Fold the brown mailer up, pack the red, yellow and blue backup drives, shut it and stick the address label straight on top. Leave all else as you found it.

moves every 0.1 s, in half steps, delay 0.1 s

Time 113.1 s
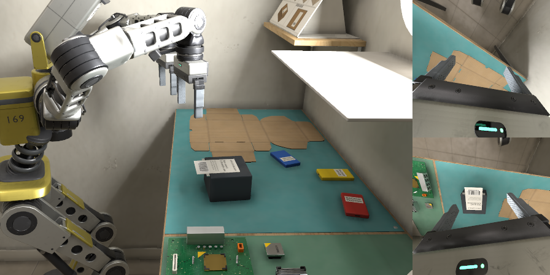C523 R491579478500600500461500592110e441539429 L470589557500600500460500592110e421545610

hold
R474506504
R433516509
R403524513
R396526513
R417522511
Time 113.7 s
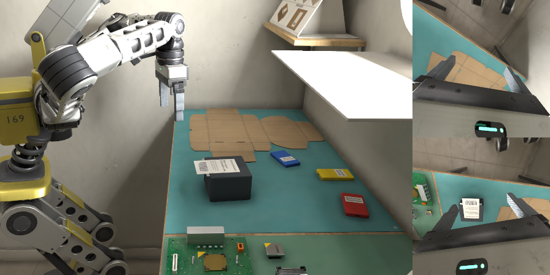C523 R476583480501600500461500592110e436543424 L470589557500600500460500592110e421545610

R446514507
R474506504
R491502501
hold
hold
B499500498
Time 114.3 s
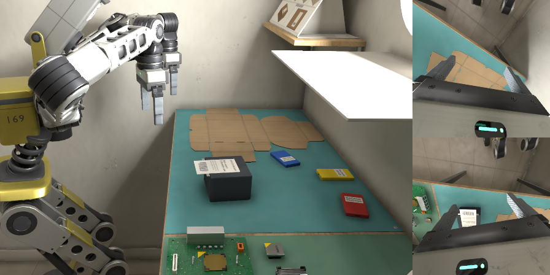C523 R466585481500600500461500592110e433547420 L470589557500600500460500592110e421545610

B494500490
B485500474
B475501457
R495498496 L496498495 B467502443
B462502435
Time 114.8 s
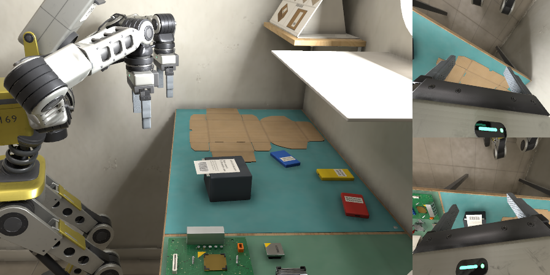C523 R458585473500600500467500594110e420547414 L467589549500600500467500594110e422545604

B461502433
R499500498 B463502436
B468502445
R501500502 B476501457
B486501474
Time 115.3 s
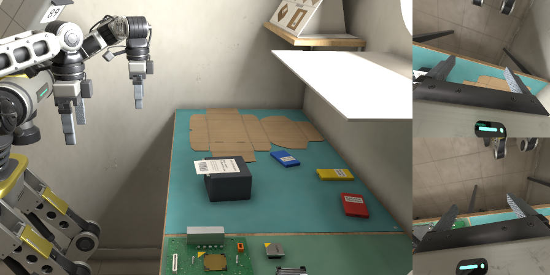C523 R424585449500600500490500599110e374548400 L450589520500600500490500599110e420545585

L504502502 B495501490
R505502504
R504500502
L500500500
hold
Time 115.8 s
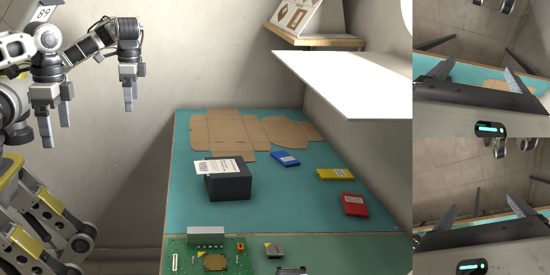C523 R418585446500600500495500600110e365547399 L447589516500600500494500600110e419545582

hold
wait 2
R499500498
R499500496502502499500
R498500494502504499500
R497500492503504500500e489504498
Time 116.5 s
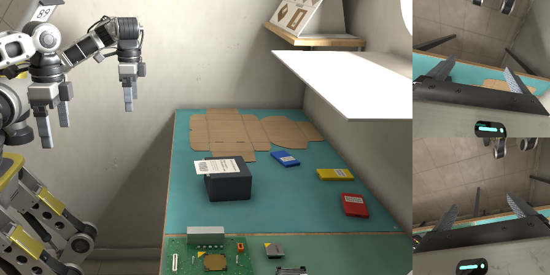C523 R417585445500600501496499600110e365548399 L447589516500600500494500600110e419545582

R497500492503504500500e486502498
R496500491504506499500e485508496
R495502489506506498500e484514492
R495502486506508498500e484518492
R495502486506508498500e484518492
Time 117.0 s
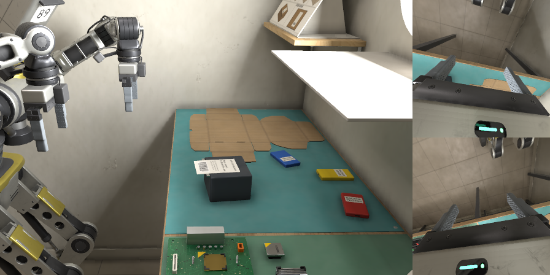C523 R416585443501600505500495600110e361550398 L447589516500600500494500600110e419545582

R492504486506508498500e484522492
R492504486509508499500e484524492
R493506487509506499500e484526492
R495508489509506499500e486528491
R493508490510506500500e489530491
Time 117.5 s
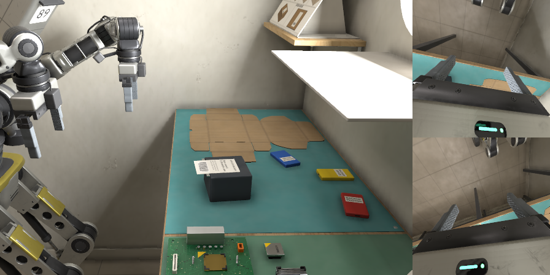C523 R414587439503599512507488599110e357557395 L447589516500600500494500600110e419545582

R494508492512506499500e489532491
R496510495512504499500e493534490
R498512497512502499500e499536491
R500512500513502501500e501536492
R500510503513500501500e507538493
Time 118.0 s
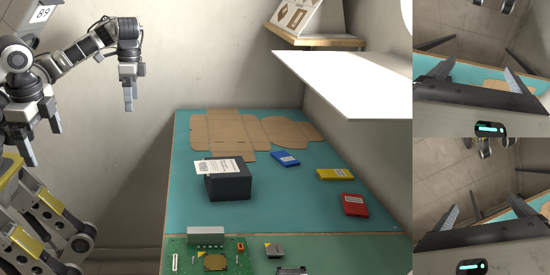C523 R413589438505597523511477597110e355566392 L447589516500600500494500600110e419545582

R500510507510498500500e510534493
R501510509508496501500e515532494
R504510512508496501500e518530494
R507508513508494501500e524528495
R506506515507492500500e524524495
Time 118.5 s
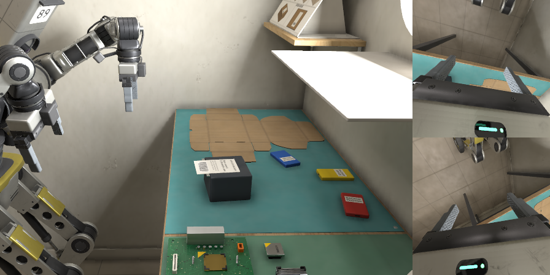C523 R414592440503595532509468594110e357575391 L447589516500600500494500600110e419545582

R507506517504492499500e526522496
R506504518503490500500e528514497
R506502518501490502500e530508498
R508500519498490501500e533506501
R507498517497490500500
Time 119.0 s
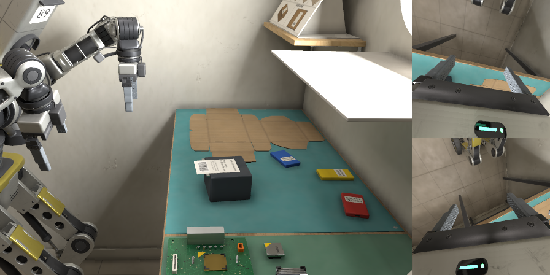C523 R416593445499594535501465594110e365579390 L447589516500600500494500600110e419545582

R507498517496492501500
R506496515494492499500e532496504
R505494514492492499500e522484504 Le500498500
R503494510490492500500e517478507
R504492509487494499500e519472506
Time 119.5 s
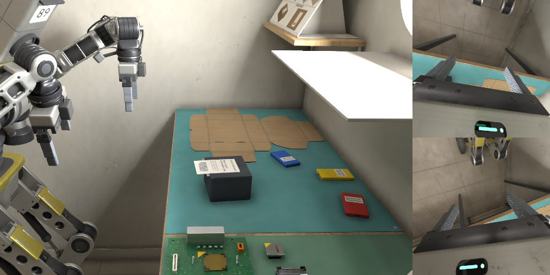C523 R417592448497595531494469595110e373579391 L447589516500600500494500600110e419544582

R505488506486494501500e519468506
R504488505487496499500e515468507
R501492502487498499500e511476505
R500492500487498499500e508476504
R500492497487498499500e504472505
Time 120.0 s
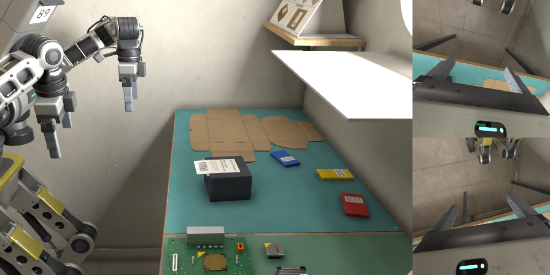C523 R418590450497598519490481598110e377572393 L447589516500600500494500600110e419545582

R499490496489500498500e502474506
R501490494489502498500e498476504
R500492493489502498500e496476505
R500492493489504498500e495480504
R498492494492504499500e495482504
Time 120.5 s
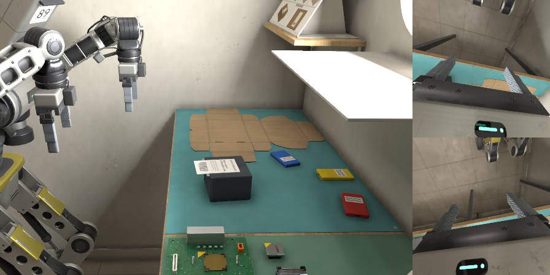C523 R418587448498600509491491599110e377565394 L447589516500600500494500600110e419545582

R498492494492504499500e495482504
R498494494493502497500e492484503
R498494494494502499500
R500494493494502499500
R498496494e494490502
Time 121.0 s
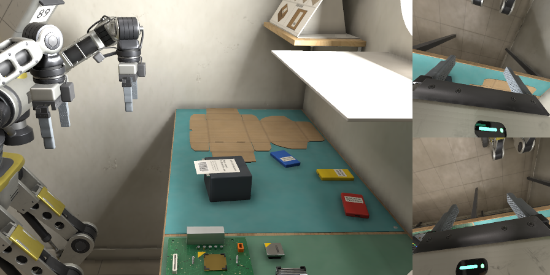C523 R417586447500600502493498600110e376561395 L447589516500600500494500600110e419545582

R499498496497502500500
hold
hold
hold
hold
B503500498
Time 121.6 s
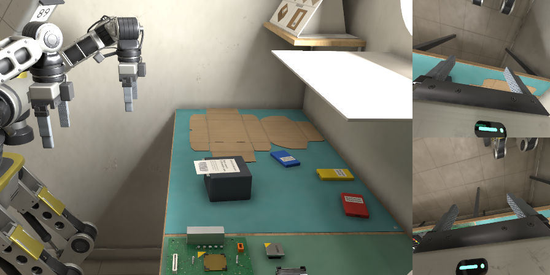C523 R417585446500600500495500600110e375559395 L447589516500600500494500600110e419545582

B510500491
R500500500 B521500480
B532499468
L503502498 B543498459
B551498451
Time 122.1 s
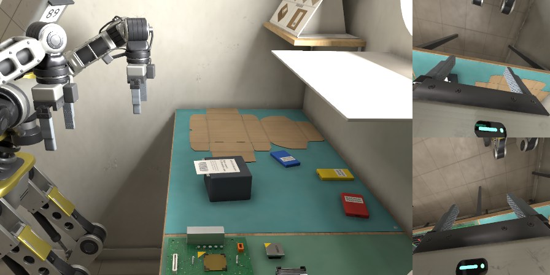C523 R422585441500600500502500600110e376560394 L456589509500600500501500600110e430544578

R500500497 B558497444
B563497439
B566496436
B568496434
L499500498 B567496434
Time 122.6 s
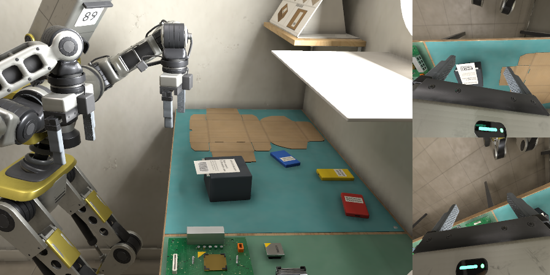C523 R436585425500600500523500597110e380560389 L484589484500600500523500597110e472545558

B565496436
B561496441
B555497447
B547498454
R498500501 B538498462
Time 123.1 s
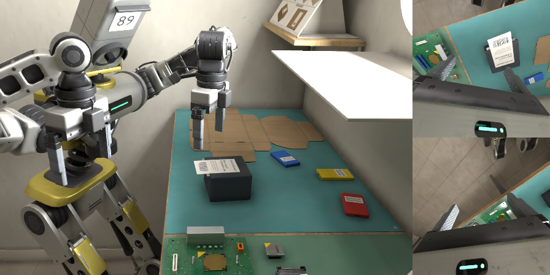C523 R445585405500600500544500590110e383560382 L505589452500600500544500590110e511545526

B528499472
R500500500 L500498503 B517500483
hold
R500498503 B499500505
B497500514
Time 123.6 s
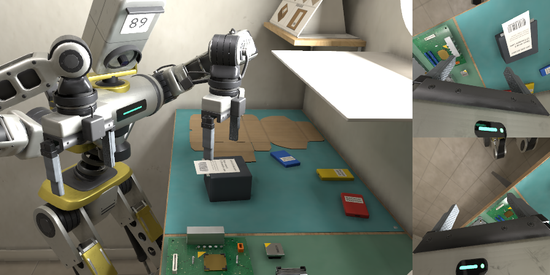C523 R448585399500600500550500586110e384560380 L511589441500600500550500586110e524545511

B497500523
R503500500 L503502500 B496500532
B495500541
R501500502 L500500503 B494500548
B493499555
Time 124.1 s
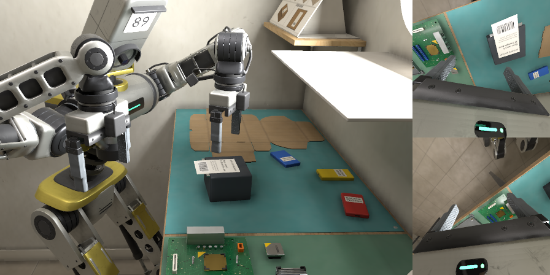C523 R457585403500600500540500592110e394559377 L515589452500600500540500592110e521545521

B492499562
R500500500 B492499568
L501500502 B491500573
B490500577
B489499580
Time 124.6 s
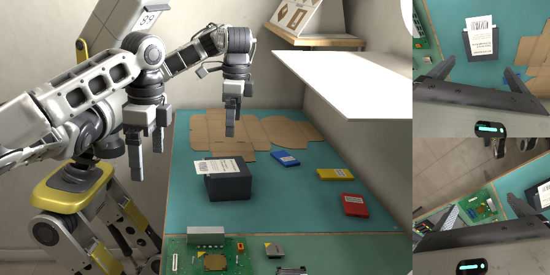C523 R476585414500600500517500599110e420559374 L520589477500600500517500599110e509545544

B489499582
B489499583
B489499583
B490499582
R500500500 B490499580
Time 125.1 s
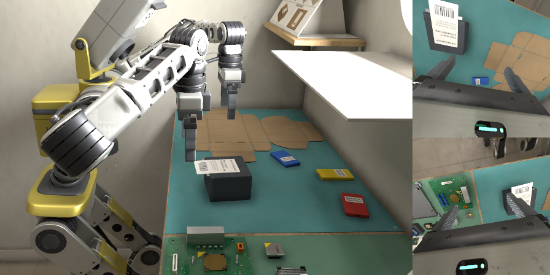C523 R494585435500600500486500599110e453559380 L517589508500600500486500599110e487545569

B490499576
B490500572
B491500567
B492499561
B493499555
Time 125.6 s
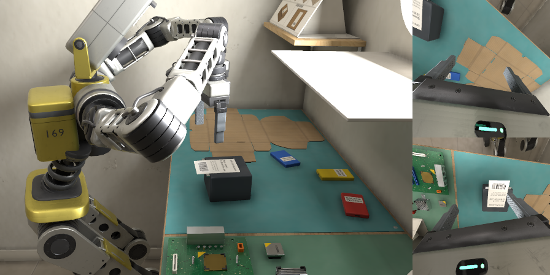C523 R504585457500600500460500592110e480559393 L507589533500600500460500592110e460545584

B494500547
R499500498 B495500539
L502500499 B496500530
B497500522
B499500512
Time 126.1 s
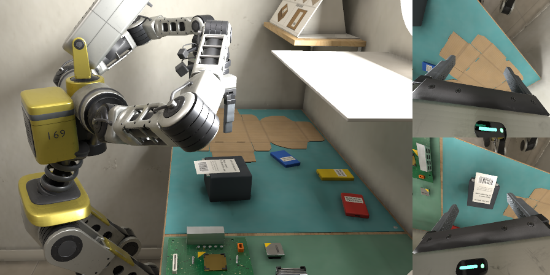C523 R507585470500600500447500585110e494559404 L498589546500600500447500585110e443545590

R499500498 L500500500
hold
hold
hold
hold
hold
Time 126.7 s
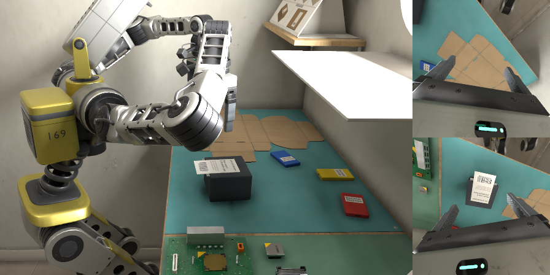C523 R507585471500600500446500584110e496560406 L498589547500600500445500584110e441545590

R514512537502526499460e516484523 L494512512500486500460
R528526576503552498460e533468545 L486524525499472498460
R533532594503562498460e536458560 L485532533499466498460
R533530594504562499460e530454562 L483530532499466498460
R534530592506564498460e526452570 L483528527499466498460
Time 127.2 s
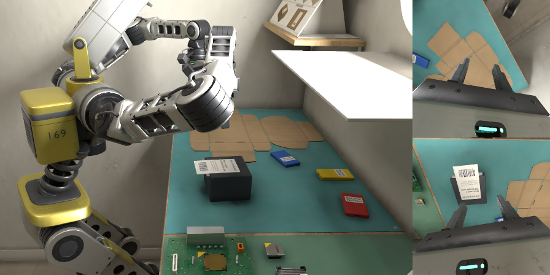C523 R513590486501600501478499598055e501554414 L495594552501600500430501572039e438545595

R533532594505564496460 L484530529499466498470
R533532594505564496500 L485530530499468498500
R535532593505564496500 L485530530499468498500
R534530592505564496500e517470589 L485528530499466498500
R534530592506564498500e512474592 L484530529500466500500
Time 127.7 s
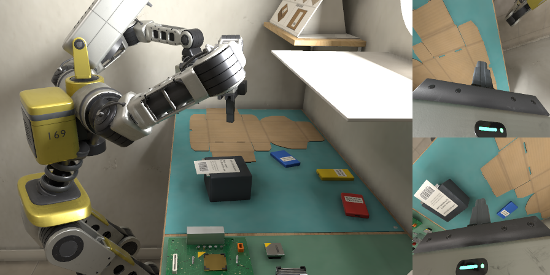C523 R521599510505600503535496594000e508543435 L491602559503600499412503547000e432547602

R535530593506564498500 L484530529499466498500
R537530592505564496500 L485530530499466498500
R535530590505564496500 L485530530499468498500
R534530592506564495500 L484534529500468500500
R535530593505564496500e504524601 L485538528499470498500
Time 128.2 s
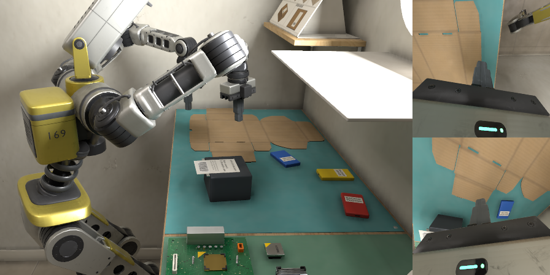C523 R530607535508600503581492558000e510540461 L487610567504600500402504518000e426549609

R535532590505562496500e501536600 L486542525499474498500e483508514
R532540585505558496500 L490544520500480500500
R529552575505554496500 L494544512500484500500
R521572554503538498500 L496548508500490500500
R512584531502520499500e513558535 L498548504500494500500
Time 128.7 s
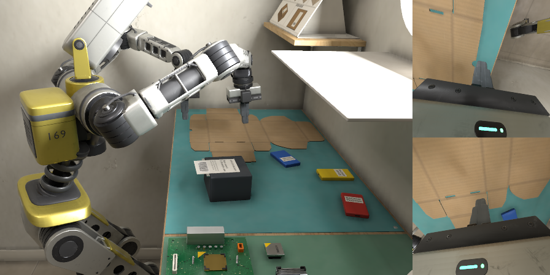C523 R538618557511599501599489510000e510549487 L484622573505600500400505497000e422553612

R507568513502508499500e515546514 L498540501
R504542502 L500530500
R500526500 L500516500
R500524500
R502526499 L500500500
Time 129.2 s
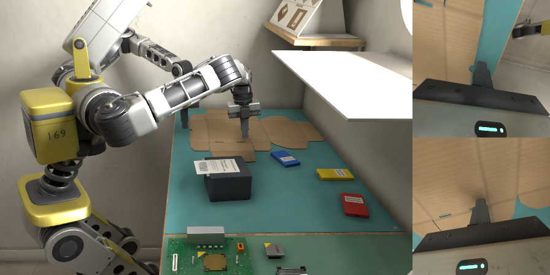C523 R539632559512599500599488505000e512558492 L484630573505600500400505496000e424557613

R500524500
R500514500 L500500500
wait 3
R500512500
L504500502
hold
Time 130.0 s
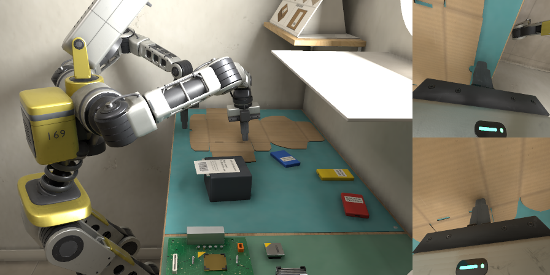C523 R539635559512599501599488505000e512560492 L483630573505600500400505496000e424557613

hold
hold
R500514500 L498516497
R500516500 L495528496
L496532498500500500500
L500528500
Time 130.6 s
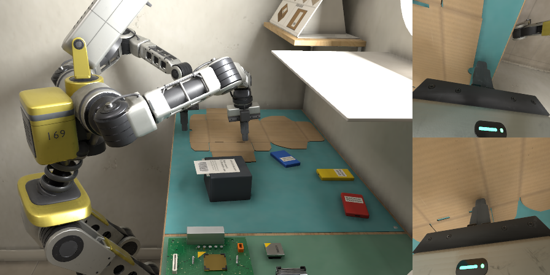C523 R539635559512599501599488505000e512560492 L483632572505600500400505496000e425558614

L504520499
L510508500
L518508502
L526508501
hold
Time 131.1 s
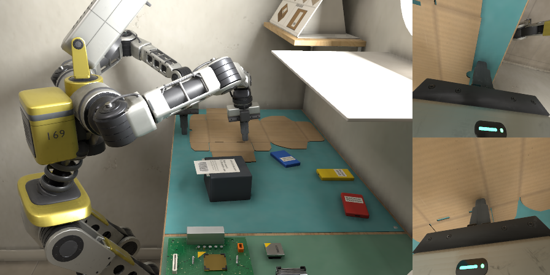C523 R539635559513599501599487505000e512560493 L483635572504600500400504496000e426560613

L514508502
hold
hold
L511494502
L514478502
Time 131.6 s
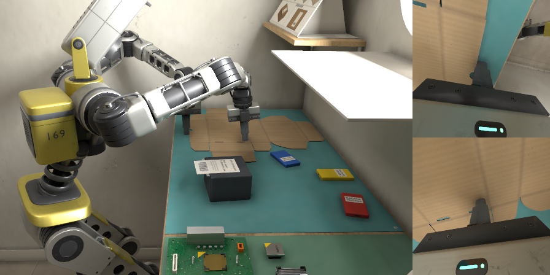C523 R539635559513599501599487505000e512560492 L485636572504600500400504496000e427560613

L514466502e496482495
L518460502e497478492
L524460500e501482492
L532460499e505484489
L539464499
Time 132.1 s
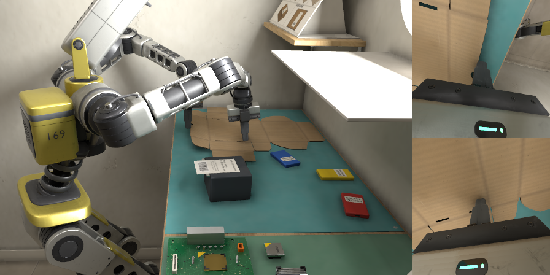C523 R539634559513599501599487504000e512560492 L487628573503600501400503496000e427557611

L544470500500500493500
L552486500499500486500
L560504501498500477500
L564518501499500471500
L566532502501500470500
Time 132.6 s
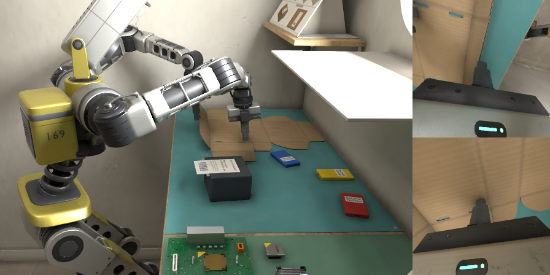C523 R539635559514599501599486504000e513560493 L496621573511599501401511496000e429555609

L554520503501500470500
L547518503501500470500
L542524504500500473500
L535528504501500474500e501510504
L525528504500498480500e501510504
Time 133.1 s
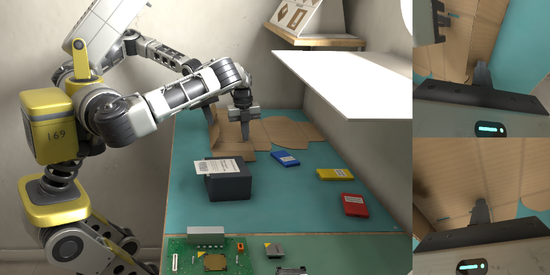C523 R539635559513599501599487504000e512560492 L509626573536593501407536496000e430559610

L517526503499500486500e500506503
L510520503500500493500e501508502
L505514504501500502500
L492496503501498514500
L478476504500500527500
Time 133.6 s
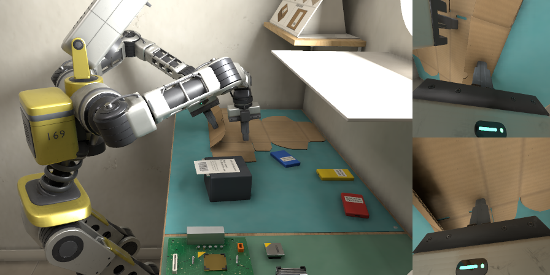C523 R539635559513599501599487504000e512560492 L513629573547588502412547496000e430560611

L460458502500500534500
L450448499497500534500
L452442498498500531500
L457446499498500528500
L474464499500500517500e499476488
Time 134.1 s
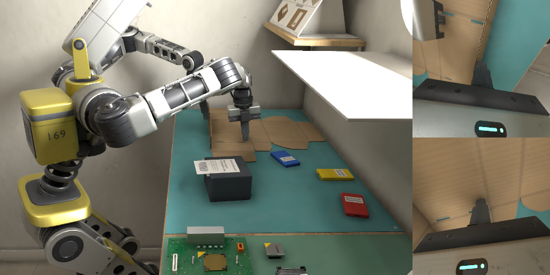C523 R539635559513599501599487504000e512560492 L502619573522598501403522496000e429554609

L490488500500500507500
L500498503
hold
hold
R496472498498500501536 L500490517502500499536
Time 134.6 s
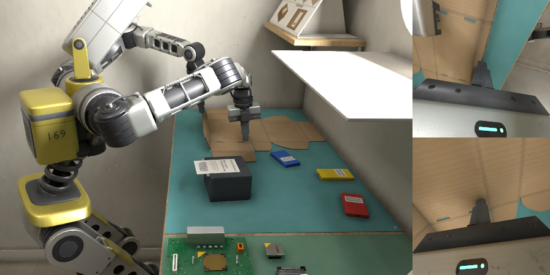C523 R539635559513599501599487504000e512560492 L499614573514599501401514496000e429551608

R495430496 L498480538502498496500
R497400490 L496482552503498493500
R495404476 L495494558504498492500
R491432447 L496502562507498493500
R486460419 L496504562507498493500
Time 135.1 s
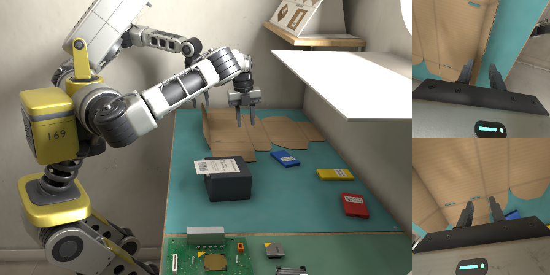C523 R538618557513599501599487504036e511552488 L498611583518598503402518495036e423551611

R474482405499500498500e504456406 L494504561507496493500
R460494413498502497500e494458416 L494504561504496492500
R436500445494504492500 L494504561504498492500
R415502477491504487500 L496504562505498494500e471506514
R402504501490504483500 L496504562505498494500e472504513
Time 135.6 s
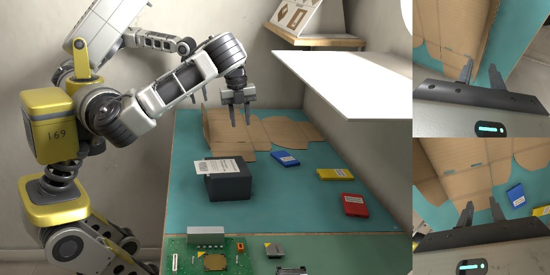C523 R529612536516599499599484503036e511540468 L497612599525596508404526494036e414554617

R401504512490506483500 L496504562506496491500
R400504515491506484500 L494504561506496491500
R407504515491506484500 L494504561505498494500
R433502509493504487500 L495502548504498495500
R460502506495502494500 L496504532502498496500
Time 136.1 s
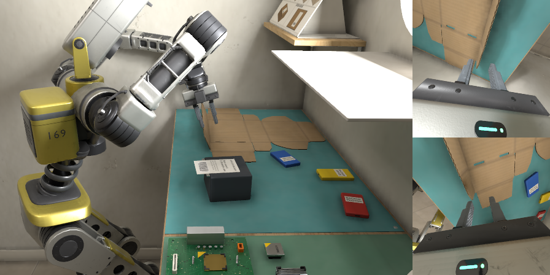C523 R503613538531594490595469501036e499530480 L495613616531594514406532493036e407557620

R484502502 L500502517
L502500506502500499500
R500500500 L500500500
hold
R503506500 L501506502
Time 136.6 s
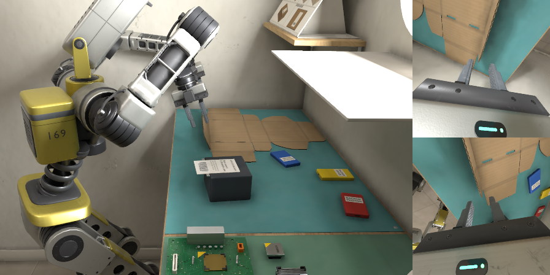C523 R498613539534593487594466500036e496529484 L495613620533593515406534493036e405558621

R512530499 L515530507500502500500
R520556498500502500500 L525556514
R522560496 L525560514e528518497
R515546497e507516513 L519546509
R508522497e500506507 L510522503
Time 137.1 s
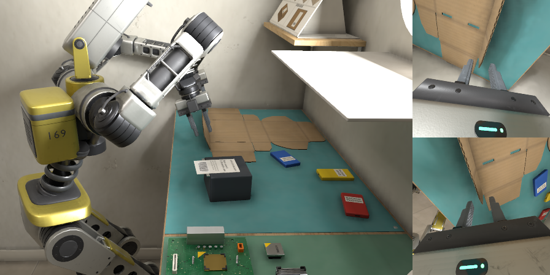C523 R502622539534593487594466500036e499533486 L499622623533593515406534493036e409561621

hold
R500500500
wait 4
L499498498
hold
hold
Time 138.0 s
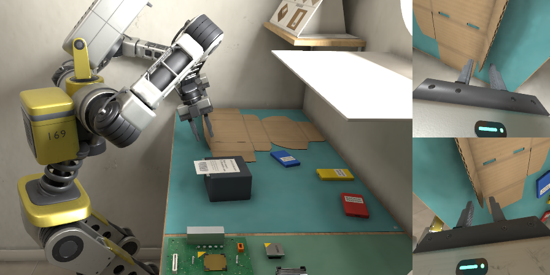C523 R503625538534593487594466500036e499534487 L500625623533593515406534493036e411562621

hold
R500500500500500500464 L500500500500500500464
hold
hold
hold
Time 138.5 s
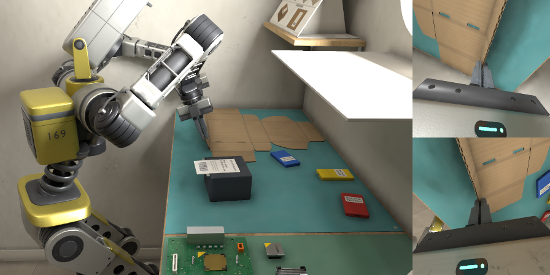C523 R503625538534593487594466500002e499534487 L500625623533593515406535493002e411562621

R506500501497492502500 L504500502504510502500
R514496502492476503500 L513496501508526504500
R522494504486458505500 L523494498515542507500
R530492508480442507500 L531492495519556509500
R535492512479432508500 L535492490521566509500
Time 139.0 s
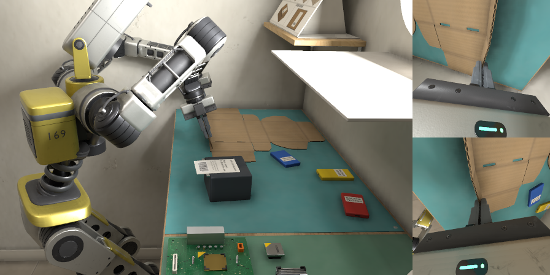C523 R506624539534593487593469522002e501535486 L503624623533593515406531517002e413563620

R536494516480428510500 L536492484521570509500e532500487
R535496522481428508500 L535494480520572510500e536500484
R530496525481426508500 L534496475519572509500e534504485
R528498529481426508500 L532498472517574507500e529506486
R523500532483426507500 L527498469517574507500
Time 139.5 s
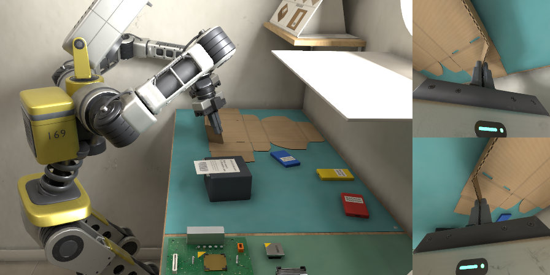C523 R515622544533594492560486579002e506540483 L512622618533594509436515575002e422563617

R520502535486426508500 L523500466516572508500
R516504536487424509500e511520505 L519502464513572508500
R510506537489424508500 L514504461513574508500
R505506538489426508500 L508504463513574508500
R500506537490426510500 L503506463510574507500e519506489
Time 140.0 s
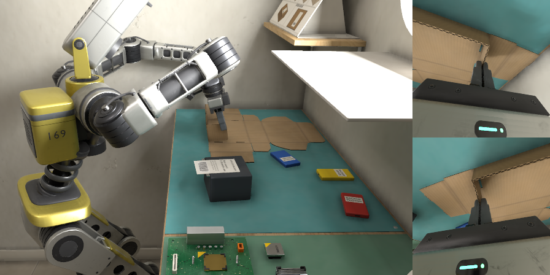C523 R519622553528596501497500600002e510546484 L517622609528596501497500600002e429566613

R494508536491426509500 L499506464509574509500e516504488
R490506534494424509500 L493506466506574508500e517506490
R485506533494424509500 L487506468506574508500
R481506528494426509500 L483506470506574508500
R476506525497426510500 L479506474504576509500
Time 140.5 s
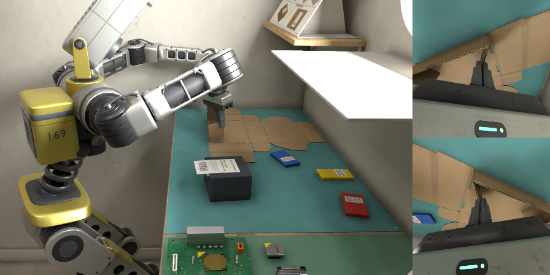C523 R516623562516598509434504575002e512553487 L515623600517598492561496579002e434568611

R475504520499430508500 L476504478503570508500
R476504515498438504500 L477504485502560503500e497500502
R480502510498454501500 L480502490501546502500
R486502505500470500500 L487502495500530500500
R498502497500496500500 L496502498500500500500
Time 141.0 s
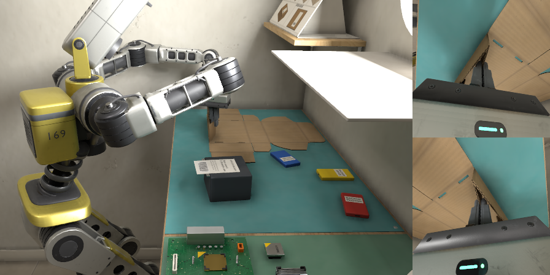C523 R510624566506599514405502530002e514559488 L509624595507599487593498536002e434569610

R508502484500526500500e500488490 L503502498500464500500
R511502470500542500500e500480480 L503502493500446500500
R504502465501540502500 L495502489500444500500
R500502463500534503500 L488502487500448500500
R499502461498530501500 L486502488500450500500e481484508
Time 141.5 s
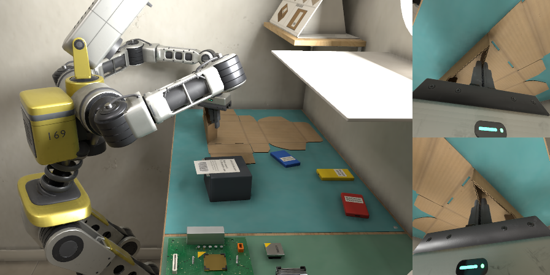C523 R512624561509599513415501552002e515556484 L509624594511599490576498565002e432568612

R498502460500530500500 L483502487498450501500e483482507
R496502456500530500500 L478502486498448501500
R496502456498530501500 L475502489500448500500
R496502456498530501500 L473502487500448500500
R493502456501530502500 L473502490500448500500
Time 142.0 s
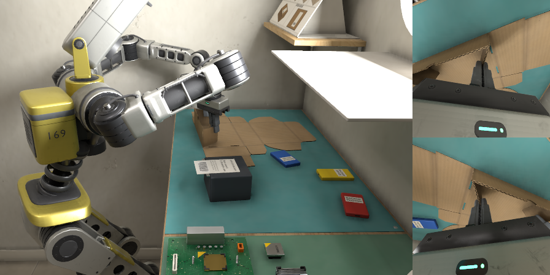C523 R511624550512599510432501574002e516552476 L503624590515599495538499592002e427564614

R493502456501528502500 L470502489500448500500e479480505
R494502457498528501500 L469502491500450500500
R495502459498528501500 L470502492498450501500
R494502460500530500500 L471502494498450501500
R495502459500534500500e494484475 L470502497500448500500
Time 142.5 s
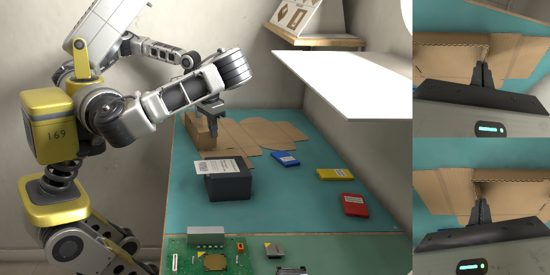C523 R510624539514599507455500589002e516550468 L496624588516599501492500600002e422560616

R498502470500528500500 L476502500500460500500
R499502486500514500500 L488502501500480500500
hold
hold
R500502500500498500511 L499502498500500500511
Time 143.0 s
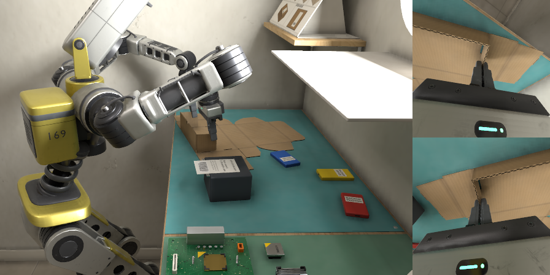C523 R509624534515599505470500595002e515547464 L492624588515599505469500595002e419558616

hold
L502500499
L503498500
R500492500500500500500 L501492502
R500458497 L501460504e492478496
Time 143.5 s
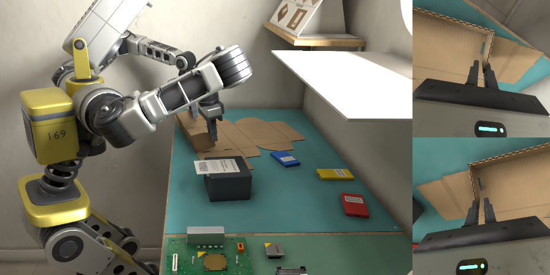C523 R509624534515599505469500595013e515548464 L492624587515599505469500595013e419559616

R510428493502500499500 L504428512500500497500
R543438484504500495500 L524438537503502493500
R575470478504500492500 L549470561500502490500
R596498476505500489500 L565498574500500490500
R599510476506498488500 L568510577502500489500e524518495
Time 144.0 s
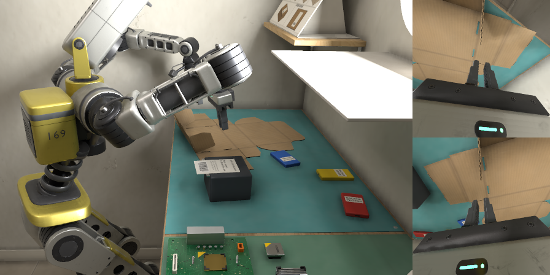C523 R520612530519598508469498595013e514545456 L498612597520598505470502595013e418556616

R599516476505498489500 L566516575502500489500
R594524477504500492500e507522475 L564524572502500489500
R576546480502500499500 L553546563499500496500
R555564480501500504500 L535564549498500504500
R531558488499500508500 L519558526497500507500
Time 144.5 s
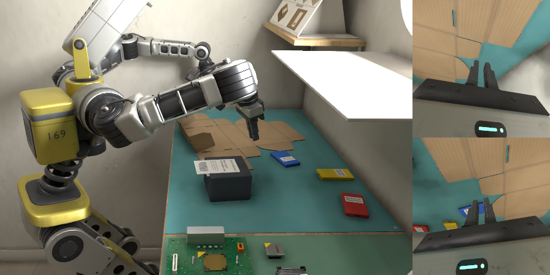C523 R543620524524597511468497595013e517552449 L514620615526596505470504595013e426563614

R511536495 L507538510499500506500
R499514498500500503500 L500516503
R499504498
L500500500500500500500
hold
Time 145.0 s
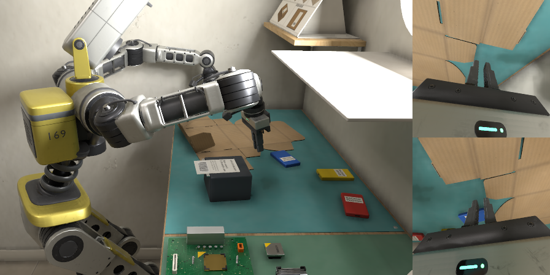C523 R546627523520597510469496595013e519557449 L515627618523597504470503595013e431569613

hold
R498520494499502498487 L502522499500502500487
R498540487 L504542499500504500500
R499544488500502500500 L504544502e506514498
R498532497 L502530499
R496516508 L503514493
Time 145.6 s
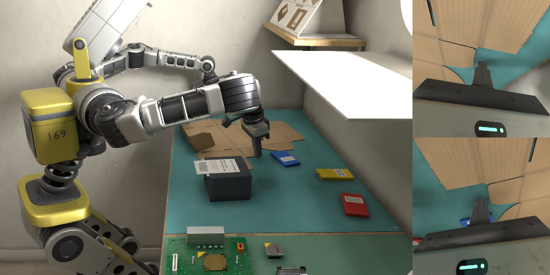C523 R546633521521597510470497595000e519560448 L516634618523597503472504596000e432572613

R495506513 L503508488
R495504521 L506504481
R495504523 L506504478
R496504518 L506504484
hold
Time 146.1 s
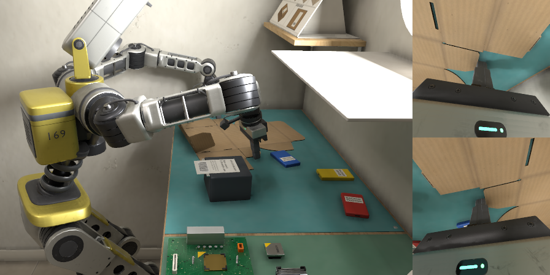C523 R545635524521597509470498595000e520560451 L517635615523597504471503596000e433572612

hold
R497492510 L505490489
R497478512e495484504 L505478487
R496464515 L506466484
R494460519 L506462478
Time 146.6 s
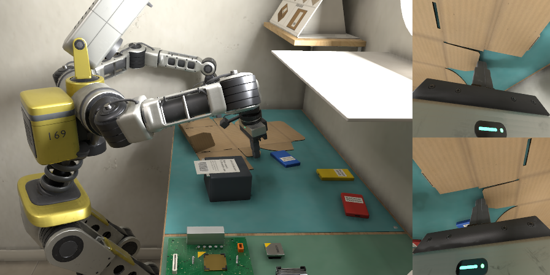C523 R545634524521597508470498596000e520559452 L517633615522597505471502596000e433571612

R494466522 L509464474
R493470525 L509468471
R494480522 L509472469
R494488519 L512476465494502499500
R494494516 L512482462
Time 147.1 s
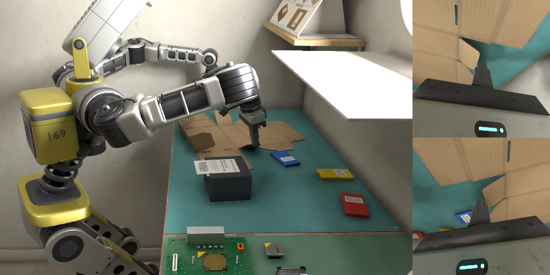C523 R544625528521597509470498595000e519555454 L518623611523597504471502596000e434566610

R496498515 L512488462
R495500513 L512494459
R497502512 L512498459e514490485
R495502513 L514504458e516494484
R495504513 L514512458e516498484
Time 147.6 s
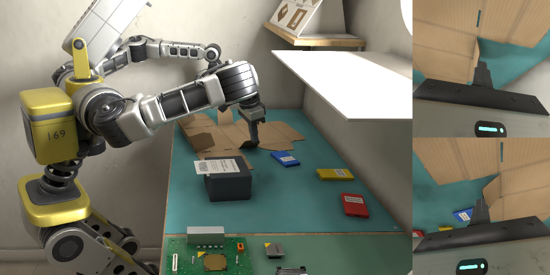C523 R543623530521597509470497595000e518554455 L521618601523597503472504596000e436563607

R496502515504498502500 L514522458498500501500e514504485
R494500519 L514530461497500500500
R495492521 L510540466492502499500
R493486525 L509548474486504498500
R492486530 L505556487489502498500
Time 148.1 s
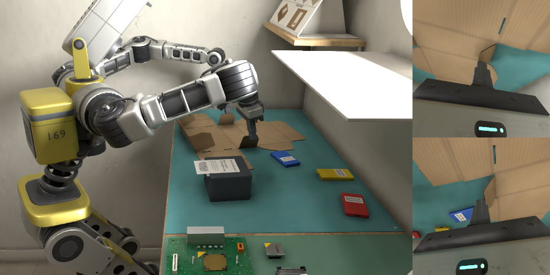C523 R542622533520597511469495595000e518554458 L525621589525597498473509596000e440564604

R490488534 L505550489
R488492538 L501542494
R488500541 L499536498
R489512543 L500522503
R489520543503500500500 L500516503
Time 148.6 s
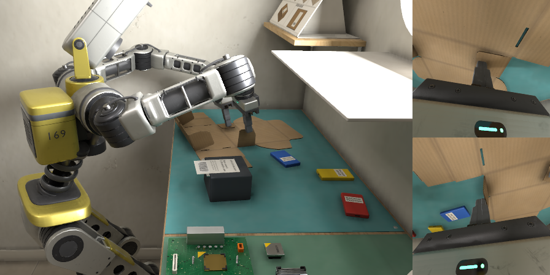C523 R539619542520597511470496595000e518553466 L525632587526596493474514596000e441571605

R491530539510498503500
R492538533516496506500
R495544523513496505500e507520503
R498546514
R500544507
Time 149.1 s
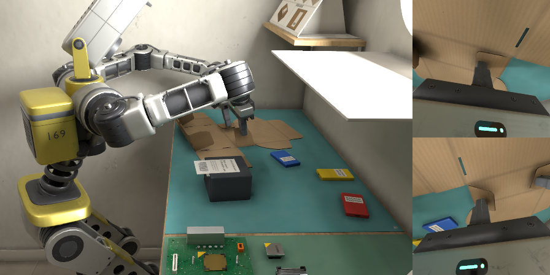C523 R536627551517597520468487594000e519558471 L525632587526596493474514596000e441571605

R501538502
R502524499
R503504498 L498512504
R506480488 L497488512e496486501
R509452474497502500500 L493460527502500503500e488474504
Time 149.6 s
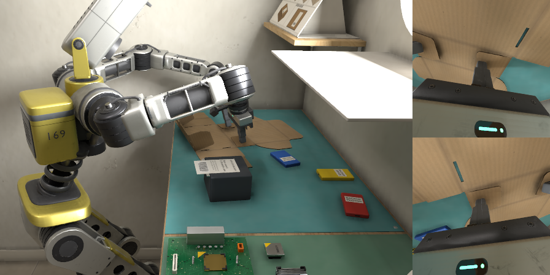C523 R536633552517596520468486594000e519560472 L525632587526596493474514596000e441571605

R513432456490502497500 L488434545510498503500e487460502
R515430442485504493500 L482430557517496503500
R515434450491504487500 L485432550515498494500
R510438463499502481500 L488436535509500486500
R506460481502500486500 L494460519503500488500
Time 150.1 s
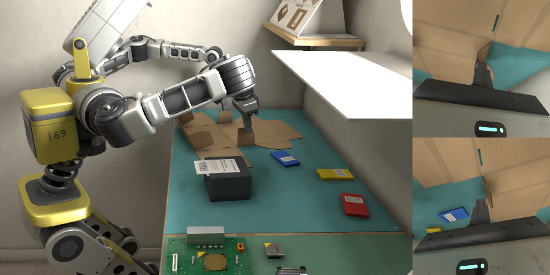C523 R539618541522597513470494595000e517552464 L522618598526597502472505596000e436562607

L497486507
hold
hold
hold
hold
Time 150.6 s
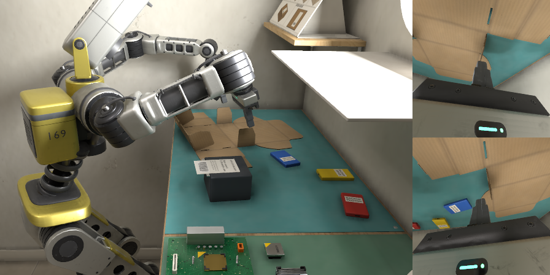C523 R540613539528595514469495595000e516549460 L521613600531595504473505596000e433560609

R472500498502526506540 L507502500503498500536
R443498496504554512540 L513504501504498502500
R432496497505566514540e485472523 L513508501505498504500
R432498497505566514540e482470523 L511512502
R432498497505566514500 L508514501502498503500
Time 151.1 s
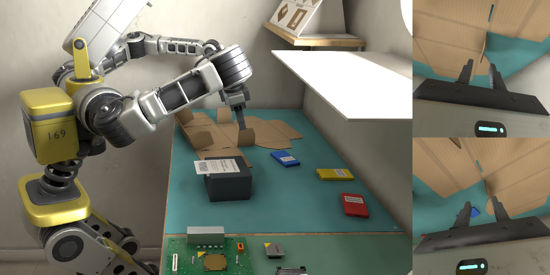C523 R531613538525596508500491600045e514546463 L523613601530595506471503596036e435560607

R432498497504566516500 L507514503
R430498499504566516500 L506516501502500503500
R430498499505568514500 L503516500
R431496500505566514500e483478514 L502516499500500503500
R431498500506566515500e483478510 L500516500
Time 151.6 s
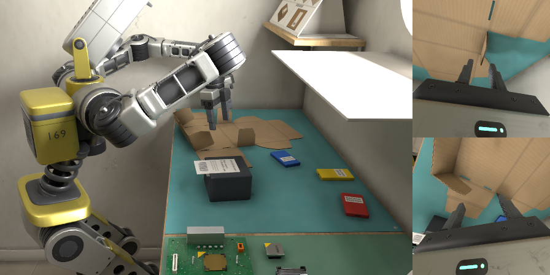C523 R512612538515599500559492581076e511541468 L525617601527596508471500596036e438562605

R431506500506566515500 L500516500500500503500
R431520500505564514500 L501516502
R448550500503550510500 L502516499500500503500
R466574500503532508500 L500518500500500503500
R484566499501516504500 L500518500500500503500
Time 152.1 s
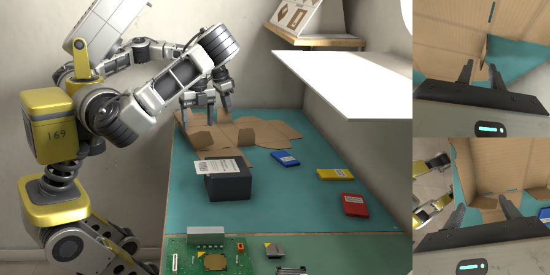C523 R495617538502600499593498537076e508537471 L525622601525597508471500596036e440565605

R494540499 L500516500500500503500
R498518501
L500502500
hold
hold
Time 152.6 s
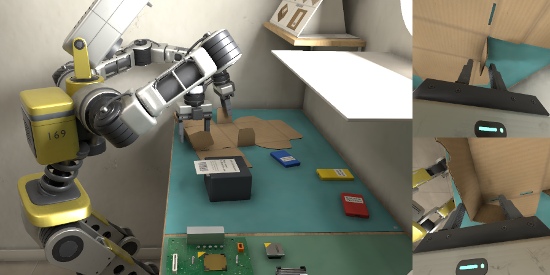C523 R493627538500600500595500530076e509541475 L525625601523597507471500596036e441566604

hold
R502498499500500500460 L500500500500500500464
R502500499500500500460
R500500500500500500460
R501500502500500500464
hold
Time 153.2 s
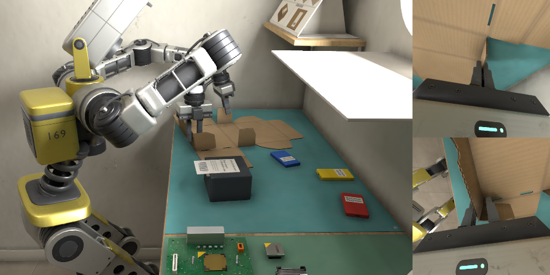C523 R493627537500600499595500530008e509541475 L525625601523597507470500596002e440566604

hold
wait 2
L496496498499500498500
L488490497501500494500
R500500500 L475484493501500492500e468476523
L465480488502500489500
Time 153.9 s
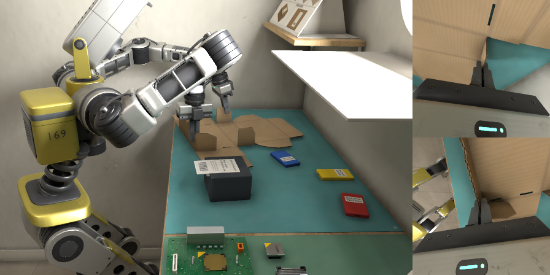C523 R493626537500600499595500530003e509541475 L523623601526596509470500595002e439565606

L453484482502502489500
L444488476502504489500
L440500472501504487500
L440510472501506487500
L444522474502506489500e449494525
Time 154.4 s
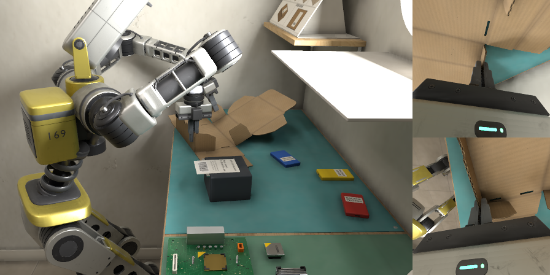C523 R492627537499600499595501532003e510541474 L512620598541590514468499595003e424559614

L445532475502506489500
L452546478503504490500
L459552480501504492500
L475546486
L491534491498506504500
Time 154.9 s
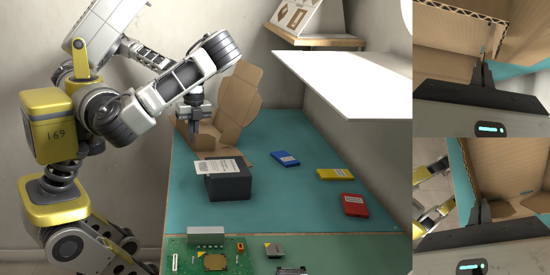C523 R492627537499600499595501532003e510541474 L500626594554582518468500595003e412560620

hold
L499522496
hold
hold
L502520496
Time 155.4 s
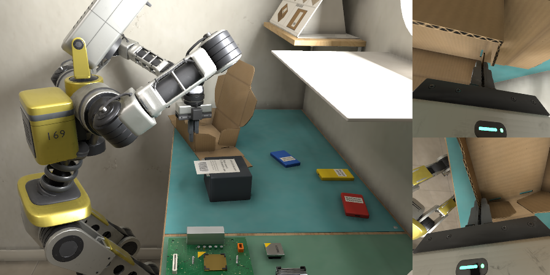C523 R492627537499600499595501532003e510541474 L500626594554582518469500595003e411561620

L500526493496492508507
L494540485494472509500
L496546481494462509500
L500544483494466509500
L505536489495476506500e540504481
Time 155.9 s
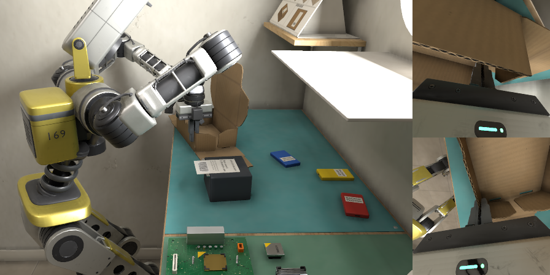C523 R492626537499600499595501532003e510541474 L499632591546585527450499587003e418562618

R504500505502504499500e494492502 L502526496e520504490
L502520499
hold
hold
R504500505502504499523
hold
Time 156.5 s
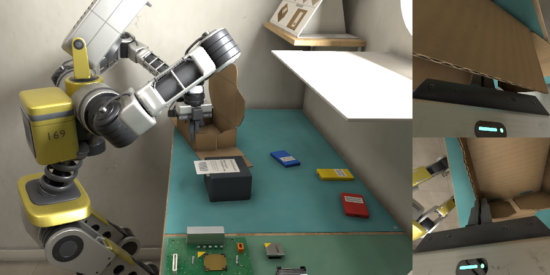C523 R492626537500600499595500532003e509540475 L499634590543585529444500583003e422562616

hold
hold
R504478495500498500500
R506436488499494498500
R514422465499478496500
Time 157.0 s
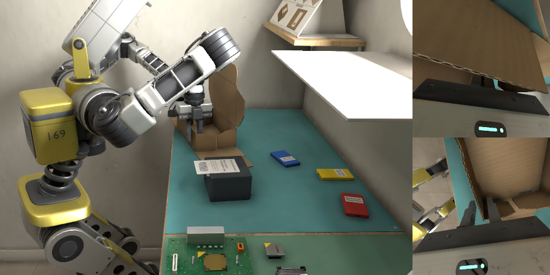C523 R493625537500600500595500531026e509539474 L499634590543585529444500583003e422562616

R524442434497458492500
R535472408495444489500e503500402 L500520500
R545490401495436486500e503514392
R553498403495434486500e503530387
R562502408495434486500e501544388
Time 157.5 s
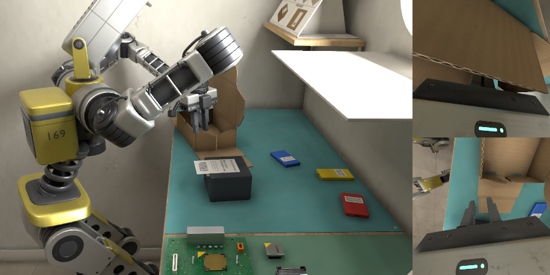C523 R500612519509600500576493565026e508538451 L499634590543585529444500583003e422562616

R572502421492432486500e497550396
R578500437494432485500e493552411
R575500474494430485500e497538451
R566500524494430485500e510514503
R561504564492428486500e522498544
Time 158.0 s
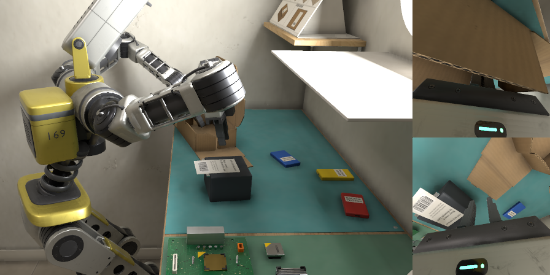C523 R518611501521598506522489597026e508550427 L499634590543585529444500583003e422562616

R558506584493428490500e527494565
R551516554492440503500e523508542
R546534489489462523500e516532498
R537554442490482534500e509546471
R525572433490492534500e507546468
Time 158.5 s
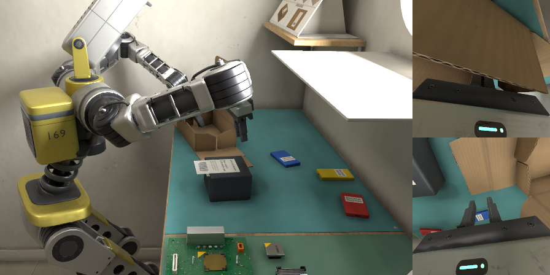C523 R532615512516598510468495595026e513552436 L499634590543585529444500583003e423561616

R512570452492498523500
R505552477
R501528494498500501500
R501510502
hold
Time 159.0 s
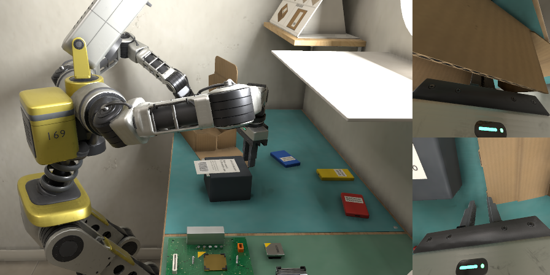C523 R535629502498600505466494594026e515561431 L499634590543585529444500583003e422562616

hold
R501502502
hold
R502504503
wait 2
R503500500
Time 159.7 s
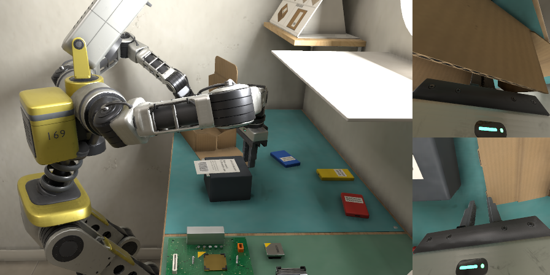C523 R535630502498600505466495594026e515561432 L499634590543585529444500583003e422562616

hold
R502502499500500500474
R503514493
R503526488
R503532490e502522489
R500530497e505524496
R497518510e507516507
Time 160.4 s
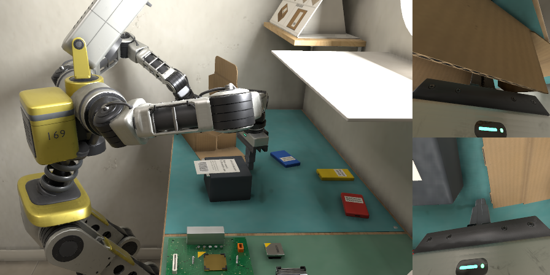C523 R536634500499600505466495594000e515563430 L499634590543585529444500583003e422562616

R495508521e509508516
R493506527
R493506527
R496506518
hold
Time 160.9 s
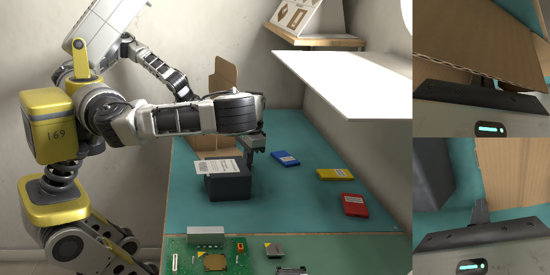C523 R535635503499600504466496594000e517565433 L499634590543585529444500583003e423562616

hold
R498492511
R497478512
R494464516
R494462522
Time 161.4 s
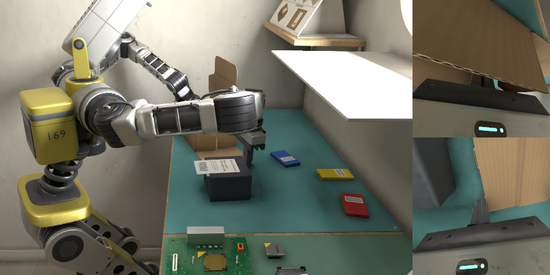C523 R534633504499600504466496594000e517564434 L499634590543585529444500583003e422562616

R491462526
R491464531
R488468535
R486478539
R479514540
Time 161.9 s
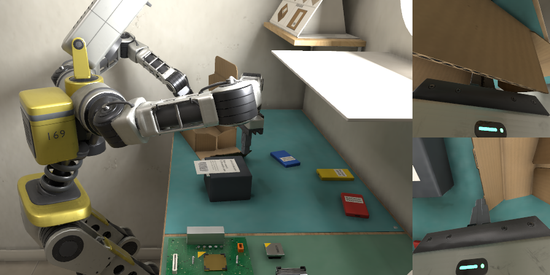C523 R533622509499600504466496594000e517560437 L499634590543585529444500583003e423562616

R473552541
R471576545e515514541
R480562544e513510542
R483552532e511508539
R488534514 L500520500498500504500
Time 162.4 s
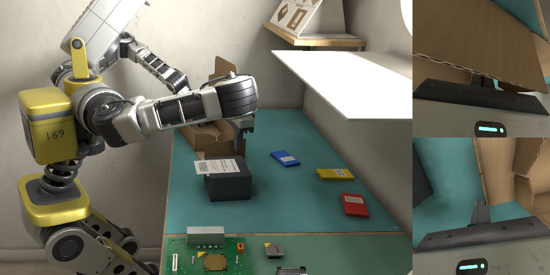C523 R528626520500600509466492594000e519560444 L499634590543585529444500583003e423562616

R494484522498500497500
R488442531501500492500
R481442538506500484500
R473446541509500474500
R462450542510500466500
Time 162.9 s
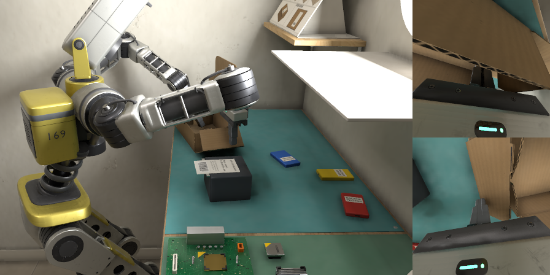C523 R524622525507599507466496594000e519556450 L499634590542586529444500583003e423561616

R454458543510500463500e478446531
R461464545512500462500e476446542
R473472551512500462500
R480484554512502462500
R481496553509502464500
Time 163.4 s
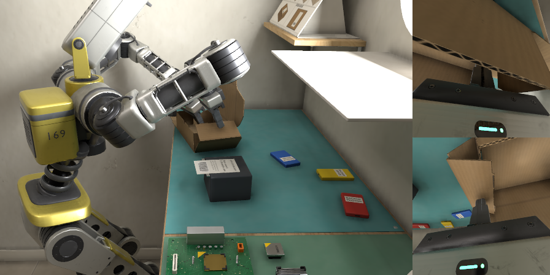C523 R515612537541590516466499594000e513544460 L499634590542586528444500583003e423561616

R490502534506500478500
R498502514
hold
hold
R501502502500500500540
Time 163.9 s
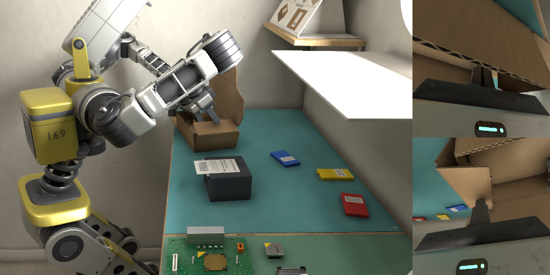C523 R513612542553583520466499594000e510540470 L499634590542586528444500583003e423561616

R501502502500500500540
R501502502500500500540
R501502502500500500526
hold
hold
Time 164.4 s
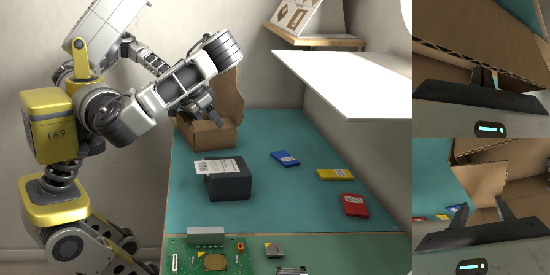C523 R512612542553583520466499594059e510540470 L499634590542586528444500583003e423561616

R502504499
R505514494498500501500
R507526490
R506538491
R505544494
R505552494
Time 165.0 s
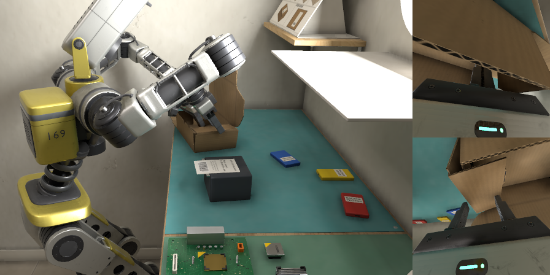C523 R513618540553583519466500594059e511542470 L499634590542586528444500583003e423561616

R504556492
R505566489e508522519
R505574489
R505504504498500501500 L505506504
hold
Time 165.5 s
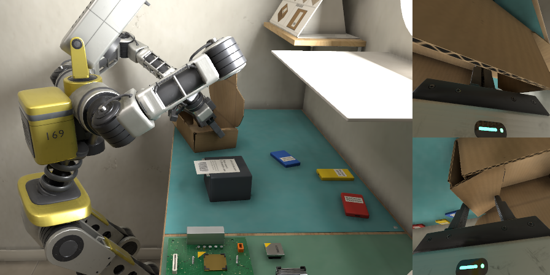C523 R513620540555579526466493594059e513544469 L499634590542586528444500583003e423562616

hold
L502506503
hold
R499508498496500501477
R494506499488502504500 L502510503
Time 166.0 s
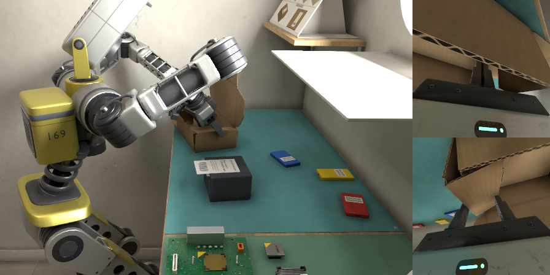C523 R514619541554580526465493594057e512544469 L500634590542587528444500583003e423562616

R489506498479504505500 L502516503
R490504503484504504500 L501522504
R495508504 L501526504
R500518503
R501526502
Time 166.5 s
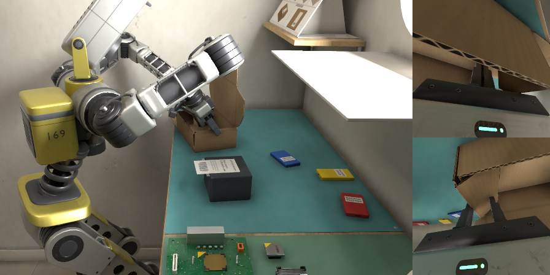C523 R512620541553583517468501595036e511543473 L500634590542586528444500583003e423562616

R503530498
R505532494
R508532487
R508530484
R507524485
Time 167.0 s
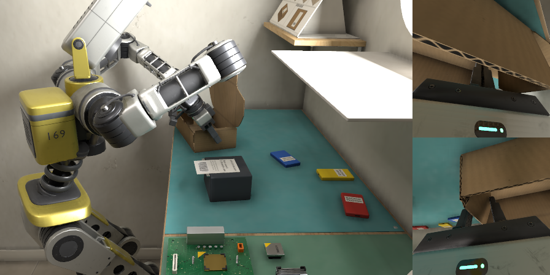C523 R512627540553583517468501595037e513546475 L500634590542586528444500583003e423562616

hold
hold
hold
hold
hold
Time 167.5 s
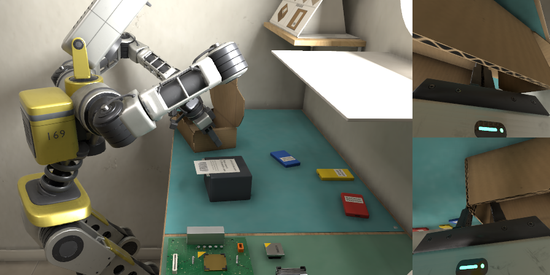C523 R513629539553583518467501595037e514548474 L500634590542586528444500583003e423562616

hold
hold
hold
R503502498497500500471
R503500498
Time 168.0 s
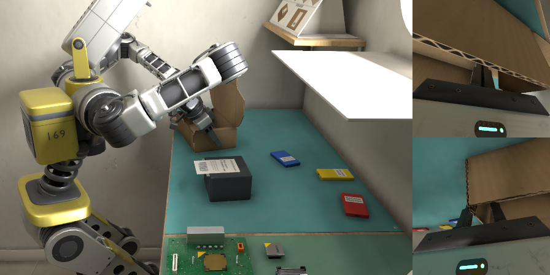C523 R513629538552583517467501595036e514548474 L500634590542586528444500583003e423562616

R506496495 L499526506
R505492496
R505492496
hold
R505508496
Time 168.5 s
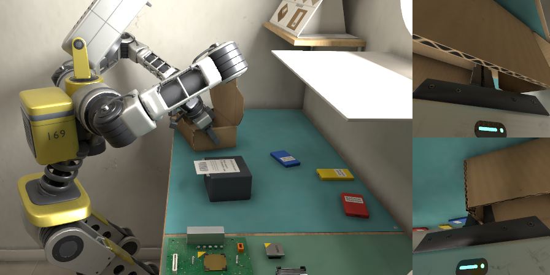C523 R512628539552584517467501594010e514547474 L500634590542586527445501583003e422562616

R505522496
R505532496
R505540496
R505540496
R503540498
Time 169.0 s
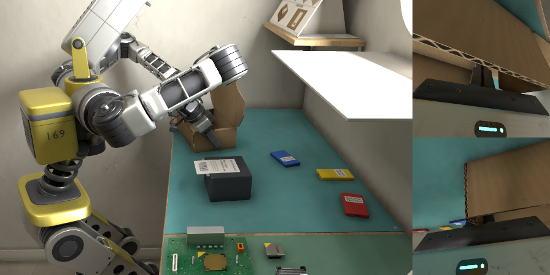C523 R513631539553583517468501595009e514549475 L500634590542586528445500583003e423562616

R505536496
hold
hold
R506532498
R508532497498498494534
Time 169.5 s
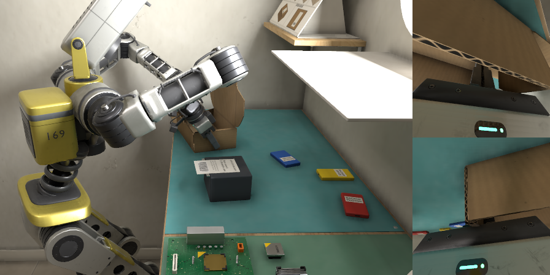C523 R512632538551585517468501595009e515550475 L500634590542586528445500583003e423562616

R508530494491498491500
R510530490482498488500
R512530486474498484500
R513528483470498482500
R512528489479500485500
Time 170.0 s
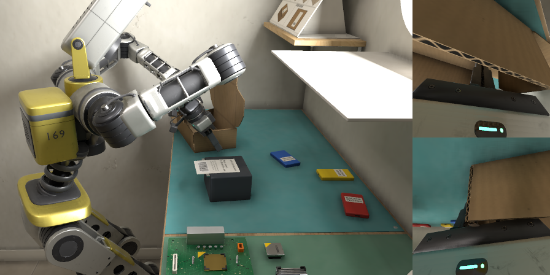C523 R513633537553584506467514593045e513549479 L500634590542586528445500583003e423562616

hold
hold
R507520503514504499500e505504494 L499526506500500500510
R503510510533504505500 L499520506
R503502510528502502500 L499488506
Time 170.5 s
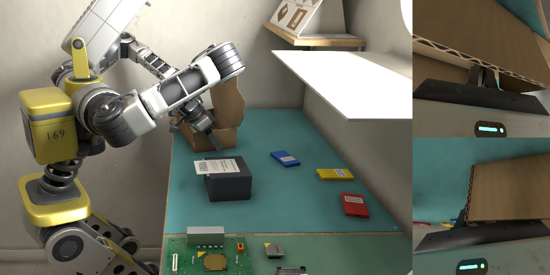C523 R512632537552585510467509594043e513549479 L500634590542586528445500583012e423562616

R507498503 L499450506
R507498500 L502424503e480460497
L500424500
L502430499
R503502500 L500438500
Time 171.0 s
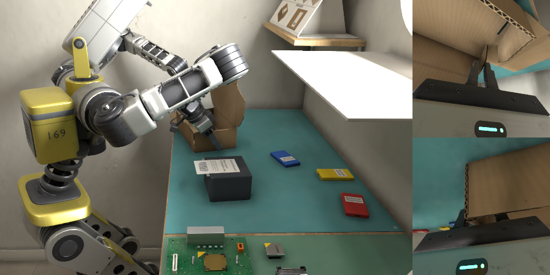C523 R513632538552584517467502595043e514549475 L499619590542586528445500583013e419555615

L500462500
L500488500
hold
hold
hold
hold
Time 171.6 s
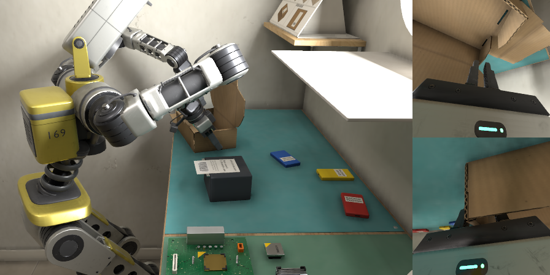C523 R513632538553583517467502595043e514548475 L499612590542586528445500583013e417552615

L502506499
hold
hold
hold
R503502500500500500465 L508502519496516505500
L517504537494534512500
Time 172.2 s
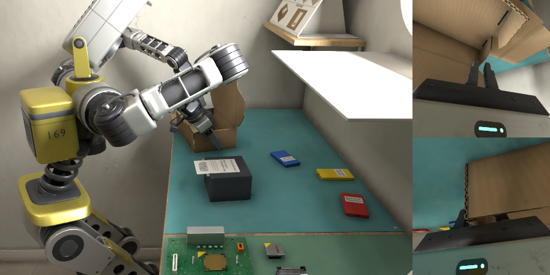C523 R513632538553583517467502595043e514548475 L499612590542586528445500583013e418552615

L518506546491542514500
R502502499 L519506543491544514500
R500502490500504497500 L517506544492544516500
R498502480500510497497 L515508551492542520500
R492500464500520497506 L510512555493536525500
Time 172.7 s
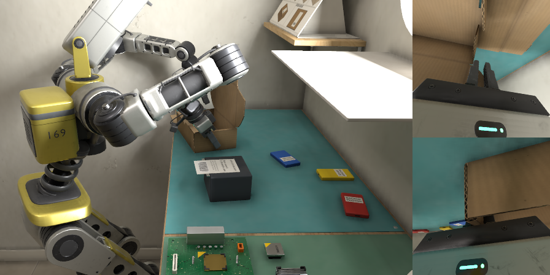C523 R513632538552584516468501595010e514548475 L504614601537593507477502597013e415559619

R489500454499526498500 L505518558494528529500e544512483
R487500451499528498500 L499524560496518532500
R485500452499528498500 L493530559497508534500
R488500462499522498500 L492544550499502530500
R492500476499516498500 L494550539501500522500
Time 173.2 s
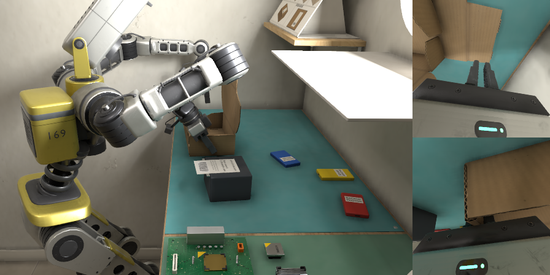C523 R509632527555584505490501599009e514548473 L504619617511599495497506600013e426564615

R496506488 L496544522501500512500
R499510496 L500532510
R500512497 L500518503
hold
hold
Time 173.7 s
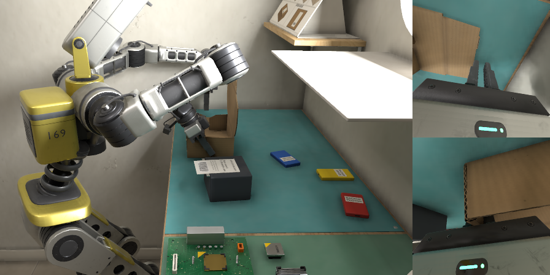C523 R508632524555584501497501600009e514548473 L503628622500600494497506600013e432570612

hold
hold
hold
L501498502
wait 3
L502522503500500500487
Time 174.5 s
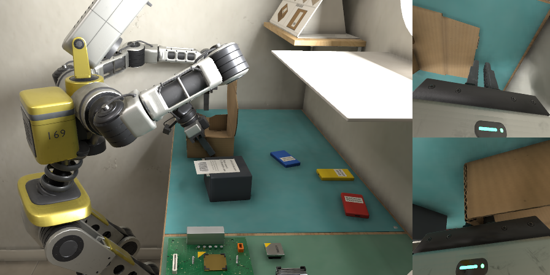C523 R508632524555584501497501600009e514548473 L503628622500600495497505600013e432570612

L504540505
L504544505
L503532500
L503518493
L501510484e500494500
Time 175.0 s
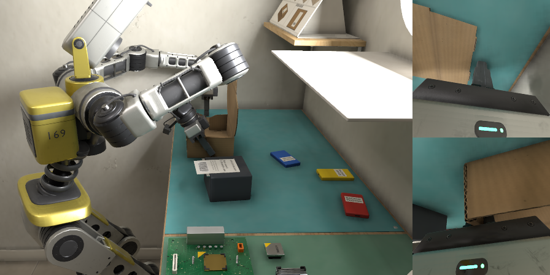C523 R508632524555583501497501600009e514548473 L504635623501600495497505600000e433574612

L501510477
L501510470
hold
L501510484
hold
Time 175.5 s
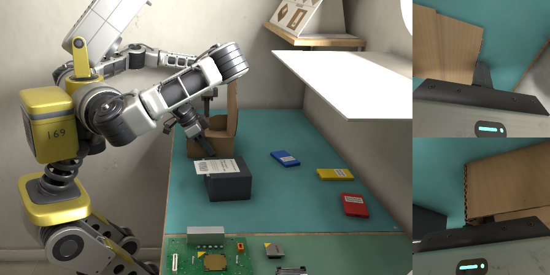C523 R508632524555583501497501600009e514548473 L504635620501600497497503600000e433572612

hold
L502496489
L502482489
L500468490
L501462484
L501462477
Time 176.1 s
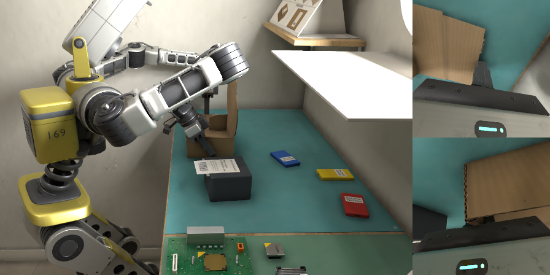C523 R508632524555583501497501600009e514548473 L504631619501600496497504600000e432571612

L502466472
L501470467
L502476462
L501510457
L502546452e504510499
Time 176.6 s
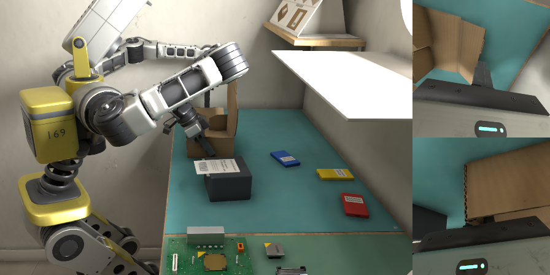C523 R508632524555583501497501600009e514548473 L504623614501600496496504600000e432566612

L502574442e509522499
L503570446e509524499
L499542451
L500524456
L505462477502500496500
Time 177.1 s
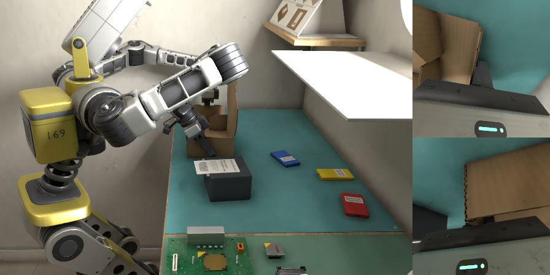C523 R508632523555584501497501600010e514548473 L504633603500600495497505600000e433569612

L508440470501500492500
L512442459502500482500
L518446450502500472500e471464508
R501510502 L515454445502500464500
L510462446502500462500
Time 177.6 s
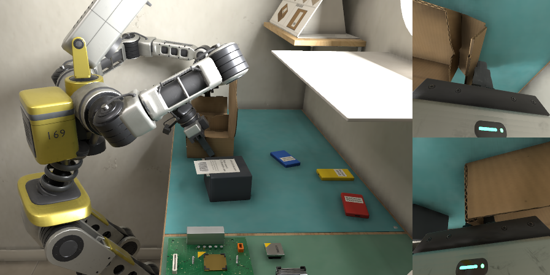C523 R508632523555584500498502600010e514548473 L506619594515599498497503600000e429562612

L505468445502500459500
L504474443504500458500
L502484444502498459500
L501496447502498462500
L500502466501500477500
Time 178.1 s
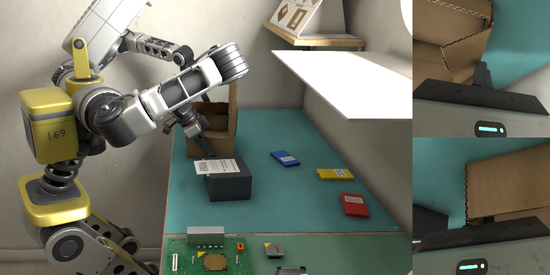C523 R508632523555584500498502600009e514548473 L507613580550586502497500600000e419557616

L500502483
hold
L500504497498500501500
hold
hold
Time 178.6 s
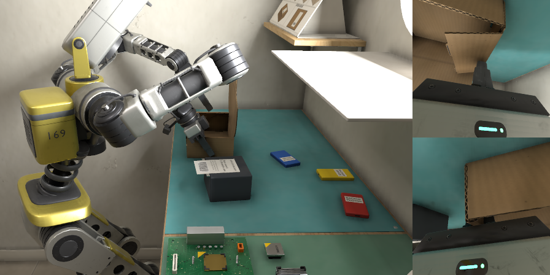C523 R508632523555584500498502600009e514548473 L507613577556582502497500600000e418557617

L500502500498500501540
L500502500498500501540
L502502499501502502540
L503504500501500502521
hold
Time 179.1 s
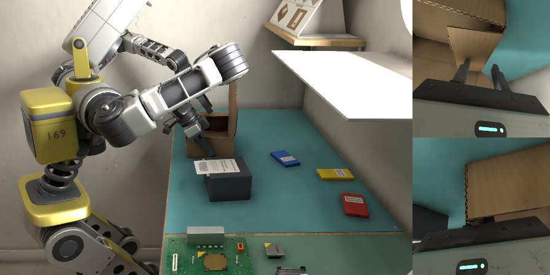C523 R508632523555584500498502600009e514548473 L507613576556583502497500600059e418557617

hold
L502504503
L501514509e498500501
L502524516500500500500e498506504
L501530512e501512504
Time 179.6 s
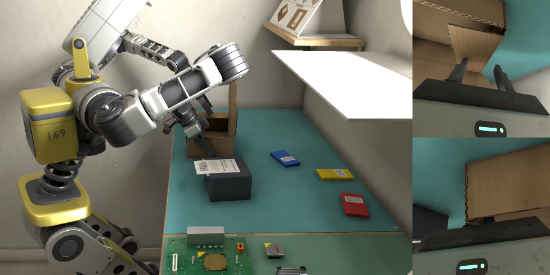C523 R508632523555584500498501600009e514548473 L507614577556583502497500600059e418557617

L501532504e504512502
L502522499
hold
hold
hold
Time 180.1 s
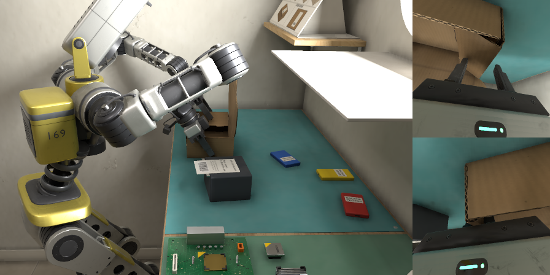C523 R508632523555584500498501600009e514548473 L507619578556583502497500600059e418559617

L502504499500500500477
L502508496
L500518497501500502500
L500528497
L501534504
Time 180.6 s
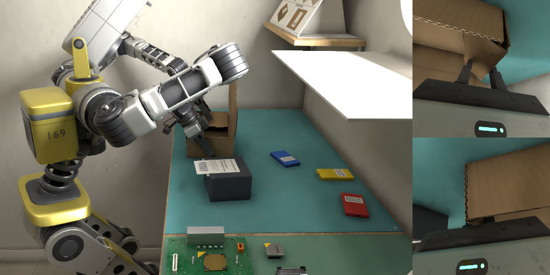C523 R508632523555584500498501600009e514548473 L507621577556583501497500600037e419560617

L501536512
L500534517
L501532519
L500524517
hold
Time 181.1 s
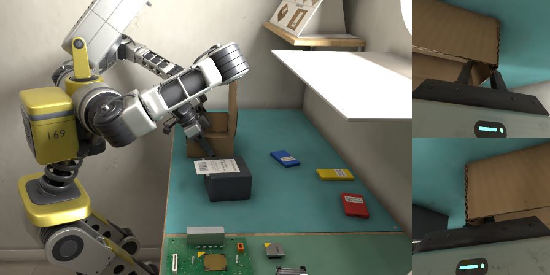C523 R508632523555584500498501600009e514548473 L507628579556583501498501600037e419564618

hold
hold
hold
L500504507503498500471
L500502507
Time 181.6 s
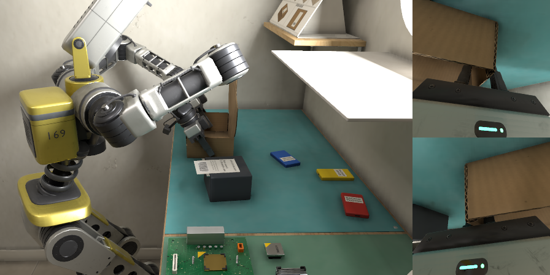C523 R508632523555584500498501600009e514548473 L507629580556583501497501600037e419565619

L501498509
L504492509
L503490508
L503490508502498499497
L503494508502498499497
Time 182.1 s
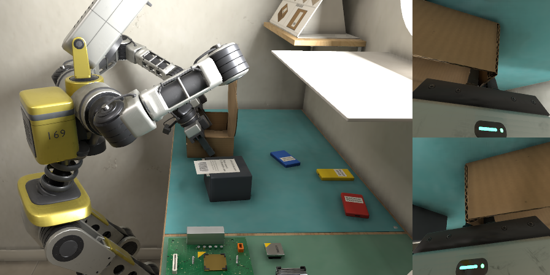C523 R508632524555584501497500600009e514548473 L507629580556583501497500600011e419565619

L505506506
L505522506
L505530506e507510500
L502538506e509512499
L501540504
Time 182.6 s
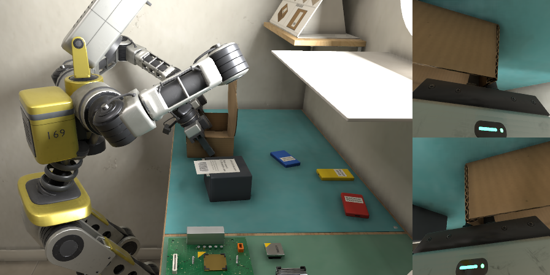C523 R508632524555584501497501600009e514548473 L507631580557582502497500600010e419565619

L501542504
L501542504
hold
L504536505500500500500
hold
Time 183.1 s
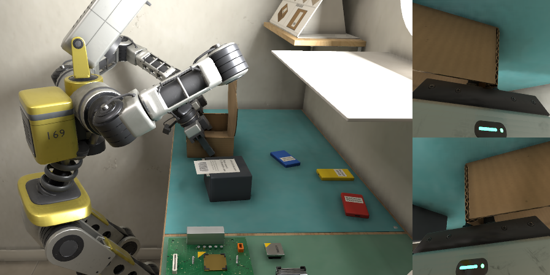C523 R508632524555584501497501600009e514548473 L507632580556583502497500600010e420566619

L504534505
L504534505502500499534
L504532509510500497500
L504530512519500496500
L504532516526500496500
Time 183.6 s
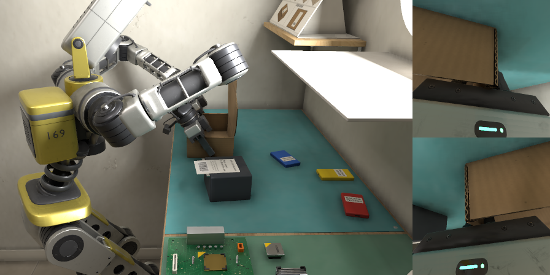C523 R508632524555584501497501600009e514548473 L507632581554584506497495600044e421565618

L503532518528500497500
L505532514519500496500
hold
hold
R502510496498500497540 L504522495480498497500
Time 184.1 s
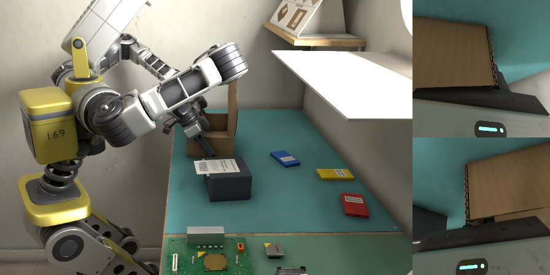C523 R508632524555584501497501600009e514548473 L507632582554582517498481598044e424563616

R499504496498500497540 L503512488460498496500e471522521
R490470497498498497535 L505508489469498495500
R480430500500498497500 L506508498490498493500
R480404502503506498500e470442475
R482402503507516500500
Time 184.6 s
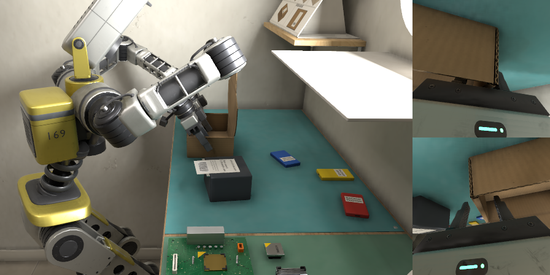C523 R505622523555583501498501600055e512544471 L507632580555584502497500600044e420565618

R490406503518532502500
R497412500527546503500
R504420499532556504500
R506428501535558504500e478474469
R507432500534558503500
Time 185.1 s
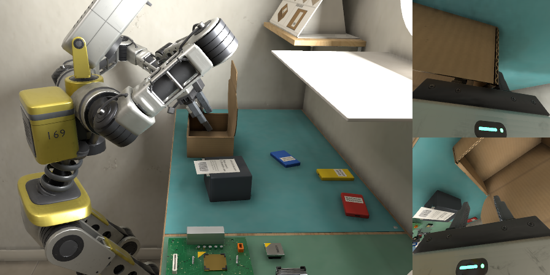C523 R503598523553585498535480592055e506533462 L507632580556583502497500600044e420565618

R507432500532558504500
R507434500533560505500
R507434500535560504500
R508434501534558503500e476478480
R512434503532558504500e474478484
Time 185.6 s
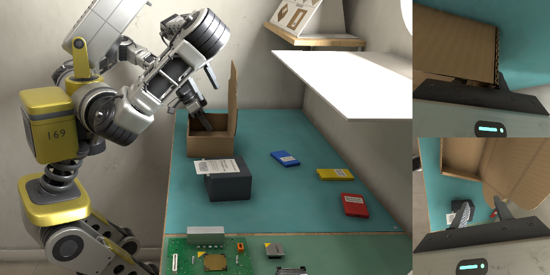C523 R505580522548588498576459550055e501528456 L507632580555583502497500600044e420565618

R529436506532556504500
R549442509530550503500
R572462515518534502500
R586482520507516500500
R570498519
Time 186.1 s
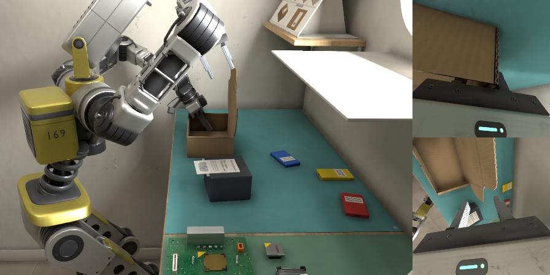C523 R517565525545589500589455504055e498525453 L507632580555583502497499600044e420565618

R543500511
R518502504
R507502503
hold
hold
R499520533503500500500 L502512503499500498465
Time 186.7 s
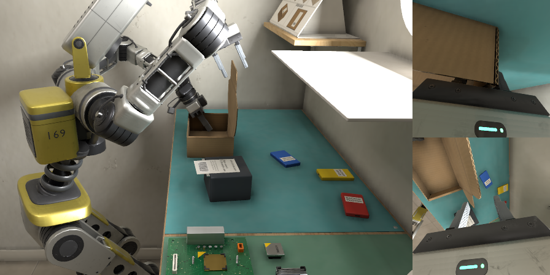C523 R525565527545589500589455504055e500528456 L507632580555583502497500600044e420565618

R497538561
R497540561e500502552
R500530542
R501516522
L502512503500500497497
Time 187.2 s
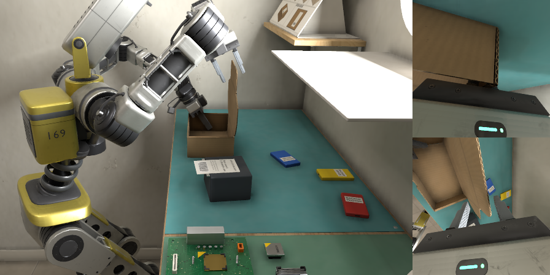C523 R524572537545589500589455503055e501528465 L507632580555583502497500600010e420565619

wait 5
R501500502
hold
hold
hold
R503500500500500500460
R503502500500500500460
R503502500500500500460
R501502502
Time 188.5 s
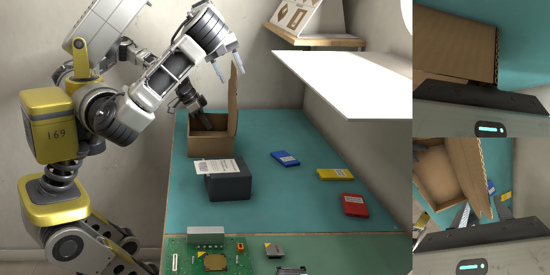C523 R524572538545589501589455503055e501528466 L507632580555583502497500600009e420565619

R501502502500500500460
R501502502500500500483
hold
hold
hold
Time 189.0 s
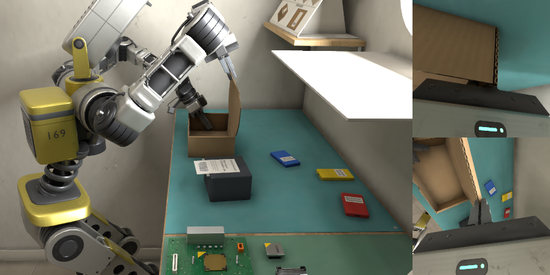C523 R524573539544590501590456503002e501529466 L507632580555583502497500600009e420565619

R504500499
R507502500
R507504500
R512506499500502490500
R519510499501502477500
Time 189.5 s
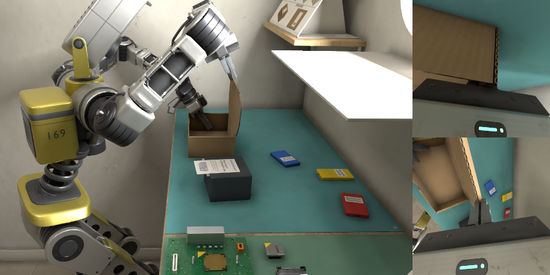C523 R524573539545589501589455503002e501529466 L507632580555583502496500600009e420565619

R527516500500500466500
R537522500498500457500
R546532499499500451500
R553542499499502447500
R556554499499502444500
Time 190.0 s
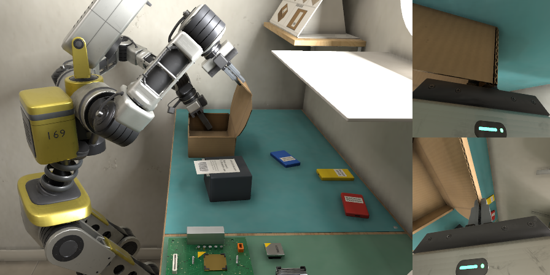C523 R532577539574567502567426502002e499527467 L507632580555583502497500600009e420565618

R555564498498502442500
R549568497499502444500e519536568
R542570497498502450500e526552575
R532562497498502460500
R520548498499502471500
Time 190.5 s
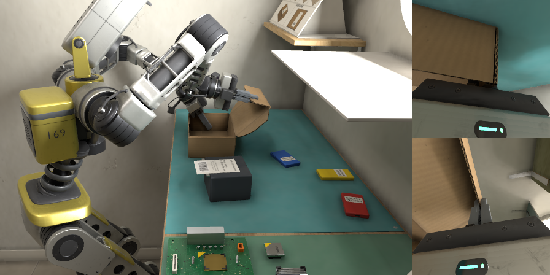C523 R545592539598521503521402501002e502533481 L507632580555584502497500600009e420565618

R508520497498502497500
R490484497497502530500e511488450
R475456496497502551500e513476415
R468446496499502557500e505474418 L501512502500500497500
R463446497498502556500
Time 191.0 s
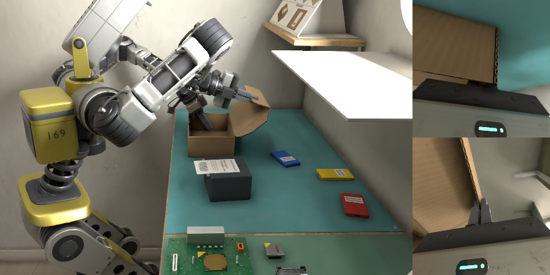C523 R543589539593536502536407502002e504535478 L507632580555583502497500600009e420565618

R459450498499500553500
R463462500499500540500 L502512503
R470476499499500523500
R480488500500500510500
hold
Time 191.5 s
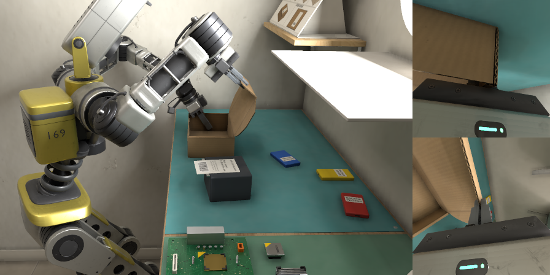C523 R533579539575566501566425502002e503531468 L507632580555583501497500600009e420565619

hold
hold
R502502499500498500540 L502512503502500499521
R502502499500498500540
R503502500501500502540
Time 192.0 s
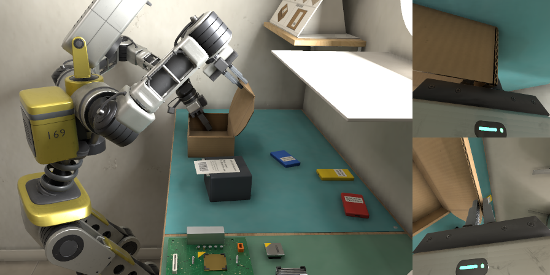C523 R533578538575567502567425502025e503530468 L507632580555583502497500600030e420565619

R502500503501500502540
R501500502500500500540
R501500502500500500532
hold
hold
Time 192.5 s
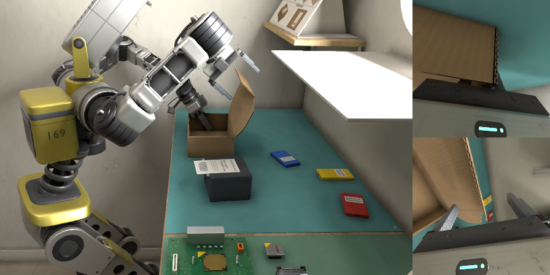C523 R533578539574567502567426502110e503530467 L507632580555583502497499600030e420565618

R485488496498498501500 L497504502
R456460490496496501500 L487490502
R454458467488488504500 L477474499
R484490437479476508500 L476464500
R523524412474470511500 L479462498
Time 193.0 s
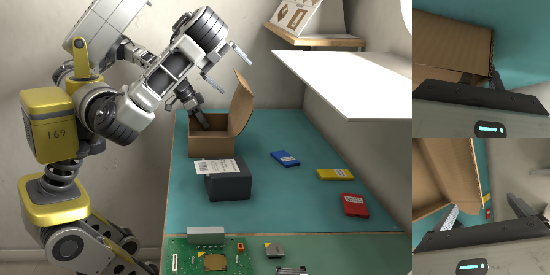C523 R526572534573568503568427511110e500528464 L504628581555583502497500600030e417564619

R541540409471470511500e522536400 L479464498
R543542412471470511500e517542404 L477464499
R541542414471468511500e514550406 L476464500
R543544412472468513500e508558408 L477464499
R543544412473470510500e501560413 L481462501500504500500
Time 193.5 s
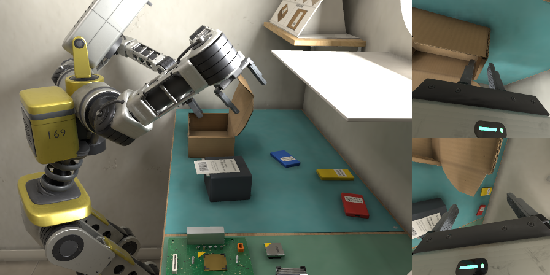C523 R536582510564576504566442548110e506538438 L498619580556583502497500600030e410560621

R543540412473470510500e496562419 L485464506500508503500
R543540412471468511500e491562425 L491462511501512504500
R545542411471468511500 L501464514502516503500
R545542411471468511500e488574439 L507468520504520505500
R543542410471470511500 L514472522502524506500
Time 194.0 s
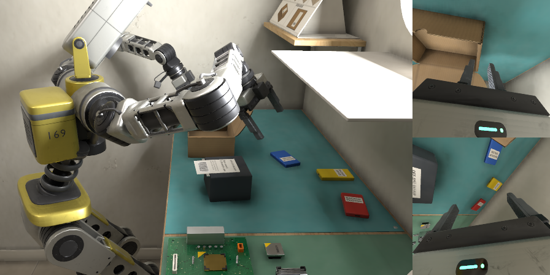C523 R548593487556583501552464578110e504555417 L495609583554584497508499600030e404557621

R543542410471470511500 L518472522502526506500
R542542411473468510500 L519476523503526508500
R543542412473468510500 L520478525503526508500
R546548417473470510500 L520480525505526506500e520496493
R550556429476474508500 L520478525505526506500
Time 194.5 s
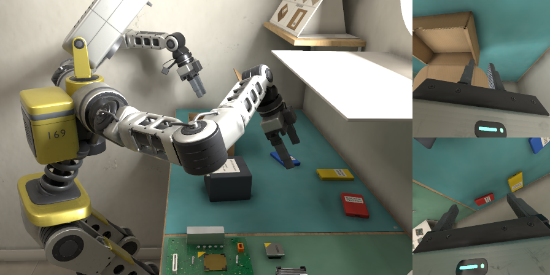C523 R560605463548588495529490595110e499571405 L500602589546588487531498595030e406558621

R561560451484482504500 L522478524505526506500
R574562476491492501500 L523478525503526508500
R586548497e535484534 L521480526503526508500
R598526506 L520478525504528505500
R605508509 L520478525504528505500
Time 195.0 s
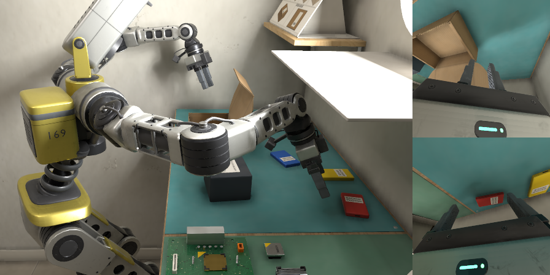C523 R579619454546588490519501598110e502573407 L505596596536591480553498585030e414557618

R607498509 L520480528503526508500
R590498509 L520480525505524506500
R560498508 L517482520504520505500
R529496506 L509488513502514503500
R511496505
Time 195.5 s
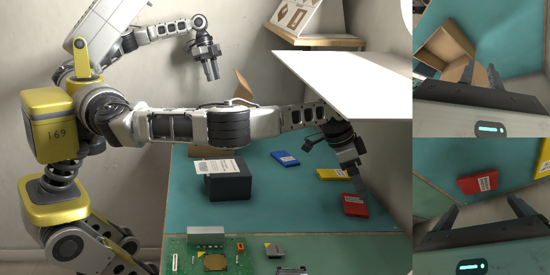C523 R601620455546588491519501598110e513568423 L510591602526593475570499571030e425557613

hold
L500500500
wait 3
R499500498
hold
hold
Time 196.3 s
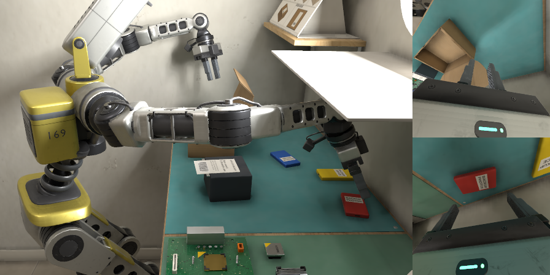C523 R602619456546588491519501598110e514568424 L510590602526593475571499570030e426557612

hold
R500538497
R500574493
R500576493
R499548498
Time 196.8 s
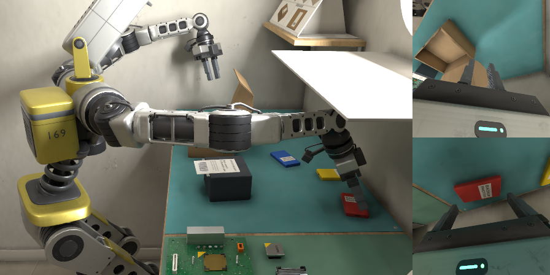C523 R602629454546588490519501598110e514571424 L510590602526593475571499570030e426557612

R498522501
R500508500
hold
hold
R500500500501500502481
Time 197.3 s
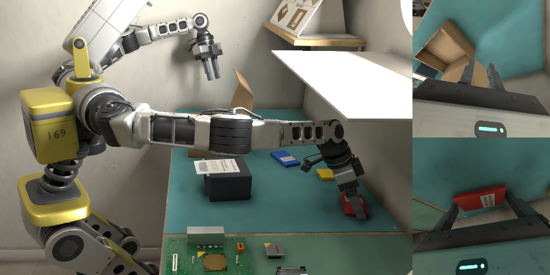C523 R601634454546588491519501598110e514573424 L510590602526593475571499570030e426557612

hold
R500500500500500500500
hold
R498492501500500500492
R486458501
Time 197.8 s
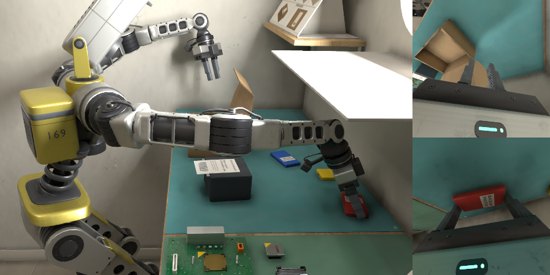C523 R601634454546588491519500598097e514573424 L510590602526593475571499570030e426557612

R468426501e480476472
R436432499e464482450
R408460499
R394478497
R393478498
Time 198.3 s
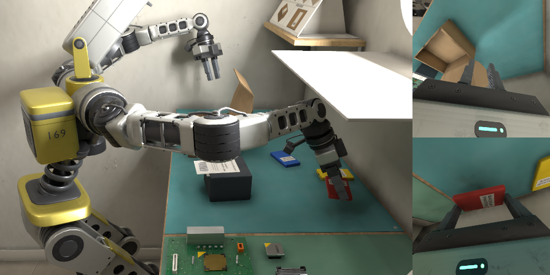C523 R586620454546588491519500598097e507571414 L510590602526593475571499570030e426557612

R400462501
R409446507
R413448526500498500500
R413464547498496501500 L500500500
R415482563500494503500
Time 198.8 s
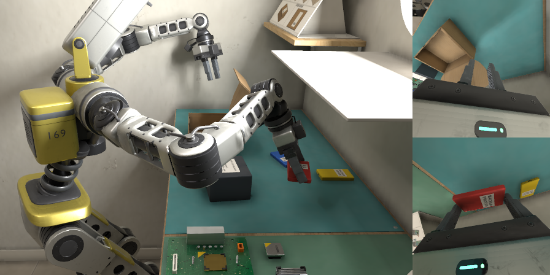C523 R561610458547588492518500598097e497577403 L510590602526593475571499570030e426557612

R417494572501494502500
R417500577501494502500e521462526
R417500577500494500500e527456535
R417500577500494500500e530450542
R417502577500494503500
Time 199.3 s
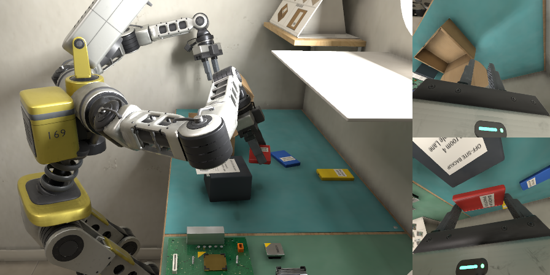C523 R538608476547588494512500599097e502570408 L510590602526593475571499570030e426557612

R424502582500494503500
R432502591501494502500
R446502600501494502500
R460500605501494502500e531442618
R468500609501494502500e520450621
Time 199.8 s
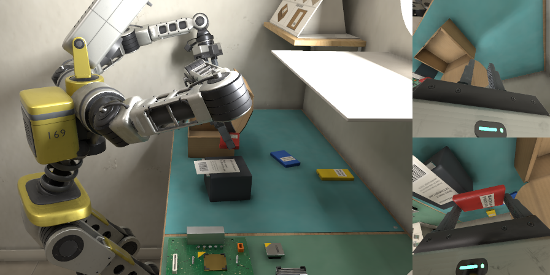C523 R521608500547588496507501600097e512554429 L510590602526593475571499570030e426557612

R470500613501494502500e513462621
R472500611501492502500e505474620
R472500609502492499500
R472500609502494499500
R472502609500494500500
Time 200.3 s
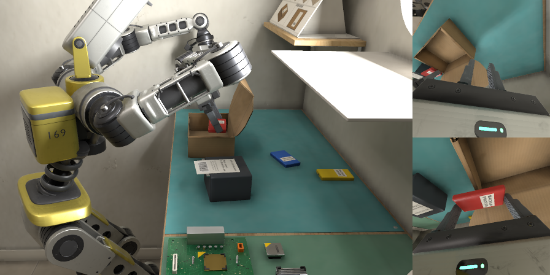C523 R513608529547588499502501600097e514545461 L510590602526593475571499570030e426557612

R472508609501494502500
R474514600503494500500
R484520563502496499500
R494522526
R501514504
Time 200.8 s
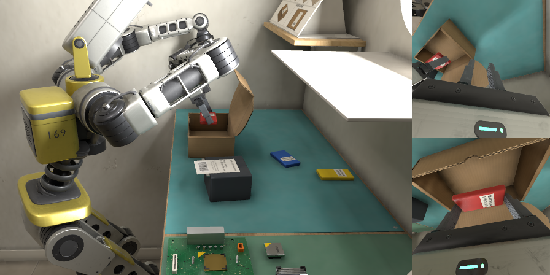C523 R506612551547588500498501600097e510547486 L510590602526593475571499570030e426557612

hold
hold
R502500499
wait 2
R503536500500498500500e502510506
R504570502500496500500
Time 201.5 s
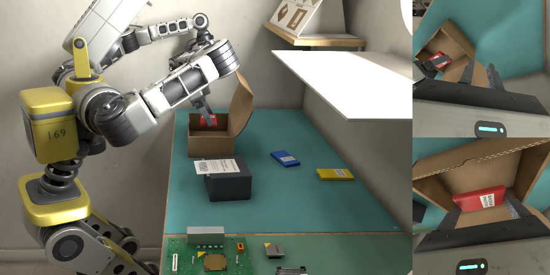C523 R507613552547588501498500600097e510548487 L510590602526593475571499570030e426557612

R503588500500496500500
R500582500
R499560498
R499534498
hold
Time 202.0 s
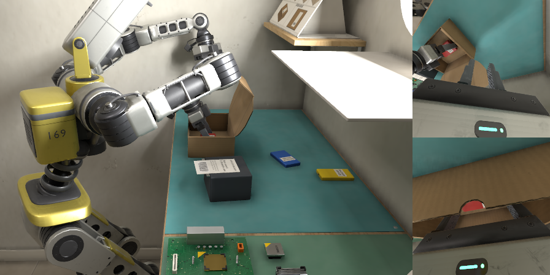C523 R507633552547588502496500600097e512556491 L510590602526593475571499570030e426557612

R500504500
hold
hold
R500506500500500500513
hold
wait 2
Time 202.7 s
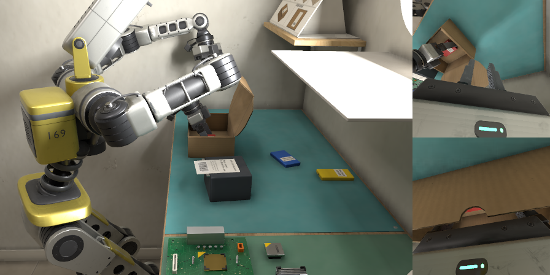C523 R507634552547588502496500600110e512557492 L510590602526593475571499570030e426557612

R500476500
R500432500
R502398496
R505390489
R509408469500500503500
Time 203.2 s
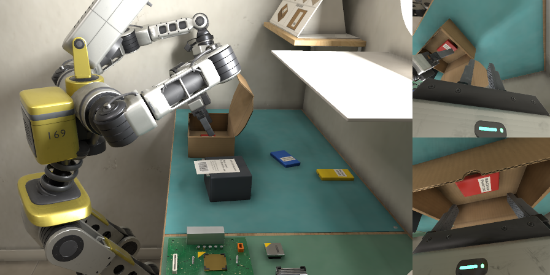C523 R507619551547588502495500600110e511551488 L510590602526593475571499570030e426557612

R518438436499500506500
R527470407499500506500e518484398
R529492396499500506500e518496388
R527500394499500506500e513510385
R529502393499502506500e508520381
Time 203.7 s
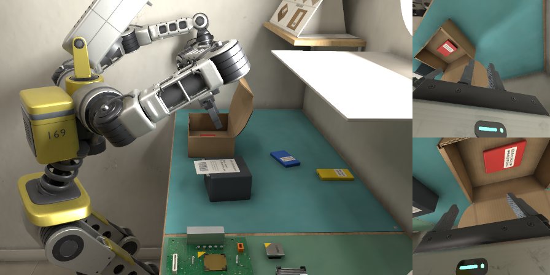C523 R513607531543590502495500600110e514545466 L510590602526593475571499570030e426557612

R528504391499502506500e500528380
R529504393499500506500e490534379
R530504395499500506500
R532502393499500506500
R543502402497500507500
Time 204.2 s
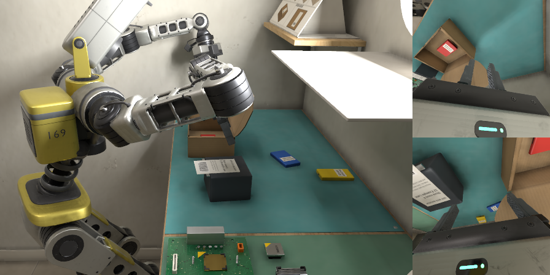C523 R521608502538592503495499600110e513553433 L510590602526593475571499570030e426557612

R566502421497502507500
R587504443499502506500
R599510463499500506500
R602526481498500504500
R594548494e513506515
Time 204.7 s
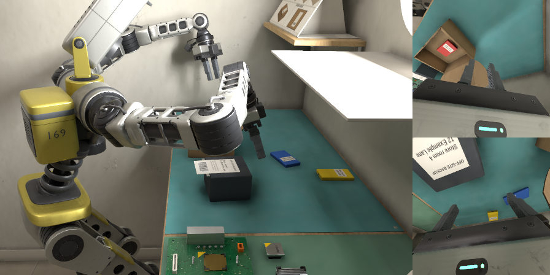C523 R542610486533595502495500600110e507566415 L510590602526593475571499570030e426557612

R591552503e519498526
R598540513e526490543
R607524522e532490555
R609510528
R609502528
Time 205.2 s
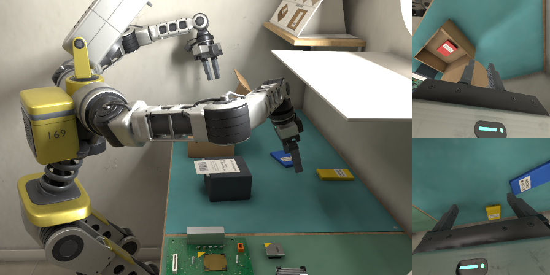C523 R568620488532595501496501600110e512566423 L510590602526593475571499570030e426557612

R610498529
R606498527
R596498527
R586498524
R564498521
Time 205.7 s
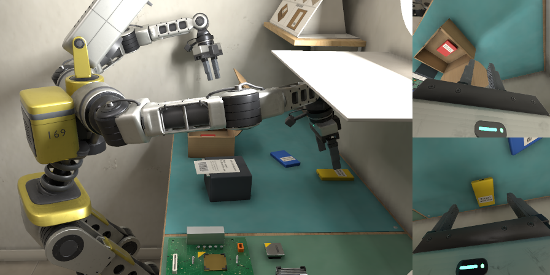C523 R595620493532595501496501600110e521566445 L510590602526593475571499570030e426557612

R539500516
R518500512
hold
hold
hold
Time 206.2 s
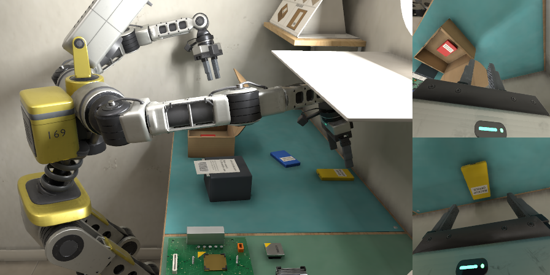C523 R602620496532595501495500600110e523569458 L510590602526593475571499570030e426557612

R500538500500502500500
R499572498500504500500
R498576497
R499548498
R500524500
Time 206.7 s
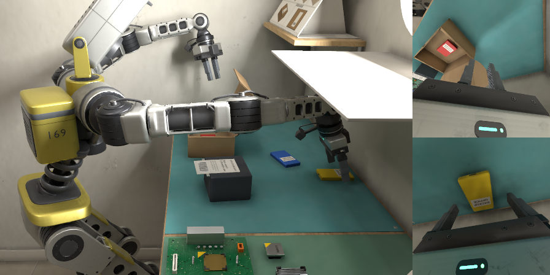C523 R602632495532595501497500600110e523574457 L510590602526593475571499570030e426557612

hold
hold
hold
R498498501500500500460
R500500500500502500460
R500500500500502500460
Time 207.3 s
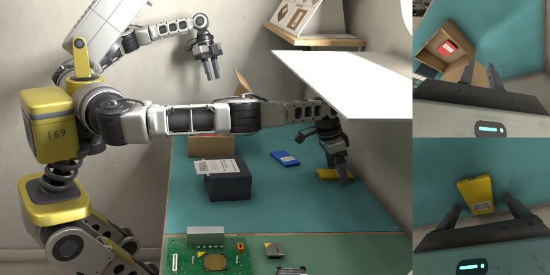C523 R602634496533595501497500600084e524575457 L510590602526593475571499570030e426557612

R500500500500500500479
hold
hold
R493478497
R479440495500500500492
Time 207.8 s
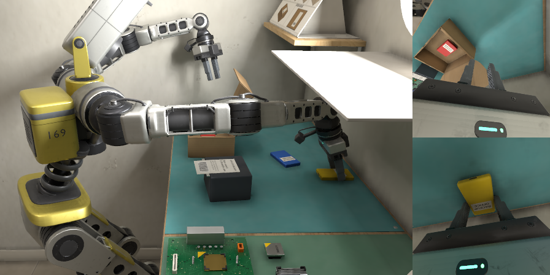C523 R602634496533595500498500600055e524575457 L510590602526593475571499570030e426557612

R457426492e486450446
R428448485e480456421
R409476479501498502500e475474407
R398490478501498502500e472486409
R393496478e468494417
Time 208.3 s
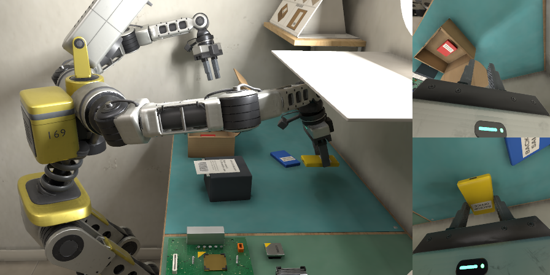C523 R586621492533594501497500600055e520566440 L510590602526593475571499570030e426557612

R392496479
R393492478
R393484478498498501500
R398470485498500501500
R408450495500506503500
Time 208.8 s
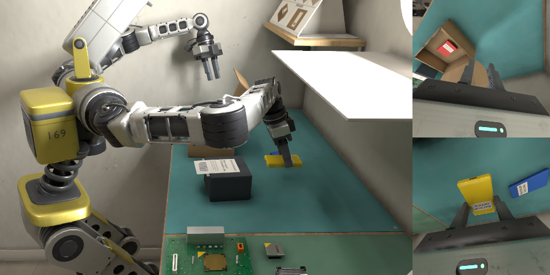C523 R557618486533594501496500600055e511566421 L510590602526593475571499570030e426557612

R415444512501518502500
R413460533500536500500e509460530
R409482548498548501500e520446559
R408494557500556503500
R409500558501560502500
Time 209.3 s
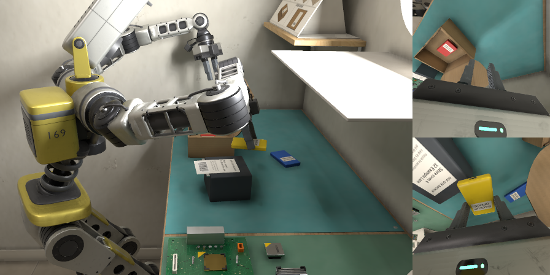C523 R533608493532594492524500597055e510559423 L510590602526593475571499570030e426557612

R412500563500560500500
R422500573500560500500e512450617
R441498586501562502500e505458627
R460498598501562502500e499472629
R471500604501560502500e492486626
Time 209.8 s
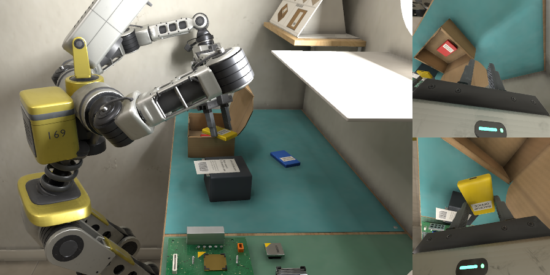C523 R513608512523594476572500569055e515547452 L510590602526593475571499570030e426557612

R478500607502560499500
R484500608502558499500
R484502608502558499500
R483510606502558499500
R487518591502548499500
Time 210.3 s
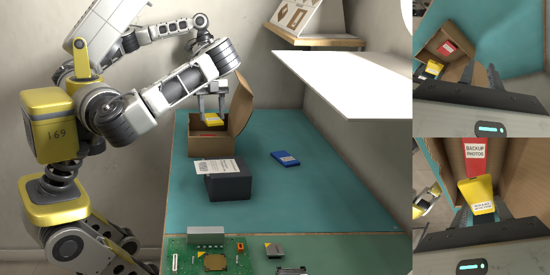C523 R507608541507594467598501522055e510546484 L510590602526593475571499570030e426557612

R493524552502528499500
R500522517
hold
hold
R503500500
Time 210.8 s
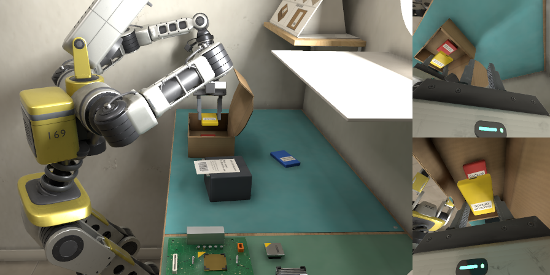C523 R506613550501594467600500504055e506552497 L510590602526593475571499570030e426557612

hold
R500510500
R497538500500502500500
R497562500
R500570500e507526507
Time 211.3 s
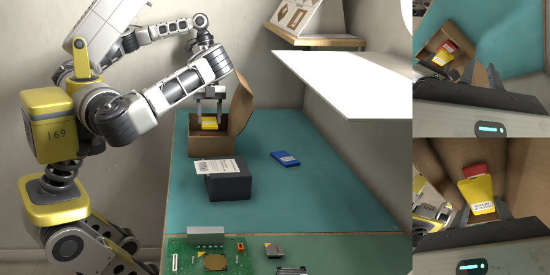C523 R506618550501594467600500504055e507553497 L510590602526593475571499570030e426557612

R500562500e506524508
R500544500e504518505
R500526500
hold
hold
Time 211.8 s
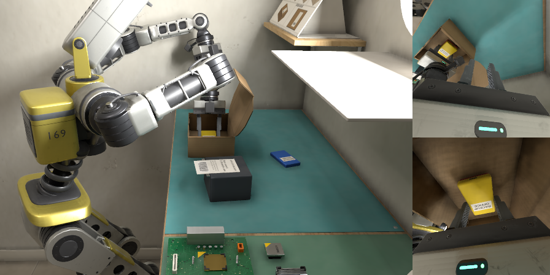C523 R506630550501594467600500504055e508559499 L510590602526593475571499570030e426557612

hold
R500506500500500500540
R500506500500500500540
R500504500500500500540
R500498500502500499519
hold
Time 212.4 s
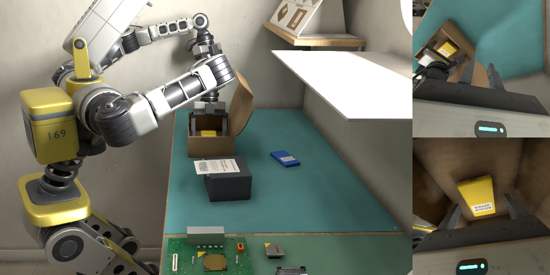C523 R505631550501594467600500504108e508559499 L510590602526593475571499570030e426557612

hold
R500482500
R500440500
R503404498500498500500
R511392487500492500500
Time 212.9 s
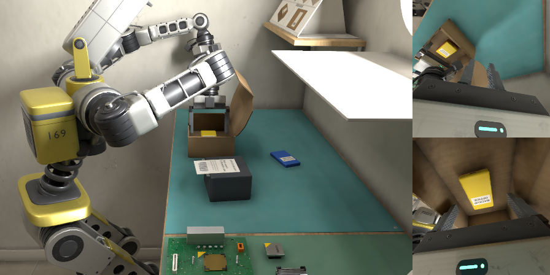C523 R506622550502595468600500504110e508556498 L510590602526593475571499570030e426557612

R528402470497480500500
R549424448496464498500
R564446432496452495500
R574458425496446495500e518472418
R576462424496444495500e516476412
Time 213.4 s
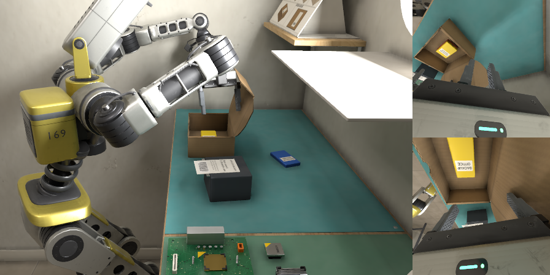C523 R517601538513594469594498533109e509546486 L510590602526593475571499570030e426557612

R577462422496444495500
R577464422496444495500
R576464424495444496500
R574464425495442496500
R574462425496442495500
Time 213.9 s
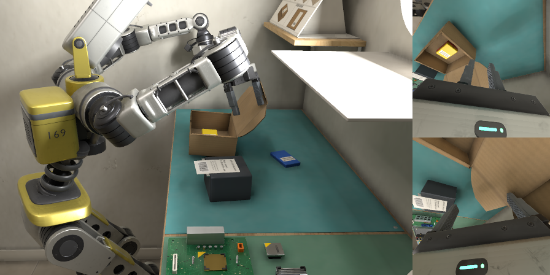C523 R538591518532592478565496576110e513543461 L510590602526593475571499570030e426557612

R577470432496442495500e495516410
R579490453495436494500e496522426
R576518485495432494500
R564550523495434494500
R555574552496438495500
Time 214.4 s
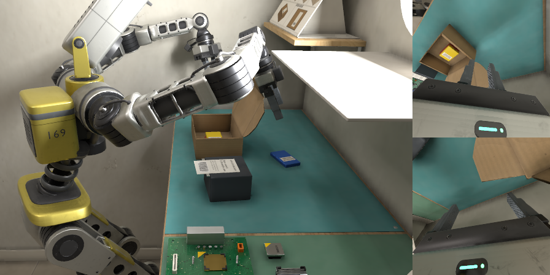C523 R558590507544590498513496599110e513549440 L510590602526593475571499570030e426557612

R549584565496440495500
R542588561496448495500
R531596547498460497500
R518592532499474498500
R506566515499488498500e507518510
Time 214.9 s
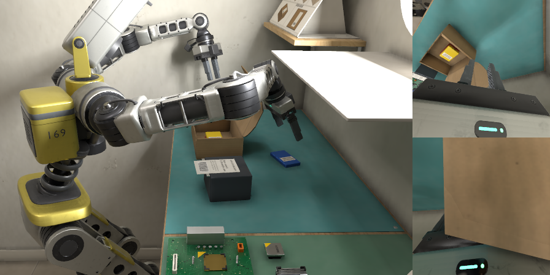C523 R569613520544589515467500595110e519560444 L510590602526593475571499570030e426557612

R499534506
R498512501
hold
hold
R500502500
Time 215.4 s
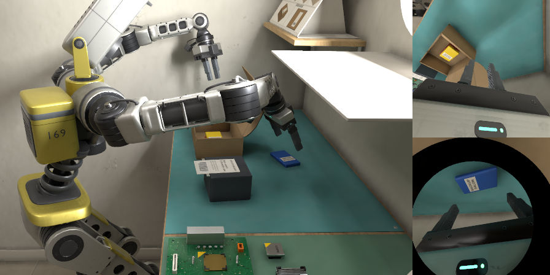C523 R569619522543589517464500593110e520562445 L510590602526593475571499570030e426557612

R500516500
R500552497
R499582496500500497500
R495592496
R493586500
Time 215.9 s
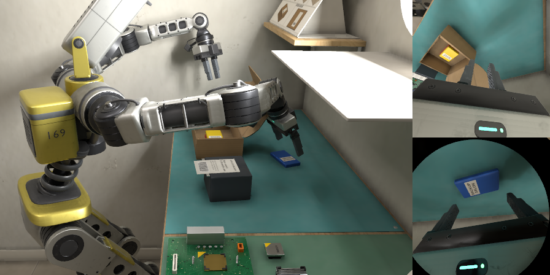C523 R570624521538590520464495593110e521565445 L510590602526593475571499570030e426557612

R487564502
hold
hold
R499522498
R500510500
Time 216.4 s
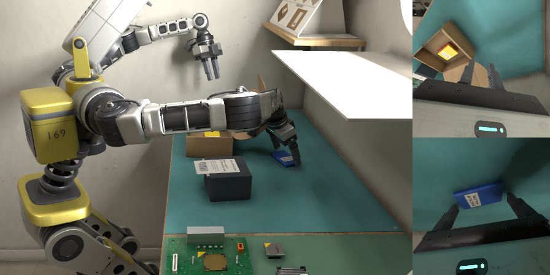C523 R569632521536591519463495593110e521568446 L510590602526593475571499570030e426557612

R504486499
R509464491
R511460475
R510474459496504495500
R510490449490504520500
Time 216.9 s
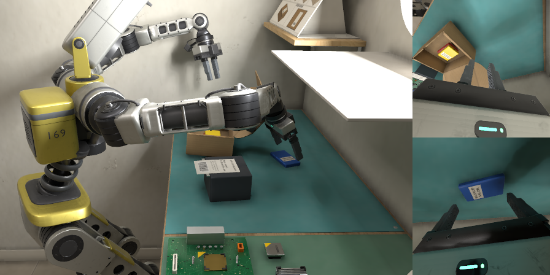C523 R570625518541589517464499593110e520566443 L510590602526593475571499570030e426557612

R508500457482502540500
R503504480479500550500
R494504509482500550500
R486504532484500546500
R481504546485500540500
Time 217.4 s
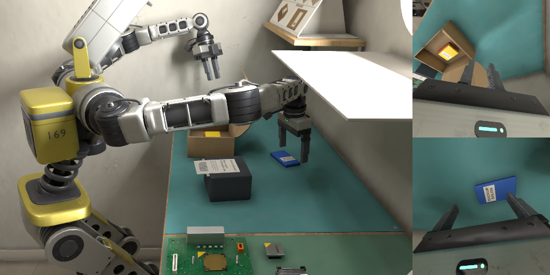C523 R570625513505600502465500594110e522567453 L510590602526593475571499570030e426557612

R483504542490500527500
R487502529495500513500
R494500512
hold
hold
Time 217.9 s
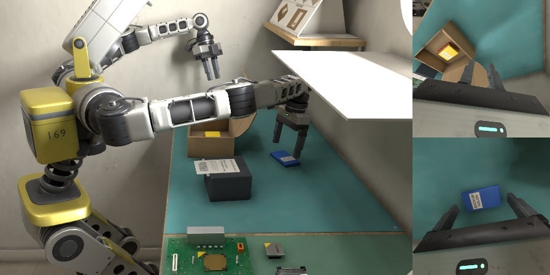C523 R567626521487599495464500593110e522570473 L510590602526593475571499570030e426557612

hold
hold
R506518501505502489500
R507536503508500480500
R504540502507500485500
R501534502e503502493
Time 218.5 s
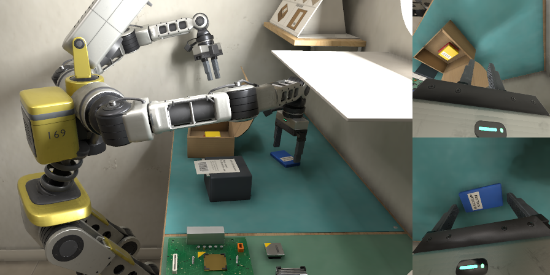C523 R568631521496600499464500593110e523571468 L510590602526593475571499570030e426557612

R501522502e501502504
hold
hold
hold
R500500500500500500481
hold
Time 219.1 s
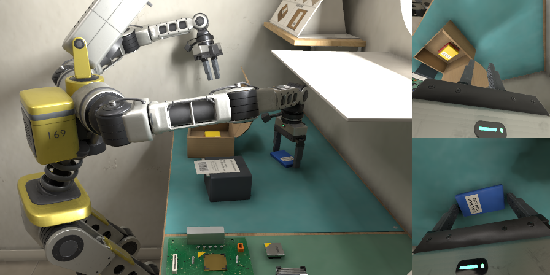C523 R568634521497600499465499594110e523571467 L510590602526593475571499570030e426557612

hold
hold
R502486482
R508460453500502500492
R505446425
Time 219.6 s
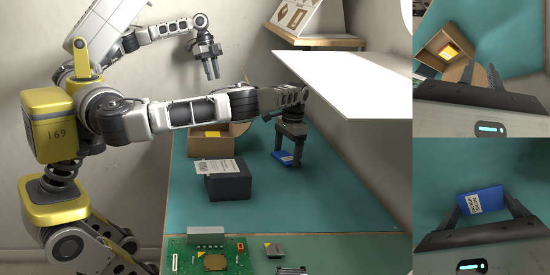C523 R568632518497600499465500594097e523571466 L510590602526593475571499570030e426557612

R490452411500500500500
R471464408
R454470412
R438470424498498501500
R421472441
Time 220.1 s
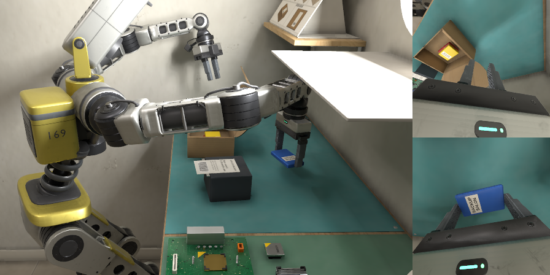C523 R562622495497600499465500594097e520565441 L510590602526593475571499570030e426557612

R409472462
R402470477500498500500e468496439
R401468492e474492457
R402468514500498503500e486488481
R408470537e497478507
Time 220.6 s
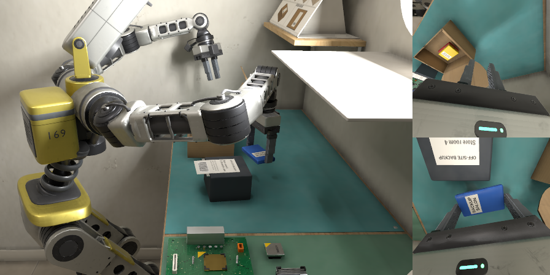C523 R537614488498600499463500593097e512564422 L510590602526593475571499570030e426557612

R414472555
R424476569498506501500
R439482583501512502500
R454492594501514502500
R469498601501518502500e519466595
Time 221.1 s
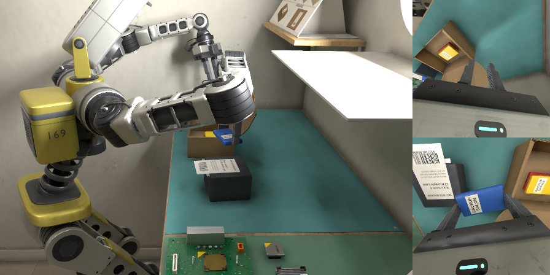C523 R518608505497600499468500595097e514557431 L510590602526593475571499570030e426557612

R474504605500520500500e514468601
R476504604502520499500e508474600
R476504604502520499500e502482599
R476502604503520500500e495488600
R478506602501520502500e491494600
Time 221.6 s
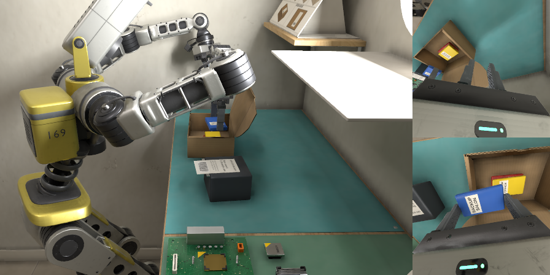C523 R510608532497600499486500599097e517550458 L510590602526593475571499570030e426557612

R478514602500520500500e485500599
R483520579502514499500
R490524541502508499500
R498520511
hold
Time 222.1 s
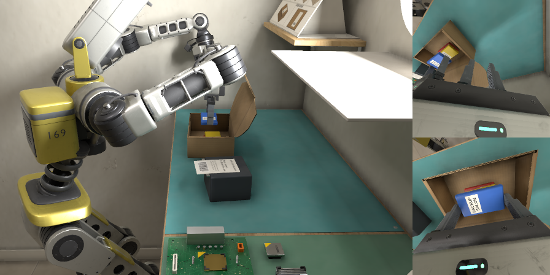C523 R506613551497600500499500600097e514550479 L510590602526593475571499570030e426557612

hold
hold
R501520502
R501544502
R500556500
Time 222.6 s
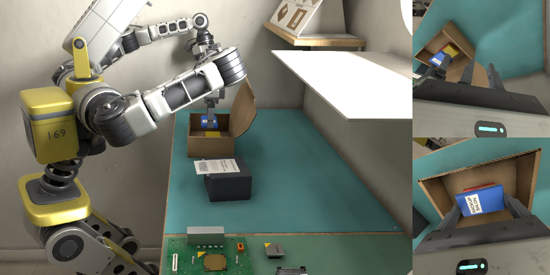C523 R506617551497600500499500600097e514551480 L510590602526593475571499570030e426557612

R500552500
R500540500
R500528500
R500514500
hold
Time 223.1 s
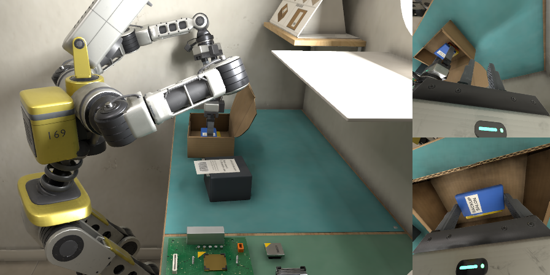C523 R506627551497600500499500600097e516557481 L510590602526593475571499570030e426557612

hold
R500504500498500501513
hold
hold
hold
R500494500 L495498496
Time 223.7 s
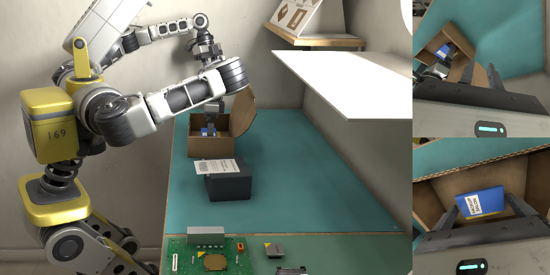C523 R506628551497600500499500600110e516557482 L510591602526593475571499570030e426557612

R500466500e494478495 L473500483
R500434500e490468490 L447500467
R499418498e487464489 L432498460e435490529
R499422498e486468491 L435498458e440492523
R500440500e489474495 L452500468e456496514
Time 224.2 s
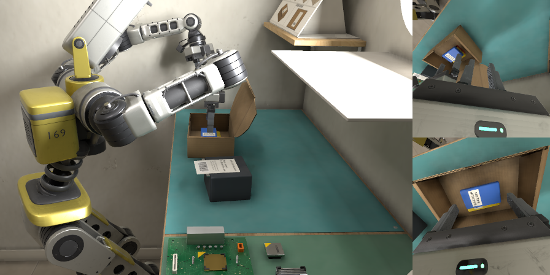C523 R506616551497600500499500600110e514552480 L501590596526593475571499570030e417556617

R500462500 L469502481
R501482502 L486500491
hold
L500500500
hold
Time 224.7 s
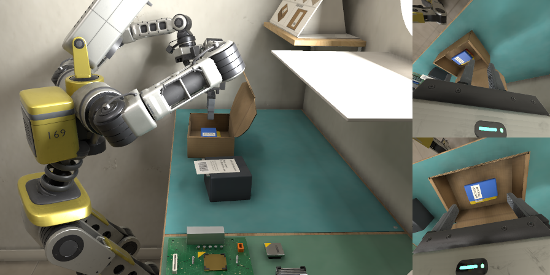C523 R506607551497600500499500600110e513548480 L494590591526593475571499570030e410555619

hold
hold
R500496500 L500494500
R500482500e500482497 L500482500e500482500
R500466500e500464497 L500464500e500464500
R500456500e500454497 L500456500e500454500
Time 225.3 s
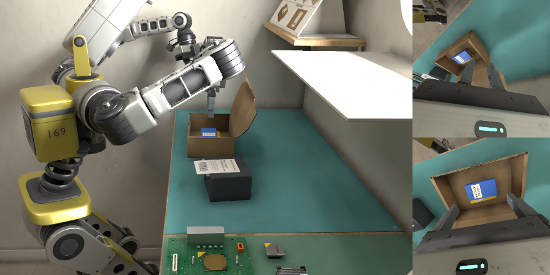C523 R506604551497600500499500600110e513547480 L494588591526593475571499570030e410554619

R500458500e500456497 L500458500e500456500
R500466500e500464497 L500466500e500464500
R500482500e502480499 L500482500e500480500
R500496500
L500502500
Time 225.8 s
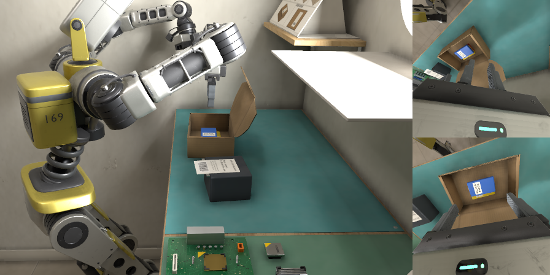C523 R506596551497600500499500600110e513537480 L493579591526593475571499570030e410544619

hold
hold
hold
B498500493
B493500479
R500500497 L500498497 B488500461
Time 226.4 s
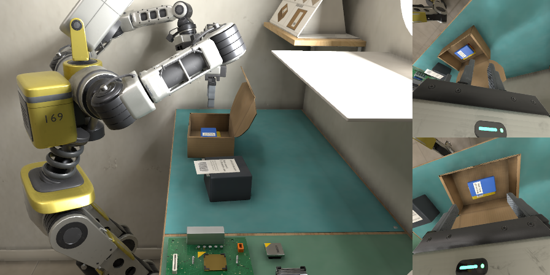C523 R506596550497600499500501600110e512537479 L494580590525593475572499569030e411544619

L502498496 B483501447
B480501437
L499500498500502500500 B478501433
R499498498 L499500498 B479501434
B481501441
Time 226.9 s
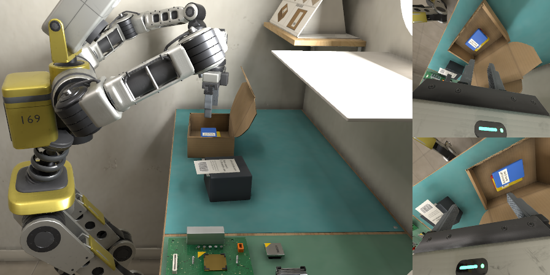C523 R506596523497600500521500598110e499537455 L503579565519593470586499552030e427544612

B485501452
B490501467
L500500503 B495500484
R501502504500500500500 L499500506500498500500
hold
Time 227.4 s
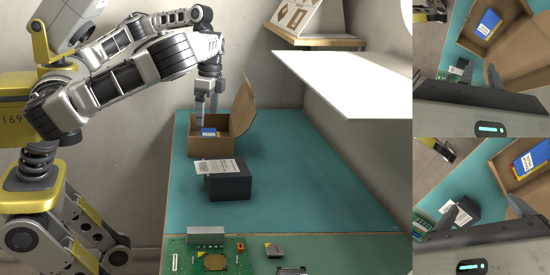C523 R503596507497600501534500594110e484537438 L505579549515593468592499540030e438544604

hold
hold
hold
R523496501516520501460 L521506532496510491518
R547490503528540502460 L543512563493518483500
R558486502534548503460 L553516580490522480500
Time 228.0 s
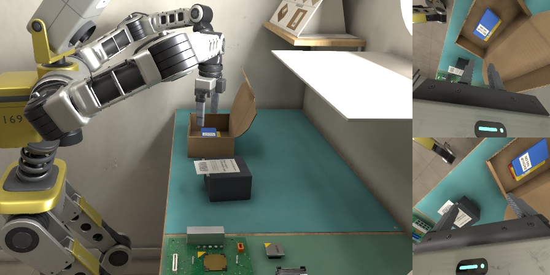C523 R505596508497600505538496592102e485538437 L507580552517593466592497538038e437545605

R557486504534548503476 L550516577491522477500
R557486504536548502500 L550514577491522477500
R558486502536548502500 L550514577491522477500e507524503
R560484501536548502500 L550516577492522479500
R559484500534548503500 L549514575492522479500
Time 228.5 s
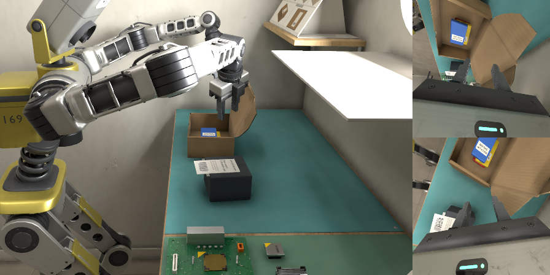C523 R520592509504593537574473561048e485542425 L520584573526585454596481520048e437555609

R553486501531544502500e493506470 L546512568493520480500
R549488499528540502500e492502476 L542512561493518480500
R542488500526534501500 L533508553494514485500
R532492499518524502500 L524508540496510488500
R519496499510514500500 L515504521499506491500
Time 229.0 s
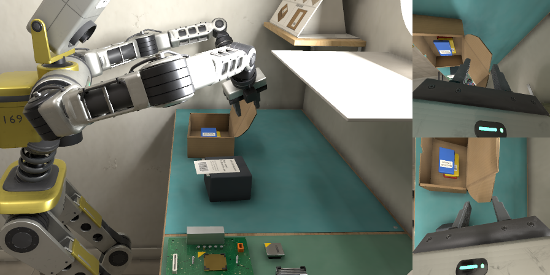C523 R534589509520580556591463519048e484545417 L531587591531576443594466505048e447560601

R507498500504506499500 L507502510
R500498500
hold
hold
R500500500
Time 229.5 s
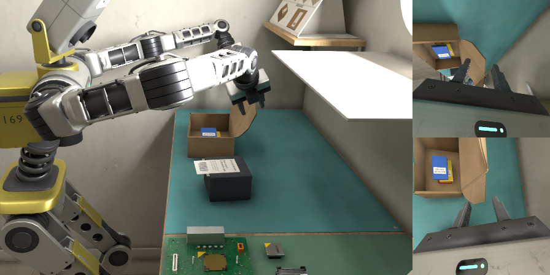C523 R536588509524577559592463512048e484545416 L533587593532575442593462503048e451560597

hold
R501500502 L498500501
hold
hold
hold
R505520514 L508518487501502502500
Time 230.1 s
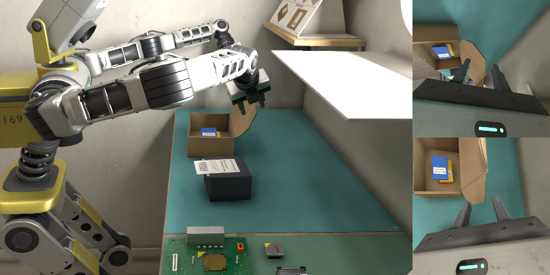C523 R536588509524577559592463512048e484545417 L533587594532575442593462503048e450560597

R509538526497498500500 L516534474501504502500
R511542529 L519540469500504500500
R509532523 L514530475
R505516514 L507516485
R502506506
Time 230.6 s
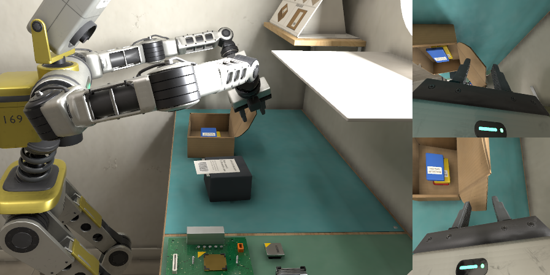C523 R538596515523578558592463513048e486548422 L537595588531575441593462501048e452563595

hold
hold
R487498499501502502494 L488500501498498501494
R474498499503504500500 L474500501498496501500
R457494499503506500500 L458498503497492502494
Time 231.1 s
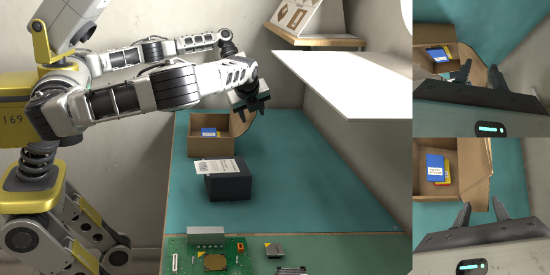C523 R537596515523578558592463512042e487548422 L535595587531575441593463502042e451564597

R448494500504508502494 L448496503497490502500e427498567
R446494500502510503500 L441496500497490502494e426498561
R443496499502510503494e479466485 L443496499495492504500
R450494499504510502500e481468487 L450498499495494504494
R457496499504508502494e485474489 L457496499497492502500
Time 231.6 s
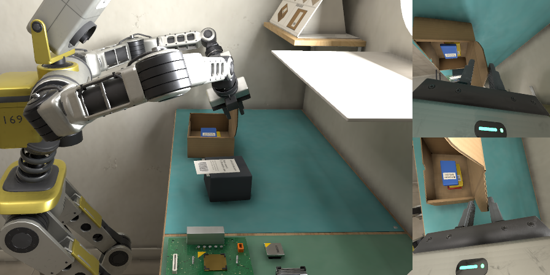C523 R523594515527576559593464503030e482542417 L522594588534574442593465511025e433565613

R468498501504510502500 L467498499497490502494
R477498502504514502494 L477500499496486501500
R481502501508526501500 L483502497491476501494
R484506502514538502494 L485504496486466501500
R484508504517546503500e497488512 L485504496484460502495
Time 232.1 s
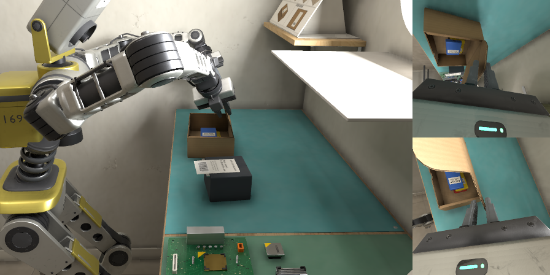C523 R516594515536573558593466485013e478534416 L514594587543571444590468528014e421566619

R483506507518550502496e515518511 L485506493484456502500
R484506509520556500500 L487506489484450502497
R485504513523564501497 L485506486480442502500
R484504519526568501500 L486506488477436502497
R488502518526568501497e519502585 L488506487478438501500
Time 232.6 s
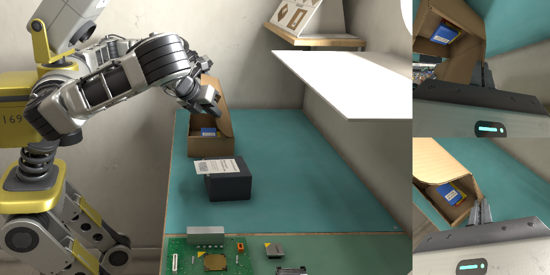C523 R511596517562565545573474437003e481536423 L510596585565564459567476570003e406567623

R490502517523564501500e512498592 L488504484480444502500
R493502517521562502500e506502594 L492504481480446502504
R494502519521560502504e502508592 L493504480481446504500
R495500521521560502500e498512590 L495504479482446503500
R498498521520558500500e495514585 L498502480482446503500
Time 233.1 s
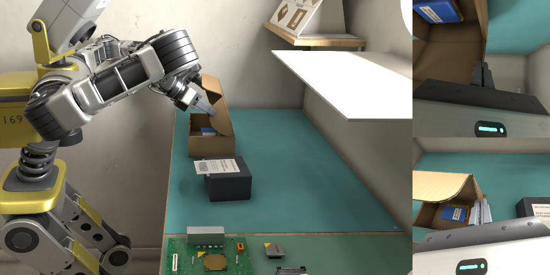C523 R509597523579559516526491404002e484537447 L508596580580559487522492597002e402567624

R496502518518550494500e492516577 L496506484482454496500e534510493
R485516511511528477500e487514568 L487518492489474478500
R475526503504508460500 L477530499496492464500
R471530501500500458500 L474534501500498458500
R476532500499500461500 L478536504499498461500
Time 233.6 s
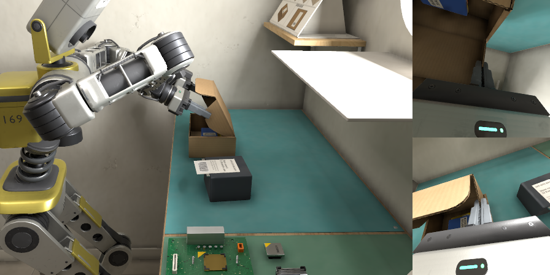C523 R505600525591541498497502400002e481541468 L504600577591542503496502600003e403571624

R481528501500498466500 L481534501501500467500
R486524501499498471500 L485530503501500474500
R491516501500500483500 L491520501499500486500
L497512502499500496500
hold
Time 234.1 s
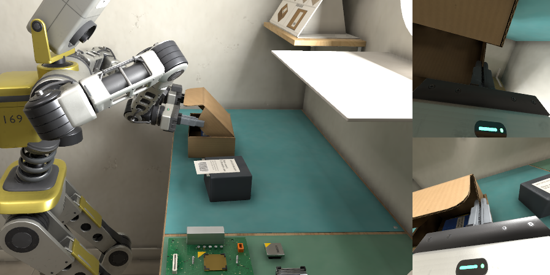C523 R501606525599517498498503400002e477549482 L501605577598517502497503600002e396578624

hold
L501506502501498502520
hold
hold
L501500504500500500500
L498502504500500503500
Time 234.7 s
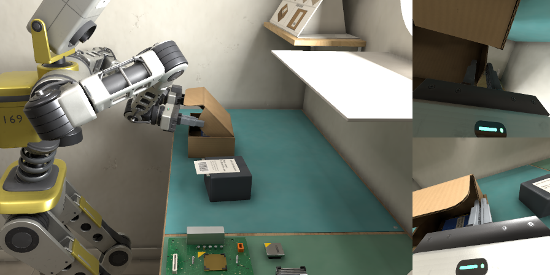C523 R501606525598518498498503400002e477549482 L500606577598518503497502600022e397578624

L487508502500500520500
L474516501498500536500
L467520502499500547500
L465524503499500553500
L469516522499502550500
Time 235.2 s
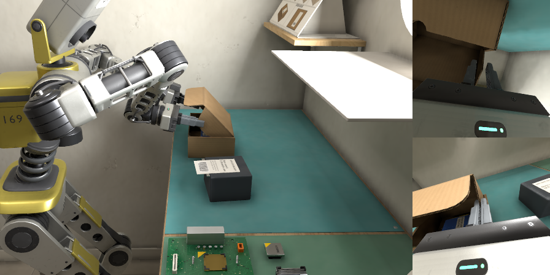C523 R501606525598518498498503400002e477549482 L496609577592539503496502600022e393575624

L477502554498502546500
L492484565498502546500
L504470554498502548500
L520460535498502548500
L544450513501504539500e595466491
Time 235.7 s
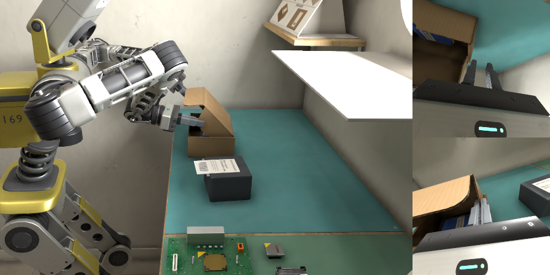C523 R501606525598518498498502400002e477549482 L492607589567574501496502600022e393570624

L564442496501504526500e604462484
L573440489501502519500
L570448477501502514500
L561458454503502510500
L541470434502500506500
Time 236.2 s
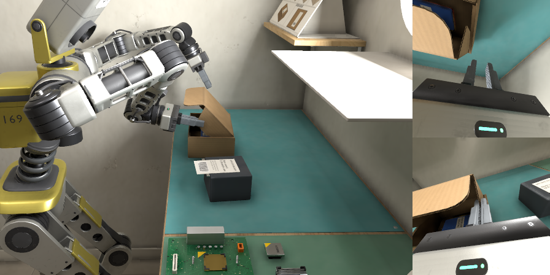C523 R501606525598518498498502400002e477549482 L507593588546589499499501600022e419562620

L512494417
L491510425e524492485
L481518457500500500500e505496496
L481520487
L478522501500500500500
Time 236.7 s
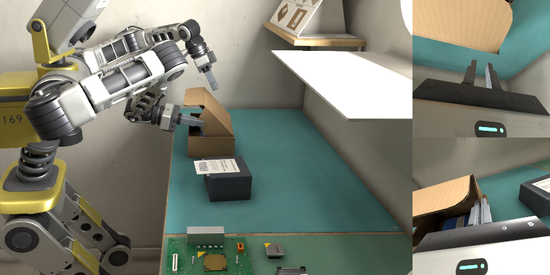C523 R501606525598518498498502400002e477549482 L510591571544590500499500600022e430558614

L481520501
L490510500
L497504500
hold
hold
R501500502500500500520
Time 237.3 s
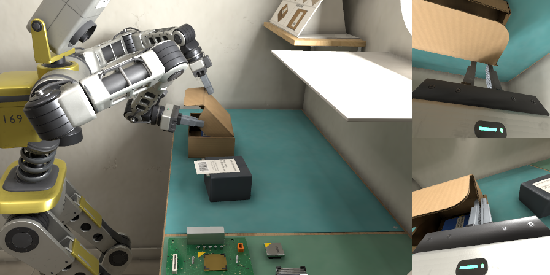C523 R501606525598517498498502400002e477549482 L507594571544590500499500600022e428559615

hold
R500500500
hold
R494502499500500507500
R484510502501500522500
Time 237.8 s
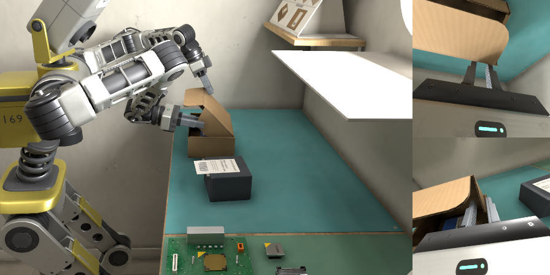C523 R501606526598517498498502400022e477549482 L507595571544590500499500600022e428559615

R472518503501500539500
R463526500501500553500
R462522485500498559500
R470508458502498550500
R482486437503500545500
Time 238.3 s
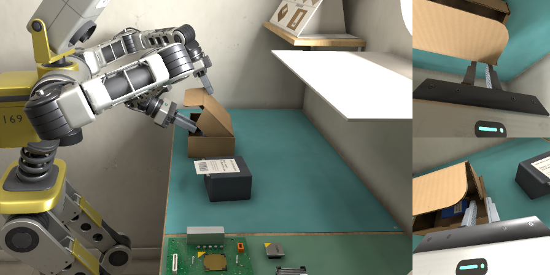C523 R494611525585552499498502400022e482549472 L507595571544590500499500600022e428559615

R489458437501500549500e521470382
R493430453499498543500
R494408482498496518500
R495406513496498498500
R497422551496498491500
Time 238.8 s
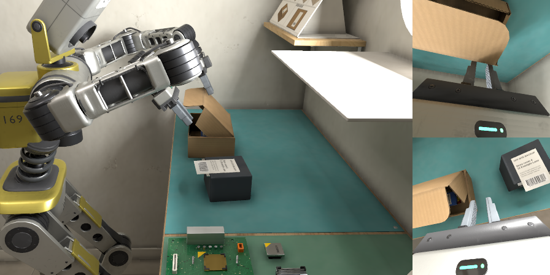C523 R490598512562578501499502400022e486541448 L507595571544590500499500600022e428559615

R498450580497498490500e463454571
R501486598e460468588
R503510589
R504522554
R504522519
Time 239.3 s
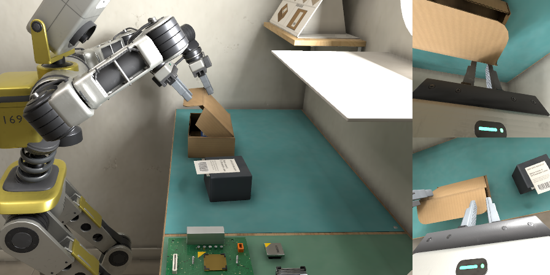C523 R490587532567574500500499400022e478533465 L507595571544590500499500600022e428560615

hold
R500504500
hold
hold
R502516499500500500478 L501500502500500500478
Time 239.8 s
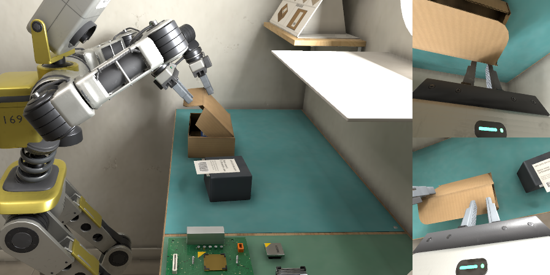C523 R490590534567574500500500400022e478535468 L507595571544590500499500600022e428560615

R503532500 L503500500500502500500
R504544499 L500504500
R504548499 L496508501
R504542499 L491510501
R503534500 L490510500
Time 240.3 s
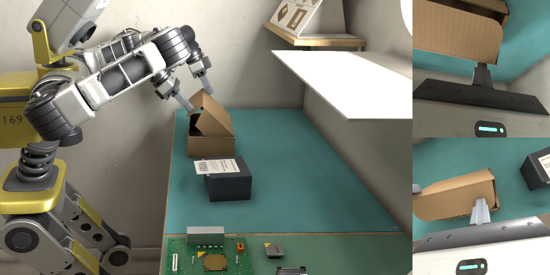C523 R491599534567574500500500400000e479538469 L506596571544590500500500600000e427560616

R503530500 L490512500
R503530500 L490516500
R503528500 L488516501
R504526499 L487518499
R502526499 L487522499
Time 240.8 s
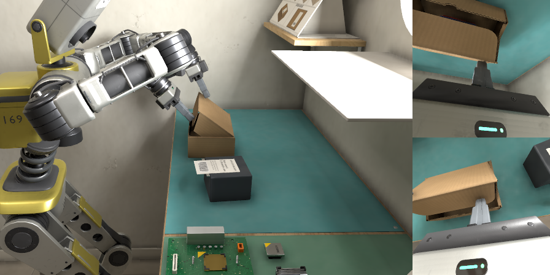C523 R491607534567574500500500400000e480542471 L504599571544590500500500600000e425562617

R497528500 L487524499
R493528500 L488526501
R488528501 L488528501
R480514497 L488530501
R474496491 L488532501
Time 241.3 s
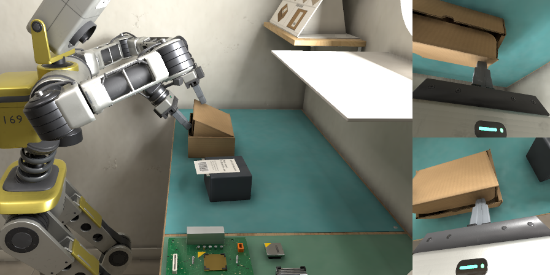C523 R489614534567574500500500400000e481546473 L501605571544590500500500600000e422564618

R470484479 L490532500
R465482468 L493530500
R469484463 L494528499e496500501
R475488466e500480483 L497526500e500500503
R486494478 L497522500
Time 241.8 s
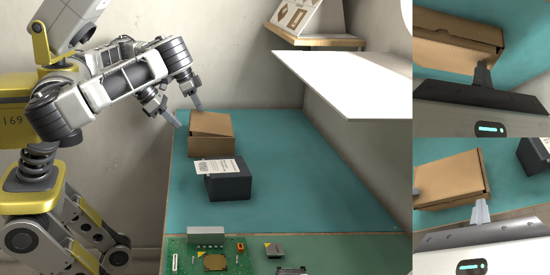C523 R481611527567574500501500400000e481544471 L498613571544590500500500600000e420566619

L500520500
L500520500
R500500500 L501514502
L501510502
L501508502
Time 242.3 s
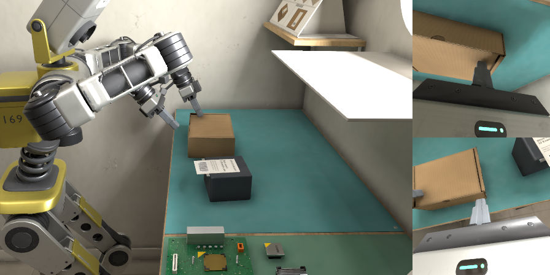C523 R480610525567574500500500400000e481542470 L498617571544590500500500600000e420568620

hold
hold
R542490500495480506500 L501498502
R581478496489458513500 L501488502
R602470491486450515500 L502480499
R597470492486448515500 L500474497
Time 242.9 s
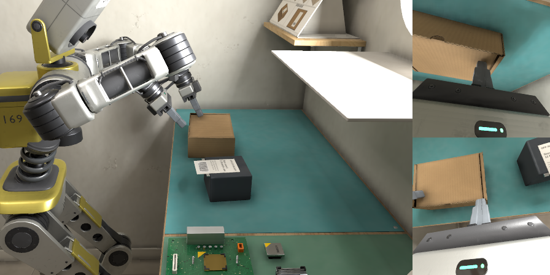C523 R488608525563577506515496401000e484541461 L498616572544590500500500600000e420568620

R597472494486448515500 L500476500
R596472493486448515500 L501478502
R596472493485448513500 L500478500
R595470491485446513500 L500476500
R595472491486446515500 L500478500
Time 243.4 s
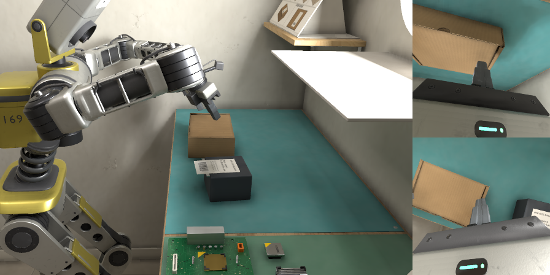C523 R514600523545587521559490420000e488544440 L498610571544590500500500600000e420566619

R589474490486450515500 L500478500
R564480493489462508500 L501476502
R538488498494478505500 L500474500
R516496498497490502500 L499484498
L500494500
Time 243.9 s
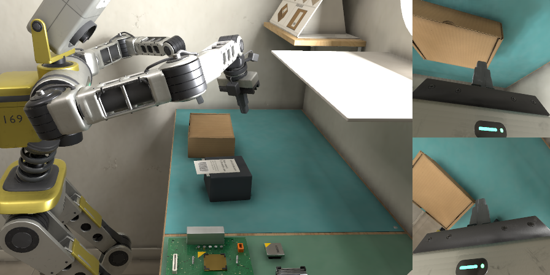C523 R533594521526593525585491448000e489549441 L498604571544590500500500600000e421564619

hold
hold
B499500501
B490500503
R500498500 B475500506
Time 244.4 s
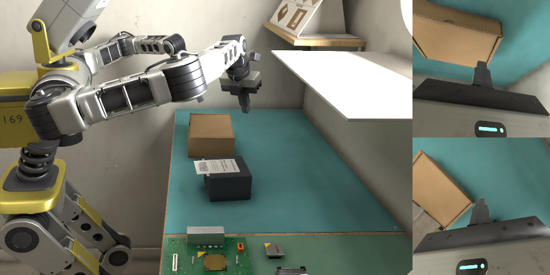C523 R534594521525593525586491449000e489549442 L498603571544590500500500600000e421563619

B462500508
R494494499500500497500 B457500510
B462500509
B477500505
hold
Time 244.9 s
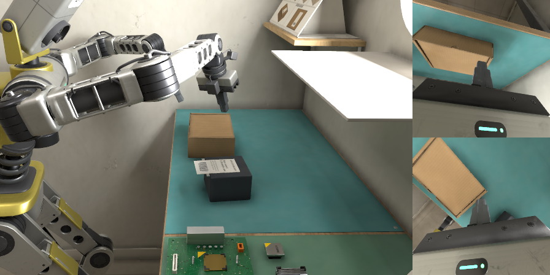C523 R515594521525593526587490452000e474549441 L478603570544590501497500600000e400563616

hold
hold
hold
hold
hold
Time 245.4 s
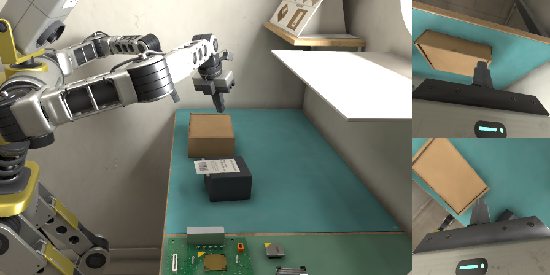C523 R514594521525593526587490452000e472549440 L477603570544590501497500600000e398563615

R500502500 L503504456517512493530
R500502500 L504506413534524485500
R502504499 L505508390540530481500
R503504500 L506506392540528481500e596478438
R501504502 L505506393539528482500e599474422
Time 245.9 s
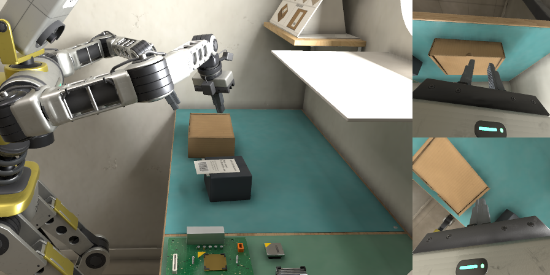C523 R514594521525593526587490452000e472549440 L478604556552585512510480598030e410561610

R501504502 L505506393540530484500e597476408
L503506392542530482500e593482393
R501502502 L505504390540528481500e585484385
R500504500 L507504389539528482500e571484373
R501504502 L507504389539530482500e556484369
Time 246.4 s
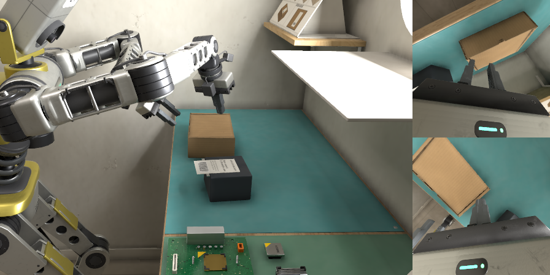C523 R514595521525593526587490452000e472550441 L479605527570567525527443578030e435556584

R501504502 L504504389540530484500e542488366
R501504502 L504504389540530484500e528490367
L503506387539530482500e514494365
R500502500 L504504386540530481500
R500504500 L503504384540530481500
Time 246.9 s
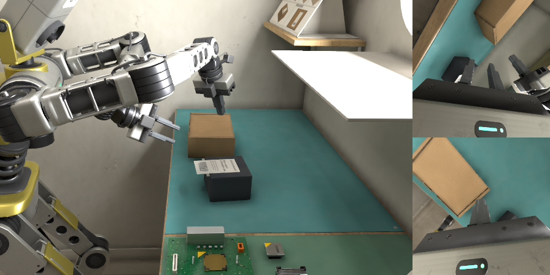C523 R514596522525593526587490452000e472550441 L481607497586545525532416543030e445553549

R501504502 L508510388539530482500e496540405
R501504502 L523528405532526487500e508608453
R501504502e499498498 L537544429525520490500e509646489
R503506500e501504502 L536542464515510494500e502606503
L524528492
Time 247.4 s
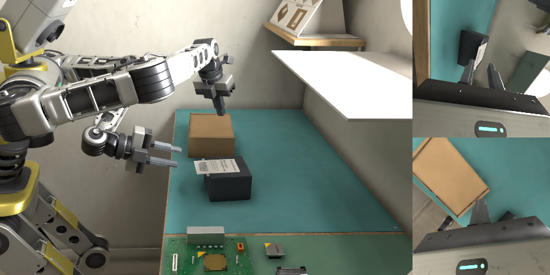C523 R515597522525593526587490452000e472550441 L486612471596526515525403506030e446571529

L512514503500502500500
hold
L501502502
R500500500
L497500500
L484500502500502500500
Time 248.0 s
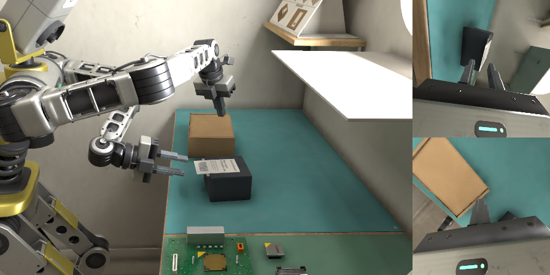C523 R515598522525593526587490452000e473551441 L489616470596524513524403503030e446577529

L474500504500504500500
L505500506
L545500507
L555500508
L541500505
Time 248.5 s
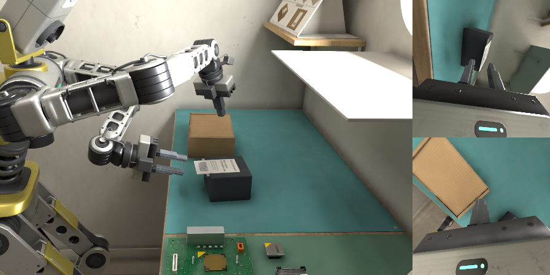C523 R515598522525593526587490452000e473551441 L490616471596524512524403503030e446577531

L521500502
hold
hold
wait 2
L500500500500500500470
hold
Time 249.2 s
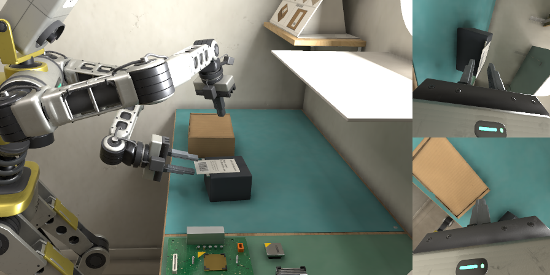C523 R515598522525593526587490452000e473551441 L496616472596524512524403503030e446576532

hold
hold
hold
L497496500
L493488500
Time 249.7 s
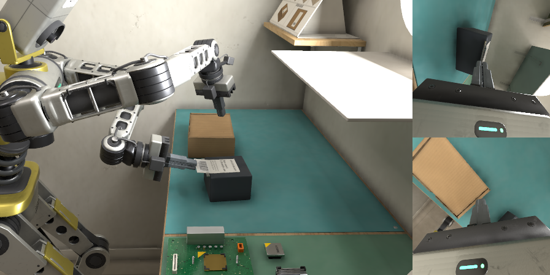C523 R515598522525593526587490452000e473551441 L496615472596524512524403503000e446576532

L487478499
L483466497
L483452497
Re500500500 L484440499e501462504
L487430499
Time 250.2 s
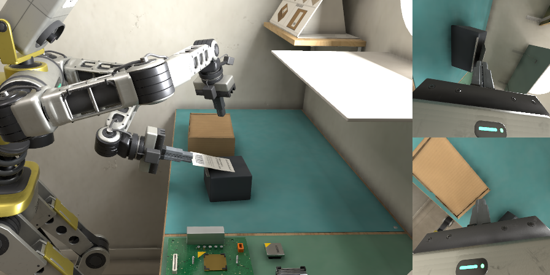C523 R515598522525593526587490452000e473551441 L493608471596524512524403503000e447573533

L489430498
L492454499
hold
hold
hold
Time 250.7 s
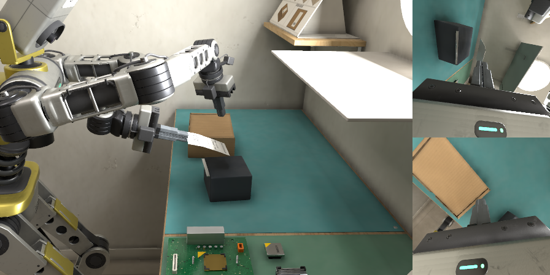C523 R515598522525593526587490452000e473551441 L490595471596525512524403503000e447566534

hold
hold
L502502499
hold
hold
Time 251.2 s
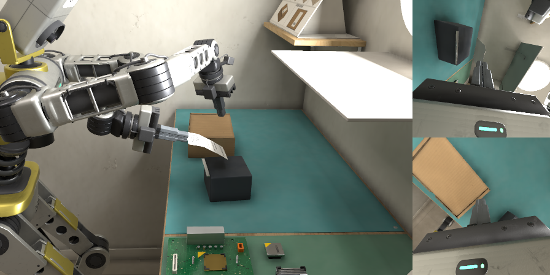C523 R515598522525593526587490452000e473551441 L490595471596524512524403503000e447566534

hold
L502502543500502500500
L503502586500504500500
L504502608500504500500e502484612
L503502604500506500500e492480612
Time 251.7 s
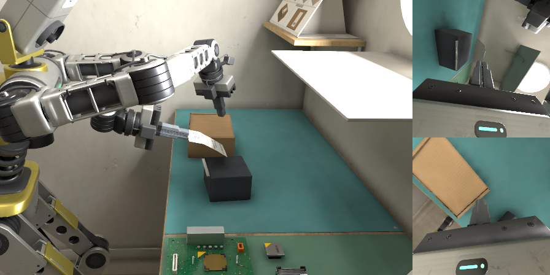C523 R515598522525593526587490452000e473551441 L491596480596524510524403503000e447565543

L502504602500506500500e483482606
L504502605500504500500
L504504605500504500500
L506504604500504500500
L508502603500504500500e443486605
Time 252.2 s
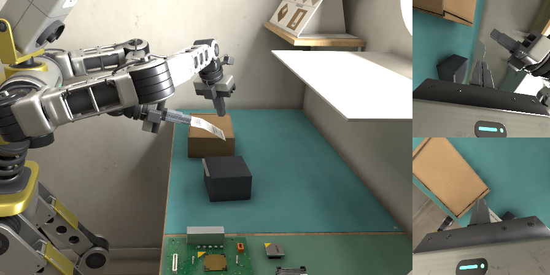C523 R515598522525593526587490452000e473551441 L491596508597524505524403502000e442561573

L510500603500504500500e431484603
L515500603500504500500e424490596
L517500603500504500500e417496590
L519502602500506500500e411502581
L517506596e416506568
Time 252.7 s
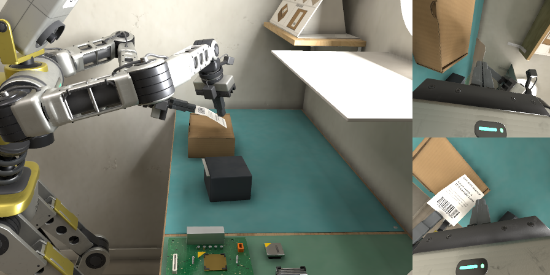C523 R515598522525593526587490452000e473551441 L494597535597524501524403501000e423558600

L513510567500502500500e446508539
L509514533500502500500
L505510511
hold
L500500500
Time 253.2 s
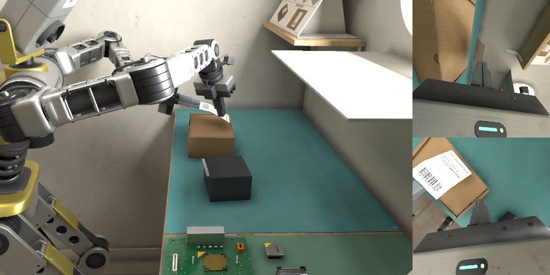C523 R515598522525593526587490452000e473551441 L497599550597524498524403500000e410560609

hold
R501500504 L500504500
R501504526 L501518502500498500500
R505508551500498500500 L501532504500496500500
R506510563 L498538504
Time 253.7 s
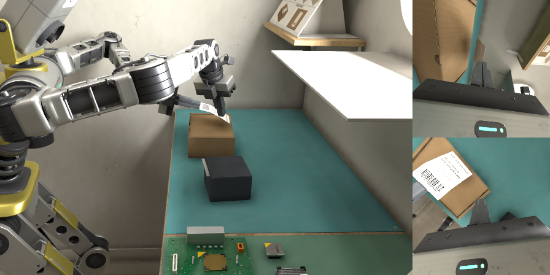C523 R515598524525593526587490451000e473551443 L497601550597524499524403500000e410561609

R507508564 L495534504
R506508563 L491532501
R506512563 L488530501
R505520558 L487528499e503514498
R503528552 L487524499e503508498
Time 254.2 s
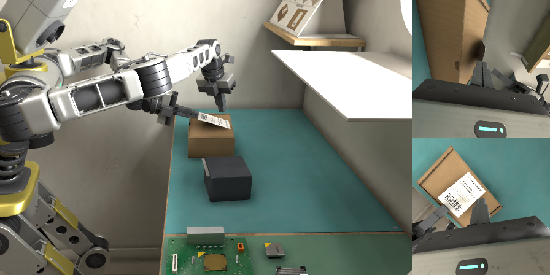C523 R517601541525593526587490452000e469555463 L496610551597524500524403500000e412567609

R504542539 L492516499
R503552525
R503546510
R501534502500498500500
R500532500
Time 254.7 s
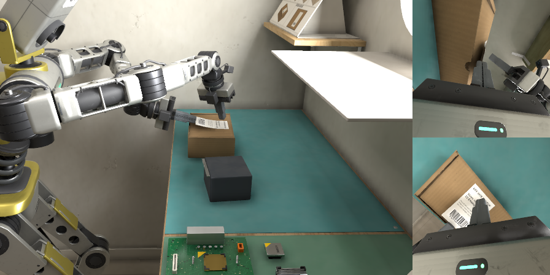C523 R517611550525593526587490452000e465562474 L494613551597524500524403500000e412569609

R500534500500500500500
R500524500
hold
hold
hold
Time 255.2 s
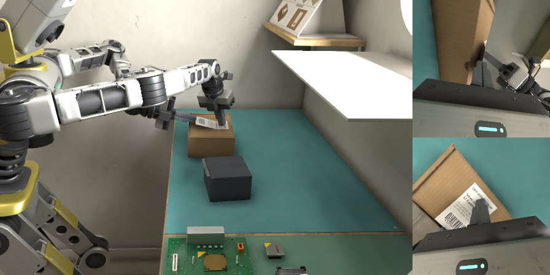C523 R517616550525593527588490453000e466564473 L494613551597524500524403500000e412568609

L501498502501500502512
L501496502
L501496502
L498498501
L496498501
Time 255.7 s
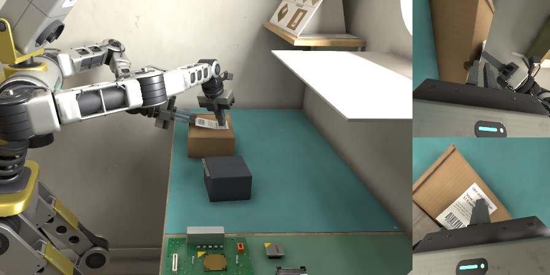C523 R517616550525593527588490453000e466564473 L494612551597525500525403500012e412568609

L491498501
L483494500
L476492500
L484494502
L496498501
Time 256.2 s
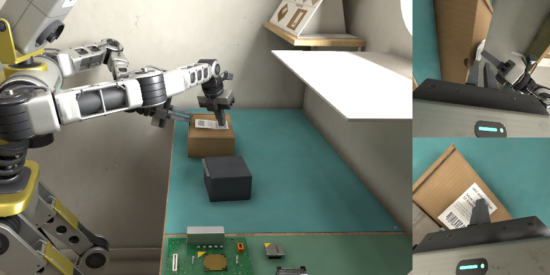C523 R517616550525593527588490453000e466564473 L490611551597525500525403500012e410568610

hold
hold
L533496494500500500488
L565492491
L580498492e543490471
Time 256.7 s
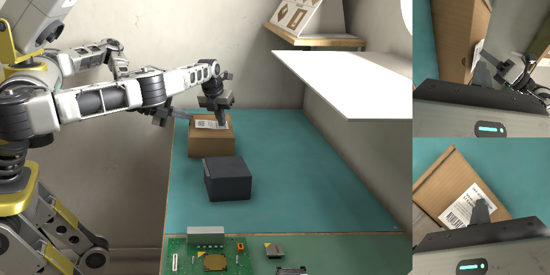C523 R517616550525593527588490453000e466564473 L494610550597524500524403500000e411567610

L572512497e539498472
L552522500
L527528500
L510526500
L501520502
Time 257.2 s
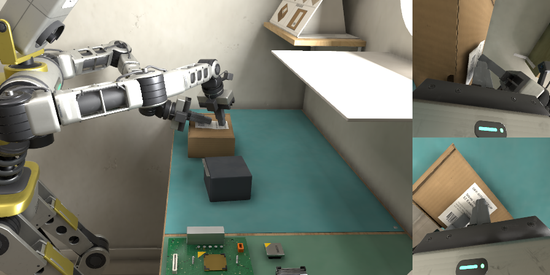C523 R517616550525593527588490453000e466564473 L507614549597525500525403500000e419568604

L491512501
L478510501
L466510500
L458510500
L458508500e485500513
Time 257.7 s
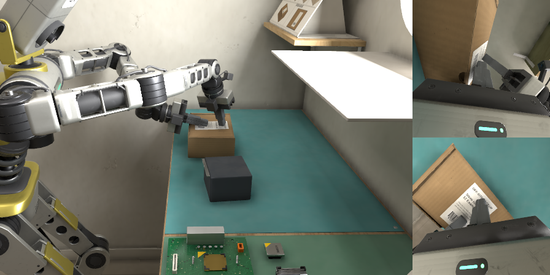C523 R517616550525593527588490453000e466564473 L503615549597523500523403500000e418571605

R500506500 L461504501e485498513
R500486500e500502503 L468490501e484488512
R500466500e495482504 L478474501e488480511
R500466500 L490474500
hold
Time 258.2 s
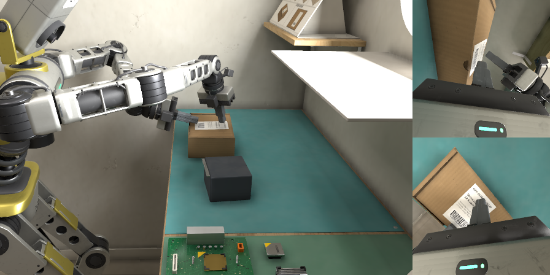C523 R517612550525593526588490453000e466563474 L496612549597524500524403500000e414569608

hold
hold
R497476468500500500540 L486480518500500500540
R495450435500500500540 L472460533500500500540
R495436417500500500540 L465452537499500498540
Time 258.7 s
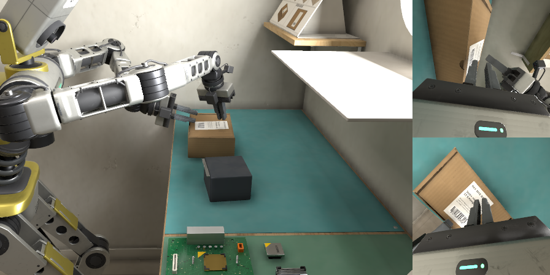C523 R517608545525593526588490453021e467560471 L494609552597525500525403500033e412567609

R492438420500500500524 L465454537500500500520
R493440421 L468454541
R494442423 L470454537
R495458442 L475466528e441488518
R497476468 L484478519e463492507
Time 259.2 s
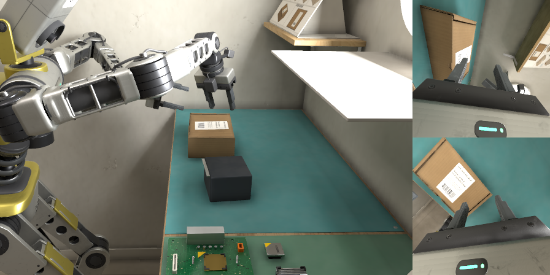C523 R515592525525593526587490453060e472550446 L485597561597525500525403500060e393563617

R499490488 L493490510e481496504
hold
hold
hold
L501500502
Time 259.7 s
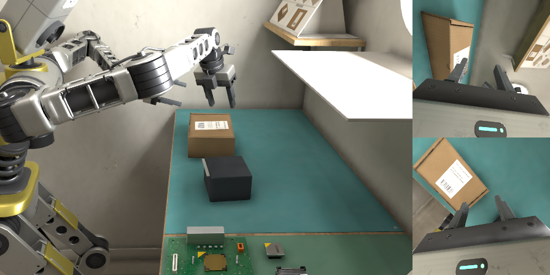C523 R515590522525593526588490453060e472548442 L483595563597525500525403500060e387561618

hold
hold
hold
hold
hold
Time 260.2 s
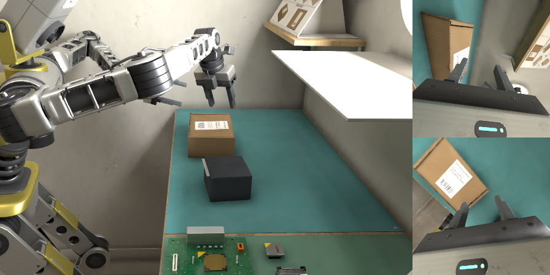C523 R515590522525593526588490453060e472548443 L483595563597525500525403500060e387562618

done
